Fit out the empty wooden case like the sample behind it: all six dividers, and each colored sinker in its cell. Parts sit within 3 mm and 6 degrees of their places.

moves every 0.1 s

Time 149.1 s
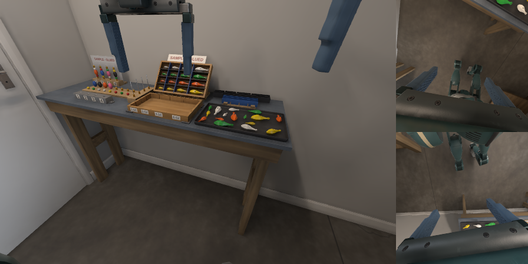C534 R549509294500600500401500516110e599478243 L481516323500600500599500484110e422478280 E510534

hold
R500498500 L500498500
R500492500e500493500 L500493500e500493500
R500485500e500484500 L500485500e500484500
R500479500e500479500 L500478500e500479500
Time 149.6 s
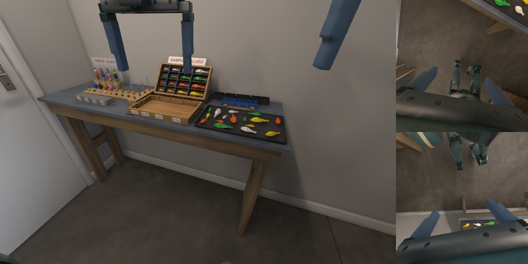C534 R549508294500600500401500516110e599480243 L481516323500600500599500484110e422479280 E510534

R500475500e499478501 L500474500e501478500
R500475500e499478501 L500475500e501478500
R500478500e500479500 L500478500e500479500
R500478500e500479500 L500479500e500479500
R500479500e500479500 L500479500e500479500
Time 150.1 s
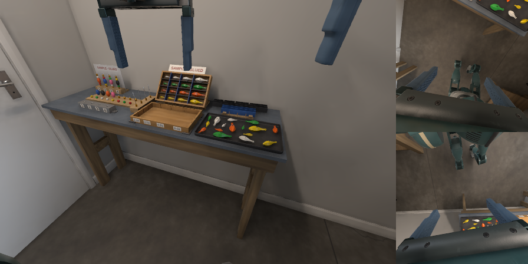C534 R549507294500600500401500516110e598479244 L481514323500600500599500484110e422479280 E510534

R500480500e500479500 L500480500e500479500
R500481500e500479500 L500480500e500479500
R500480500e500479500 L500480500e500479500
R500479500e500479500 L500479500e500479500
R500481500e501479500 L500481500e499479500
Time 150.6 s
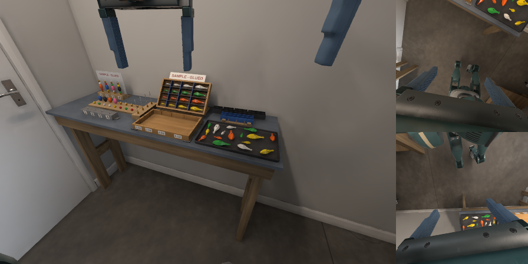C534 R549507294500600500401500516110e598479243 L481514323500600500599500484110e422479280 E510534

R500487500e502482499 L500487500e498481500
R500495500
hold
hold
hold
hold
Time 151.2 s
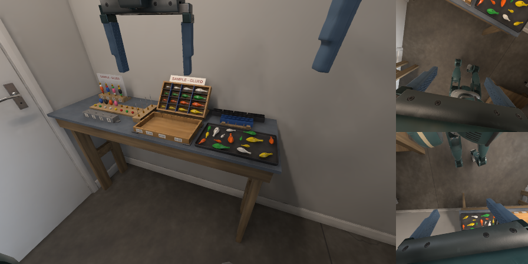C534 R549509294500600500401500516110e599478243 L481516323500600500599500484110e422478280 E510534

B502501501
B507503502
B515507505
B524511508
B532515511
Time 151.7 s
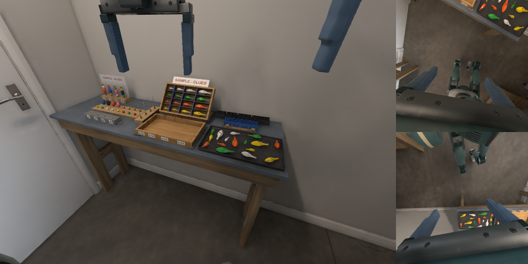C534 R549509294500600501401500516110e599478241 L481516323500600500599500484110e422478279 E510534

B539518513
B545521516
B550523518
B554525519
B559528520
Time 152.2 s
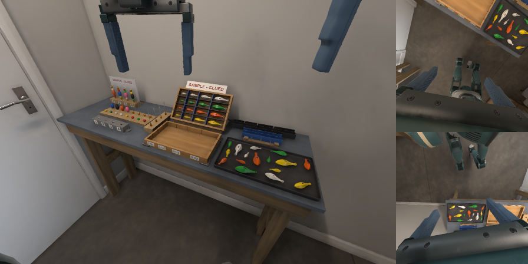C534 R549509294500600500401500516110e600478239 L481516323500600500599500484110e423478278 E510534

B561529521
B563530522
B563530522
B563530522
B561529521
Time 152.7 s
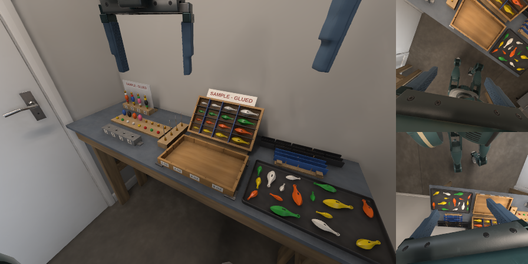C534 R549509294500600500401500516110e600478239 L481516323500600500599500484110e423478277 E510534

B559528520
B556526519
B551524518
B546521516
B539518514
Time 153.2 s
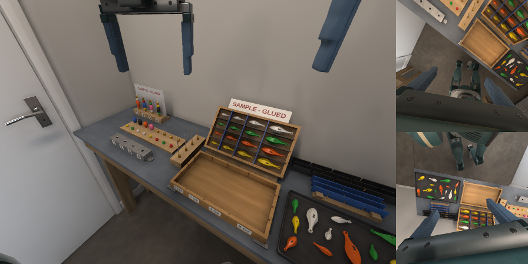C534 R549509294500600500401500516110e600478240 L481516323500600500599500484110e423478278 E510534

B533515511
B525512509
B517508506
B509504503
hold
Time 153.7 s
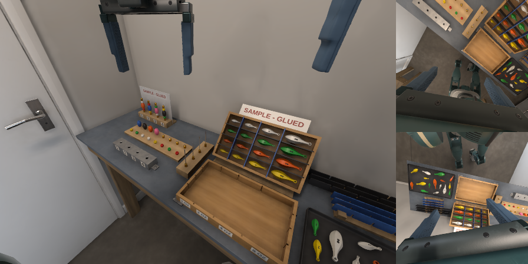C534 R549509294500600500401500516110e599478243 L481516323500600500599500484110e422478280 E510534

hold
hold
hold
hold
hold
hold
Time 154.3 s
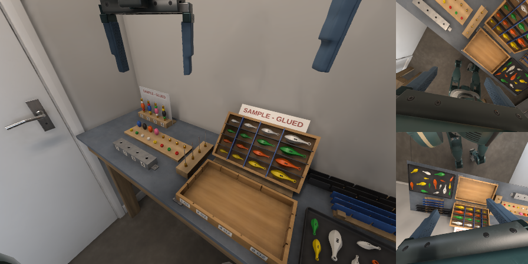C534 R549509294500600500401500516110e599478243 L481516323500600500599500484110e422478280 E510534

E492503
E468510
E435520
E403530
E383536
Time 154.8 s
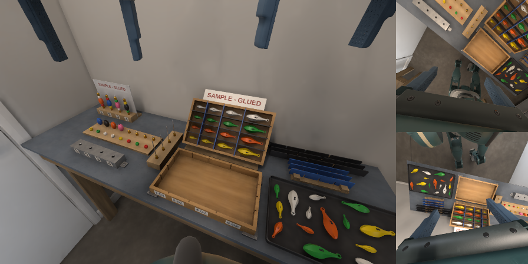C539 R529507305500600500401500488110e591477271 L455514315500600500599500512110e410476257 E494539

E380537
E396532
E428522
hold
hold
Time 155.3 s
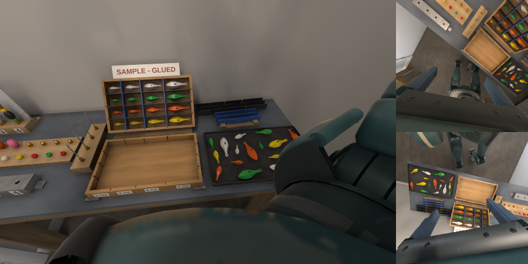C547 R493504311500600500415500447110e564474307 L423511288500600500585500553110e407473217 E468547

hold
hold
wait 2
R500501501500500500460 L500500499
R502504504500503500460 L498500494500498500500e494504496
R506510509500507500460e506508509 L495500486500496500500e487507490
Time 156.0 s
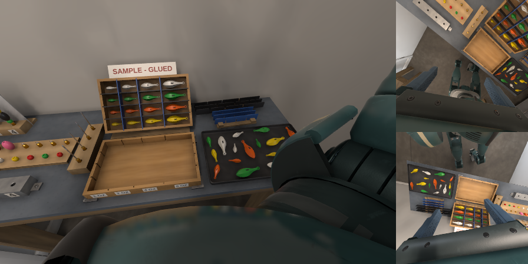C547 R493505312500600500415500447096e564474308 L422511287500600500584500555110e406474215 E468547

R511519518500514500460e512514515 L491500473500492500500e484508477
R515528527500520500460 L487500461500489500500e479513467
R519535534500524500460e521523518 L485500452500486500500e478517460
R522539537500527500460e522527519 L483500449499485500500e477522459
R523542539500529500460e522529517 L485500455499487499500
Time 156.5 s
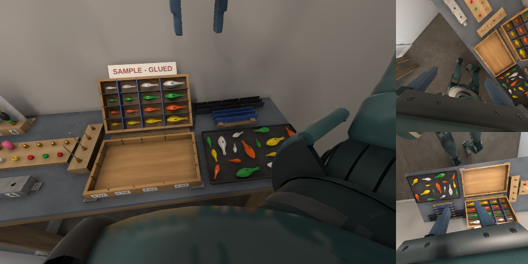C547 R501520327499600500402499482051e573485317 L415511266499600500570500571110e396482198 E468547

R523542539500529500464e520530516 L488500464499490499500e486520473
R523542539500528499500 L492499476499493500500e489515484
R522543538500528499500e517529512 L495500486499496500500e493510493
R521544537501528500500e516532512 L497500494499498500500e497505497
R521544537501527500500e514528509 L499500498
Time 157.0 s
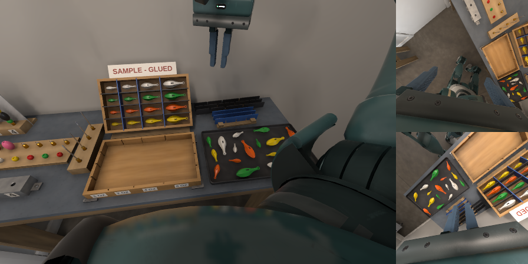C547 R513543348500600499406500535015e583501324 L411511254500600500561500579110e391489189 E468547

R521544536501526500500e512528508
R521545535500526500500e510529508 L500500500500500500500
R521546535500526500500e507530508
R520546535501526499500e505525506
R520546534501525499500e503524506
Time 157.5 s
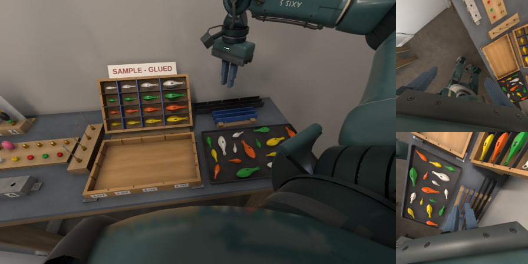C547 R524568367500600499434500575015e588516328 L411511254500600500561500579110e391489189 E468547

R519546534501524500500
R519545533501524500500
R518542531501523500500e495517507
R515536526501519500500e494515507
R511529521500515500500
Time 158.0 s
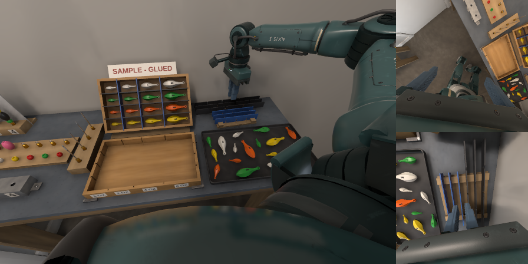C547 R534591384500600500472500596015e586525332 L411511254500600500561500579110e391489189 E468547

R507519514501510500500
R504511508501506500500
R502504504
hold
R500500500
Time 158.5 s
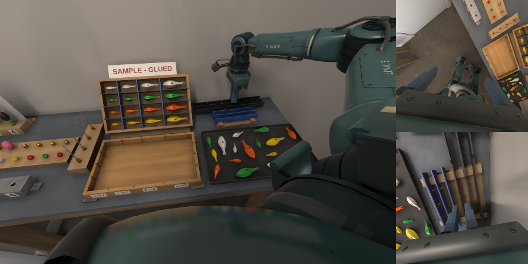C547 R536597389500600500482500598015e584527333 L411511254500600500561500579110e391489189 E468547

hold
R500501500
R499506499
R499512499
R499520499
R499525499500500501500
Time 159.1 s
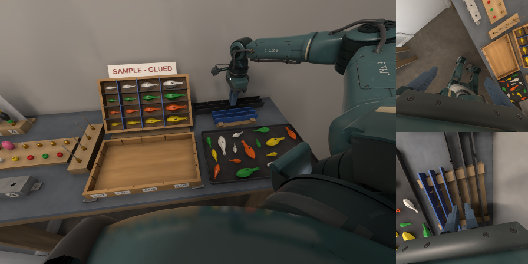C547 R535602389500600500482500598015e584529334 L411511254500600500561500579110e391489189 E468547

R500522499
R500514500
R500506500
hold
hold
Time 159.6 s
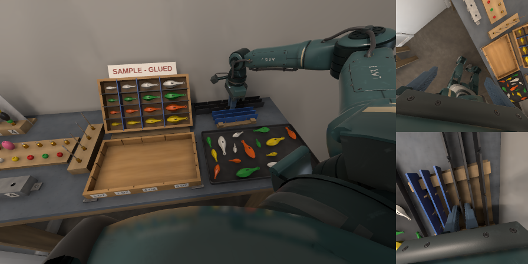C547 R535609388499600500482500598015e583531335 L411511254500600500561500579110e391489189 E468547

R500500500500500500485
hold
hold
hold
hold
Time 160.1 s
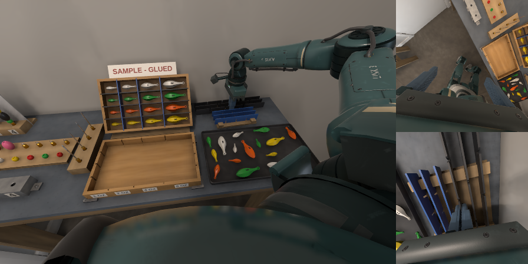C547 R535609388499600500482500598002e583531335 L411511254500600500561500579110e391489189 E468547

hold
hold
hold
hold
hold
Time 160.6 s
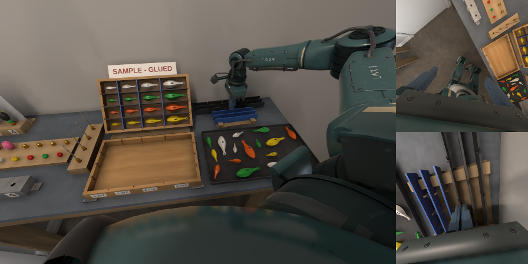C547 R535609388499600500482500598002e583531335 L411511254500600500561500579110e391489189 E468547

R500493500
R500485500
R500473500
R500464498
R501462489
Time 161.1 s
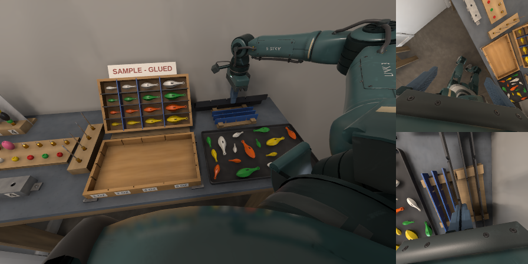C547 R535596387499600500482500598002e585528333 L411511254500600500561500579110e391489189 E468547

R502467476
R502478460
R499488449e528504479
R488494444499501500500e520503484
R475497447e506500495
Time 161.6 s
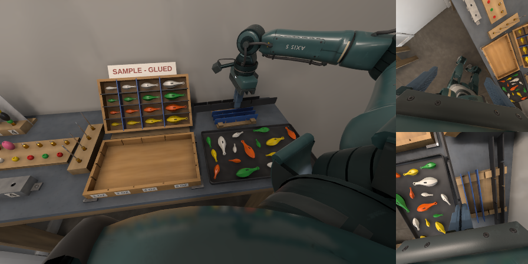C547 R533587364499600501482499598002e597528324 L411511254500600500561500579110e391489189 E468547

R461499456499501500500e489492508
R451500465e474483518
R444501473500501500500
R441501479500501500500 L500500500
R441501482
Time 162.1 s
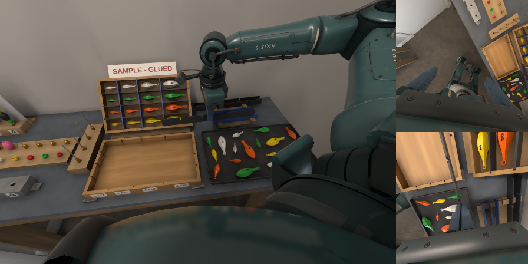C547 R506587347501600501484500599002e582521333 L411511254500600500561500579110e391489189 E468547

R440502482499501501500
R440502483500502501500e442488516
R440502483e440490511
R440501483e440494507
R442502483500501501500e441497502
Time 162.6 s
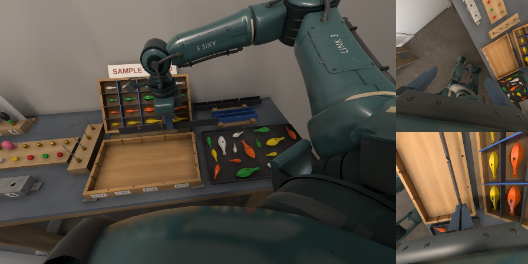C547 R474588337500600500486500599002e550515341 L411511254500600500561500579110e391489189 E468547

R447504485
R454508486
R469516491
R483523495
R494521499
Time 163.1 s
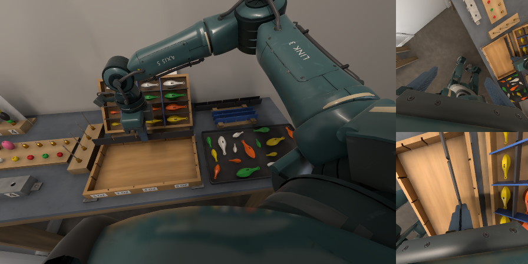C547 R456596332500600500487500599002e529518340 L411511254500600500561500579110e391489189 E468547

R499514500
R500507501
hold
R500500500
hold
R501500499
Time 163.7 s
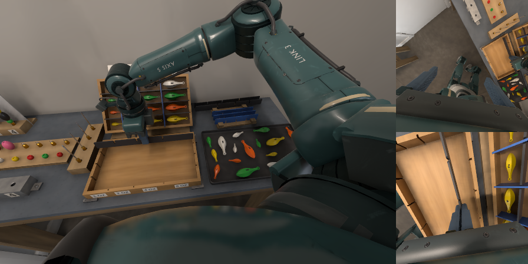C547 R456599332500600500487500599002e528521340 L411511254500600500561500579110e391489189 E468547

R501502498499501499500
R501505497
R501506497
R501505498
R500503499
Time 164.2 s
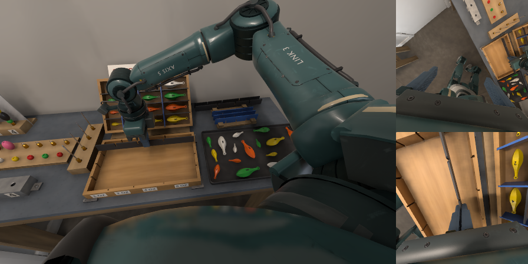C547 R457601331501600499488501599002e527522340 L411511254500600500561500579110e391489189 E468547

hold
hold
hold
R500503500
R499506501501499500500
R500507501
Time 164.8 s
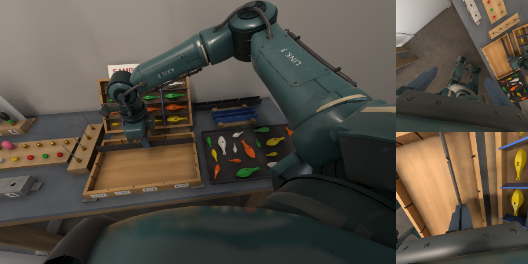C547 R457603331500600500487500599002e527522340 L411511254500600500561500579110e391489189 E468547

R500506500
R501505499
R500502500
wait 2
R500500500
R500501500
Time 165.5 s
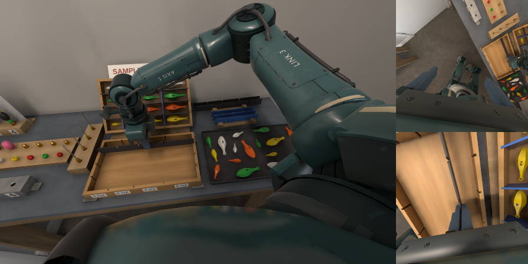C547 R457604331501600500487500599002e526523340 L411511254500600500561500579110e391489189 E468547

R500506500
R500511500
R500513500
R500512500500500500513
R500507499
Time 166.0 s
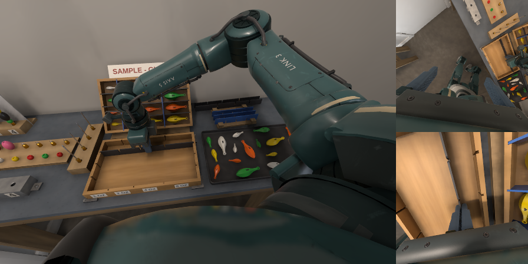C547 R457609331501600500487500599006e525526341 L411511254500600500561500579110e391489189 E468547

R500502500
R500500500
hold
hold
R500492500
R500483500
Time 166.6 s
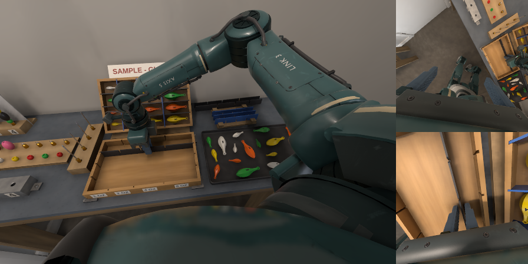C547 R457608331500600500487500599015e526526340 L411511254500600500561500579110e391489189 E468547

R502473502500503500500e507484499
R508468504500508500500e513480499
R521475511500520500500e525482501
R535487518500533500500e536488503
R546495524500545500500e546492503
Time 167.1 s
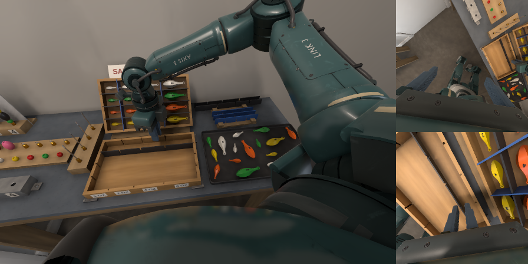C547 R468596337500600500524500597015e536518341 L411511254500600500561500579110e391489189 E468547

R551497528500551500500e551493500
R553498530500554500500
R553499531500554500500
R551500534500554500500
R549501536500554499500e542513493
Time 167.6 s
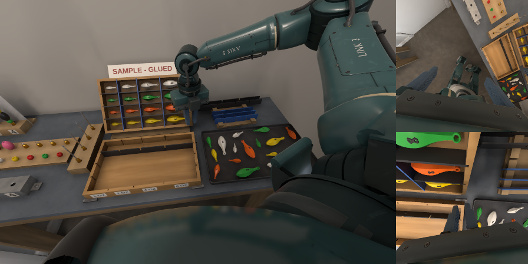C547 R495595354499600500595501532015e563517339 L411511254500600500561500579110e391489189 E468547

R548502538500555499500
R547504539500554499500e533515491
R545504541501554499500e526515492
R543504543501554499500e518512494
R541505545500553500500e509506497
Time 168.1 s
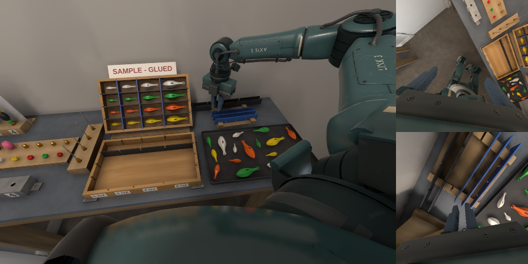C547 R520597377500600500577500437015e580525335 L411511254500600500561500579110e391489189 E468547

R538506544500551500500
R532505538501544499500
R526504530501535499500
R517502521501524500500
R510501513500514500500
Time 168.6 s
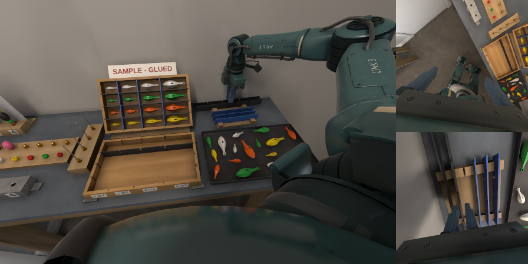C547 R533600393499600500522500402015e579527336 L411511254500600500561500579110e391489189 E468547

R504500506500507500500
R501500502
hold
hold
R499505500
R499510500
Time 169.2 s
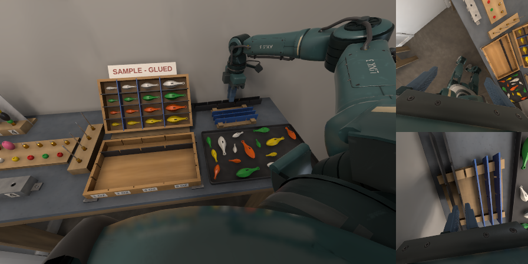C547 R534600394499600500518500402015e579528336 L411511254500600500561500579110e391489189 E468547

R499516500
R499520500501500501500
R500517500e501511501
R500511500
hold
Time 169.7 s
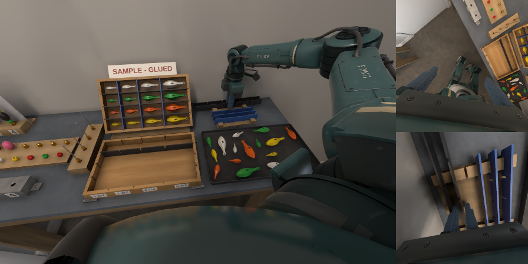C547 R534608394498600501518501402015e578532337 L411511254500600500561500579110e391489189 E468547

R500501500
R500500500500500500485
hold
hold
hold
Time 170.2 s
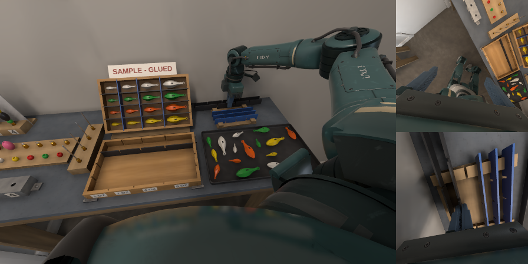C547 R534609394498600501518501402002e578532337 L411511254500600500561500579110e391489189 E468547

hold
hold
R500493500
R500485500
R500473499500499500500
R499464497500497500500
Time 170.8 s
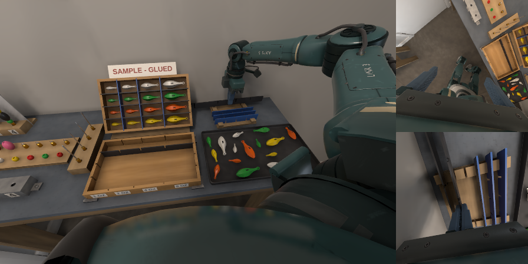C547 R534603394498600501519501402002e580530336 L411511254500600500561500579110e391489189 E468547

R498463487500491500500
R496469474500483500500
R494481458499472500500
R491492446499464499500
R490497440500460499500
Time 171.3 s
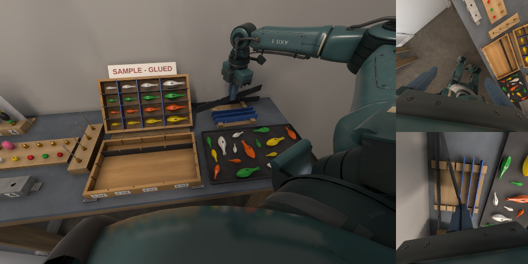C547 R531589377499600501555501417002e590527330 L411511254500600500561500579110e391489189 E468547

R490498438500458500500e521504484
R489498438499458500500
R487499439499457500500
R481499441499455500500
R474500444499452500500
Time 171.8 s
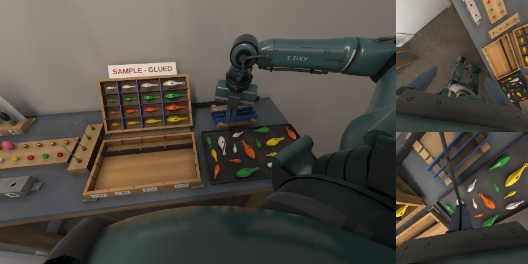C547 R525588345499600501598501481002e598530324 L411511254500600500561500579110e391489189 E468547

R463500452499450500500e473484519
R454501461499450500500e457476527
R446502472499452500500e442478531
R440503480499454500500e434484530
R437503487499456500500e430488524
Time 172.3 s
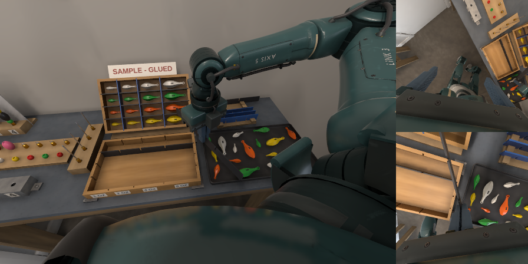C547 R501589326500600500576500565002e574520337 L411511254500600500561500579110e391489189 E468547

R436503491499457500500e430493517
R436503493500458501500e433499511
R437504492500459501500e434502505
R442507493500463501500e440505500
R449511494499468501500
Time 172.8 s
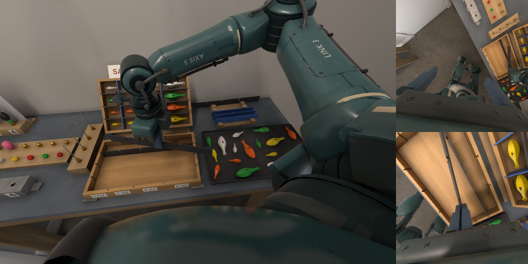C547 R469590321500600500510500599002e539519342 L411511254500600500561500579110e391489189 E468547

R465519496499477501500
R480524497500487501500
R491522499
R497515500500499500500
R499508500
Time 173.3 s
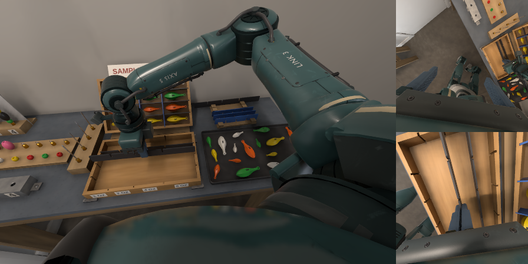C547 R458600320500600500487500599002e528525341 L411511254500600500561500579110e391489189 E468547

hold
hold
hold
R501503500
R502507500
R501508500
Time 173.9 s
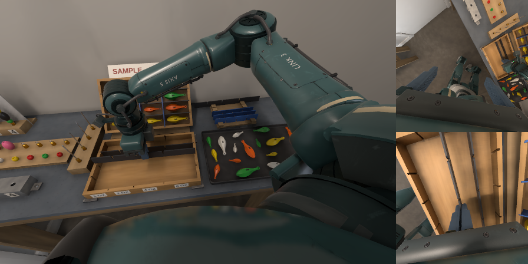C547 R459602320500600500487500599002e528526341 L411511254500600500561500579110e391489189 E468547

R500507500
R500504500500500500500
R500502500
hold
hold
R500506500
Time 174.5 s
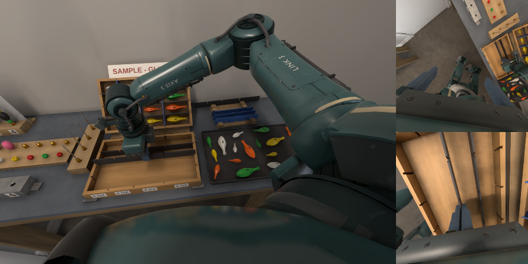C547 R459604320500600500487500599002e527527341 L411511254500600500561500579110e391489189 E468547

R500511500
R500513500
R500511500500500500513
R500507499
hold
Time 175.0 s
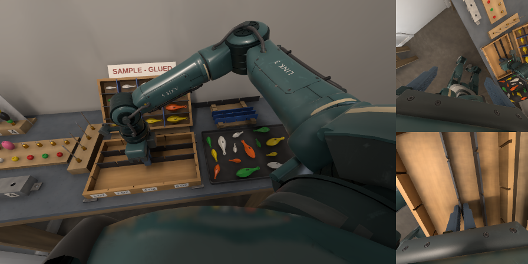C547 R459610320500600500487500599013e526530341 L411511254500600500561500579110e391489189 E468547

R500500500
hold
hold
hold
hold
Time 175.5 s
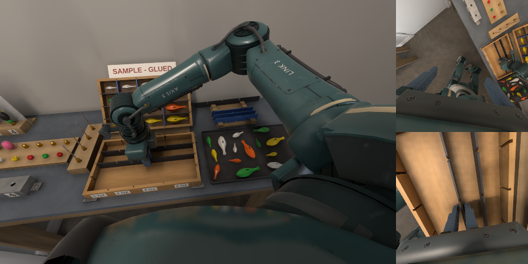C547 R459610320500600500487500599015e526530341 L411511254500600500561500579110e391489189 E468547

hold
R500494500
R500486500
R501475501
R505469504
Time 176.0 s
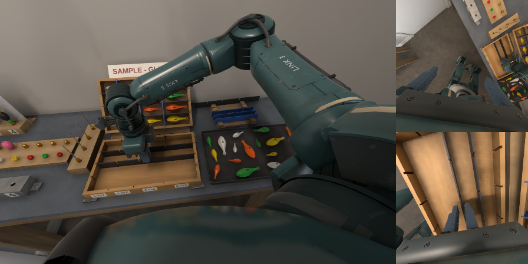C547 R459602320500600500487500599015e528527341 L411511254500600500561500579110e391489189 E468547

R515474511501500500500e519482501
R527484519501499500500
R538493528502499500500
R545497534502499500500
R548498537502499500500
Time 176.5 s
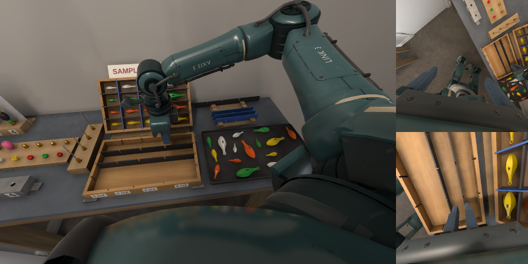C547 R477595334499600503486497599015e546523343 L411511254500600500561500579110e391489189 E468547

R549499538502499500500
R547499539503499501500
R545500540e546503489
R544501543503500500500
R542502544503499500500
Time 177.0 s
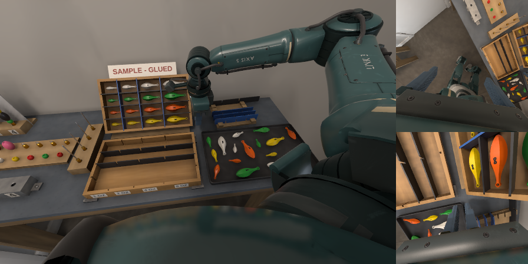C547 R501596356498600508484492598015e573525338 L411511254500600500561500579110e391489189 E468547

R541503545503499500500
R539503547
R537504548502499500500
R535504549503499500500e508503496
R534505548503499500500e505501497
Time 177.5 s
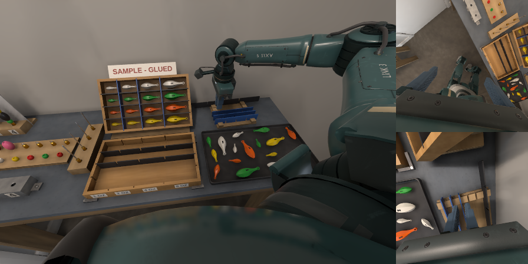C547 R521598382497599512483488598015e584529334 L411511254500600500561500579110e391489189 E468547

R531504546503499500500
R526504540
R519503532502500500500
R513503521
R508501512
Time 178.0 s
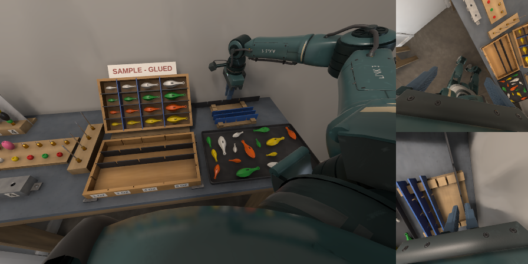C547 R532599399496599514482485597015e582531335 L411511254500600500561500579110e391489189 E468547

R503500505501500500500
R501500502
hold
hold
R500504499499500500500
R500509499
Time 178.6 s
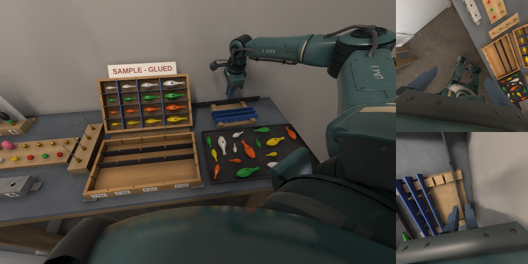C547 R533600400496599515482485597015e582531335 L411511254500600500561500579110e391489189 E468547

R500514500499500500500
R500517500499500499500
R500515500499500499500
R500509500
R500504500
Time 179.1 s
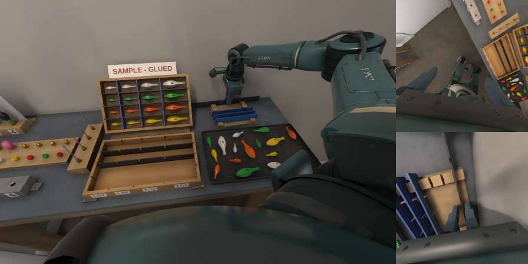C547 R533607400497599513482487597015e580533336 L411511254500600500561500579110e391489189 E468547

hold
R500500500
R500500500500500500485
hold
hold
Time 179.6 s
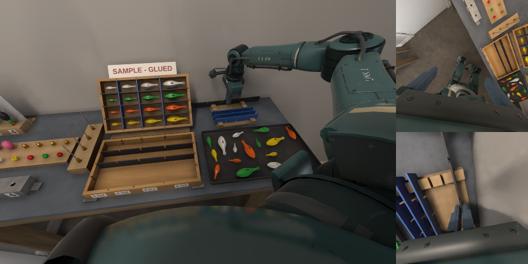C547 R533607400497599513482487597003e580533336 L411511254500600500561500579110e391489189 E468547

hold
hold
hold
hold
R500493499
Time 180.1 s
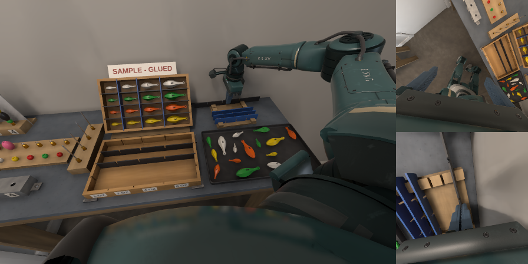C547 R533607400497599513482487597002e580533336 L411511254500600500561500579110e391489189 E468547

R501484498
R502471495
R503464490
R506471476
R510483461499500500500e530496480
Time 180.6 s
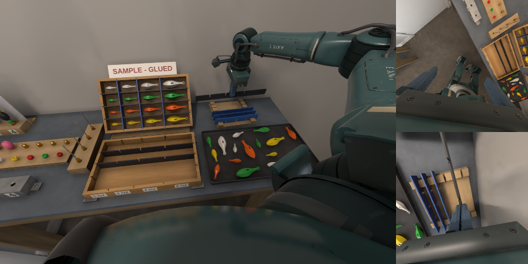C547 R535593392497599513482486597002e587530332 L411511254500600500561500579110e391489189 E468547

R509492448498501500500
R503497439497501500500
R490500437
R477500440498501500500
R463500447497501500500
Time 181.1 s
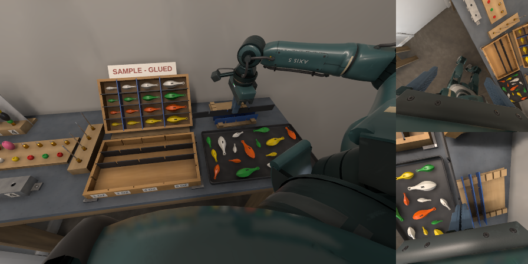C547 R531592361497599511484489598002e600533322 L411511254500600500561500579110e391489189 E468547

R454501454496501499500
R448502459e465484527
R446502461497500500500e457482528
R446501462497501501500e452483526
R445501462
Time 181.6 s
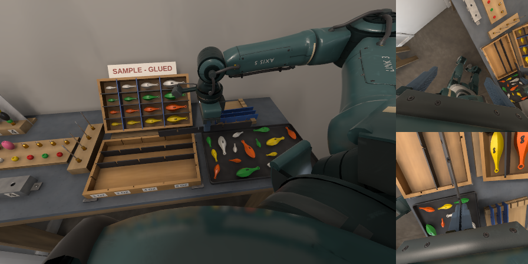C547 R504592339499600506485494599002e581525335 L411511254500600500561500579110e391489189 E468547

R445501463498501500500
R446501463
R445501464497501500500
R446501463e435494506
R448501465498501501500e438495500
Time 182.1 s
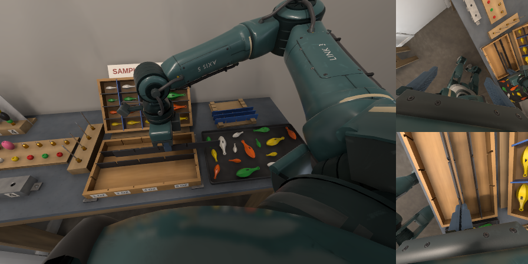C547 R475593319500600502486498599002e547521342 L411511254500600500561500579110e391489189 E468547

R452502468498500501500e444499496
R462508474498500500500
R474513482
R487514491
R496512497
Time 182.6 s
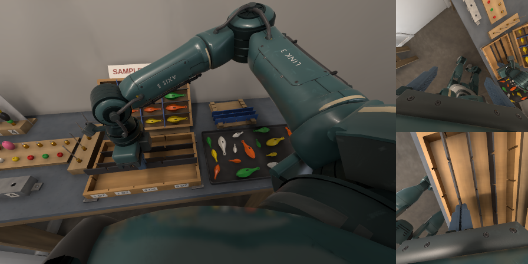C547 R460598308500600500487500599002e525523340 L411512254500600500561500579110e391489189 E468547

R499508500
hold
hold
hold
R501503501
R501507501
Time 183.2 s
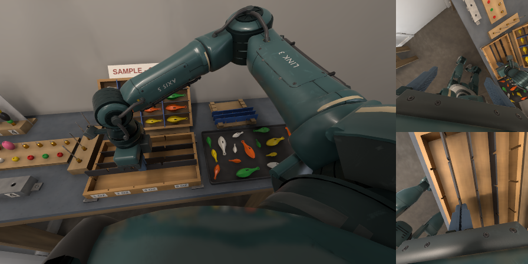C547 R460600309500600500487500599002e525525340 L411511254500600500561500579110e391489189 E468547

R501508500
R500507500
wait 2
R500500500
hold
R500501500
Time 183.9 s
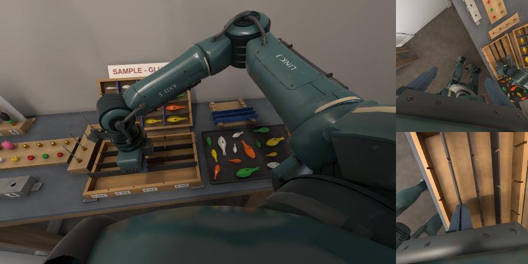C547 R460603309500600500487500599002e525526340 L411511254500600500561500579110e391489189 E468547

R500506500
R500511500
R500513500
R500512500500500500513
R500507500
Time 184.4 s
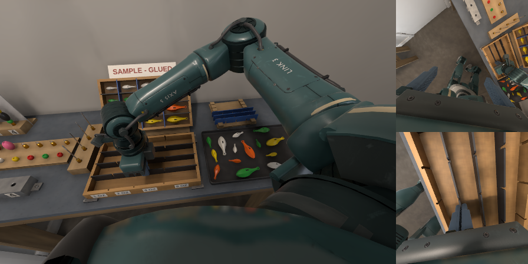C547 R460608309500600500487500599006e524529340 L411511254500600500561500579110e391489189 E468547

hold
hold
hold
hold
R500493500
R501485500
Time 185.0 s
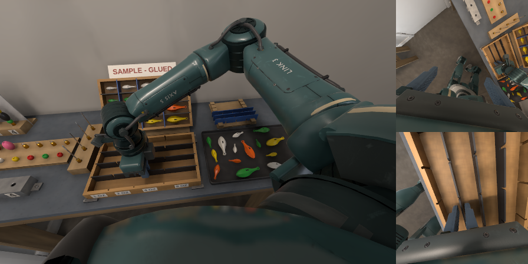C547 R460607309500600500487500599015e524529340 L411511254500600500561500579110e391489189 E468547

R503476502
R507471507
R517477518
R528488528e538491505
R536495537500499500500
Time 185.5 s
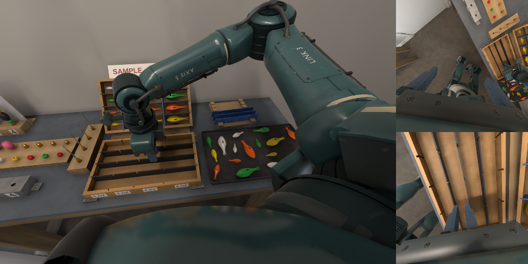C547 R469596318500600500487500599015e535522342 L411511254500600500561500579110e391489189 E468547

R541498542
R544499544
R545500544500499499500
R544501544
R544501544500499500500e543505490
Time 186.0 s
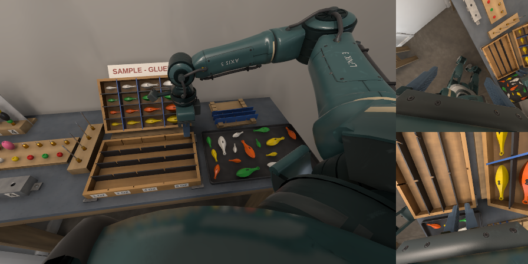C547 R492596342500600500485500599015e563525341 L411511254500600500561500579110e391489189 E468547

R544502544500499500500e540504488
R544503544e534507488
R543504544500499500500e530508488
R543504543e524506489
R543505542501499499500
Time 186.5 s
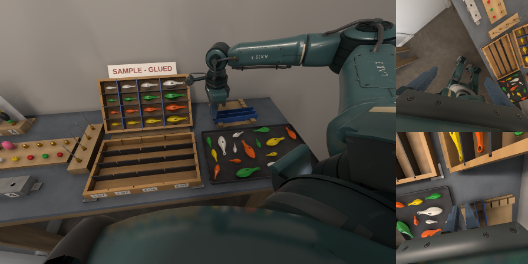C547 R515597366499600499483500599015e582528335 L411511254500600500561500579110e391489189 E468547

R540505540501499499500
R534505534500499500500
R527504528
R518502518
R511501511
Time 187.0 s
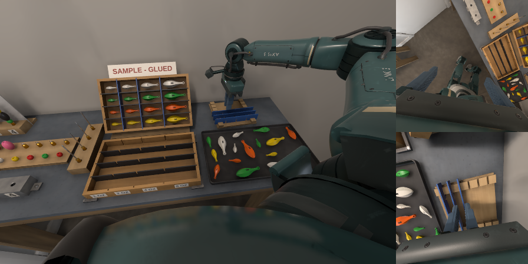C547 R530599381499600499482500598015e587531332 L411511254500600500561500579110e391489189 E468547

R505501505
hold
R500500500
hold
R500500500
R500504500
R500510499500499500500
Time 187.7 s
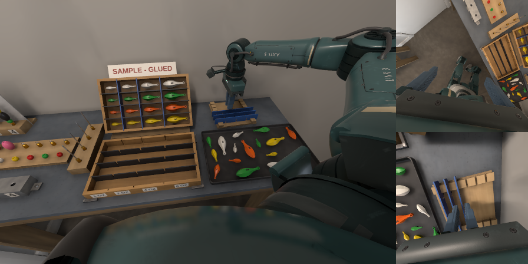C547 R531600382499600500482500598015e587531332 L411511254500600500561500579110e391489189 E468547

R500517499
R500520499
R501517500
R500511500
hold
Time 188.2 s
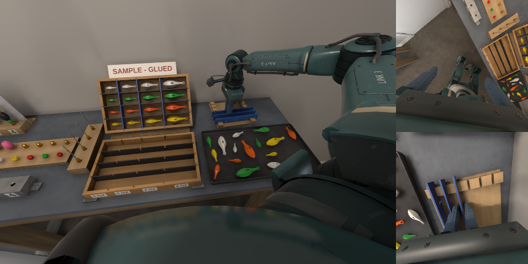C547 R531608381499600500481500598015e586534333 L411511254500600500561500579110e391489189 E468547

R500501500
R500500500500500499485
hold
hold
hold
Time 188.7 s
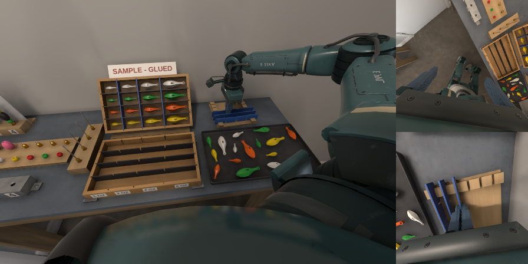C547 R531609381500600500482500598002e585534333 L411511254500600500561500579110e391489189 E468547

hold
R500500500
hold
hold
R500494500
R500486500
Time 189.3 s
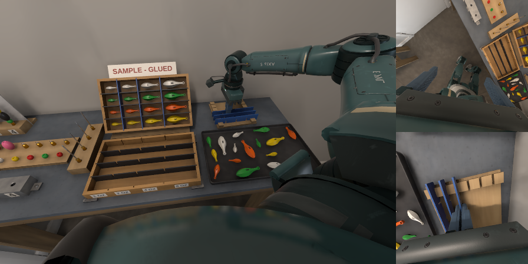C547 R531608381500600500482500598002e585534333 L411511254500600500561500579110e391489189 E468547

R499477499e502491498
R496473496500499500500e503488497
R488480488500496500500
R478491479500493500500
R468497468500491500500
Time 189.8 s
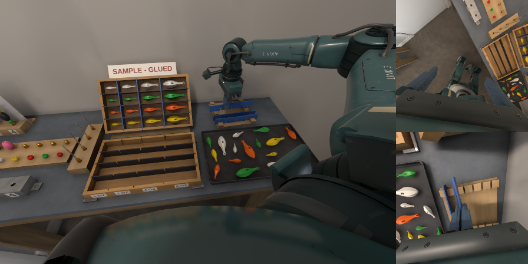C547 R526598376500600500476500597002e586530333 L411511254500600500561500579110e391489189 E468547

R461499461500489500500
R458500458500487500500
R457500458499486500500
R456500457499486501500e472492512
R455500458499485501500
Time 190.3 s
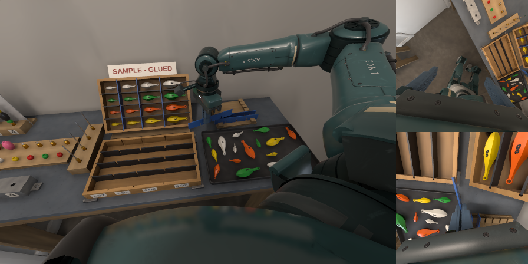C547 R504598354500600500454500589002e576528337 L411511254500600500561500579110e391489189 E468547

R454500460500483500500
R453501462500480500500
R451500465500478501500
R450500467499476501500e446495506
R448501469499473500500
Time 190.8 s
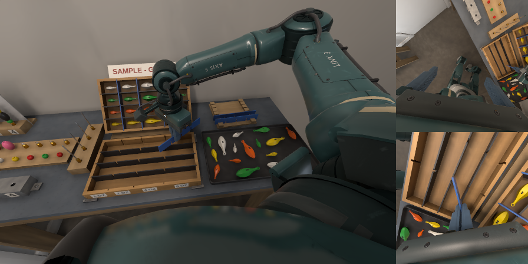C547 R478598333500600500424500565002e551525343 L411511254500600500561500579110e391489189 E468547

R446501472500471500500
R446501473500470500500
R446500474500470501500
R448500474500471501500
R451500476500473501500
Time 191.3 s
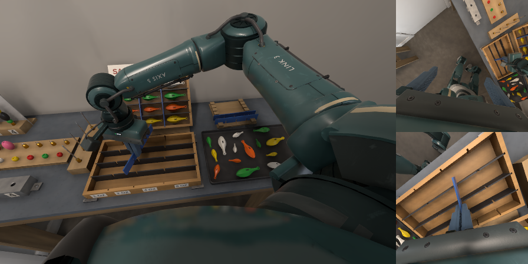C547 R450598318501600500401501515002e520527339 L411511254500600500561500579110e391489189 E468547

R459501481500477501500
R469502485500482500500
R482505491500489500500
R492507496500495501500
R498506500
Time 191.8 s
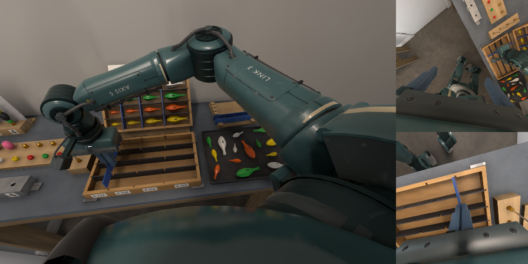C547 R436600311500600500401500487002e506531333 L411511254500600500561500579110e391489189 E468547

hold
hold
hold
R500503499
R500506499501500500500
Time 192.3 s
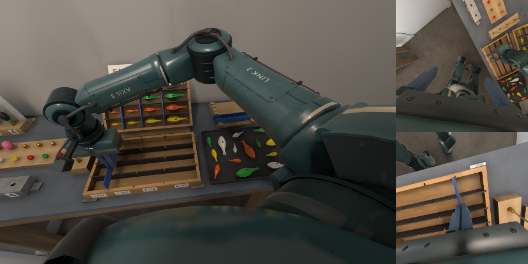C547 R436602311500600500401500487002e506531333 L411511254500600500561500579110e391489189 E468547

R500508499
R500507500
R500504500
hold
hold
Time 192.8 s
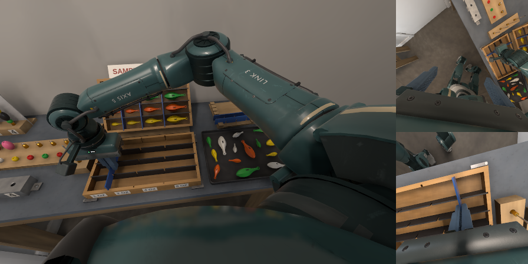C547 R435604311500600501401500487002e506533333 L411511254500600500561500579110e391489189 E468547

R500506500
R500512500
R500514500
R500512500500500500513
R500507500
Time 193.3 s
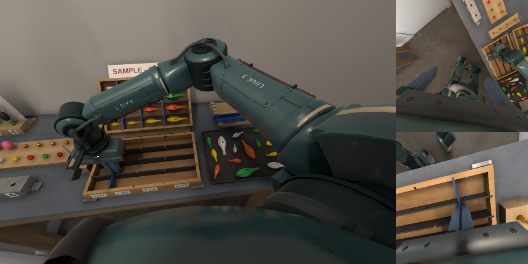C547 R435610311500600501401500487007e505535332 L411511254500600500561500579110e391489189 E468547

hold
hold
hold
hold
hold
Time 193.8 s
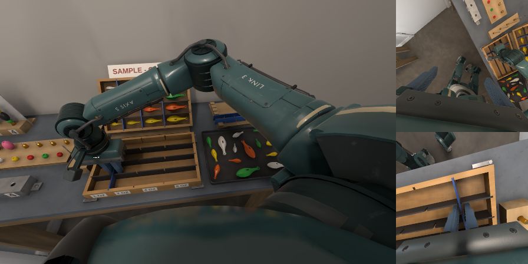C547 R435610311500600501401500487015e505536332 L411511254500600500561500579110e391489189 E468547

R500493500e501491500
R500484501e501487500
R502474502500501500500
R506469504500503500500
R518473512500508500500
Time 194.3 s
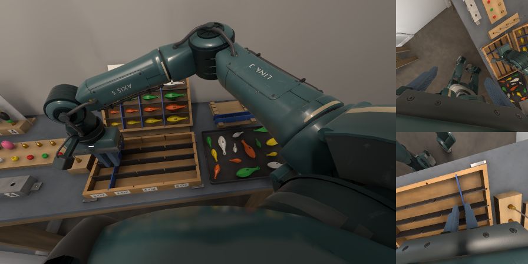C547 R437598312499600501400499490015e507529333 L411511254500600500561500579110e391489189 E468547

R531485520500514500500
R543494528500519500500
R550497533500522500500
R553498535499524500500
R553498534499524499500
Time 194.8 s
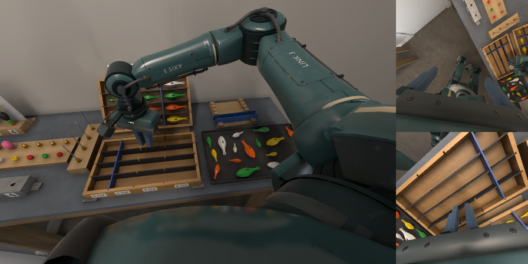C547 R462595329499600500404499529015e532525342 L411511254500600500561500579110e391489189 E468547

R553499534500524499500e554495504
R553500534500523499500
R553501534500523500500
R553502535500524500500
R553502535500524499500
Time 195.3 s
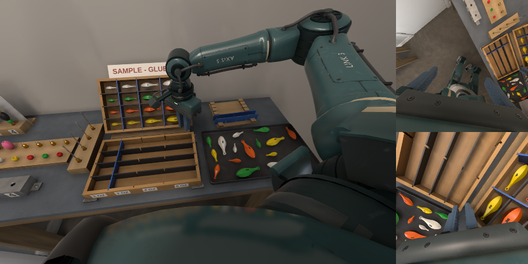C547 R490595348499600500426499567015e562526342 L411511254500600500561500579110e391489189 E468547

R553503534500523499500
R553504534500523500500e542505485
R553505535500524500500e537503484
R551505534500523499500
R549505532500522499500
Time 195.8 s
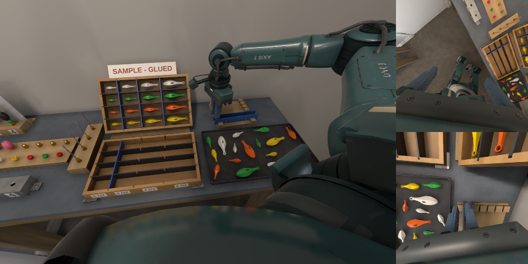C547 R518598366499600500461500592015e583529334 L411511254500600500561500579110e391489189 E468547

R542505527500519499500
R534504521501515500500
R522502515501510500500
R513501509500506500500
R506501504
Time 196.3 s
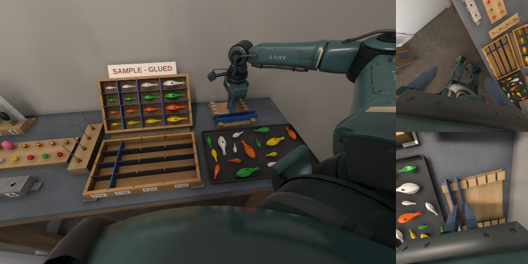C547 R532599375499600500482500598015e591532330 L411511254500600500561500579110e391489189 E468547

hold
hold
hold
R500505500
R500510500
R500516500
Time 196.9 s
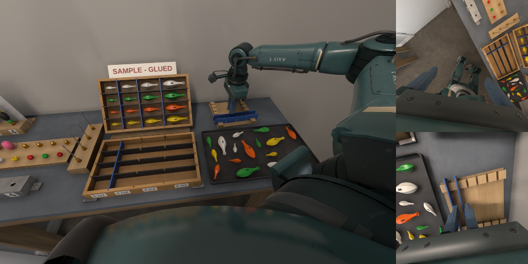C547 R532602375499600500481500598015e591532330 L411511254500600500561500579110e391489189 E468547

R500520500
R500517499
R500511500
R500505500
hold
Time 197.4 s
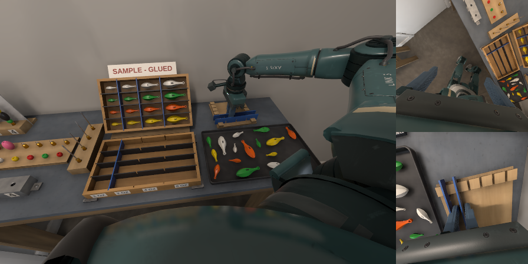C547 R532609375499600500482500598015e590534331 L411511254500600500561500579110e391489189 E468547

hold
R500500500500500500485
hold
R500500500
hold
hold
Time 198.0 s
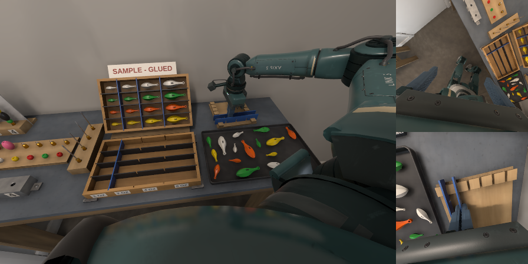C547 R532609375499600500482500598002e590534331 L411511254500600500561500579110e391489189 E468547

hold
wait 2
R500493500
R499485500
R498476498
R495473495500498499500
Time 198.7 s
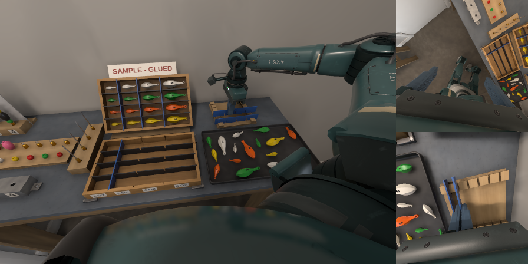C547 R531601375499600500481500598002e590533330 L411511254500600500561500579110e391489189 E468547

R485481486500494499500e499491500
R473492475500491500500e493491504
R462498466500487500500
R456499460500484500500
R453500457500483500500
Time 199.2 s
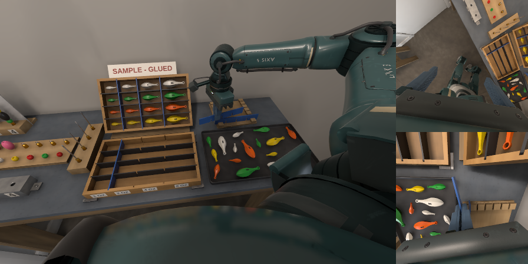C547 R514597358500600501460499592002e585529333 L411511254500600500561500579110e391489189 E468547

R452500457499482501500
R451500459499479501500
R450500460500476500500e457491516
R449501461500472500500e449492515
R448501463500469500500e446495512
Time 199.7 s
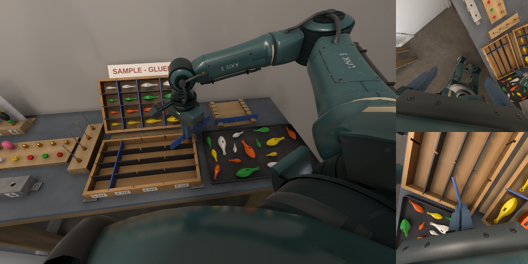C547 R487598336500600501424500565002e563526341 L411511254500600500561500579110e391489189 E468547

R447501464499467501500e444499508
R447501465499465501500e442499503
R447500467500464500500
R450500470500465500500
R458501474500470501500
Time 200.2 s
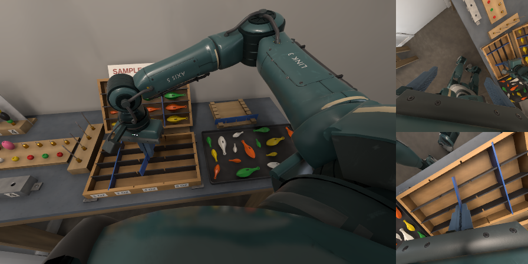C547 R460598318500600500400500506002e532526342 L411511254500600500561500579110e391489189 E468547

R467502480500477501500
R480505488500486500500
R491507494500493500500
R497505499
R500502500
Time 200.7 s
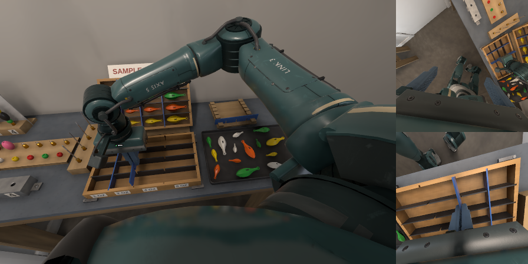C547 R452601313500600500401500487002e521528339 L411511254500600500561500579110e391489189 E468547

hold
hold
R500504501
R500507501
R500508501
R500507500
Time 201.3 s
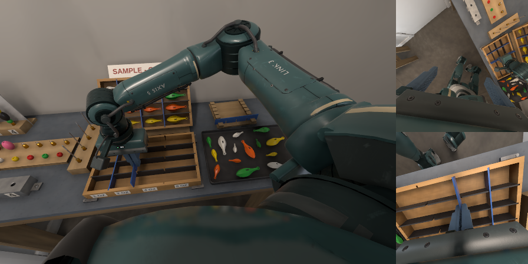C547 R453603313500600500401500487002e521530339 L411511254500600500561500579110e391489189 E468547

R500504500
hold
hold
R500506500
R500512500
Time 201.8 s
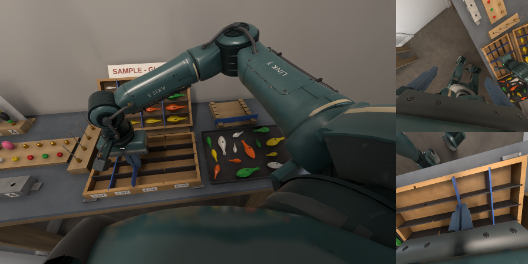C547 R452605313500600500401500487002e520531339 L411511254500600500561500579110e391489189 E468547

R500514500
R500512500500500500513
R500507500
hold
hold
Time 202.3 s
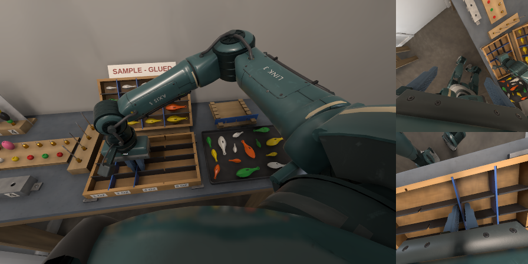C547 R452610313500600500401500487015e520534339 L411511254500600500561500579110e391489189 E468547

hold
hold
R500493500
R500485500
R502475501
R505469504499503500500e509481501
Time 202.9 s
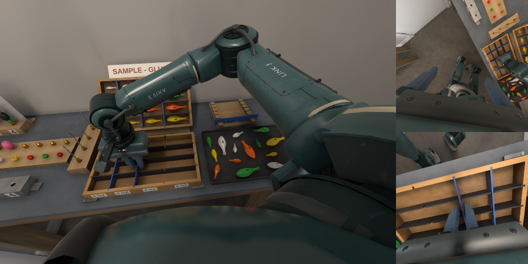C547 R453604313500600500401500487015e521530340 L411511254500600500561500579110e391489189 E468547

R516474511500509500500
R528484519500515500500
R540493527500521500500
R547496532500525500500
R550498534500527500500
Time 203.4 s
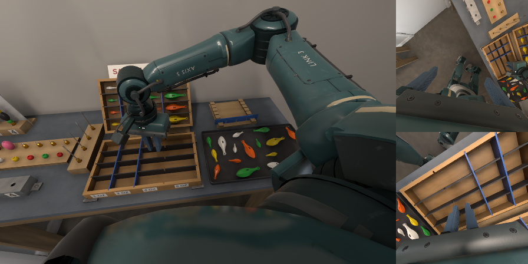C547 R469596325499600500402499518015e541525343 L411511254500600500561500579110e391489189 E468547

R552500534500527500500e557499498
R552501535500527499500e555500494
R551501535500527499500e553502490
R551502534500527499500
R550502534500527500500
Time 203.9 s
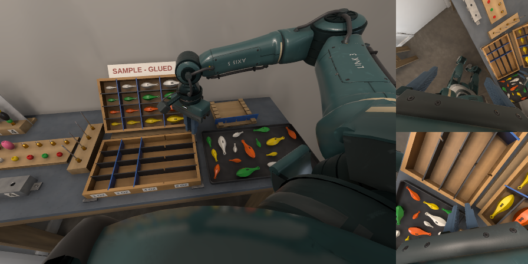C547 R496596344500600500423500564015e570526339 L411511254500600500561500579110e391489189 E468547

R551503535500528500500
R551505534500527499500
R549506533500526499500
R546505531500525500500e526506484
R539504526500521500500e519503487
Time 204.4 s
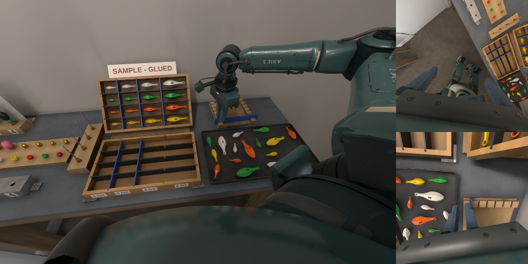C547 R523598362499600499463500593015e590531330 L411511254500600500561500579110e391489189 E468547

R531504521501517499500e512501491
R521503515501511499500e508503494
R513501509500507500500
R506501504500503500500
hold
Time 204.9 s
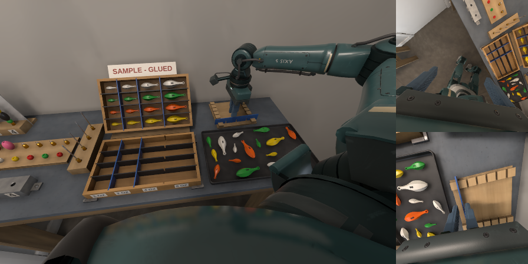C547 R533600369499600500482500598015e594532327 L411511254500600500561500579110e391489189 E468547

hold
hold
R500504500
R500510500
R500517500
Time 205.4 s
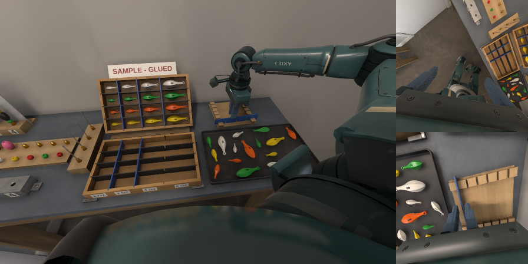C547 R533602370499600500482500598015e594533327 L411511254500600500561500579110e391489189 E468547

R500520500
R500517500
R500510499
R500504499
R500501500
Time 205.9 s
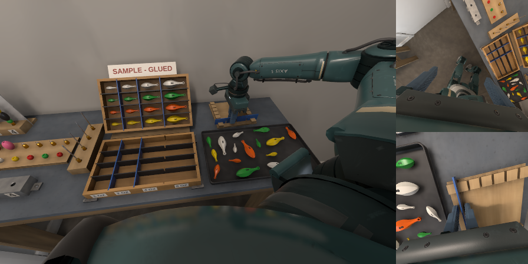C547 R533609369500600500482500598015e593534328 L411511254500600500561500579110e391489189 E468547

hold
R500500500500500500485
hold
hold
hold
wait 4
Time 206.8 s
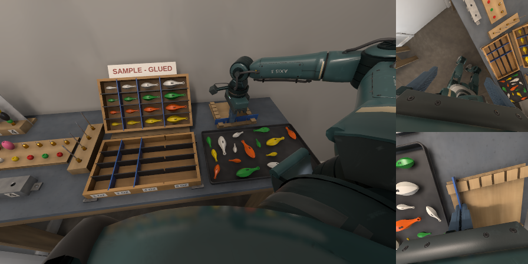C547 R533609369500600500482500598002e593534328 L411511254500600500561500579110e391489189 E468547

R500493500
R500486500
R498477499500499500500
R494473496500496500500
R485480487500489500500
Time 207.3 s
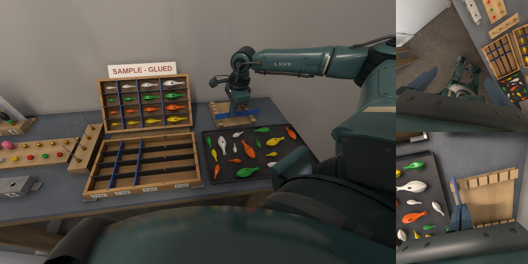C547 R532600369499600500479500598002e594533327 L411511254500600500561500579110e391489189 E468547

R474492477500482500500
R463498468500474499500e483493512
R455500462500468500500e475489516
R452500460499466500500
R452500459499466500500
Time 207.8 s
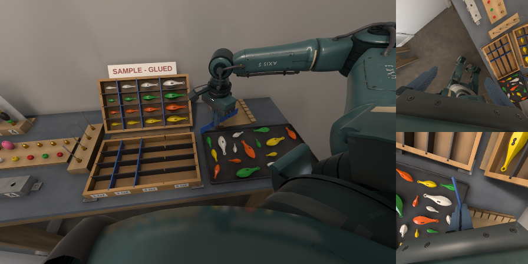C547 R510598349500600500430500572002e580528336 L411511254500600500561500579110e391489189 E468547

R453500459499466501500
R453500458500466501500
R452500458500466501500e450492515
R452500460500467500500
R457500464500470500500
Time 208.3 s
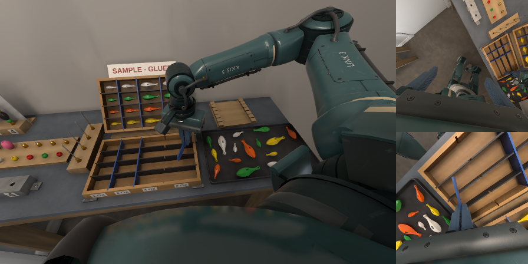C547 R487597329500600501403500523002e559525342 L411511254500600500561500579110e391489190 E468547

R463501468499473500500
R471502475499479501500
R479502482500486501500
R488505490500492500500
R495508496500496500500
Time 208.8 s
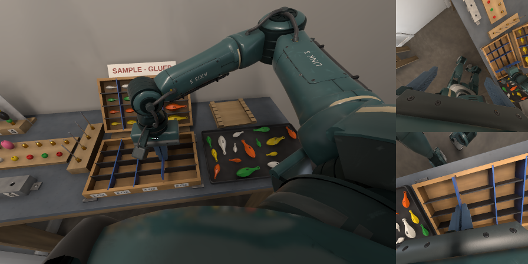C547 R473599316500600500401500488002e541526343 L411511254500600500561500579110e391489190 E468547

R499506499
hold
hold
R500504501
R501508501
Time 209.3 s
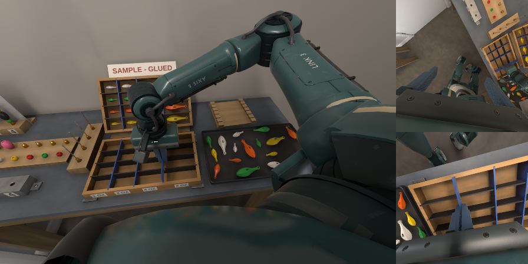C547 R473601316500600500401500487002e541527343 L411511254500600500561500579110e391489190 E468547

R501509500
R500507500
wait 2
R500500500
hold
R500501500
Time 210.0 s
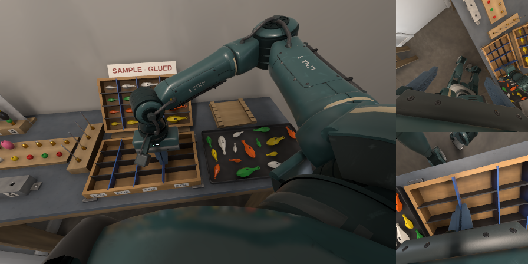C547 R473604316500600500401500487002e540528343 L411511254500600500561500579110e391489189 E468547

R500506500
R500511500
R500513500
R500512500500500500513e496503500
R500507500
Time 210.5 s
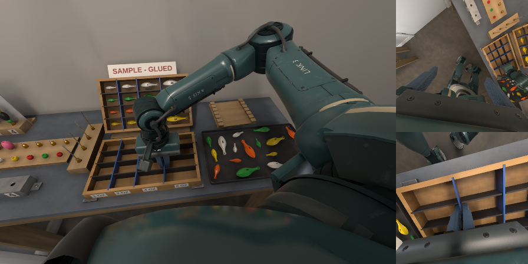C547 R473610316500600500401500487011e539531344 L411511254500600500561500579110e391489189 E468547

R500502500
hold
hold
hold
R500498500 L500498500
R500492500e500492500 L500493500e500493500
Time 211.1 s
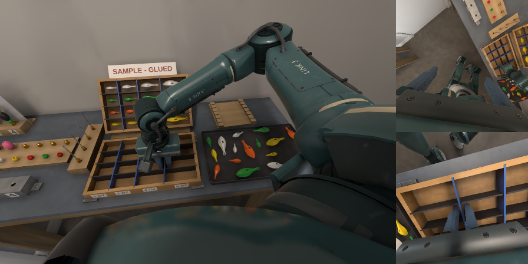C547 R473610316500600500401500487015e539531344 L411511254500600500561500579110e391489189 E468547

R500485500e500484500 L500485500e499485500
R500478500e500478500 L500478500e500479500
R500474500e501477500 L500474500e501477501
R500474500e501477500 L500474500e501477501
R500477500e501478500 L500477500e500478500
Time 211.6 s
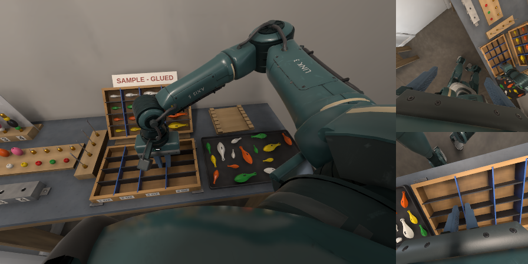C547 R473608316500600500401500487015e539530344 L411509254500600500561500579110e391488190 E468547

R500479500e500479500 L500479500e500479500
R500481500e500480500 L500480500e500480500
R500481500e500480500 L500481500e500480500
R500482500e500480500 L500482500e499480499
R500485500e499482500 L500486500e498481498
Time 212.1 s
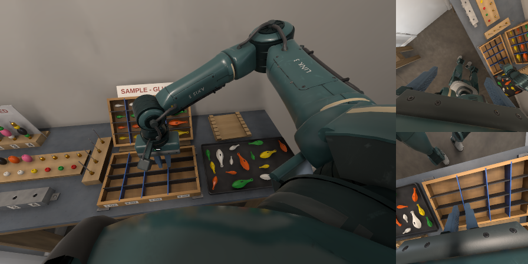C547 R473609316500600500401500487015e539530344 L411510254500600500561500579110e391489190 E468547

R500493500e498490500 L500493500
hold
L500500500
hold
hold
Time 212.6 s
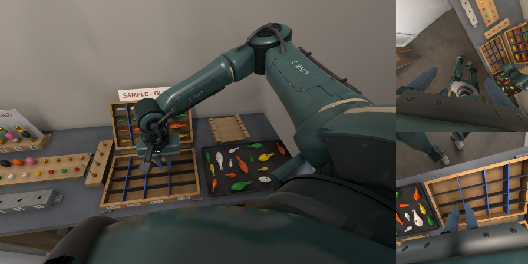C547 R473611316500600500401500487015e539532344 L411512254500600500561500579110e391489189 E468547

hold
B494503500
B485507500
B479510500
B483508500
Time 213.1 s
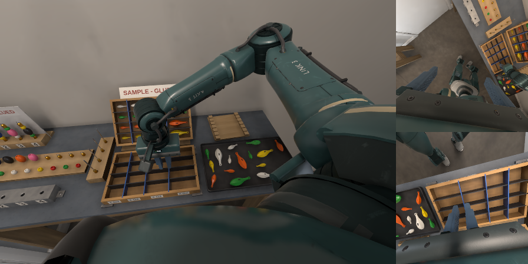C547 R473610316500600500401500487015e539531343 L411512254500600500561500579110e391489189 E468547

hold
hold
hold
hold
hold
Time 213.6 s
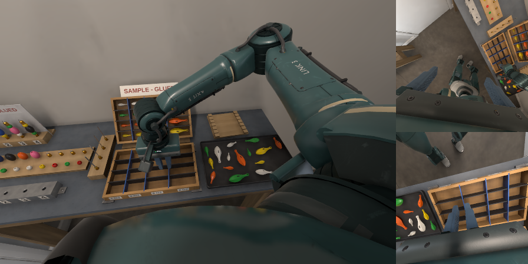C547 R473610316500600500401500487015e539531343 L411512254500600500561500579110e391489189 E468547

hold
hold
hold
hold
R503500501500505500504 L496504500500498500500
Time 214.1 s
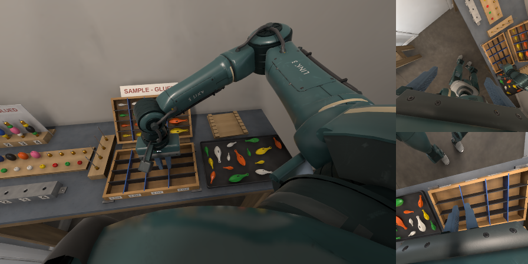C547 R473610316500600500401500487015e539531344 L411512254500600500561500579110e391489189 E468547

R506500503500512500500 L490511501500496500500
R512500505500522500500 L480520502500494500500
R517500506500532500500 L472528502500491500500
R522501508500541500500 L466535501500488500500
R525501510500547500500e528500499 L464538502500487500500e489522490
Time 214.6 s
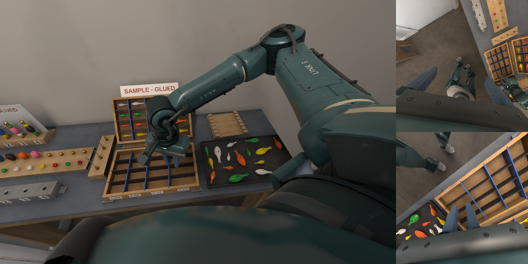C547 R480610319500600500406500534019e548532344 L400524254500600500549500587110e385498187 E468547

R526501510500549500500e530499498 L469533502500489501500
R526502510500550500500e530500497 L476526502500491501500
R526504510500550500500 L483517501500494500500e495512498
R526506510500550500500 L489510500500497500500e496511500
R526507510500550500500 L495504500
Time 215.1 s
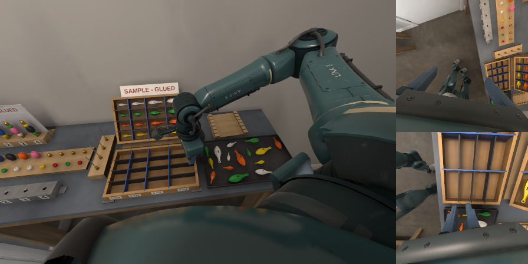C547 R494612325500600500471500596019e564534342 L388536255501600500536500593110e382505184 E468547

R526507510500550500500 L499500500500499501500
R526510510500549499500e526506492
R525511511500549499500e525505491 L500500500500500500500
R526512510500549500500e525505489
R526513510501549500500
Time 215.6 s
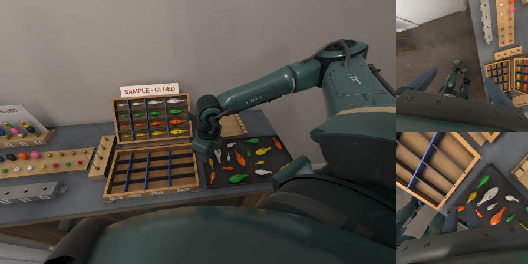C547 R508618330500600500558500581019e579537337 L387537255500600500536500593110e382506184 E468547

R525513509501548500500 L501499500
R523514509500545500500
R519512508500538500500
R515509506500530500500
R511506504500521500500
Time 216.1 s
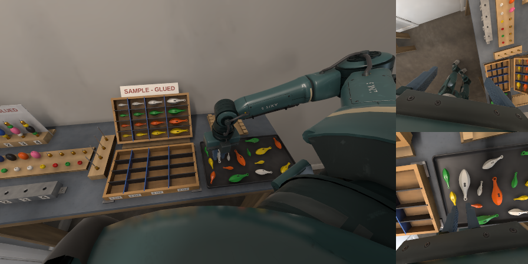C547 R520625335500600500599500515019e590541330 L387537255500600500536500593110e382505184 E468547

R507503503500512499500
R503502501500505499500
hold
hold
R500499500500500500500
R500500500
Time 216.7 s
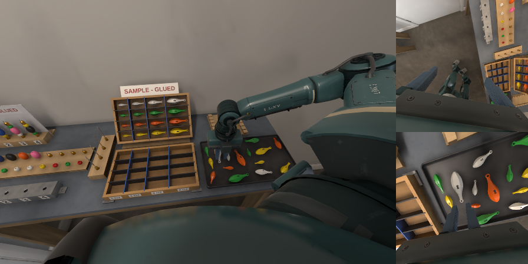C547 R521625336500600500600500507019e590541330 L387537255500600500536500593110e382505184 E468547

R499505502
R499512503e496499504
R500519502
R500523501
R500521500
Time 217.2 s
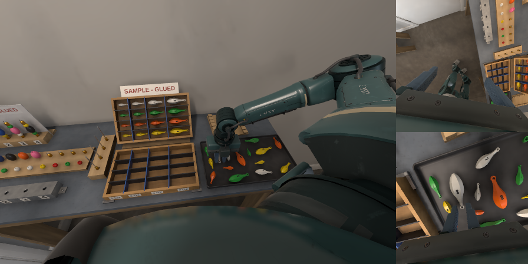C547 R521634336501600500600500507019e587543332 L387536255500600500536500593110e382505184 E468547

R500513500
R500506501
hold
hold
R500499500500500500481
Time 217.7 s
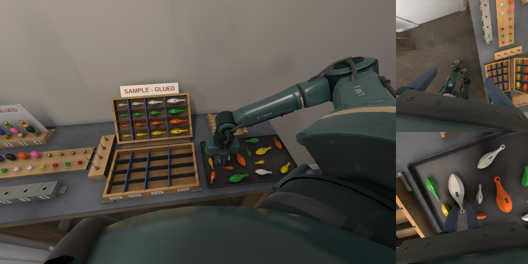C547 R521636337500600500600500507018e586544333 L387536255500600500536500593110e382505184 E468547

hold
R500500500
hold
hold
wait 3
R500493500
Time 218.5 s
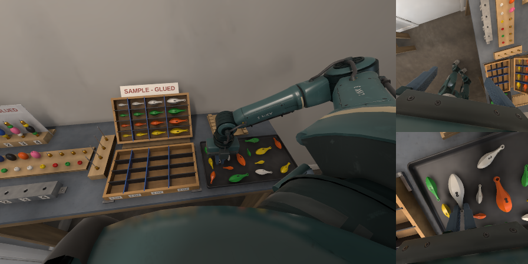C547 R521636337501600500600500507010e586544333 L387536255500600500536500593110e382505184 E468547

R500484500
R499473501
R497467501501497500500 L500500500
R492474503501489500500
R486485505500480500500
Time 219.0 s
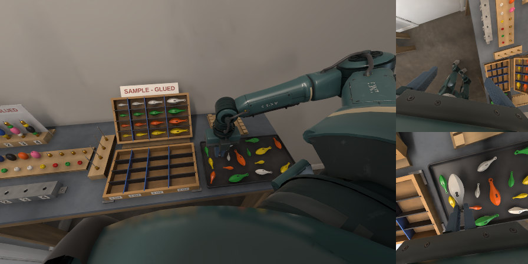C547 R519623337500600500598500518010e589540331 L387536255500600500536500593110e382505184 E468547

R478493509500467500500e480494513
R471497513500457500500e471494517
R466500514500451500500e465496518
R465501514500448500500
R465502515500448501500
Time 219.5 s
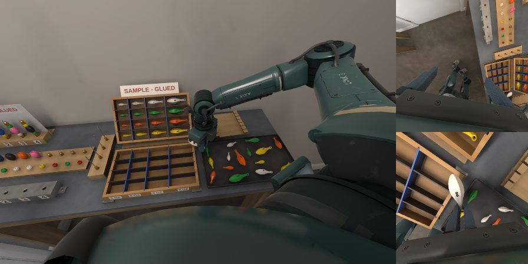C547 R502622344501600500551500586010e573538339 L387536255500600500536500593110e382505184 E468547

R467503514500450501500
R471503512501457501500
R477503509501465501500
R485502506500476500500e484500503
R491501504500486500500e490498502
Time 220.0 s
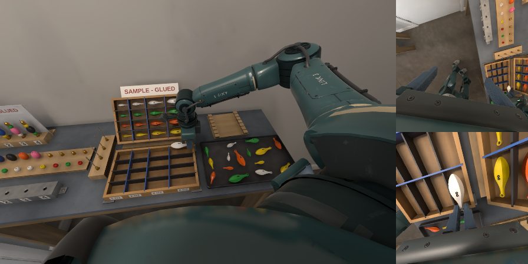C547 R490625349501600500490500599010e559541343 L387537255500600500536500593110e382506184 E468547

R495500502500494501500e495498501
R499500500500498501500
hold
hold
R500506500
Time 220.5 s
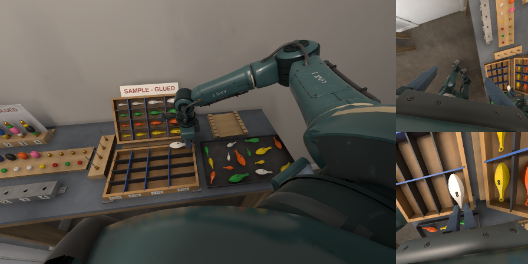C547 R489625349500600500486500599010e558539343 L387536255500600500536500593110e382505184 E468547

R500513499
R501520499
R500523499
R500520500
R500513500500500500510
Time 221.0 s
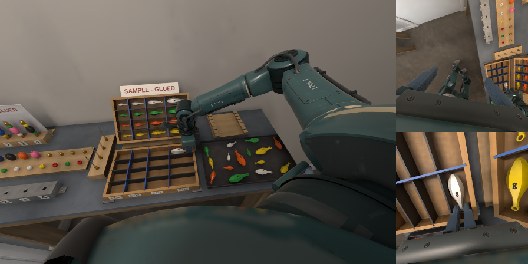C547 R489635349500600500487500599010e555544343 L387536255500600500536500593110e382505184 E468547

R500505500500500500504
hold
hold
hold
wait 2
R500493500
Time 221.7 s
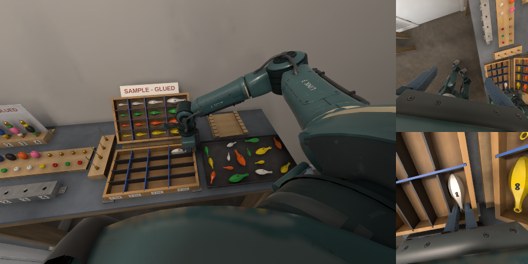C547 R489636349500600500487500599014e555545343 L387536255500600500536500593110e382505184 E468547

R501484500500500500505
R502474499
R505469497
R516476492500499500500
R530488485500497500500
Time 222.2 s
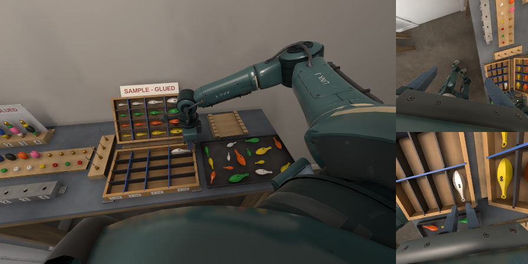C547 R492624347500600500486500599019e562539343 L387536255500600500536500593110e382505184 E468547

R545496478499496500500e543493488
R554498473499495500500
R558500471500495500500
R559503471500495499500
R558505471499494499500
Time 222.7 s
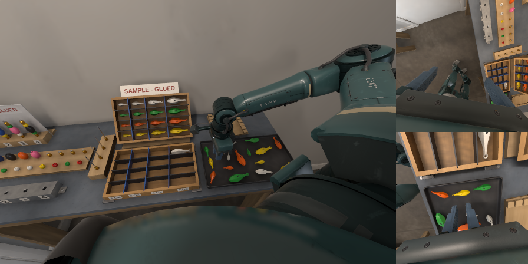C547 R521623334500600501477499597019e590538331 L387536255500600500536500593110e382505184 E468547

R555506472499494500500
R547507476500496500500
R538506481500497499500
R526504487
R516503492500499499500
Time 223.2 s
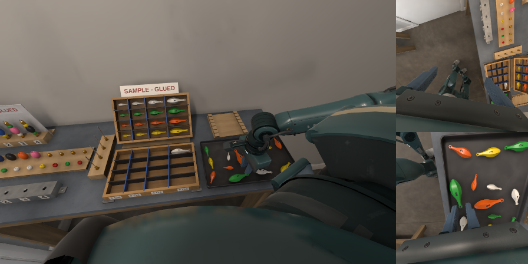C547 R544626323500600500470500595019e611540309 L387536255500600500536500593110e382505184 E468547

R507502497500499500500
hold
R501500500
hold
R500501500
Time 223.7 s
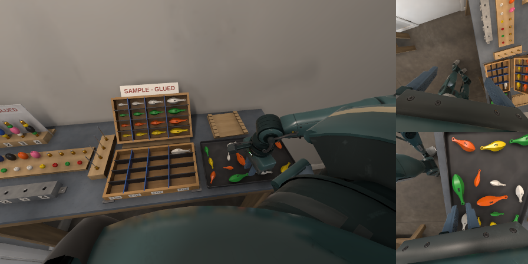C547 R546626322500600500469500595019e613540306 L387536255500600500536500593110e382505184 E468547

R500505501
R501510501
R501517501
R501521501
R500517501
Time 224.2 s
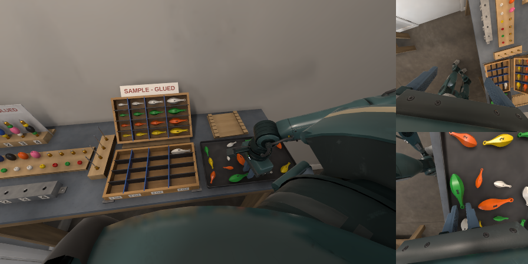C547 R546633322500600500469500595019e610540310 L387536255500600500536500593110e382505184 E468547

R500511500
hold
R500501500
R500500500
R500500500500500499481
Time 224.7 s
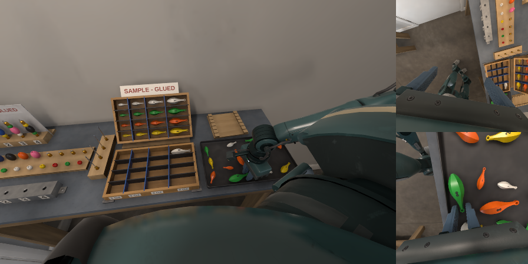C547 R546636322500600500469500595019e609541312 L387536255500600500536500593110e382505184 E468547

hold
hold
hold
hold
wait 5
R500494500
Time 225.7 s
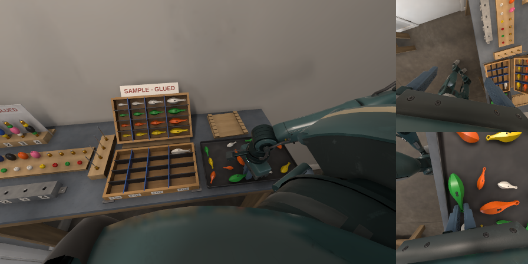C547 R546636322501600500469500595010e608541313 L387536255500600500536500593110e382505184 E468547

R499486500
R497475501
R494469502
R484476505500501501500
R472487508500503501500
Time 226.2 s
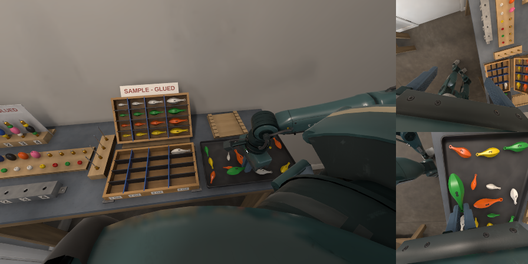C547 R541624324500600500470500595010e610540310 L387536255500600500536500593110e382505184 E468547

R457495513500504500500
R446498517500505500500
R441500517499505501500
R441501517500505501500
R442503517500506501500
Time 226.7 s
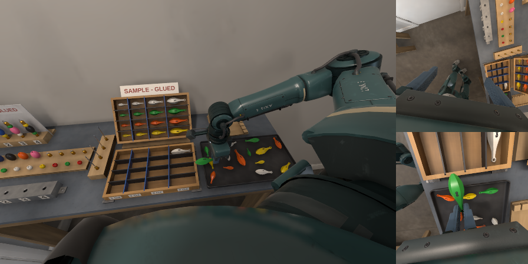C547 R512624332501600500479500598010e585541334 L387536255500600500536500593110e382505184 E468547

R445505516500505501500
R454505513500504501500
R464504510501503501500
R475503508501502501500
R485502505500501501500
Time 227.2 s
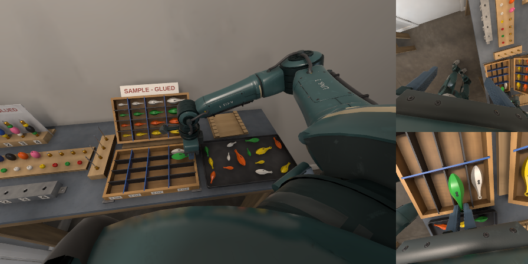C547 R492627338500600500486500599010e562544342 L387536255500600500536500593110e382505184 E468547

R494500502500501501500
hold
R500499500
hold
R500500501
R500505501
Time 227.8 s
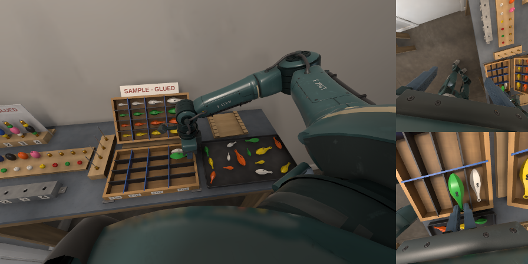C547 R491627338500600500486500599010e561545342 L387536255500600500536500593110e382505184 E468547

R500510500
R500516500
R500519500
R500516500
R500511500500500500510
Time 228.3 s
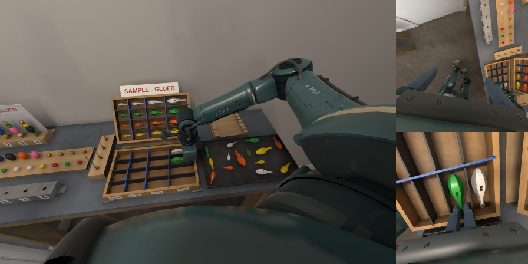C547 R491635338500600500486500599010e559549342 L387536255500600500536500593110e382505184 E468547

R500505500500500500504
hold
hold
hold
hold
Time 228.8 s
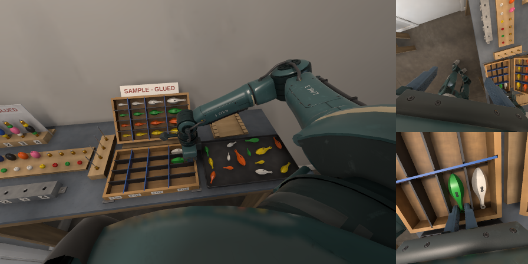C547 R491636338500600500486500599014e559549342 L387536255500600500536500593110e382505184 E468547

hold
R500492500
R501484500500499500505
R502474501
R504469501500496500500
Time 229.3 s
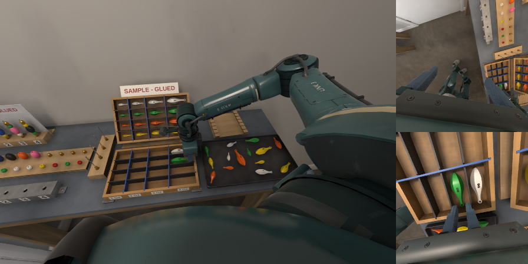C547 R491628338500600500485500599019e561546342 L387536255500600500536500593110e382505184 E468547

R513476503500486500500
R524488505499475500500
R537496509499463499500e535491490
R546499511500453500500e542489485
R550501511500449500500
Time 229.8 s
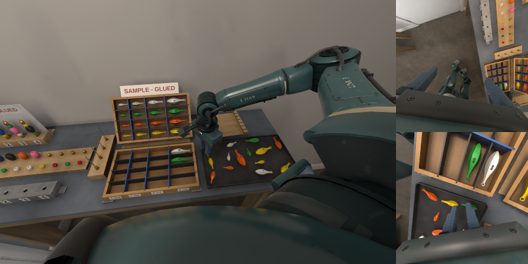C547 R509623342500600500430500571019e576541338 L387536255500600500536500593110e382505184 E468547

R550502511500448500500
R551504511500448499500
R550506511500449499500
R543506510499455500500
R535506508499463500500
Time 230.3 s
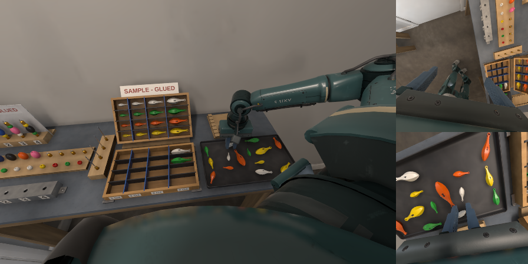C547 R534625349499600500400499491019e597540325 L387536255500600500536500593110e382505184 E468547

R524505506500474499500
R515503503500483499500
R507501502500492500500
hold
R500500500
hold
R500501500
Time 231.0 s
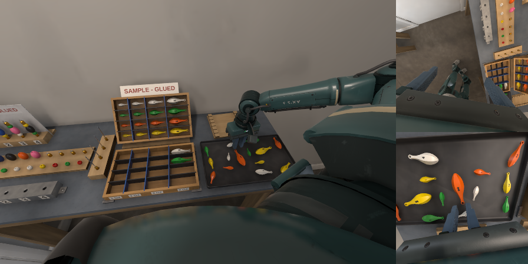C547 R540627350500600500405500470019e602540321 L387536255500600500536500593110e382505184 E468547

R500505500
R500510499
R499516499500499499500
R499520500
R499518500
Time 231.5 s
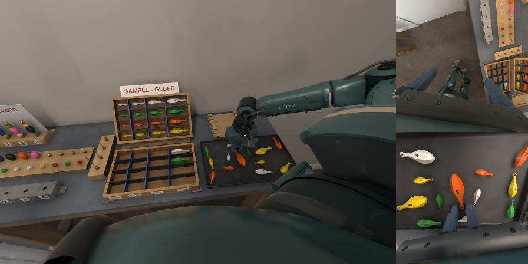C547 R539633350501600500405501469019e599541323 L387536255500600500536500593110e382505184 E468547

R500512500
hold
R500501500
R500500500500500500481
hold
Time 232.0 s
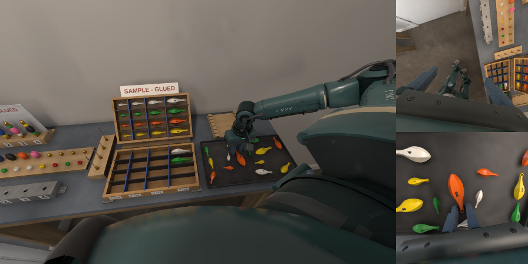C547 R539636350501600500405501469018e598542324 L387536255500600500536500593110e382505184 E468547

hold
hold
hold
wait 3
R500493500
R500485500
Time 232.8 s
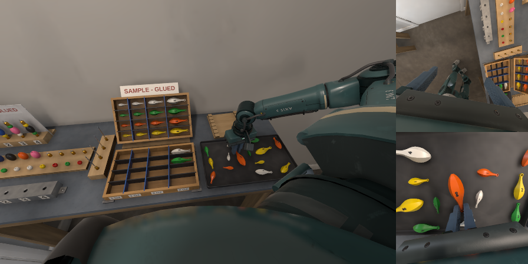C547 R539635350501600500405501469010e598542324 L387536255500600500536500593110e382505184 E468547

R498474499500502500500
R494468497500506500500
R484476493500516500500e498493504
R474488489500527500500
R464496484500537500500
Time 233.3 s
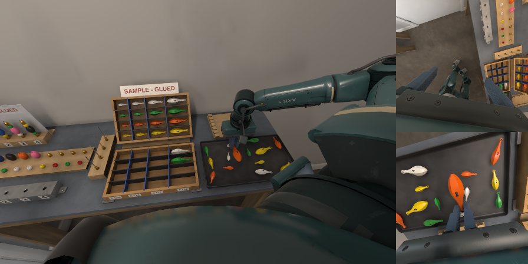C547 R533624347500600500400500492010e598539324 L387536255500600500536500593110e382505184 E468547

R458499480500544500500
R456500479500547500500
R455501478500549501500
R454502478500550501500e458504523
R453503478500550501500
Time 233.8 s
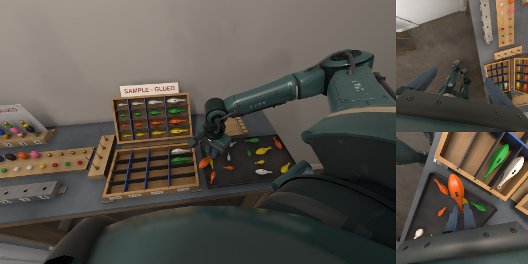C547 R510624335501600500429500570010e579541336 L387536255500600500536500593110e382505184 E468547

R457504480500546500500
R465505483500539500500
R475503488500529501500
R484502492500519501500
R492501496500510501500
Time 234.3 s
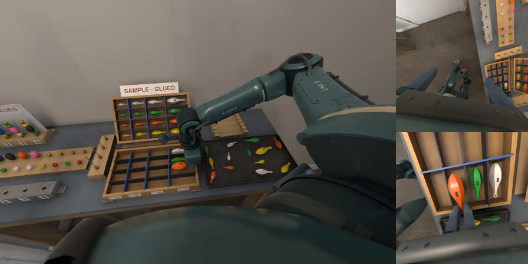C547 R493626327501600500484500599010e562546342 L387536255500600500536500593110e382505184 E468547

hold
R499499500
hold
hold
R500502500
R500507500
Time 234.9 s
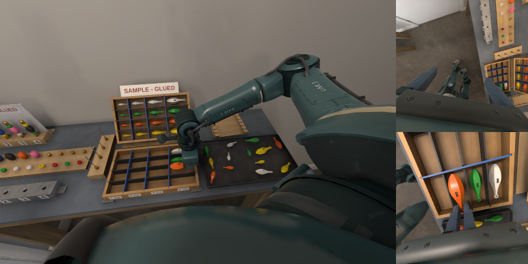C547 R492627327500600500487500599010e561546342 L387536255500600500536500593110e382505184 E468547

R500514500
R500519500
R500517500
R500512500500500501510
R500507500500500501504
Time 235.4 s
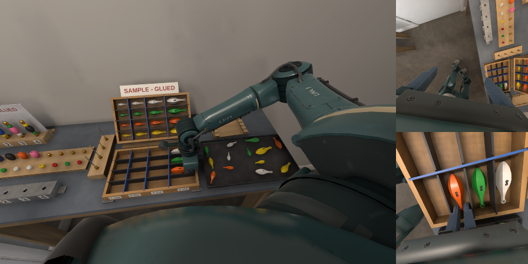C547 R492635327500600500487500599012e560551342 L387536255500600500536500593110e382505184 E468547

R500503499500500500500
hold
R500500500
hold
hold
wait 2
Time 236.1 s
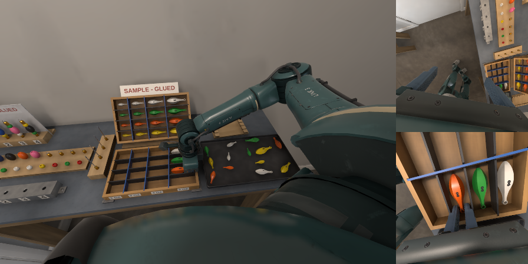C547 R492636327500600500487500599014e560551342 L387536255500600500536500593110e382505184 E468547

R500493500
R501484500
R502474501
R505470502500500500505e510482500
R518477506500498500500
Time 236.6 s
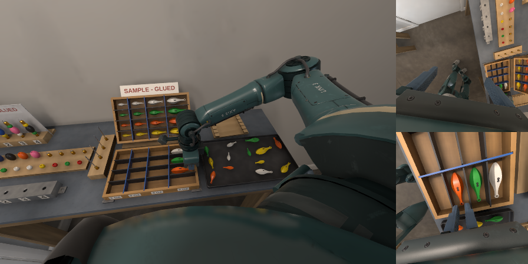C547 R493626327500600500487500599019e563546342 L387536255500600500536500593110e382505184 E468547

R533487510500497500500
R548494514500496500500
R557496517500494500500
R562497519500494499500
R562499519500494499500
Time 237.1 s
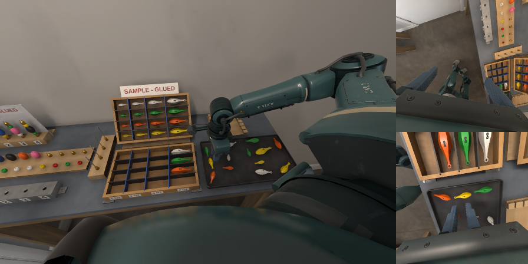C547 R519622335500600500479500598019e589542331 L387537255500600500536500593110e382505184 E468547

R561501518500494499500
R562502518500494500500
R562503519499494500500
R561505519500494499500
R559506519500494499500e520498468
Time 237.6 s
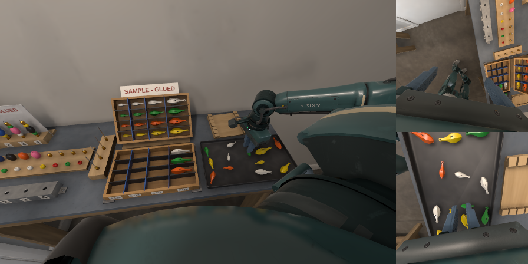C547 R551623346500600500468500595019e611539310 L387537255500600500536500593110e382505184 E468547

R558506518500494499500e515499472
R549506515500495500500e510500479
R539506512500496500500e507499486
R527504508500497499500e504500492
R516502505500498499500
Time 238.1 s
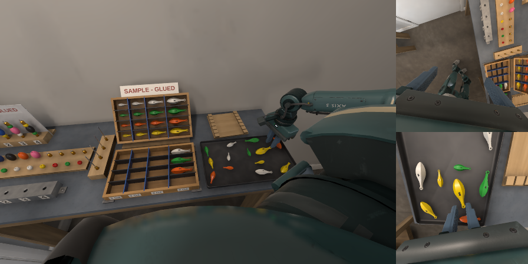C547 R575626353500600500461500592019e616538299 L387536255500600500536500593110e382505184 E468547

R507501503
hold
hold
hold
R499505500
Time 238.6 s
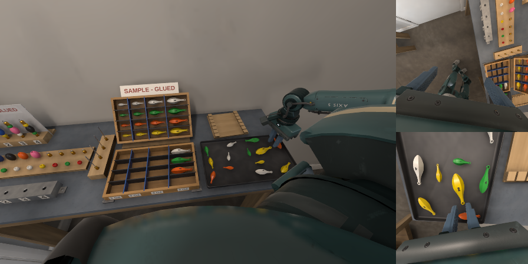C547 R577626354500600500460500592019e616538299 L387536255500600500536500593110e382505184 E468547

R499511500
R500517501
R500521501
R500517501
R500511500
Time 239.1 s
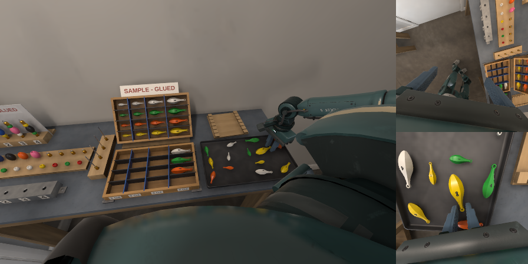C547 R577635355500600500460500592019e614539304 L387536255500600500536500593110e382505184 E468547

R500505500
hold
R500500500
R500500500501500500481
hold
hold
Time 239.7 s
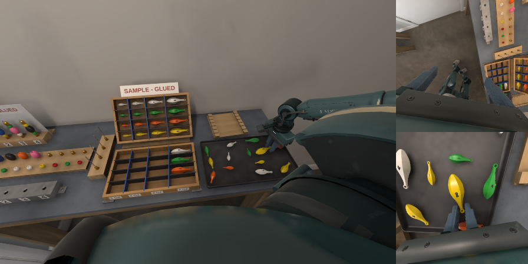C547 R577636355500600501460500592010e614539304 L387536255500600500536500593110e382505184 E468547

hold
hold
hold
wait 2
R500493500
R499484500
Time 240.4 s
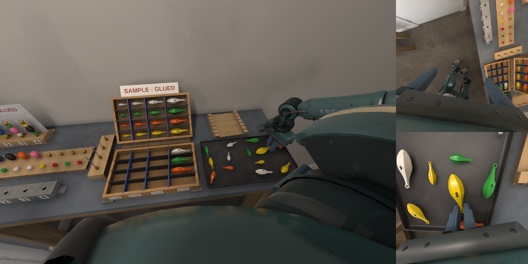C547 R577634354501600501460500592010e614539304 L387536255500600500536500593110e382505184 E468547

R496474499
R492469496499501501500
R478476490499502501500
R463486484500504500500
R451493479500505500500
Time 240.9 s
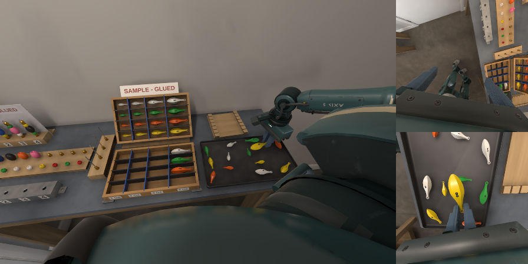C547 R565623349501600501464500593010e616538301 L387536255500600500536500593110e382505184 E468547

R444495475500505500500
R441498473500505501500
R440499473500506501500
R440500473499506501500e469505542
R441501473499506501500e461502544
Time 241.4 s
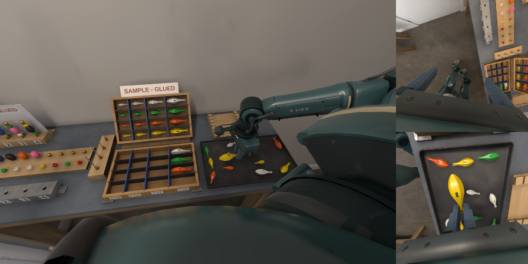C547 R534623334501600500473500596010e604540317 L387536255500600500536500593110e382505184 E468547

R441502474500506501500e453503544
R442504473500506501500e447510540
R442505473500506501500e442512536
R444506475500506501500e440512530
R452505479500505501500e446511521
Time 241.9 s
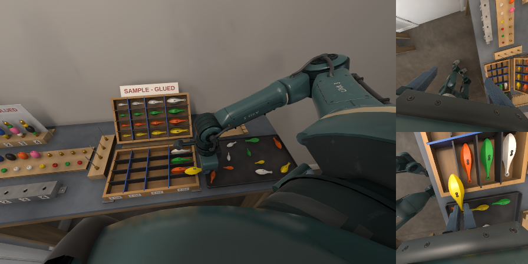C547 R504625320501600500483500599010e575545338 L387536255500600500536500593110e382505184 E468547

R462505483500504501500e456509513
R474503488500503501500e471507507
R484502493
R493500497
hold
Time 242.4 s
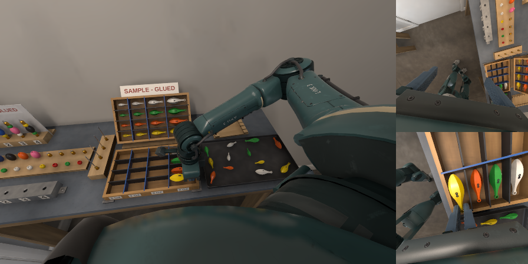C547 R494627315500600500487500599010e560548342 L387536255500600500536500593110e382505184 E468547

hold
hold
hold
R501505500
R501511500
R501516500
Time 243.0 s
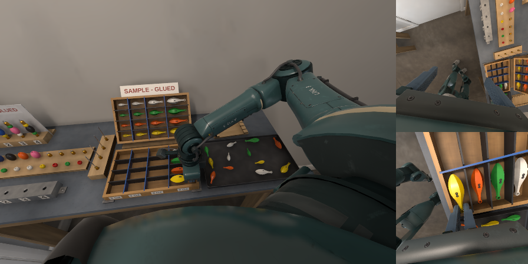C547 R494630315500600500487500599010e559549342 L387536255500600500536500593110e382505184 E468547

R500519500
R500516500
R500510500499500500510
R500504500499500500504
hold
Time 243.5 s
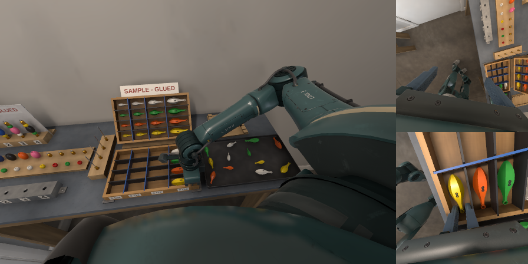C547 R494636316500600499487501599014e558553341 L387536255500600500536500593110e382505184 E468547

hold
hold
hold
R500493500
R500484500500500500503
R501474501
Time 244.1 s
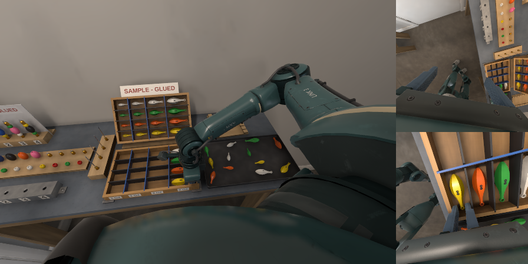C547 R494632316500600499487501599017e559552342 L387536255500600500536500593110e382505184 E468547

R506469501
R520476502500501500500e526482497
R535487504500502500500
R550495507500502500500
R560498508500503500500
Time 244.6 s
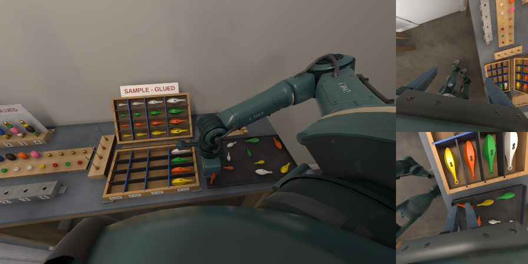C547 R511623318500600500489500599017e577544337 L387536255500600500536500593110e382505184 E468547

R564499508500503500500
R565500507500503499500
R565502508500503499500
R565504508500503499500
R564505508500503499500
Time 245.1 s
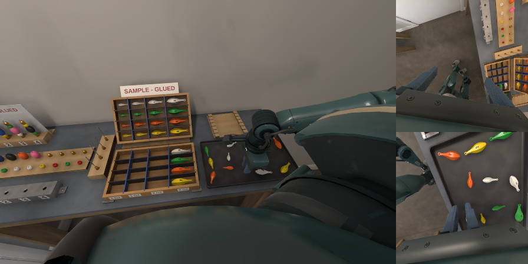C547 R546624323500600500495500600017e611539309 L387536255500600500536500593110e382505184 E468547

R561506507500503500500e531492441
R553506506500503500500e521494450
R542505505e512495464
R529504504500501499500
R517503503
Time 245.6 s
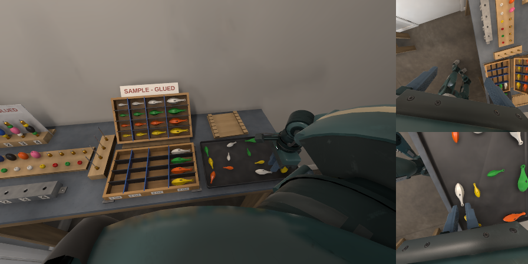C547 R568626326500600500499500600017e621536286 L387536255500600500536500593110e382505184 E468547

R508501501
hold
R500500500
hold
hold
hold
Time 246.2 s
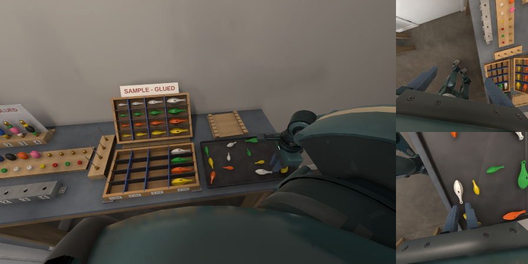C547 R570627326500600500499500600017e621535285 L387536255500600500536500593110e382505184 E468547

R500505499500502500500
R500511499500503500500
R500517499500503500500
R500521499500502500500
R501518499
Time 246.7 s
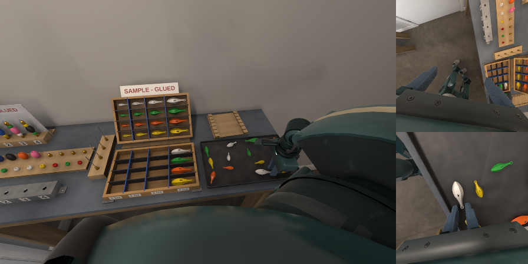C547 R570634325500600500503500600017e620536290 L387536255500600500536500593110e382505184 E468547

R500511500
R500505500
hold
hold
R500500500501500500483
hold
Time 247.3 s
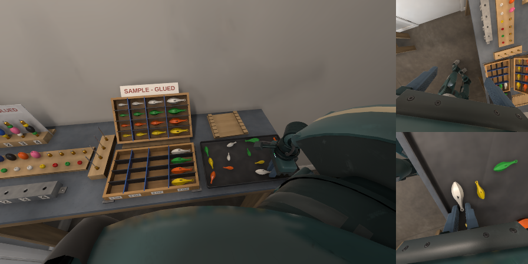C547 R570636326500600500503500600012e619536292 L387536255500600500536500593110e382505184 E468547

hold
hold
hold
hold
R500493500
R499484500e504501487
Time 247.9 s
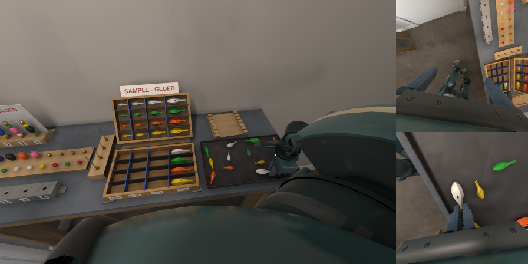C547 R570634325500600500503500600007e620536291 L387536255500600500536500593110e382505184 E468547

R496474501
R491470502
R477477505500499500500
R461487509499498500500
R447494512499498500500
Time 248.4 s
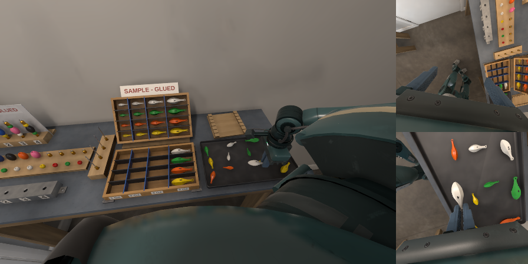C547 R557623328500600500501500600007e619537293 L387536255500600500536500593110e382505184 E468547

R439496513500498500500
R436497514501497501500
R436498514500497501500
R436499513500497501500e447503555
R436500513500497501500
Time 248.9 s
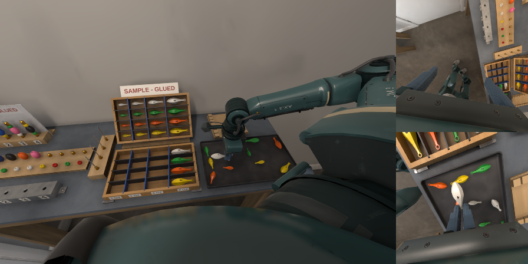C547 R523623335500600500496500600007e596541325 L387536255500600500536500593110e382505184 E468547

R436501513500497501500
R436503513500497500500
R436504513501497501500
R437505513501497501500
R438506513500496501500
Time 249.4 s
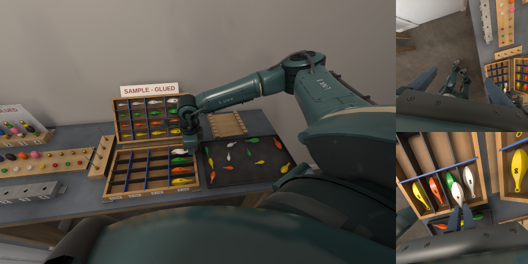C547 R489625341500600500491500600007e563544342 L387536255500600500536500593110e382505184 E468547

R441506513e442507507
R449506511501497501500e448504503
R459505508e461506499
R473503506e475507498
R484502504500499500500e485503498
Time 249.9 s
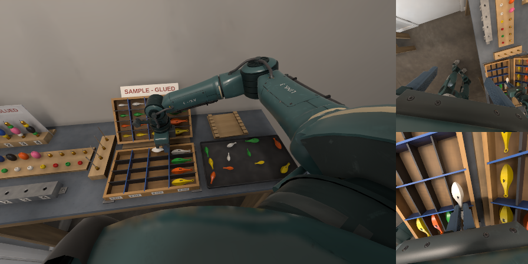C547 R467627346500600500488500599007e539548343 L387537255500600500536500593110e382505184 E468547

R493501502e492501499
Re498499500
hold
hold
hold
hold
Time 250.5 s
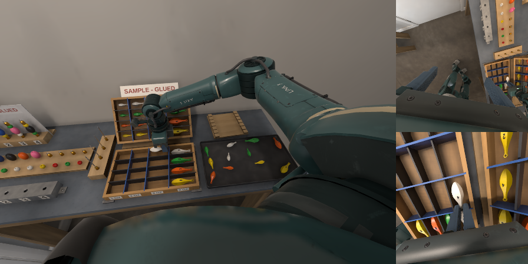C547 R466627346500600500487500599007e537548343 L387536255500600500536500593110e382505184 E468547

R499504500
R498510500
R499516499
R500519499500500501500
R500516500
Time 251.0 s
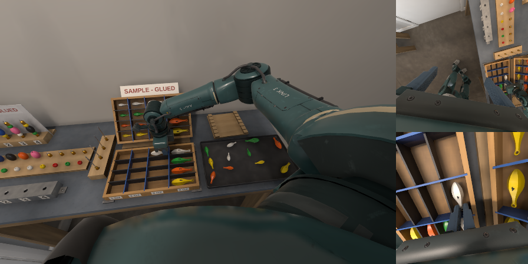C547 R465635346500600500487500599007e535551342 L387536255500600500536500593110e382505184 E468547

R500510500500500500510
R500504500500500500505
hold
hold
hold
hold
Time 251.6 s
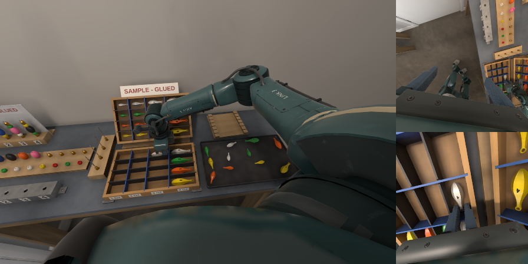C547 R465636346500600500487500599012e535553342 L387536255500600500536500593110e382505184 E468547

R500494500
R500485500
R501475500
R504470500500498500503
R515475503500494500500
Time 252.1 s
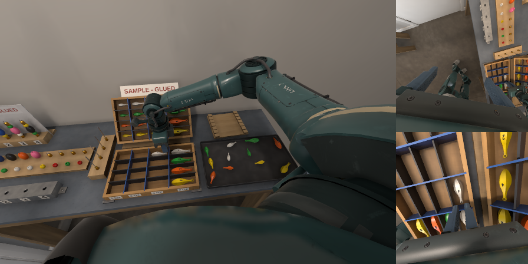C547 R466625346499600500485500599015e537548343 L387537255500600500536500593110e382505184 E468547

R529486505499489500500
R544493508499484499500
R554496510500479499500
R560497510500477500500
R561497510499477500500e556489489
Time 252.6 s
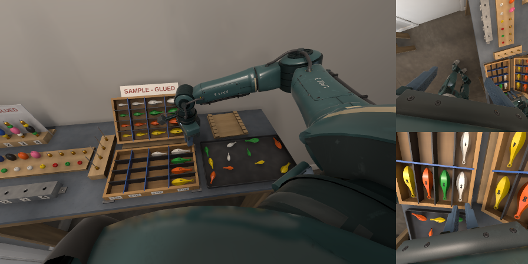C547 R493622351499600500452500588015e561543342 L387536255500600500536500593110e382505184 E468547

R561497510499477500500
R561498510500477500500
R562500510500476499500
R561500511500476499500
R561501511500476499500
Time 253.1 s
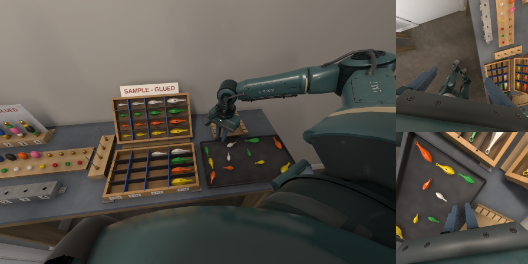C547 R526621357499600500420499559015e589540331 L387536255500600500536500593110e382505184 E468547

R561502510500476500500
R561504510499477500500
R561505511500477499500
R560505511500476499500
R560506510500476499500
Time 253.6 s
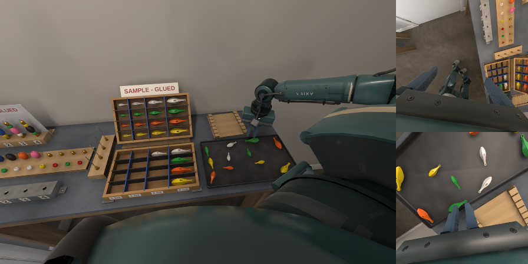C547 R559623363500600500402500520015e606539315 L387536255500600500536500593110e382505184 E468547

R559506510500477500500
R556506510500478500500
R548505509500481499500
R537505506500485499500
R525503504500490500500
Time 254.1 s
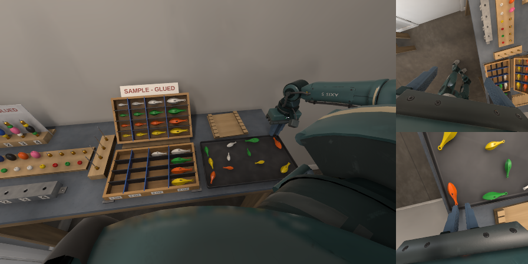C547 R584626368500600500401500487015e612538307 L387536255500600500536500593110e382505184 E468547

R516502503500494500500
R507501501500497500500
hold
hold
hold
R499505501500501499500
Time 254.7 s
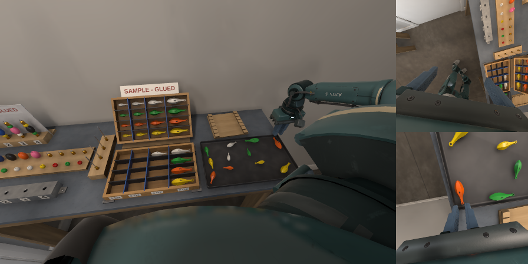C547 R587627368500600500402500483015e613538306 L387536255500600500536500593110e382505184 E468547

R499510501500502499500
R499517501500502500500
R499521501
R499518500500501500500
R500511500
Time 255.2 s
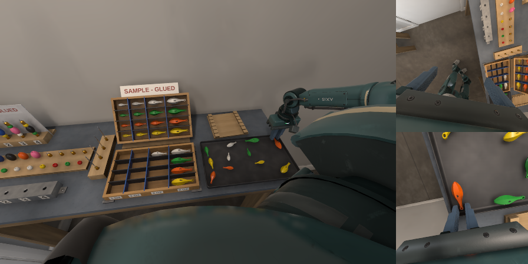C547 R586635369500600500401500485015e610539310 L387536255500600500536500593110e382505184 E468547

R500505500
hold
hold
R500499500500500500484
hold
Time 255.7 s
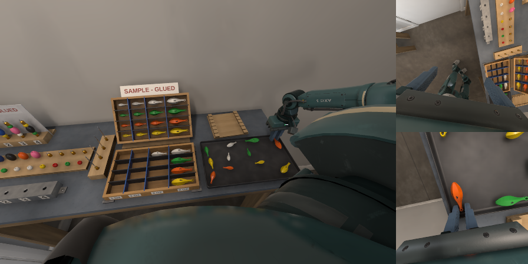C547 R586636369500600500401500486010e610540311 L387536255500600500536500593110e382505184 E468547

hold
hold
hold
hold
R500494500
R499486500
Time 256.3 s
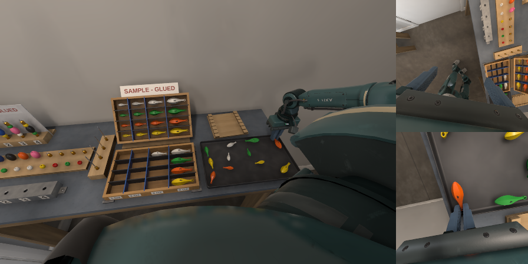C547 R586635369500600500401500486007e610539310 L387536255500600500536500593110e382505184 E468547

R498476500
R494470498500502500500
R481476493500508500500
R467486488500513500500
R454493483500517500500
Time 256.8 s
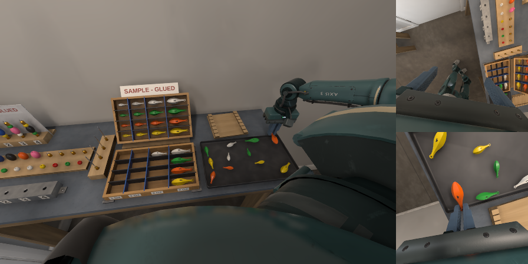C547 R576624365500600501400500499007e613538306 L387536255500600500536500593110e382505184 E468547

R445496480500521500500
R442497479500522500500
R442497479499523500500
R441497478500523501500
R441498478500523501500
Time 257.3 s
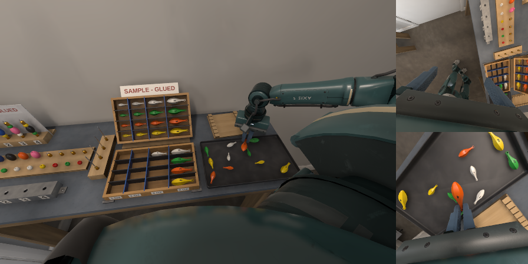C547 R545622353500600501408500539007e606540315 L387536255500600500536500593110e382505184 E468547

R442499478500523501500e473505530
R442500479500523500500e466504533
R441501479500523500500
R442502478500523501500
R442502478500524501500
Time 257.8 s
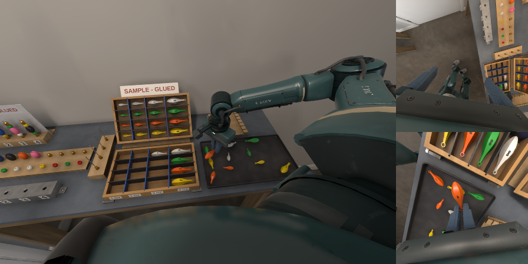C547 R514623341500600500432500573007e587544332 L387536255500600500536500593110e382505184 E468547

R442503478500523501500
R442504479500523500500
R442505479500523500500e443511517
R444506480500522501500e443512511
R447505481500521501500e447511506
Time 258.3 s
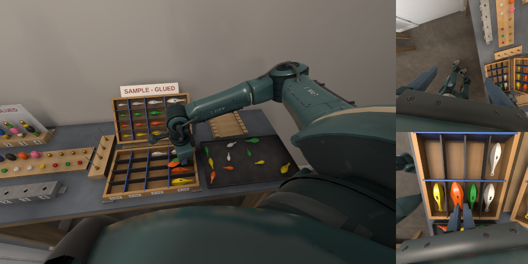C547 R483626329501600500467500595007e557551342 L387536255500600500536500593110e382505184 E468547

R455504483500518501500
R463503486501514501500
R476502491501510501500
R486501495500506501500
R494501497
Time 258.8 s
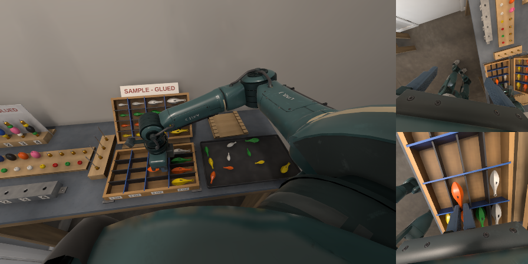C547 R468627323500600500487500599007e540555342 L387536255500600500536500593110e382505184 E468547

R498500499
R500499500500500500500
R500499500
R500501500
R500505500
R501510500
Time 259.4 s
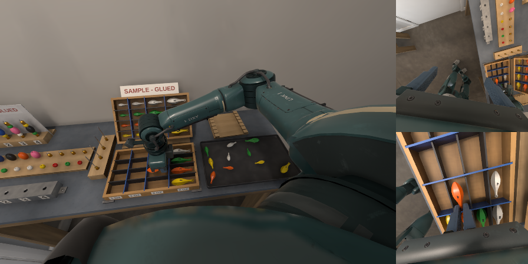C547 R468628323500600500487500599007e539555342 L387536255500600500536500593110e382505184 E468547

R501516500
R500519501
R500516500
R500510500500500500510
R500505500500500500505
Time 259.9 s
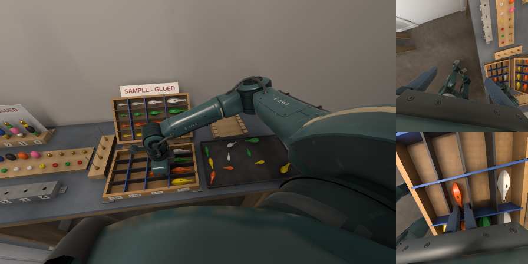C547 R468636323500600500487500599015e538559340 L387536255500600500536500593110e382505184 E468547

hold
hold
hold
hold
R500493500
R500485500
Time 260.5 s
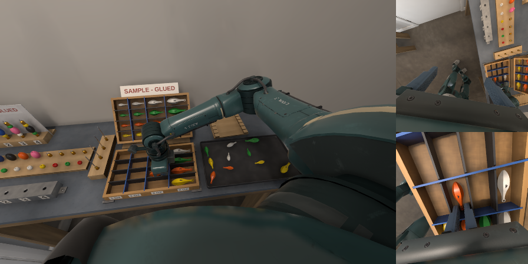C547 R468634323500600500487500599012e538559341 L387536255500600500536500593110e382505184 E468547

R501476501
R505471501500499500504
R516476502499498500500
R529485503499496500500
R543493504500494500500
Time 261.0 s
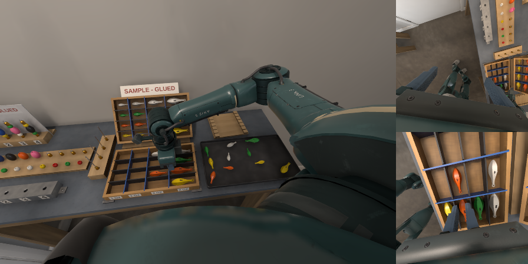C547 R477623324500600499483501599016e547553342 L387536255500600500536500593110e382505184 E468547

R554496505500492500500
R560497505500491499500e559486492
R561497505500491499500
R561497505500491500500
R561498505500491500500
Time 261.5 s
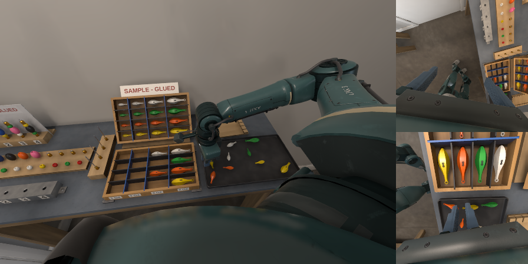C547 R509621328499600500467500594016e579546336 L387536255500600500536500593110e382505184 E468547

R562499505499492499500
R562500505499492499500
R561501505500491499500
R561503506500491499500
R561504506500491500500
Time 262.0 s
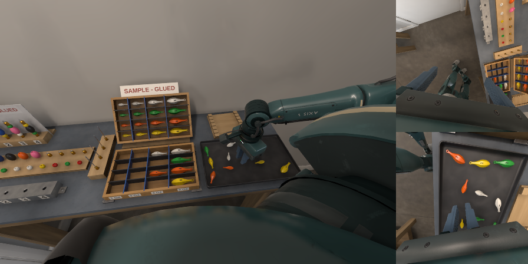C547 R542622331500600500452500588016e607540314 L387536255500600500536500593110e382505184 E468547

R562504506500491500500
R562505505500491499500
R561505505500491499500e519488456
R559506505500491500500e513492461
R555506505500492500500e509493468
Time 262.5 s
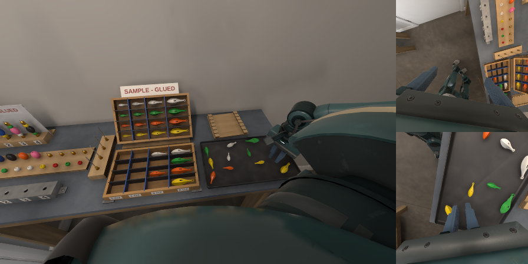C547 R575625334500600500439500579016e620533289 L387537255500600500536500593110e382505184 E468547

R548506504500493499500
R537504503500494500500
R525503502500496500500
R515502501500498500500
R507501501
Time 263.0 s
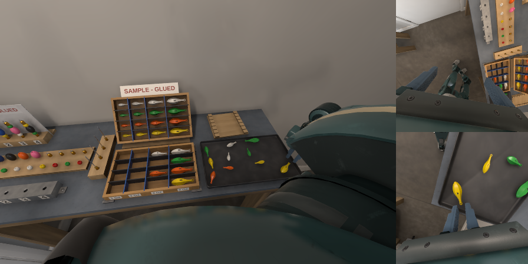C547 R590627336499600500433500574016e622530281 L387536255500600500536500593110e382505184 E468547

hold
hold
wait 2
R500504500
R501510500
R501517500
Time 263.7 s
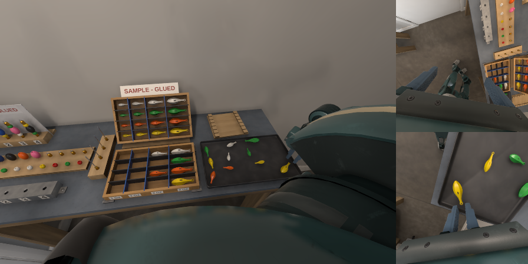C547 R590629336500600500433500574016e622530283 L387536255500600500536500593110e382505184 E468547

R500521500500500499500
R501518500
R500512499
hold
R500501500
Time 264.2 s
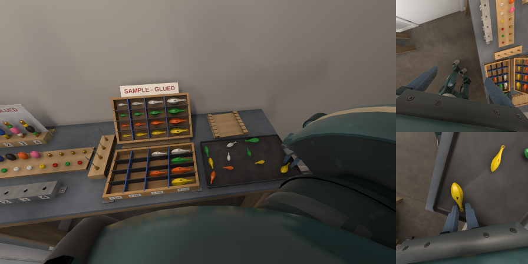C547 R590636336501600500433500574016e621532288 L387536255500600500536500593110e382505184 E468547

hold
R500500501500500500483
hold
R500500500
hold
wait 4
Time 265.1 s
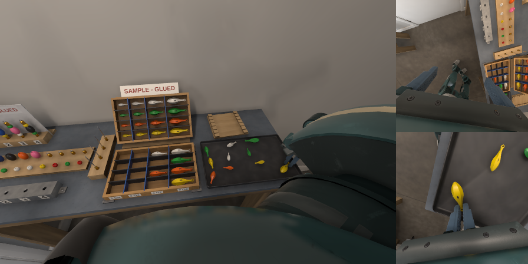C547 R590636336501600500433500574007e621532288 L387536255500600500536500593110e382505184 E468547

R500493500e502501493
R500486500e503500488
R498476500
R493471499
R481477496500503500500
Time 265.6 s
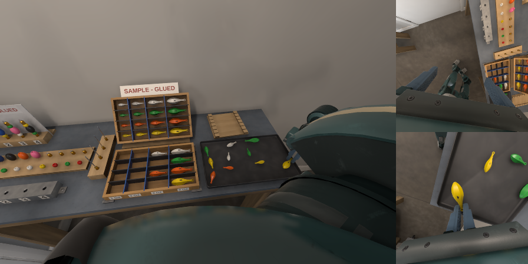C547 R589627336501600500433500574007e622530282 L387536255500600500536500593110e382505184 E468547

R468487494500505500500
R454493492500507500500e497507516
R444496491500508501500e494510526
R440496490500508501500e491511534
R440497489499509501500e485513541
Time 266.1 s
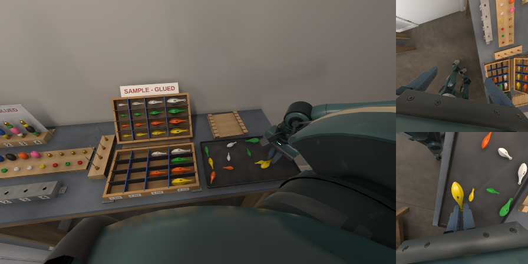C547 R565623331500600500443500582007e619534292 L387537255500600500536500593110e382505184 E468547

R440497489500509500500
R440498489500509500500
R440499489500509501500
R440500489500509501500
R439501489500509501500e451515551
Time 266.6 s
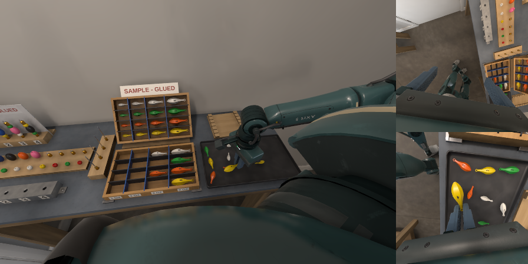C547 R532622324501600500457500590007e603542319 L387536255500600500536500593110e382505184 E468547

R440502489500509501500e443513547
R440503489500509500500e439515541
R440504489500509500500e437517533
R439505489500509501500e435517525
R440505489500509501500e437514518
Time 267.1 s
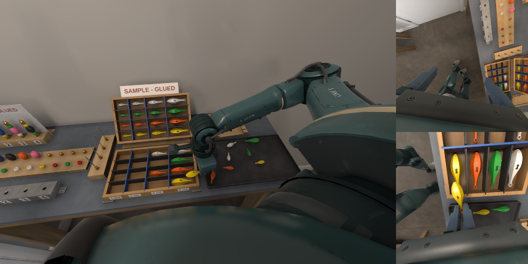C547 R500624318501600500472500596007e570550339 L387536255500600500536500593110e382505184 E468547

R442505489500508501500e439513511
R445505490500507501500e443512505
R454504491500507501500
R464503493500506501500
R476502496
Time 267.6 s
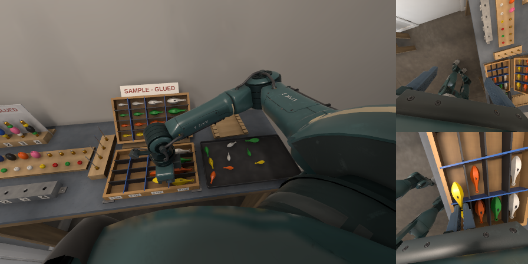C547 R474627313501600500486500599007e542556342 L387536255500600500536500593110e382505184 E468547

R485501497500502501500
hold
R498500500
hold
hold
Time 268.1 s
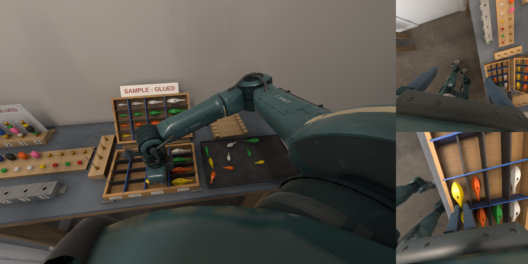C547 R470627312500600500487500599007e538557341 L387536255500600500536500593110e382505184 E468547

R501505500
R501510500500499499500
R501516500
R500519500
R500516500
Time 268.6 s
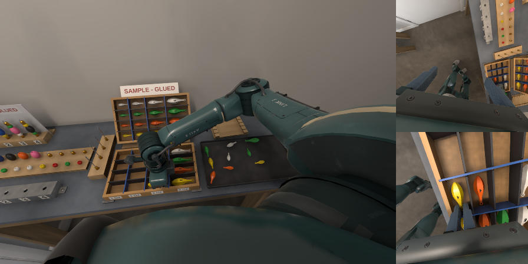C547 R470634312501600500487501599007e537560340 L387536255500600500536500593110e382505184 E468547

R500510500500500501510
R500504500500500501505
R500502500500500500500
hold
hold
hold
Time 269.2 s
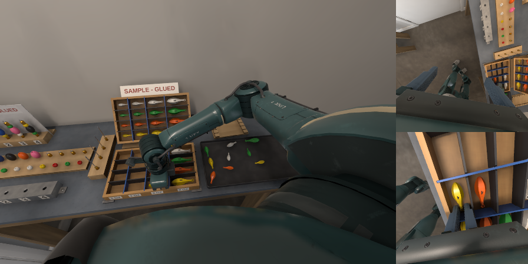C547 R470636312500600500487500599012e537562340 L387536255500600500536500593110e382505184 E468547

R500493500
R500484500
R501474501
R504470503500500500503
R515476510500498500500
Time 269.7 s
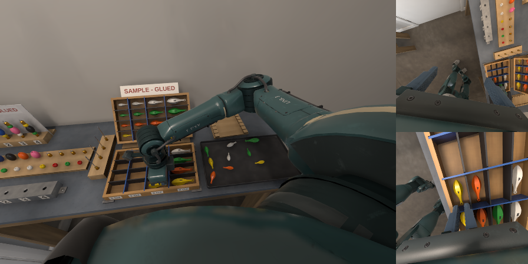C547 R471627313500600500487500599016e539557341 L387536255500600500536500593110e382505184 E468547

R527486519500496500500
R539493527500494500500
R548496533500493500500
R552498535500493500500e557483493
R552499535500493499500e555483489
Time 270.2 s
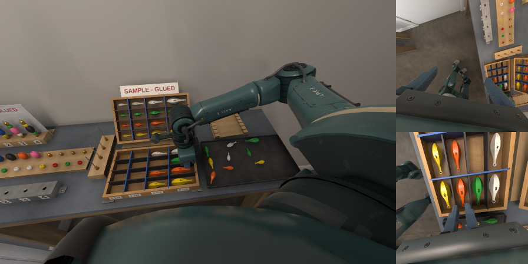C547 R492622328500600500476500597015e564550341 L387536255500600500536500593110e382505184 E468547

R552500535500493499500
R552502535500493500500
R553503536500493500500
R552505536500493499500
R551506535500492499500
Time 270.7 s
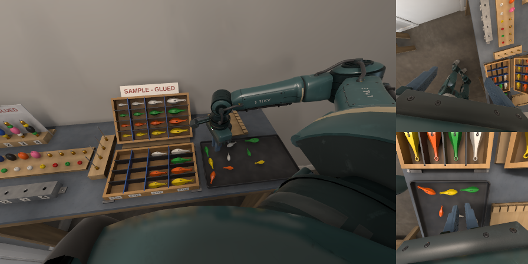C547 R520623347500600500464500593015e589545331 L387536255500600500536500593110e382505184 E468547

R548507533500493500500
R542506528500494500500
R533505522500495500500
R522504515500497499500
R513503509500498499500
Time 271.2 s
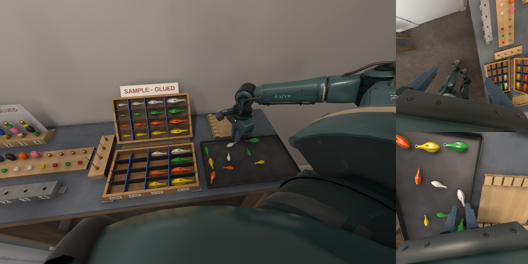C547 R539626361500600500455500589015e598543324 L387536255500600500536500593110e382505184 E468547

R506501504
hold
hold
hold
R496501493501499500500
R492503486
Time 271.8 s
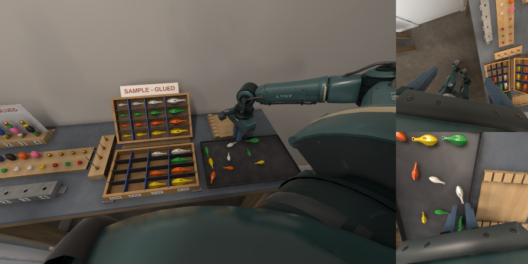C547 R540627361500600500454500589015e599543323 L387536255500600500536500593110e382505184 E468547

R488504477500498500500
R486506473500497500500
R490513480
R495519490500499501500
R498519498
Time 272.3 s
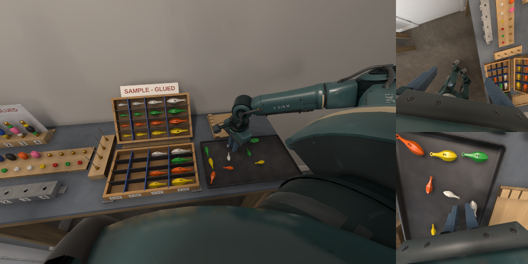C547 R535632351500600501451499587015e598545324 L387536255500600500536500593110e382505184 E468547

R499515501e493501506
R497508503e493500506
R495501504
R496499503
R498497502
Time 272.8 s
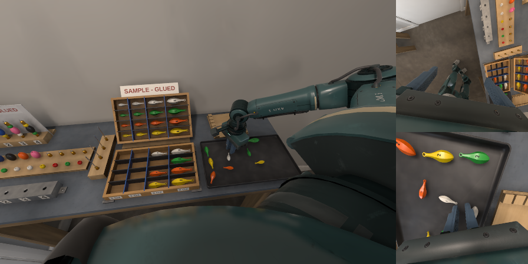C547 R534636352500600500451499587015e595545326 L387536255500600500536500593110e382505184 E468547

R501490500
R503484500500501500500
R505482503500506499500
R508483507500513499500
R512488514500522500500
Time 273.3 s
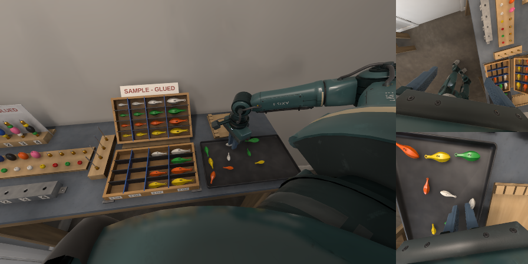C547 R536629354500600501459500591015e598543324 L387536255500600500536500593110e382505184 E468547

R514494517500527500500
R512497514500522500500
R508498510500514500500
R504499505500507500500
hold
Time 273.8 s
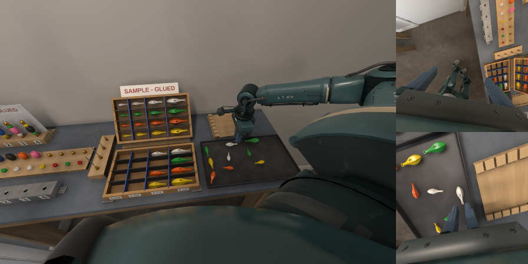C547 R541627360500600500491500600015e599543323 L387536255500600500536500593110e382505184 E468547

hold
R500505500
R499511500500499500500
R499518501
R500521501500499500500
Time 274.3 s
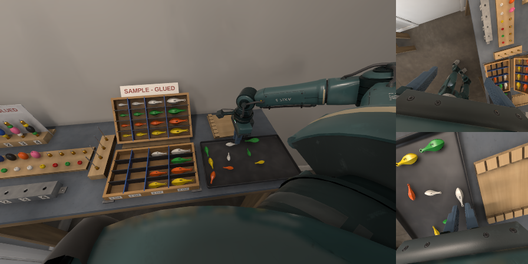C547 R541631360500600500491500600015e598544324 L387536255500600500536500593110e382505184 E468547

R500518500
R500511500
R500505500
hold
hold
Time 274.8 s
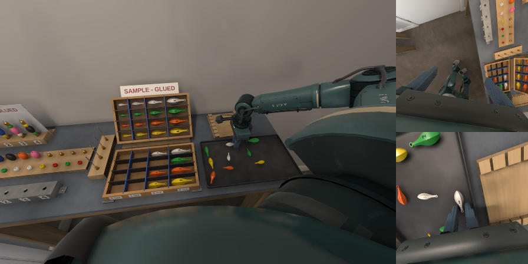C547 R541636360500600500490500600015e596545325 L387536255500600500536500593110e382505184 E468547

R500500500500500500484
hold
hold
hold
hold
hold
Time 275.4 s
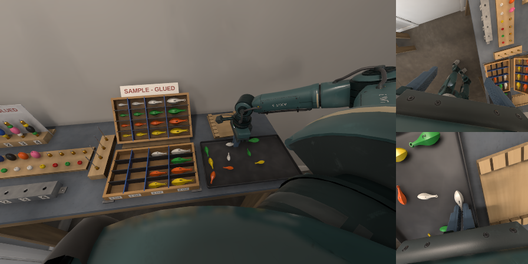C547 R541637360500600500490500600007e596545325 L387536255500600500536500593110e382505184 E468547

R500493500
R499485500
R497476500
R493471499
R481476497
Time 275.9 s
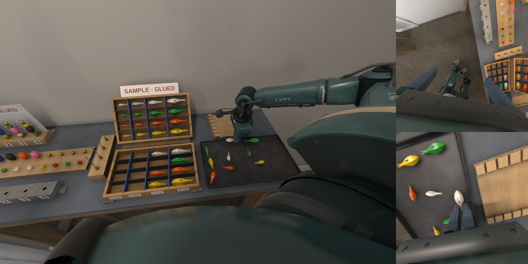C547 R539627360500600500490500599007e598543323 L387536255500600500536500593110e382505184 E468547

R467486495
R452493492e471503523
R443496491e462504527
R439497490e456505527
R439498490
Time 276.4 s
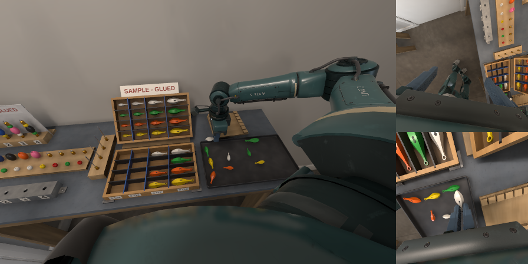C547 R514623356501600500490500599007e582545335 L387536255500600500536500593110e382505184 E468547

R440499490500499501500
R440501490
R439502490
R439502490
R440504490e443505505
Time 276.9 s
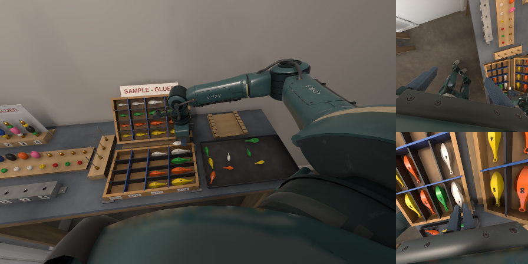C547 R481623350500600499489501599007e554550343 L387536255500600500536500593110e382505184 E468547

R441505490
R442506490
R445507490
R453506492
R463505494
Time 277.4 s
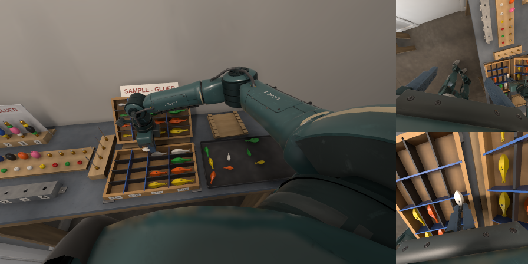C547 R452626344500600499489501599007e525553339 L387536255500600500536500593110e382505184 E468547

R476504497
R486502498
R493500499
hold
hold
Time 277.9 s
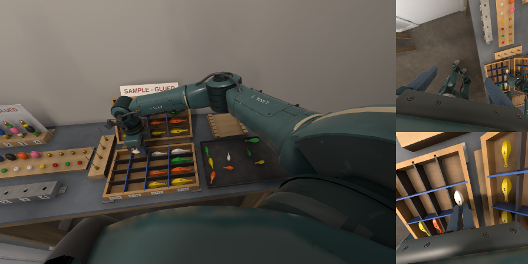C547 R444627343500600500489500599007e517555336 L387536255500600500536500593110e382505184 E468547

R501500501
hold
hold
R499505499
R498510499
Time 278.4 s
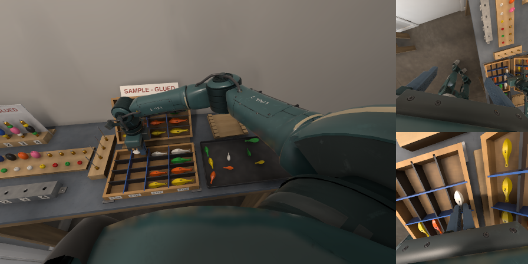C547 R444629343500600499489501599007e517555336 L387536255500600500536500593110e382505184 E468547

R499516499
R500519500
R500516500
R499510500501499500510
R500505500501499500506
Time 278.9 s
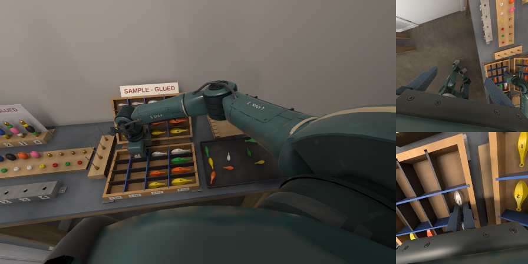C547 R444636343500600500488500599013e515559334 L387536255500600500536500593110e382505184 E468547

R501501500500500500500
hold
R500500500
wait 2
R500494500
R500486500
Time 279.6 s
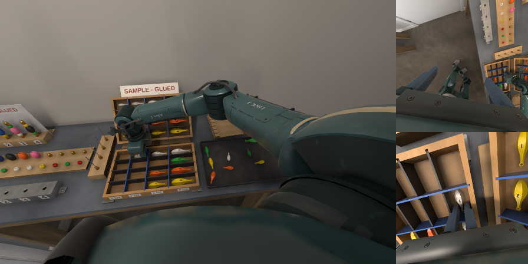C547 R444635343500600500489500599013e515559334 L387536255500600500536500593110e382505184 E468547

R500475500
R502470500500502500503
R512475501500508500500
R524484501500516500500
R539492502500526500500
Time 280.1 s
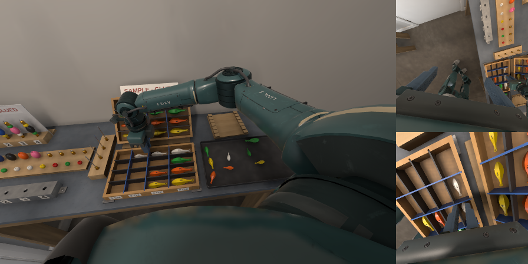C547 R451623343500600500506500600016e523553339 L387536255500600500536500593110e382505184 E468547

R550496502500534500500
R557500502500538500500
R559501502500540500500
R560503502499541500500
R560504502499541500500
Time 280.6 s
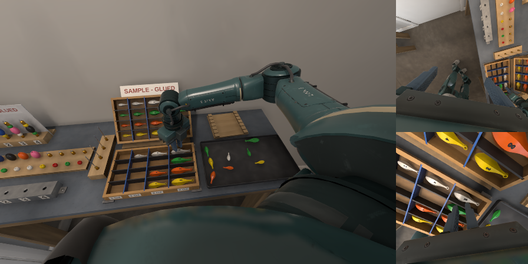C547 R482623345499600500570500571016e553552343 L387536255500600500536500593110e382505184 E468547

R558506501500540499500
R554506501500537499500e549495488
R546506501500531500500e539493488
R536505502500524500500e531496488
R524504502500517499500
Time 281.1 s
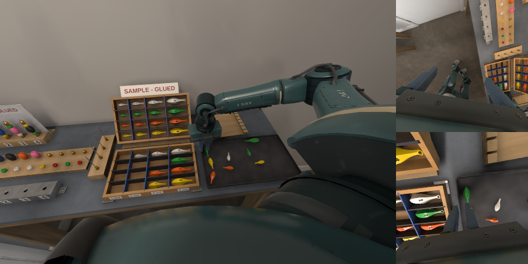C547 R507626346500600500598500521016e577550337 L387536255500600500536500593110e382505184 E468547

R514502501500510499500
R506501500500504500500
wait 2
R500500500
R500501500
R501505499
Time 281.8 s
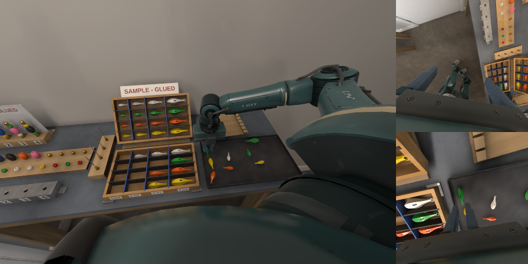C547 R509627346500600500599500515016e580550335 L387537255500600500536500593110e382505184 E468547

R502510499
R502517499
R501521499
R500518499
R500512499
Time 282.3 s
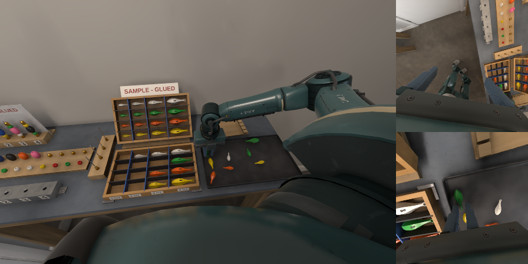C547 R510635345500600500599500515016e579553335 L387537255500600500536500593110e382505184 E468547

R500506500
hold
hold
R500499500499500500484
hold
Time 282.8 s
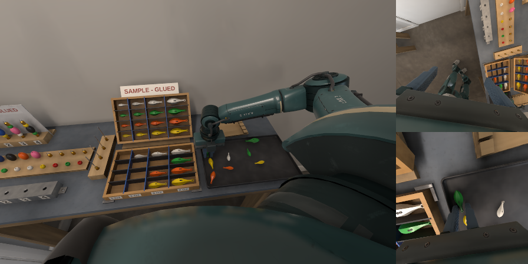C547 R510637345500600500599500515015e579554335 L387537255500600500536500593110e382505184 E468547

hold
hold
hold
hold
R500494500
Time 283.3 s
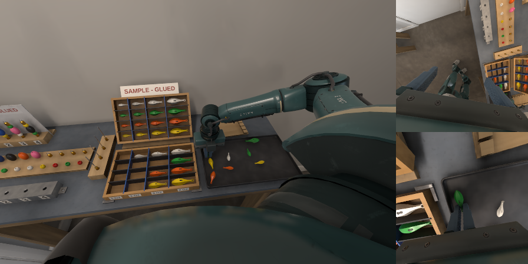C547 R510636345500600499599500515007e579554335 L387537255500600500536500593110e382505184 E468547

R500487500
R499477500500499500500
R495471499500497499500
R485476497500490500500
R473486495500482500500e478496511
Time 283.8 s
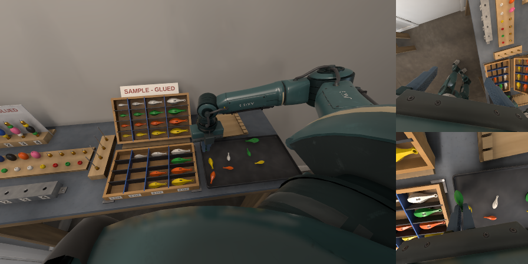C547 R505625344500600500597500526007e579550336 L387537255500600500536500593110e382505184 E468547

R459493492500473500500
R449497490500466500500
R444499489500462500500
R443501489500461500500
R442502489500461501500
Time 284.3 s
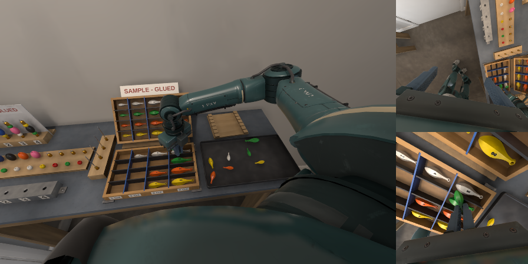C547 R477624338501600500561500579007e553552342 L387536255500600500536500593110e382505184 E468547

R442503489500461501500
R444504489500462501500
R448505489500464501500
R457505491500470501500
R467505493500477501500
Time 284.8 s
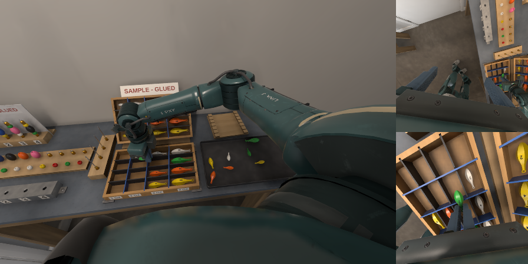C547 R451626332500600500502500600007e525554339 L387536255500600500536500593110e382505184 E468547

R478504496500484500500
R487502498500490500500
R494501499
hold
hold
hold
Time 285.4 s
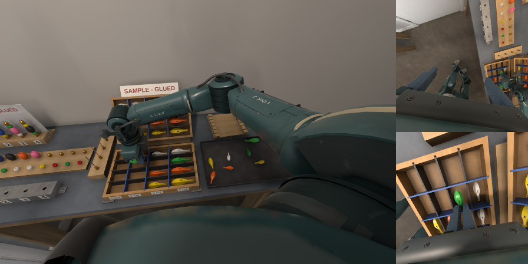C547 R445627331500600500489500599007e518555337 L387536255500600500536500593110e382505184 E468547

R500504500
R500510500
R501517500
R501520500
R500516499500499501500
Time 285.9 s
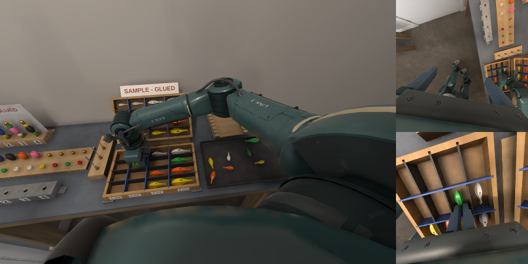C547 R446634332500600500490500599007e518558336 L387536255500600500536500593110e382505184 E468547

R499509499500499501510
R500504500500500500506
hold
hold
R500500500
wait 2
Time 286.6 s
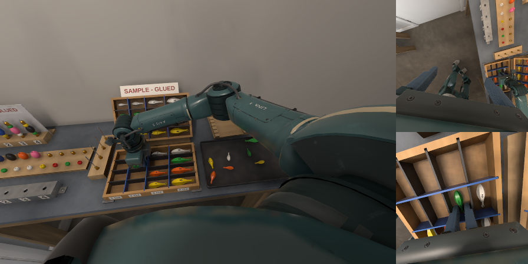C547 R446636331500600500489500599013e518560335 L387536255500600500536500593110e382505184 E468547

R500494500
R500486500
R500475500
R503470500500502500504
R513475500500509500500e515484509
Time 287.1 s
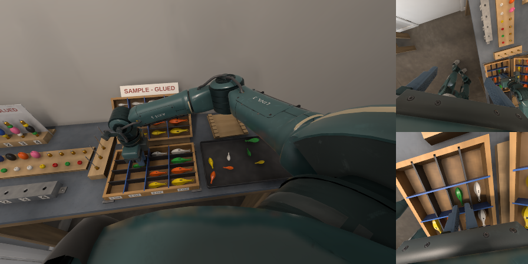C547 R446627331500600500490500600017e519555337 L387536255500600500536500593110e382505184 E468547

R527485500500517500500
R542493499500526500500
R553497499500533500500
R558500498500537500500
R560501498500538500500
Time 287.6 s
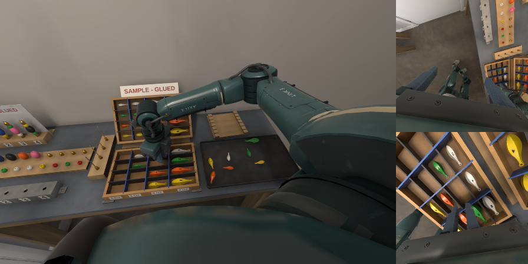C547 R469623331499600500539500592017e542552343 L387536255500600500536500593110e382505184 E468547

R562503498499539499500
R562504499499539499500
R559505499500537499500
R555506498500535499500
R546506498500530500500e543493484
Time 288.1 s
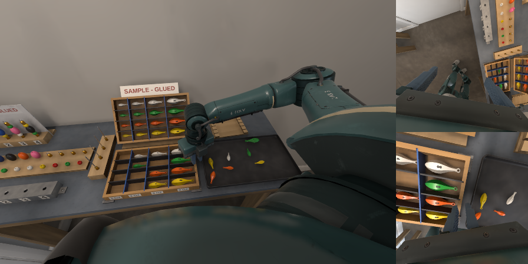C547 R501625331500600500589500546017e574552338 L387536255500600500536500593110e382505184 E468547

R537505499500524500500
R525504500500516499500
R515503500500509499500
R507501500500504500500
hold
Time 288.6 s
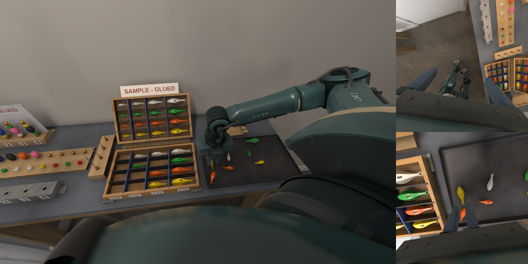C547 R513627331500600500598500520017e585549332 L387537255500600500536500593110e382505184 E468547

R500500500
hold
R500501500
R500505500
R500510500
R501517500
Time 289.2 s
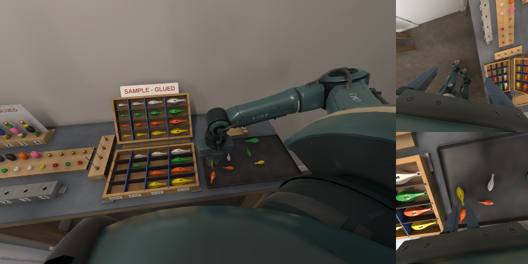C547 R513629331500600500598500520017e585550333 L387537255500600500536500593110e382505184 E468547

R501522500
R500518500500500499500
R500511500
R500505500
hold
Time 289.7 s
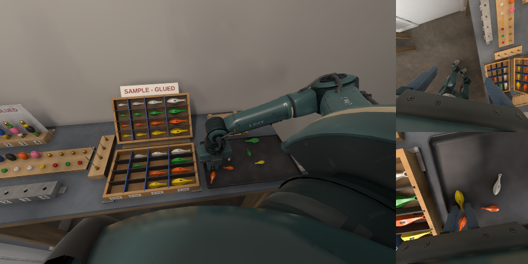C547 R513637331501600500598499520017e583553333 L387537255500600500536500593110e382505184 E468547

hold
R500500500500500500483
hold
hold
hold
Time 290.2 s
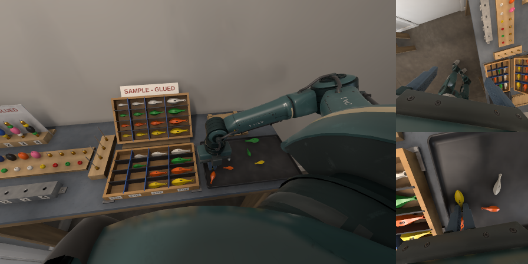C547 R513637331501600500598499520007e583554333 L387537255500600500536500593110e382505184 E468547

hold
hold
R500494500
R500486500
R498476500500499500500
R494470499499497500500
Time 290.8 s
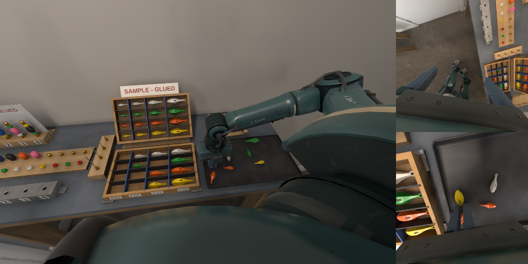C547 R513631330501600500598499520007e584552333 L387537255500600500536500593110e382505184 E468547

R484476495499489500500
R471486491500481500500e474499514
R458494487500472500500e457503519
R448498484500466500500e446505520
R443500483500462501500
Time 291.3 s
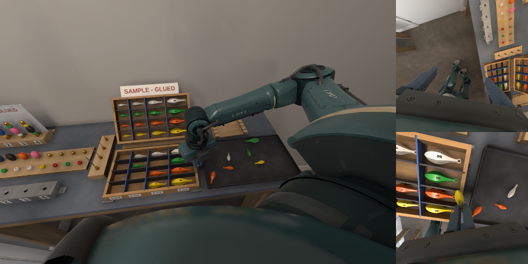C547 R496624325501600500582499557007e567551340 L387536255500600500536500593110e382505184 E468547

R442500482500461501500
R443502482500462501500
R443504482500462500500
R445505483500463500500
R448505483500465501500
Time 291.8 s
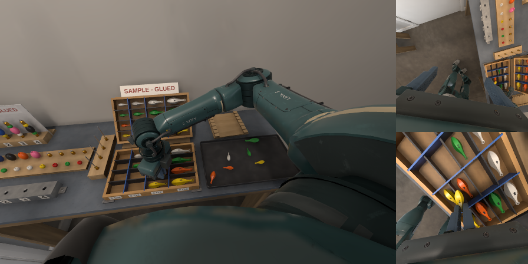C547 R465625315501600500525500597007e534555341 L387536255500600500536500593110e382505184 E468547

R456505486500470501500
R466505489500476501500
R477503493500484501500
R486502496500491501500
R494501498500496500500
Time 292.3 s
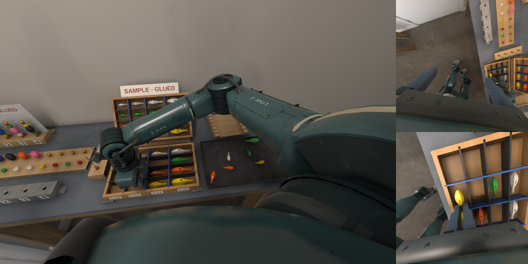C547 R449627309500600500486500599007e517556336 L387536255500600500536500593110e382505184 E468547

hold
hold
hold
hold
R500504501
R500510501499499500500
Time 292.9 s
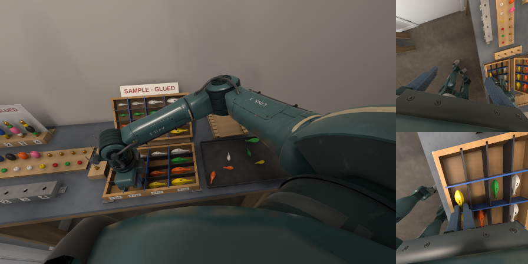C547 R449628309500600500485500599007e517556336 L387536255500600500536500593110e382505184 E468547

R500516500
R501519500
R501516500
R500511500500500501510
R500505500500500500506
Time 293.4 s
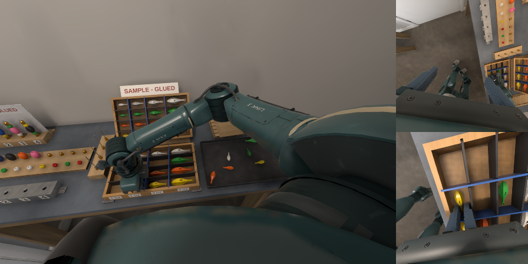C547 R449636309500600499484501599015e517560335 L387536255500600500536500593110e382505184 E468547

R500501500
hold
hold
hold
R500492500
R500484500
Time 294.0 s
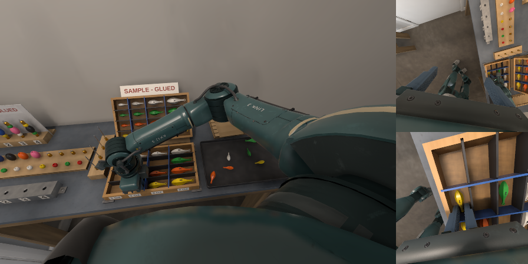C547 R449635309500600499484501599013e517560335 L387536255500600500536500593110e382505184 E468547

R501474501
R506470503500498500503
R518475509500492500500
R532486514500485500500e533485514
R547494520500479500500e548486515
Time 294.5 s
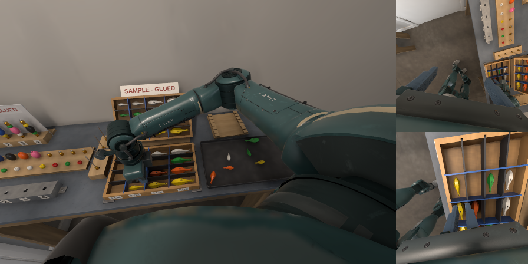C547 R456623313500600500473500596016e525552340 L387536255500600500536500593110e382505184 E468547

R556496524500475500500e558485513
R559498526499473500500
R560499526499473499500
R560501526500473499500
R560501526500473500500
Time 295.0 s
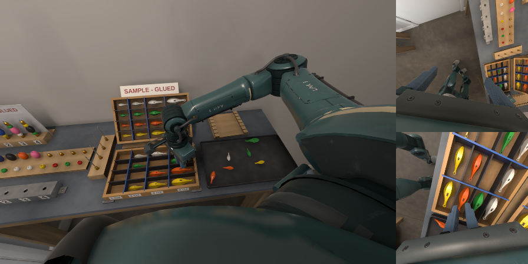C547 R487622327500600500431500572016e558546343 L387536255500600500536500593110e382505184 E468547

R560503526500473500500
R560505526500473499500
R558507525500473499500
R556507524500474499500
R549507521500478500500
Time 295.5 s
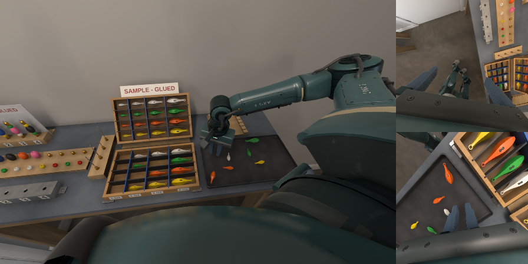C547 R519625341500600500405500531016e588543331 L387536255500600500536500593110e382505184 E468547

R539506517500482500500
R526504512500487499500
R516502507500492499500
R507501503
hold
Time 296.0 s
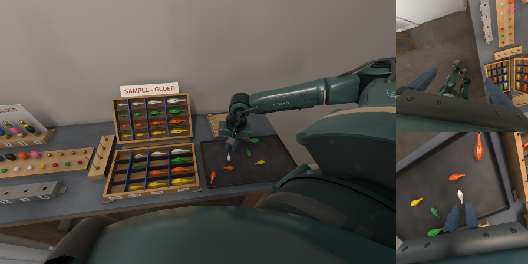C547 R532627347500600500401500511016e597542325 L387536255500600500536500593110e382505184 E468547

hold
hold
hold
R500505501
R500511501
R500517501
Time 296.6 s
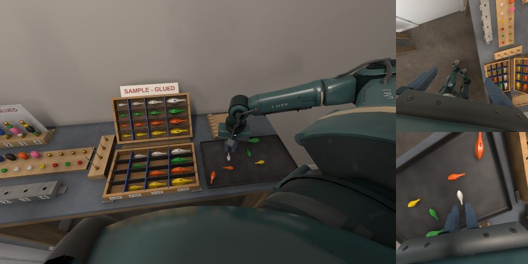C547 R531630347500600500401500511016e596542325 L387536255500600500536500593110e382505184 E468547

R500521500e493503506
R500518500e494502505
R500511501e496502503
R501506500e499500501
hold
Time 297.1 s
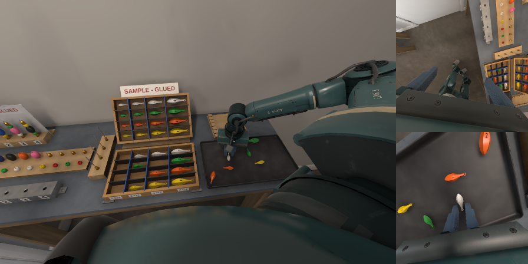C547 R532637347500600500401500511016e594544328 L387537255500600500536500593110e382505184 E468547

hold
R499499500501501500484
hold
R500500500500500500500
hold
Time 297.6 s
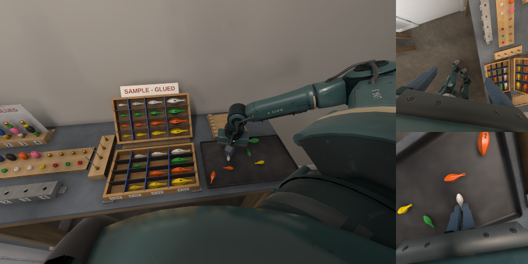C547 R532637347500600500401500512006e594544328 L387537255500600500536500593110e382505184 E468547

hold
hold
R500493500
R500485500
R497475500500501500500
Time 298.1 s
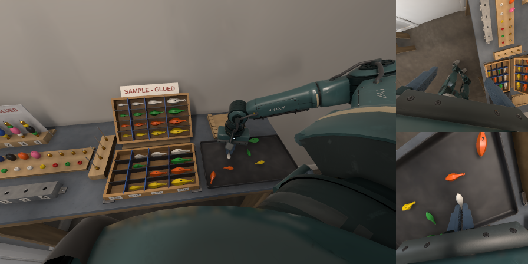C547 R531632347500600500401500512005e595543327 L387537255500600500536500593110e382505184 E468547

R492470499500503500500
R477477499500508500500
R462488498500514500500
R448494498500519500500
R439496498500522500500e448502530
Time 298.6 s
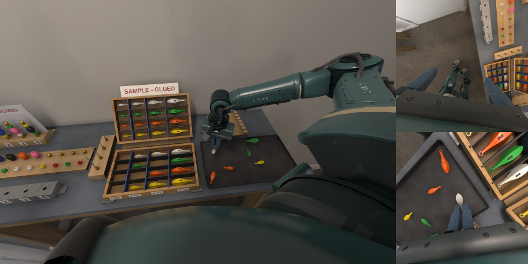C547 R513623346500600500406500534005e586542333 L387537255500600500536500593110e382505184 E468547

R436497497500523500500e443503527
R436497497500523501500e442504521
R436499496500524501500
R436500497501524501500
R436502497501524500500
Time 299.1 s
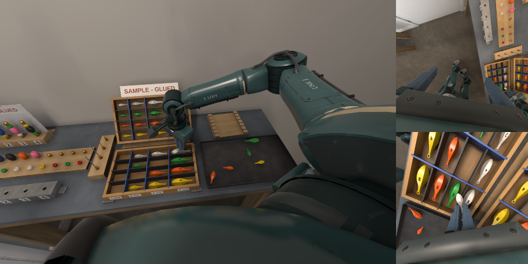C547 R478623344500600500430500571005e553545343 L387536255500600500536500593110e382505184 E468547

R436503497500523500500
R437504496500523501500
R437505497501523501500
R438506498501523501500
R441507497501522501500
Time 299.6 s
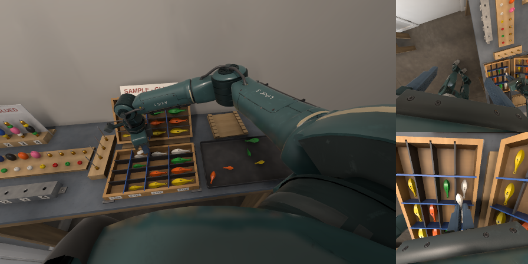C547 R445625342500600499466501594005e520551338 L387536255500600500536500593110e382505184 E468547

R449506497501518501500
R460505499501514500500
R473504501501510500500
R484502501501506501500
R493501501500503501500
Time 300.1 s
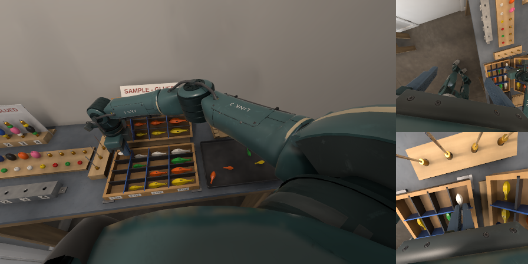C547 R428627340500600500486500599005e500554327 L387536255500600500536500593110e382505184 E468547

hold
hold
hold
R499504499
R499510499
R499517499
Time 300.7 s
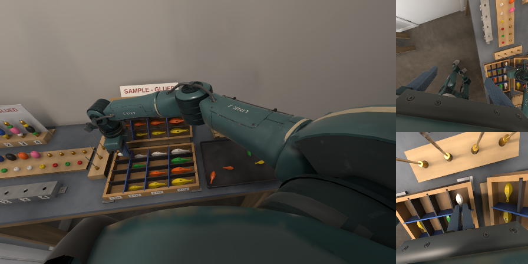C547 R428629340500600500486500599005e499555325 L387536255500600500536500593110e382505184 E468547

R499519500
R500516500
R500510500501500500510
R500504500500500500508
hold
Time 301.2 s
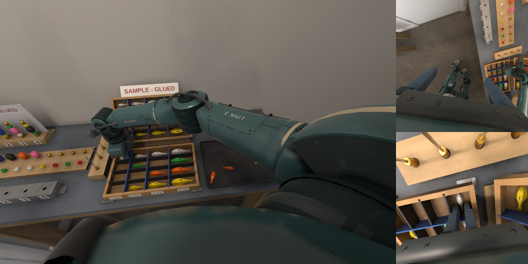C547 R427636340500600500486500599015e497559323 L387536255500600500536500593110e382505184 E468547

hold
hold
hold
R500494500
R500486500
R501475500
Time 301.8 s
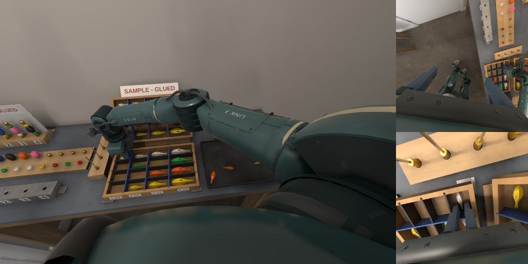C547 R428633340500600499486500599013e498558324 L387536255500600500536500593110e382505184 E468547

R504469501500499500503
R517475502500495500500
R531486503500489500500
R546493504500484500500
R556496505500480500500e556488527
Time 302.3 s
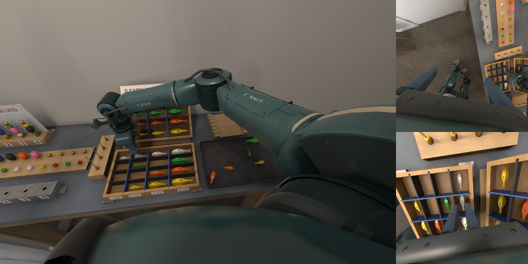C547 R440623341500600500472500596016e513551336 L387536255500600500536500593110e382505184 E468547

R562497506499479500500
R563497505499478499500
R563498506499478499500
R563499506499478499500
R563500506500478499500
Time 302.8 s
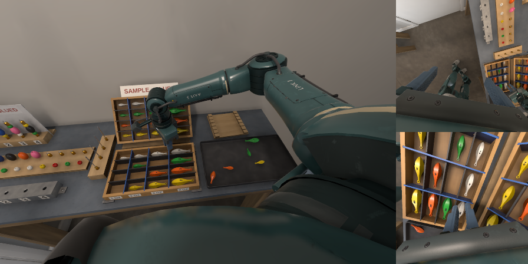C547 R473621345500600500437500577016e546545344 L387536255500600500536500593110e382505184 E468547

R564500505500477500500
R563501505499478500500
R563502506499478499500
R562504506500478499500
R562504506500478499500
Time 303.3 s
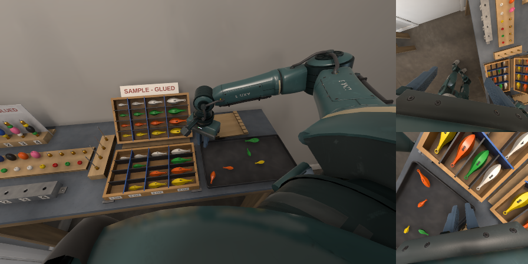C547 R507622348499600500411499545016e578543337 L387536255500600500536500593110e382505184 E468547

R563505505499478499500
R563506505499478499500
R561507505500479500500
R557506505500480500500
R549505504500482499500
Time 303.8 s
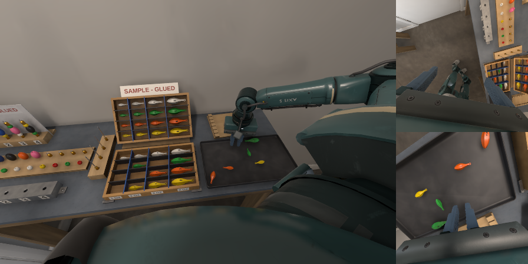C547 R540625352499600500400499508016e602541320 L387536255500600500536500593110e382505184 E468547

R539504504500486499500
R527503503500490500500
R516502502500494500500
R507501501
hold
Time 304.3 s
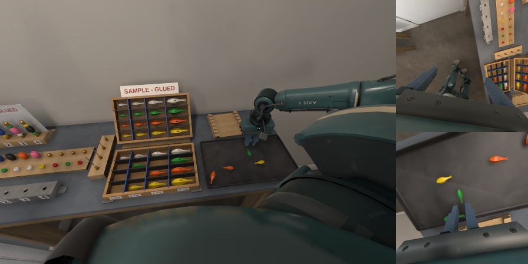C547 R553627353500600500400500491016e608540313 L387536255500600500536500593110e382505184 E468547

hold
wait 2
R500505500
R500511500
R500518500
R500522500
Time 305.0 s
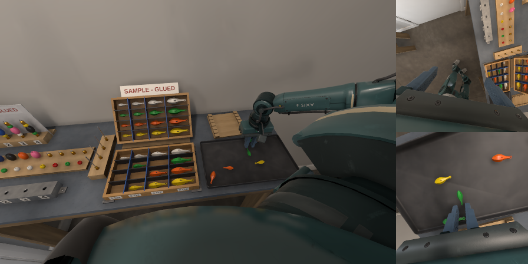C547 R553631353500600500400500491016e607540314 L387536255500600500536500593110e382505184 E468547

R500519500
R500512500
R500505500
hold
hold
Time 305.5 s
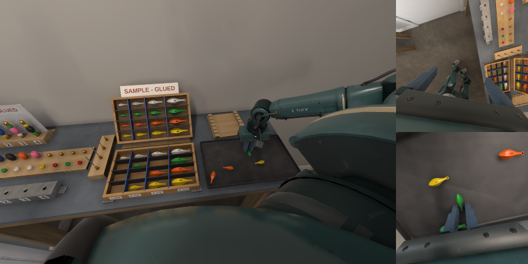C547 R553637353500600500400500492016e605541317 L387536255500600500536500593110e382505184 E468547

R500500500500500500484
hold
hold
hold
hold
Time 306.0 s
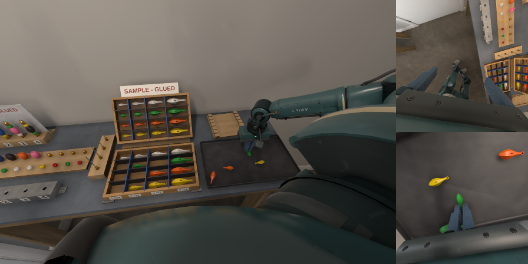C547 R553637353500600500400500492005e605541317 L387536255500600500536500593110e382505184 E468547

hold
R500493500
R500485500
R498476500500501500500
R493471499500503500500
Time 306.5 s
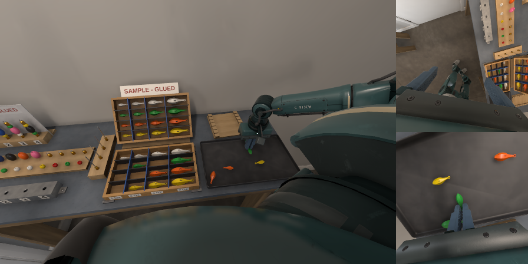C547 R553631353500600500400500492005e607540315 L387536255500600500536500593110e382505184 E468547

R480477496500507500500
R465487494500512500500
R451494492500516500500e475501529
R443496490500520500500e466501535
R439496489500521500500e459503536
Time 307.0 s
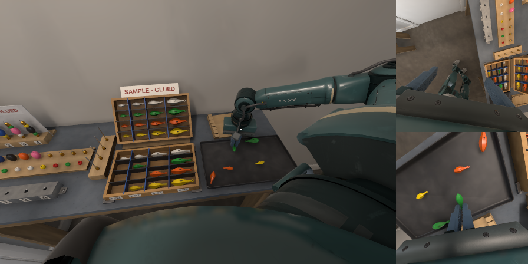C547 R533624349500600500401500516005e598541324 L387537255500600500536500593110e382505184 E468547

R439497489500521500500e455504534
R439498489500522501500
R439498489500522501500
R439499489500522501500
R439500489500522500500
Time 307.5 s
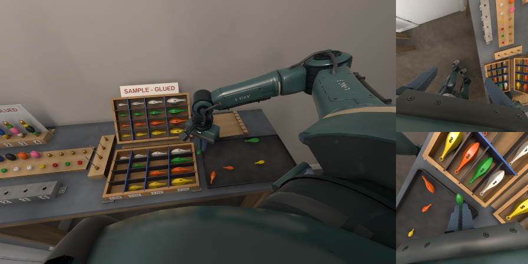C547 R500622343500600500415500553005e571543340 L387536255500600500536500593110e382505184 E468547

R439502489500522500500e441506514
R438502489501522501500
R439503489501521501500
R439504489500521501500
R439505489500522501500
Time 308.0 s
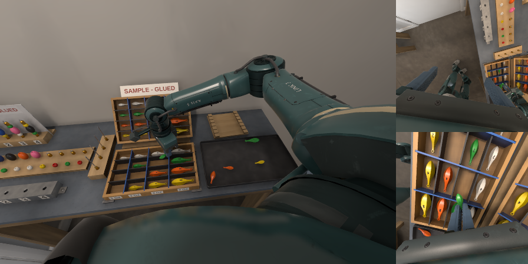C547 R467624336500600500443500582005e539548343 L387536255500600500536500593110e382505184 E468547

R439505489501522500500
R441506489501521500500
R444506490501519501500
R452505492500516501500
R463504494500513501500
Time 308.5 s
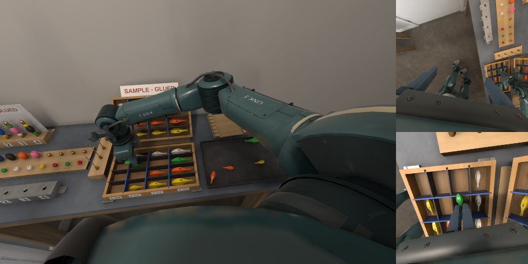C547 R437627330501600499476501597005e509553333 L387536255500600500536500593110e382505184 E468547

R475502497501509501500
R485501499501506501500
R493501500
hold
R500500500
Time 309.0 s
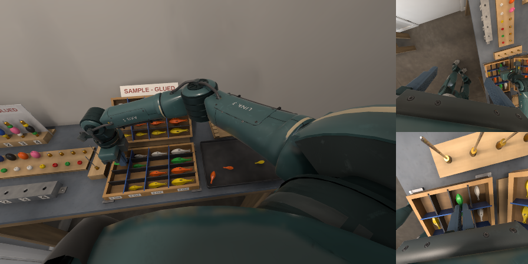C547 R429627329500600500486500599005e502555328 L387536255500600500536500593110e382505184 E468547

hold
hold
R500504500
R500510500500501500500
R501517500
R501519501
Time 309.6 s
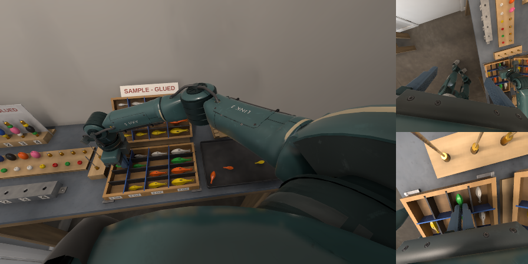C547 R429632329500600500487500599005e502557327 L387536255500600500536500593110e382505184 E468547

R500516500
R500510500500500500510
R500505500500500500508
hold
hold
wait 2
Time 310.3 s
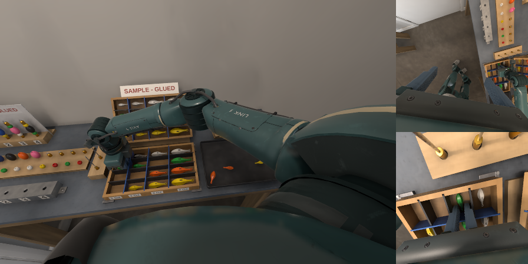C547 R429636329500600500487500599013e501559326 L387536255500600500536500593110e382505184 E468547

R500493500
R500484500
R501474501500501500500
R505469502500504500500
R517476505500513499500
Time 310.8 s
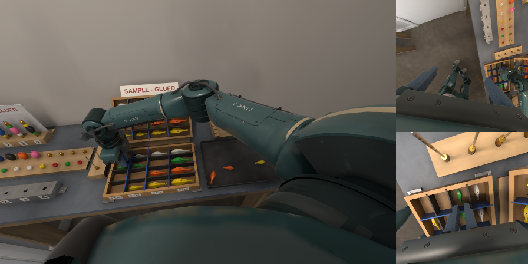C547 R430627329500600500489500599013e504554329 L387536255500600500536500593110e382505184 E468547

R531487508500523500500
R546494513500534500500
R556496515499542500500e555491524
R561496516499545500500e559492520
R563496516500546499500
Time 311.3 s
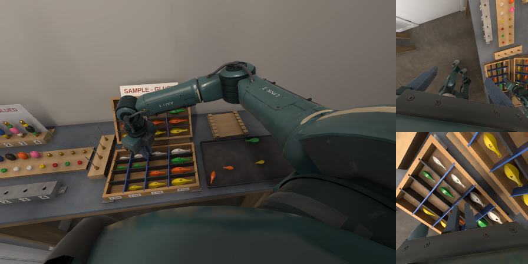C547 R455622336499600500550501586013e528550341 L387536255500600500536500593110e382505184 E468547

R562498517500547499500
R562499517500547499500
R562500516500546500500
R562500516500546500500
R562501517500547499500
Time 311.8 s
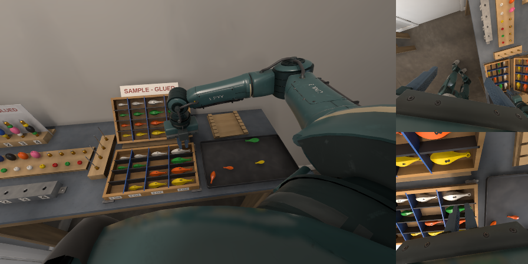C547 R488621346499600500598501518013e562548342 L387536255500600500536500593110e382505184 E468547

R562502517500546499500e554493484
R561504517500546499500e550492481
R561504516500546500500
R561505516500546500500
R562506516500545499500
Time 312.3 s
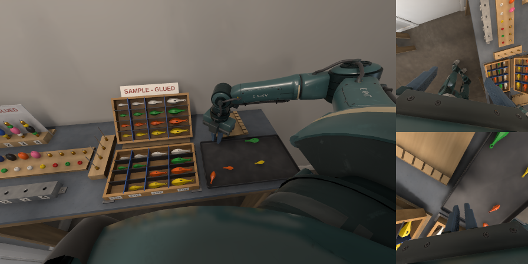C547 R521623355499600500577500436013e589545331 L387537255500600500536500593110e382505184 E468547

R560507517500545499500
R557506516500543500500
R549505513500537500500
R540504510500529499500
R526503507500520499500
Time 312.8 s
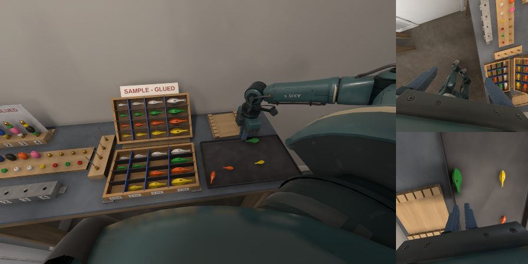C547 R549626363500600500516500401013e603542319 L387536255500600500536500593110e382505184 E468547

R516502505501512500500
R507501502501505500500
hold
R500500500
hold
R501500500
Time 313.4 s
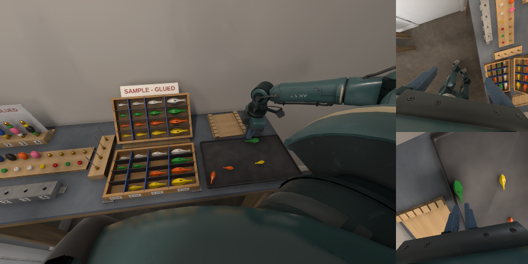C547 R553627364500600500505500400013e604541318 L387537255500600500536500593110e382505184 E468547

R506500498499499500500
R514501495499498500500
R526503491500497500500
R533505488500495500500
R531507489500495500500
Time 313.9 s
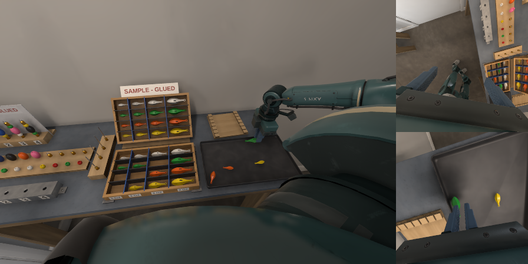C547 R565628361500600500510500401013e609539312 L387536255500600500536500593110e382505184 E468547

R522510492500497500500
R512517495
R504521499
R499516502
R498507504
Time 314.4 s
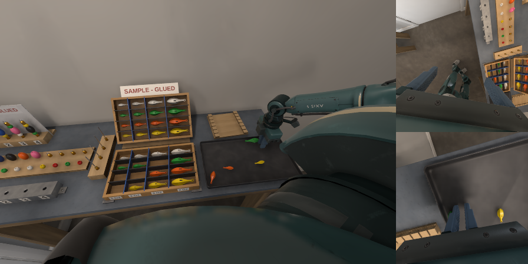C547 R569636360500600500512500401013e609540311 L387537255500600500536500593110e382505184 E468547

R500502505
R501501506
R500499505
R499496502500499500500
R499489499
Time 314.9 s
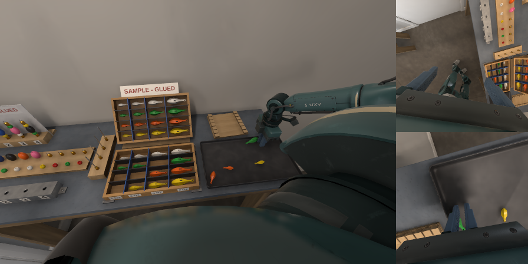C547 R569635361500600500513500401013e609540312 L387537255500600500536500593110e382505184 E468547

R498482498
R490481499500496500500
R481485500500491500500
R471490503500486500500
R468494504500484500500
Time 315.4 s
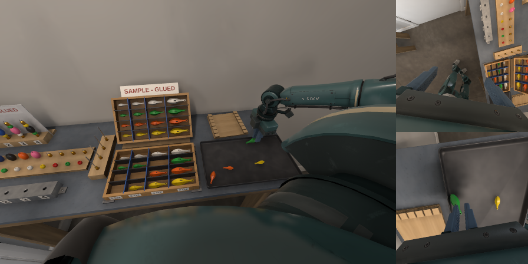C547 R560627362500600500528500404013e609539313 L387537255500600500536500593110e382505184 E468547

R473496503500487500500
R484498502500492500500
R493499501500496500500
hold
hold
R500505500500500500503
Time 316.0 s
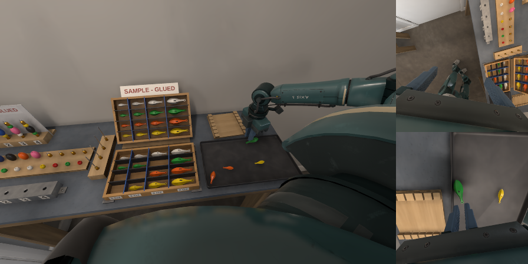C547 R554627362500600500538500407013e605541316 L387537255500600500536500593110e382505184 E468547

R500511500
R501519499
R501522499
R500519499
R500511500
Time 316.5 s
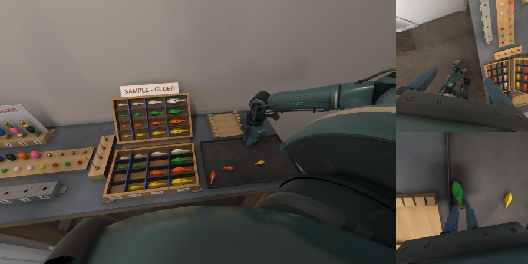C547 R554635362500600500538500407016e603544319 L387537255500600500536500593110e382505184 E468547

R500505500
hold
hold
R500500500500500501484
hold
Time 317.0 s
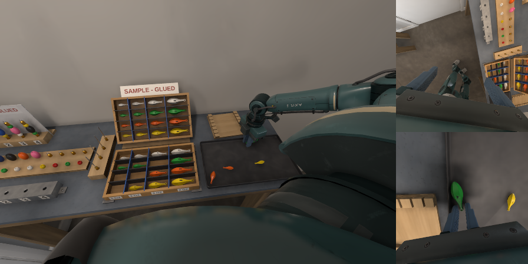C547 R554637362500600500538500407012e603544319 L387537255500600500536500593110e382505184 E468547

R500500500500500500500
hold
hold
hold
R500493500
R499485500
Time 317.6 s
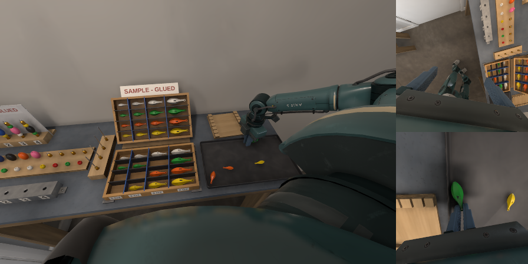C547 R554636362500600500538500407007e603544318 L387537255500600500536500593110e382505184 E468547

R498475500500498500500
R494470498500494500500
R482476495499483500500
R469486491499471500500
R457493488500460500500
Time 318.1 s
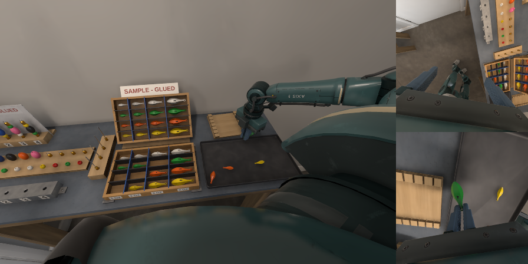C547 R546624360500600499559500420007e603542319 L387536255500600500536500593110e382505184 E468547

R450496485500453500500
R446497483500449500500
R445498483500449500500e467509526
R446499484500449501500
R446500484500448501500
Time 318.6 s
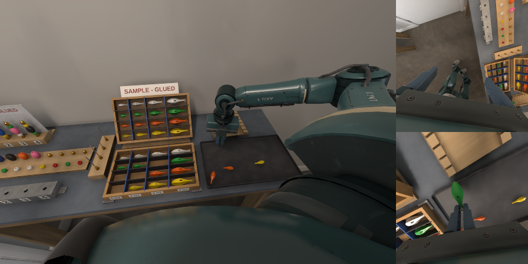C547 R518623351500600500600500499007e588548331 L387537255500600500536500593110e382505184 E468547

R446501483500448500500
R445502483500449500500
R446504483500449500500e450506518
R447505484500449501500
R448505485500450501500
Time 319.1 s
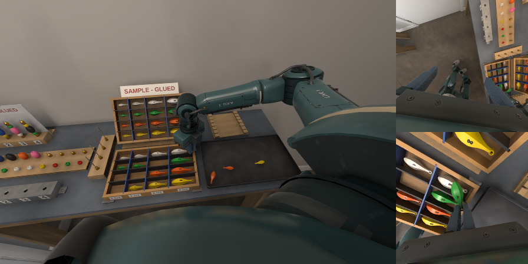C547 R489624341500600500558500582007e563552341 L387537255500600500536500593110e382505184 E468547

R450506484500452501500
R457505486500459500500
R466504490500468500500
R477503493500478501500
R487502496500486501500
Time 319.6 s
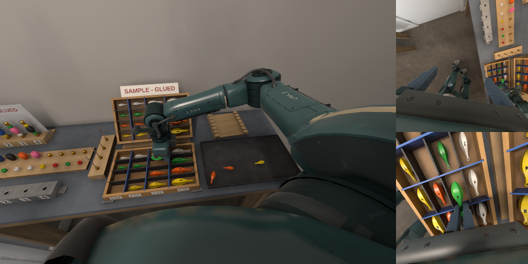C547 R469627334500600500493500600007e542555342 L387537255500600500536500593110e382505184 E468547

R494501498
hold
R500499500
hold
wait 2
R500505501499499500500
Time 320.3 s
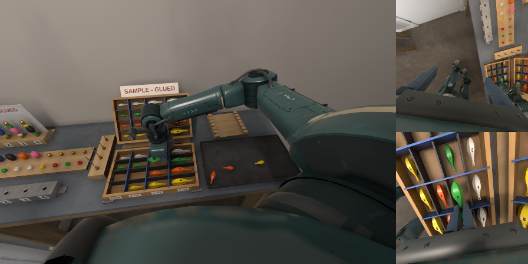C547 R467627334500600500488500599007e540555342 L387537255500600500536500593110e382505184 E468547

R500510502
R500516501
R500519500
R500516499
R500510500500500500510
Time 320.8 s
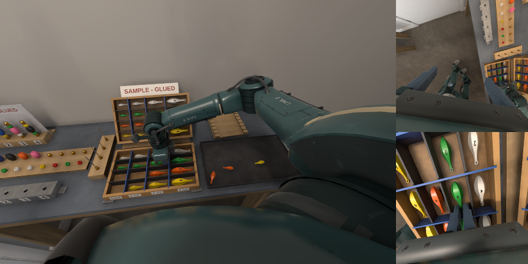C547 R467636334500600499487501599009e539559341 L387537255500600500536500593110e382505184 E468547

R500505500500500500505
hold
hold
hold
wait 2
R500493500
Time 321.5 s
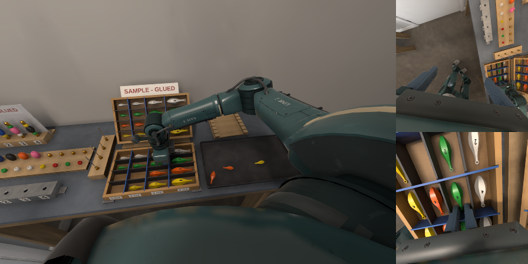C547 R467636334500600499487501599012e539560340 L387537255500600500536500593110e382505184 E468547

R500486500
R500476500500499500500
R502471500500497500508
R507475500500490500500
R514485499500482500500
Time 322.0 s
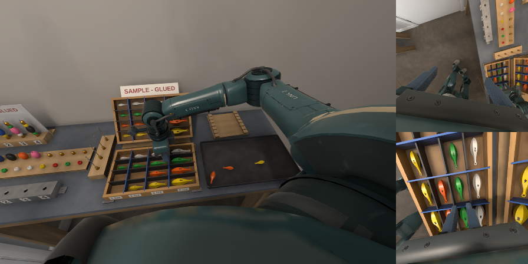C547 R469624334500600500477500597020e542554342 L387537255500600500536500593110e382505184 E468547

R523493499500470500500
R531497499500460500500e529487502
R536498498499454500500e533488500
R538498497499451500500e535491497
R538500497500450500500e536493495
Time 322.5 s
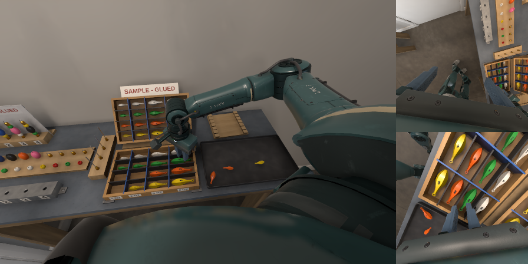C547 R487623334500600500415500552020e557549342 L387537255500600500536500593110e382506184 E468547

R538501497500449500500e535491494
R539502497500449499500
R539502498499450499500
R539503498499450500500
R538504498500450500500
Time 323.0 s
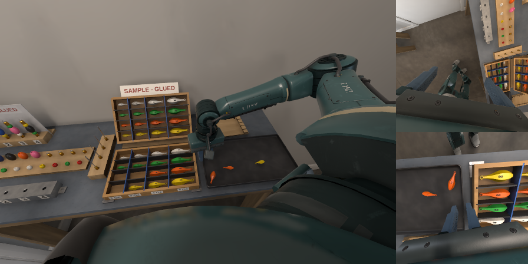C547 R508623332499600500407499462020e577544337 L387536255500600500536500593110e382505184 E468547

R537505497500451500500
R535506497500453499500
R529506498500460500500e523494485
R523505499500469500500
R515502499500479500500
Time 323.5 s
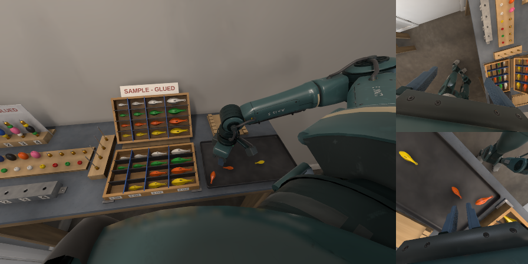C547 R523626332499600500455500411020e592542329 L387536255500600500536500593110e382505184 E468547

R510501499500487499500
R505501500500494499500
hold
hold
hold
R500505499500496500500
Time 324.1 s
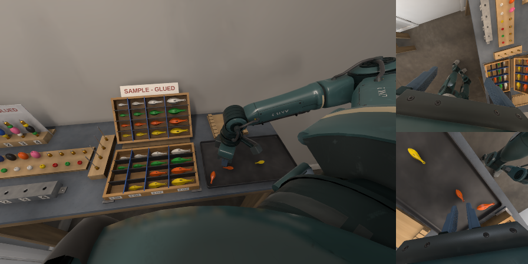C547 R525627331500600500463500407020e594542327 L387536255500600500536500593110e382505184 E468547

R501510499500493500500
R501517499499493500500
R501521499499494500500
R501518499
R501512499
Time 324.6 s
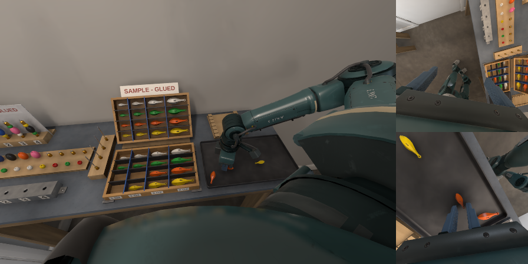C547 R526635331500600499473499404020e592544329 L387536255500600500536500593110e382505184 E468547

R499506500
hold
hold
R500499500500500500480
hold
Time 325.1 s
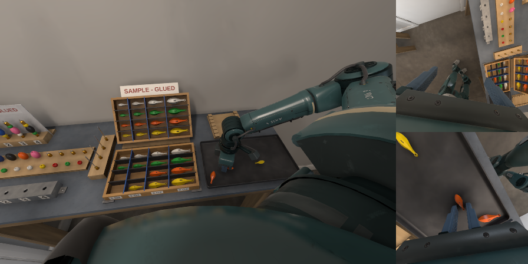C547 R526636331500600499473499404015e591545329 L387536255500600500536500593110e382505184 E468547

hold
hold
hold
hold
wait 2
R500494500
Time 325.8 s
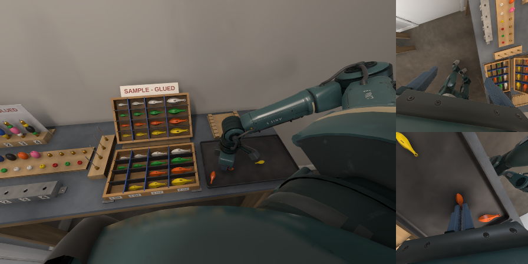C547 R526636331500600499473499404005e591545329 L387536255500600500536500593110e382505184 E468547

R500486500
R498476500500501500500
R494471499500505500500
R482477498501515500500
R468486497500526500500
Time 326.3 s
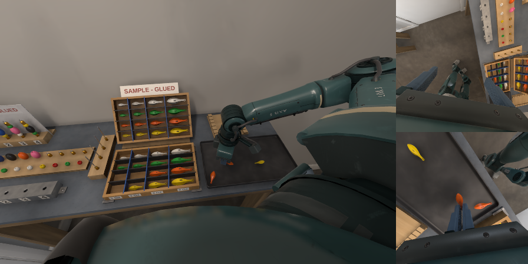C547 R522625331500600500463500407005e592542329 L387536255500600500536500593110e382505184 E468547

R453493495500538500500e457503527
R444496494500546500500e445504529
R441497493500549500500
R440498493501550500500
R440499492501551501500
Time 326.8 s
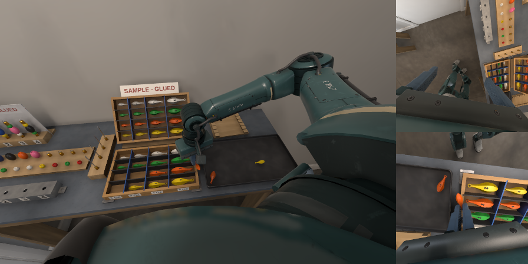C547 R493622327501600500407501463005e564545342 L387536255500600500536500593110e382505184 E468547

R440500492500551501500
R440502493500550501500
R440503493501550500500
R440504493501551500500
R441505493501550501500
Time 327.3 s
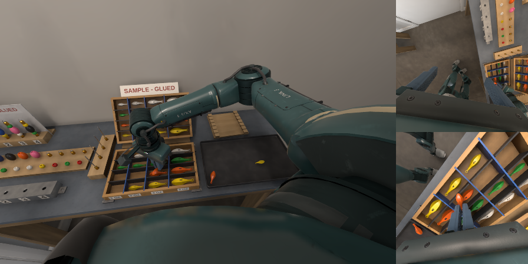C547 R461623322501600500415501553005e532553341 L387536255500600500536500593110e382505184 E468547

R442506494501548501500
R446506495501545501500
R455506495501539501500
R464505496501531501500
R476504499501521501500
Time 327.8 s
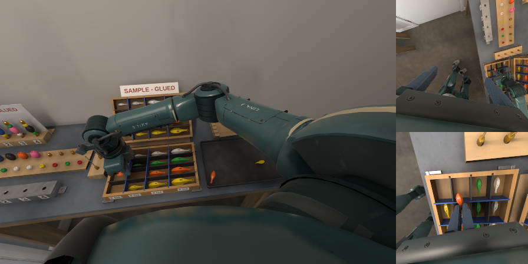C547 R433626318500600500479500598005e506559329 L387536255500600500536500593110e382505184 E468547

R486502500500513500500
R493501500500506500500
R498500500
hold
hold
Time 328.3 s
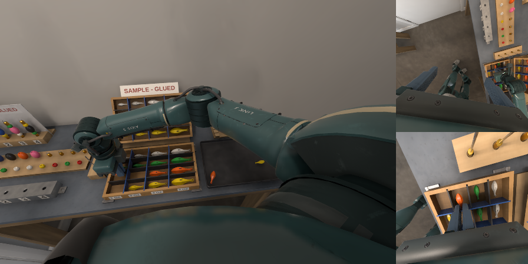C547 R431627318500600500487500599005e504559328 L387536255500600500536500593110e382505184 E468547

hold
hold
R500505500
R500511499
R500517499
R500519500
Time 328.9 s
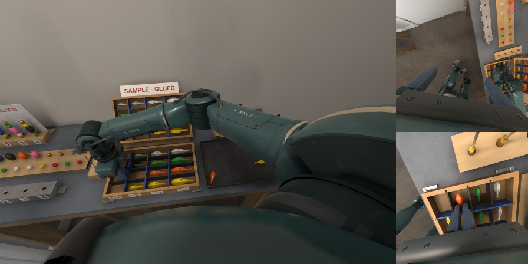C547 R431631318500600500487500599005e504561327 L387536255500600500536500593110e382505184 E468547

R500516500
R500511499500500501510
R500505500500500501508
hold
hold
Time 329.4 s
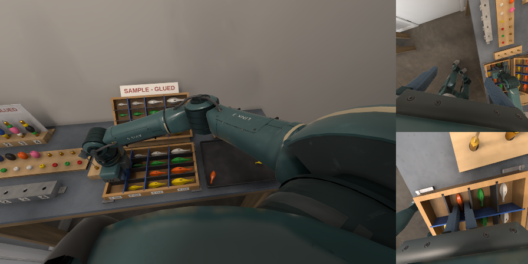C547 R431636318499600500487500599013e504564326 L387536255500600500536500593110e382505184 E468547

hold
hold
R500493500
R500486500
R501476500500501500500
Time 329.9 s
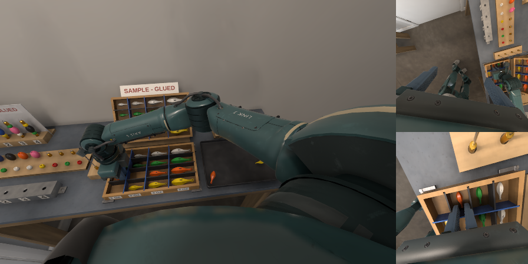C547 R431632318499600499487500599013e504562327 L387536255500600500536500593110e382505184 E468547

R504470500500503500500
R514475500500510500500
R527485498500519499500
R543493498500530499500
R554496498500538500500
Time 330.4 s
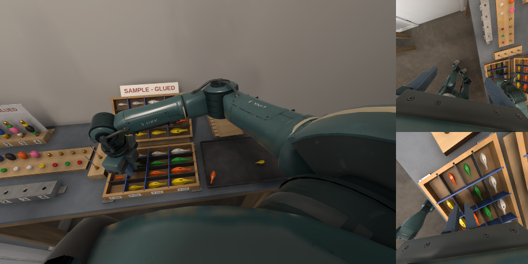C547 R445622318500600500522500598013e515558334 L387536255500600500536500593110e382505184 E468547

R560498498500542500500e554501517
R561499497499543500500
R561501497499543499500
R562503497500543499500
R561504497500543499500
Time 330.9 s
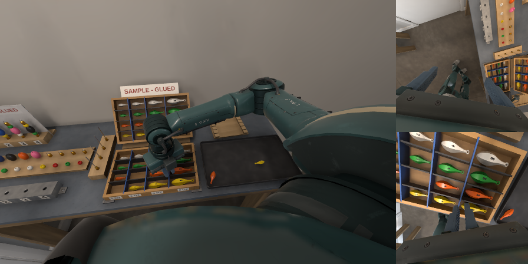C547 R478623317499600500585500553013e546560341 L387537255500600500536500593110e382505184 E468547

R561505497500543499500
R559506497500542499500
R556506497500539500500
R547506498500533500500
R537506498500526499500
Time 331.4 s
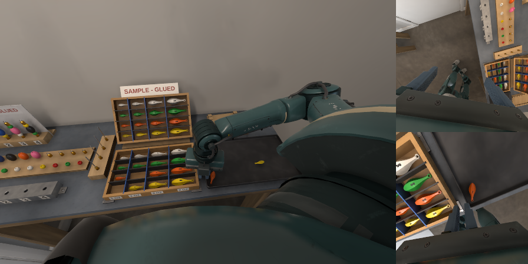C547 R506626316499600500599501486013e577560334 L387537255500600500536500593110e382505184 E468547

R524504499500518499500
R515502500500511500500
R507501500499505500500
Re500496501
hold
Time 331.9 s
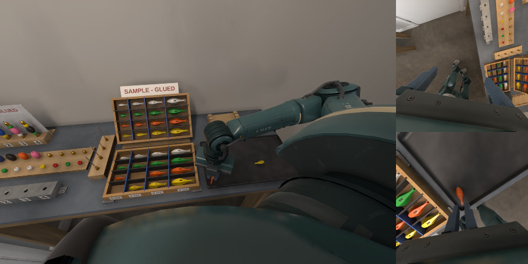C547 R512627316500600500596500472013e585557331 L387537255500600500536500593110e382505184 E468547

hold
R505501505
R512503511
R519504517
R523506520
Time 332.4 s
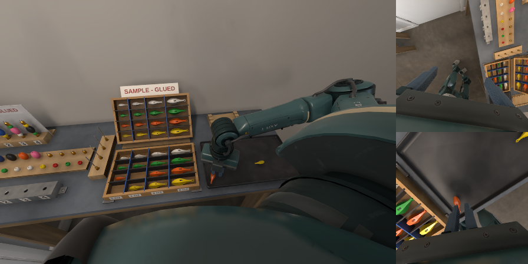C547 R518628321500600499596500472013e589555329 L387537255500600500536500593110e382505184 E468547

R517513515501500500500
R508520507
R502520502
R499515501
R496508501
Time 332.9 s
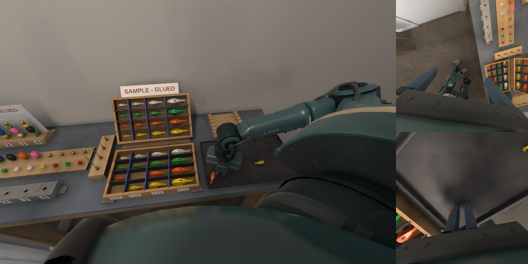C547 R521637324500600500596500472013e592555327 L387537255500600500536500593110e382505184 E468547

R494502502
R495499502
R497497501
R500493500
R501487499500499500500
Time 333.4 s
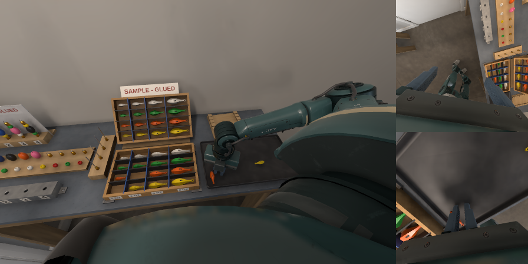C547 R519635325500600500596500472013e590556327 L387537255500600500536500593110e382505184 E468547

R499482495500495500500
R496480491500489500500
R491485484500481500500
R487492480499475500500
R488496482499479500500e485503509
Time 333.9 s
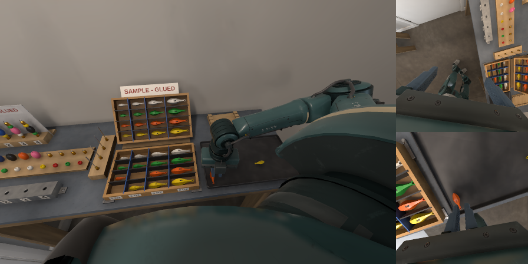C547 R515627317500600500600500502013e589555329 L387537255500600500536500593110e382505184 E468547

R492498488500486500500
R496499495500493500500
hold
R500500500
hold
R500501500500500500503
R500505500
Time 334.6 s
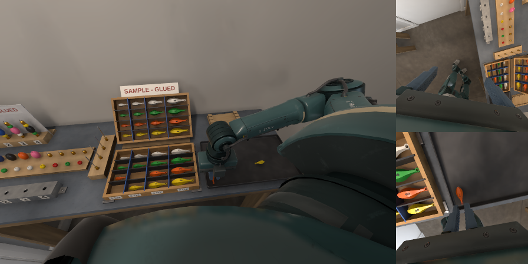C547 R514627315500600500599500511014e586555331 L387536255500600500536500593110e382505184 E468547

R500511500
R500517500
R500521500
R500518500
R500512499
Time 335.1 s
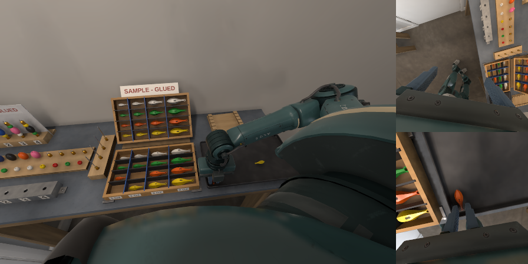C547 R514635315500600500599500511016e585559330 L387536255500600500536500593110e382505184 E468547

R500505500
hold
R500500500
R500500500500500500484
hold
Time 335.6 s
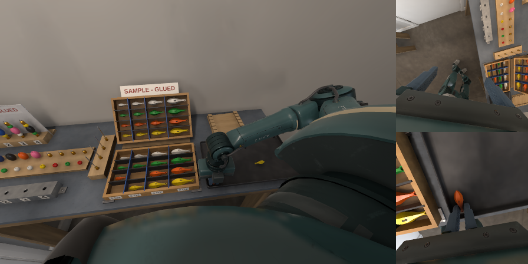C547 R514637315500600500599500511008e584559330 L387536255500600500536500593110e382505184 E468547

hold
hold
hold
hold
R500494500
R499486500
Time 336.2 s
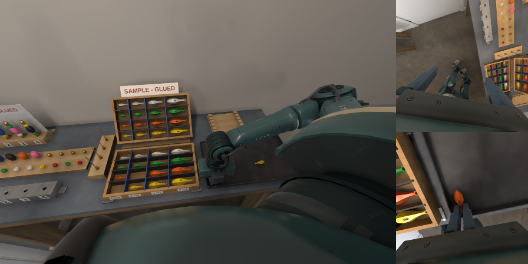C547 R514635315500600500599500511007e584559330 L387536255500600500536500593110e382505184 E468547

R498476500
R495471501500497500500
R485477502500489499500
R472486503500481499500
R457494504500472500500e456506519
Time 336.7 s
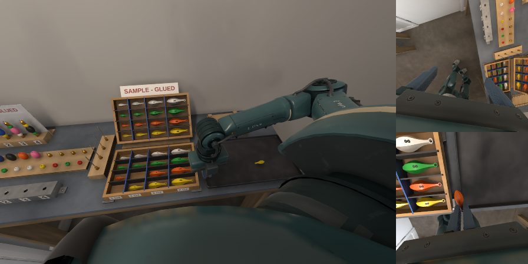C547 R505624316501600500595499531007e579557334 L387536255500600500536500593110e382505184 E468547

R447497505500465500500e445504520
R442499505500461500500
R441501505500460501500
R441503505500459501500
R441504505500460501500
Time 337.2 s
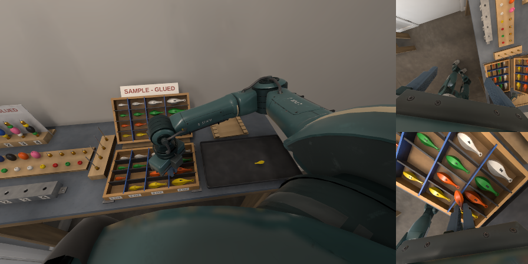C547 R474625318501600500550500587007e548560341 L387537255500600500536500593110e382505184 E468547

R443504505500461501500
R447505504500463501500
R455505504500469501500
R465505503500476501500
R477504503500484501500
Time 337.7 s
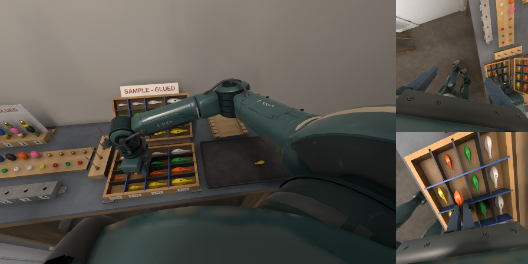C547 R450627320500600500495500600007e523560337 L387537255500600500536500593110e382505184 E468547

R486502502500490500500
R494501501
hold
R500500500501500501500
hold
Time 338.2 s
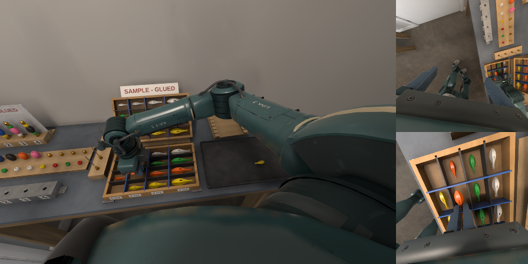C547 R447628320500600500489500599007e520560336 L387537255500600500536500593110e382505184 E468547

R501500500500500500500
R500501501
R500505501
R500510500499500500500
R500516500
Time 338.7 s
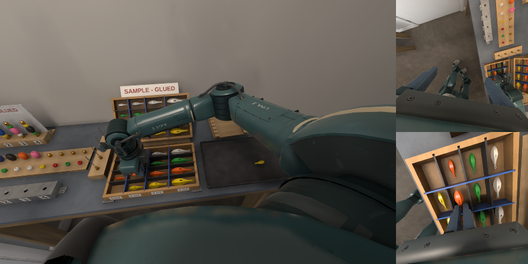C547 R447631320500600499489501599007e520561336 L387537255500600500536500593110e382505184 E468547

R500519500
R500516500
R500510500500499500510
R500505500500499500506
hold
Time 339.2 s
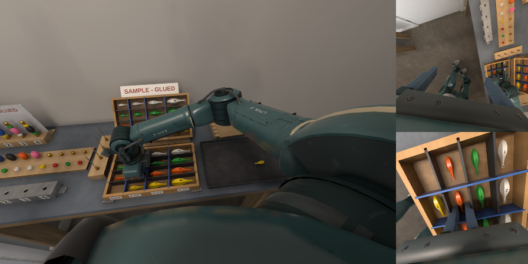C547 R447637320500600499488501599013e519564334 L387537255500600500536500593110e382505184 E468547

R500500500
hold
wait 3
R500493500
R500485500
R501475500500501500500
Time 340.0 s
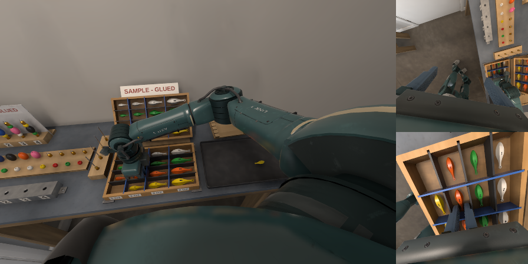C547 R447634320500600499488501599013e519563335 L387537255500600500536500593110e382505184 E468547

R504470501500504500503
R516475503500513500500
R530486504500524500500
R545492506500536500500
R556495507500544499500
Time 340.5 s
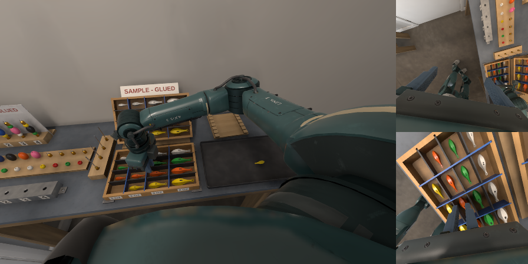C547 R459623322499600500522500597016e532558340 L387537255500600500536500593110e382505184 E468547

R561497507500548499500
R562498507500549500500
R563498508500550500500e565493495
R563499508500550499500
R562500508500550499500
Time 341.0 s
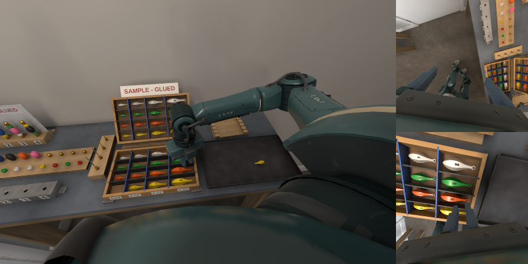C547 R493621327499600500591500542016e566556339 L387537255500600500536500593110e382505184 E468547

R562502508500550499500
R562503508500550499500
R562503508500549500500
R562504507500549500500
R562505507500549499500
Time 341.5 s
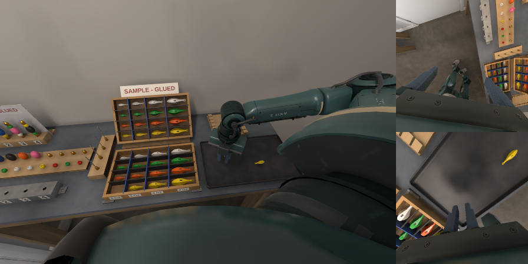C547 R526623331499600500588501453016e598548323 L387536255500600500536500593110e382505184 E468547

R561506508500548499500
R558507508500546499500
R549506506500539500500
R539505505500531500500
R526503503500521499500
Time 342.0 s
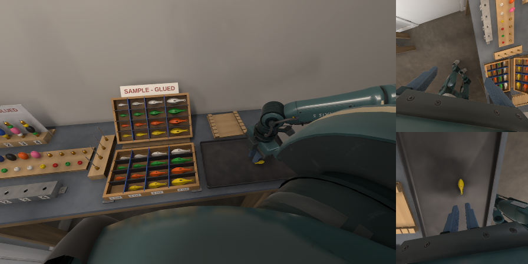C547 R554626335499600500530500405016e613534306 L387536255500600500536500593110e382505184 E468547

R515502502500512499500
R507501501500505500500
hold
hold
hold
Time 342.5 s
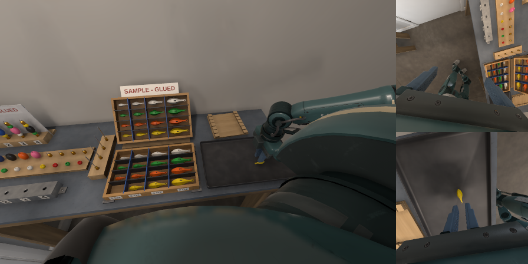C547 R558627336500600500519500402016e614533304 L387536255500600500536500593110e382505184 E468547

R500505500
R500511501
R500518501
R500522501
R500518500
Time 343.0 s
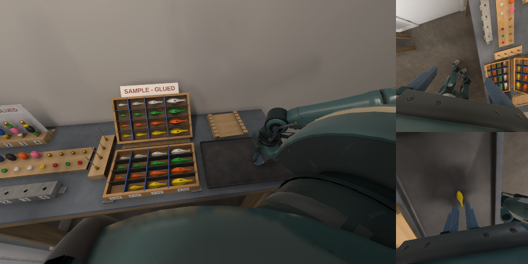C547 R558634336500600500519500402016e612535307 L387536255500600500536500593110e382505184 E468547

R500511500
R501505500
hold
R500500500
R500500500500500499484
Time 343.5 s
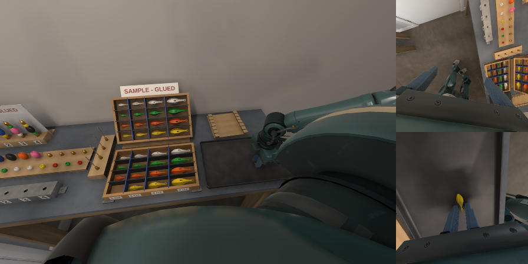C547 R558637336500600500519500402016e611537308 L387536255500600500536500593110e382505184 E468547

hold
hold
hold
hold
hold
R499493500
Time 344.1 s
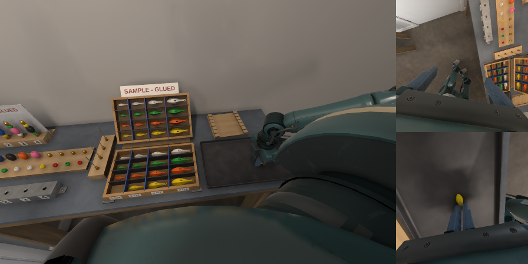C547 R558637336501600500519500402006e611537308 L387536255500600500536500593110e382505184 E468547

R499485500
R498475499500499500500
R492470498500495501500
R479477496500485500500
R464488493500475500500
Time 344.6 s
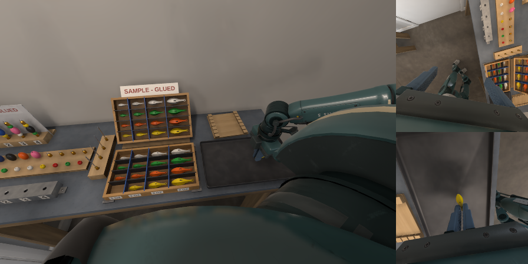C547 R554625335500600500529500404006e613534306 L387536255500600500536500593110e382505184 E468547

R450495490500466500500
R442497488500460500500
R438497487499457500500e463531541
R438497487499457501500e454526541
R438497487500457501500
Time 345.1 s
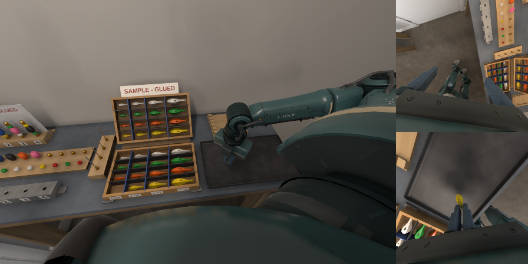C547 R524623328500600500586500448006e596549325 L387536255500600500536500593110e382505184 E468547

R438499486500458501500
R438499486500458500500
R438500487500457500500
R438502487500457501500
R438503486500457501500e433507513
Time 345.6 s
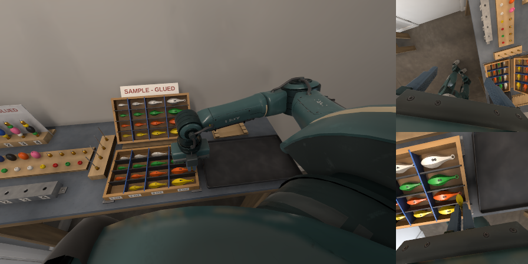C547 R491623321500600500597500526006e563560339 L387537255500600500536500593110e382505184 E468547

R438503486500457501500
R438503486500457500500
R438505486500457500500
R439506486499457501500
R440506487499458501500
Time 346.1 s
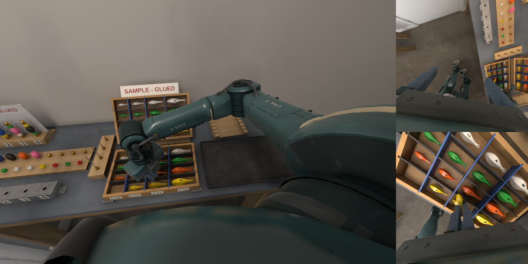C547 R458625313501600500549500587006e528561338 L387536255500600500536500593110e382505184 E468547

R442505488500459501500
R451505489500465501500
R461504491500473501500
R474503495500482501500
R484501497500489501500
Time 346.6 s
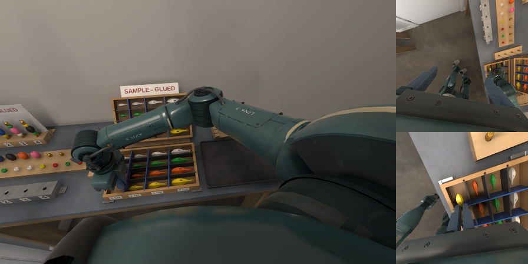C547 R434627307500600500493500600006e505560328 L387537255500600500536500593110e382505184 E468547

R493500499500494501500
R498500500
R500500500500500500500
hold
R500501500
R500505500
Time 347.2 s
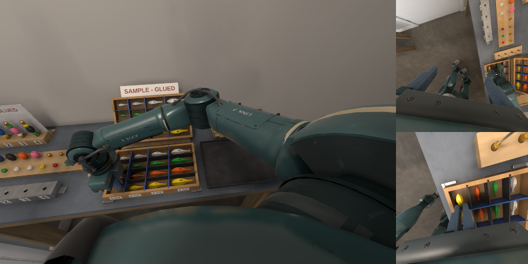C547 R432628307500600500488500599006e503560327 L387536255500600500536500593110e382505184 E468547

R501510500499500499500
R501516499
R500520499
R500517500
R500510500500500500510
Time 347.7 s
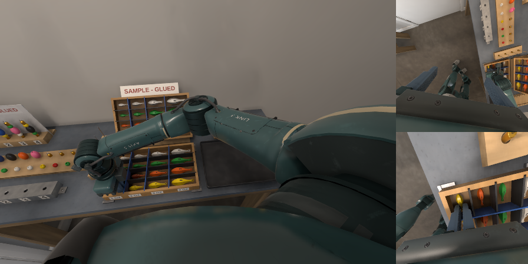C547 R432636307501600499488501599006e503564325 L387537255500600500536500593110e382505184 E468547

R500505500500500500507
hold
hold
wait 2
R500493500
R500485500
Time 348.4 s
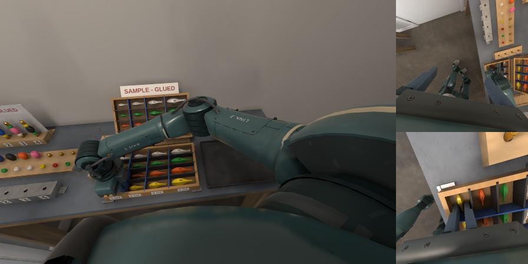C547 R432636307501600499488501599013e503564325 L387537255500600500536500593110e382505184 E468547

R501473501
R505466502500501500540
R517467506500503500540
R531474509500505500540
R544477514500507500540
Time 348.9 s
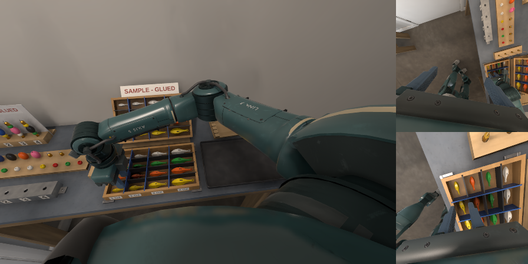C547 R439620309500600500492500600034e510557333 L387537255500600500536500593110e382505184 E468547

R552478516500508500536
R555479517500509500500
R556480517500509499500
R558482518500509499500
R558484518499509499500
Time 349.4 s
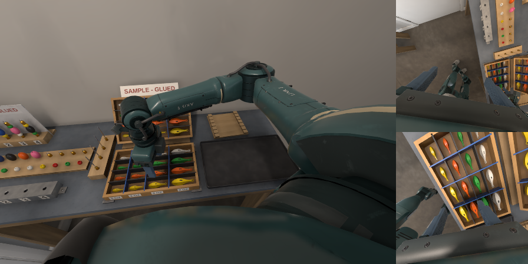C547 R468609318500600500508500600070e540551343 L387537255500600500536500593110e382505184 E468547

R558487518499509499500
R559489518500509499500
R559490519500509500500
R559492519500509500500
R558495517500509499500
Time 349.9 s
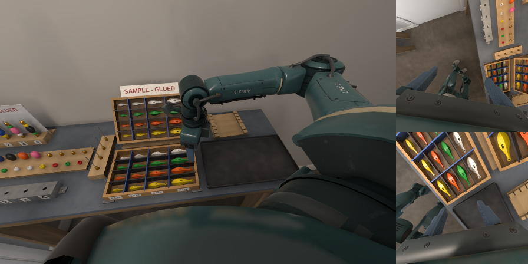C547 R500603329499600500525500597070e575545338 L387536255500600500536500593110e382505184 E468547

R554497516500509499500
R546498515500507499500
R537498512500505499500
R525499508500504499500
R515499505500503500500
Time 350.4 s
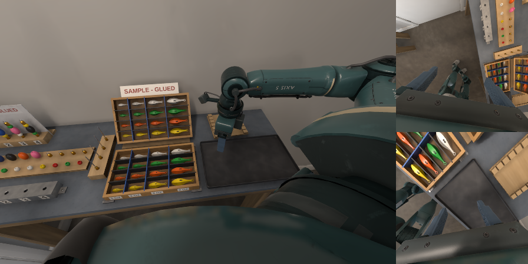C547 R522602336500600500536500593070e596542325 L387536255500600500536500593110e382505184 E468547

R507500502
hold
hold
hold
hold
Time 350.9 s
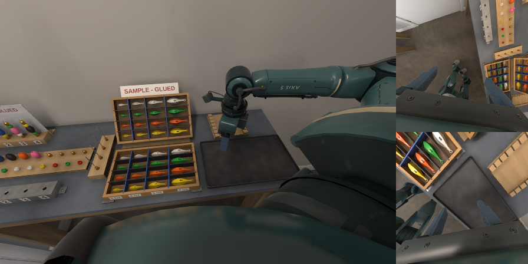C547 R524602336500600500538500593070e598541324 L387536255500600500536500593110e382505184 E468547

hold
hold
hold
hold
hold
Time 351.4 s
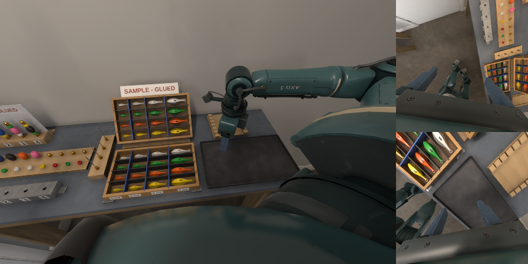C547 R524602336500600500538500593070e598541324 L387536255500600500536500593110e382505184 E468547

done
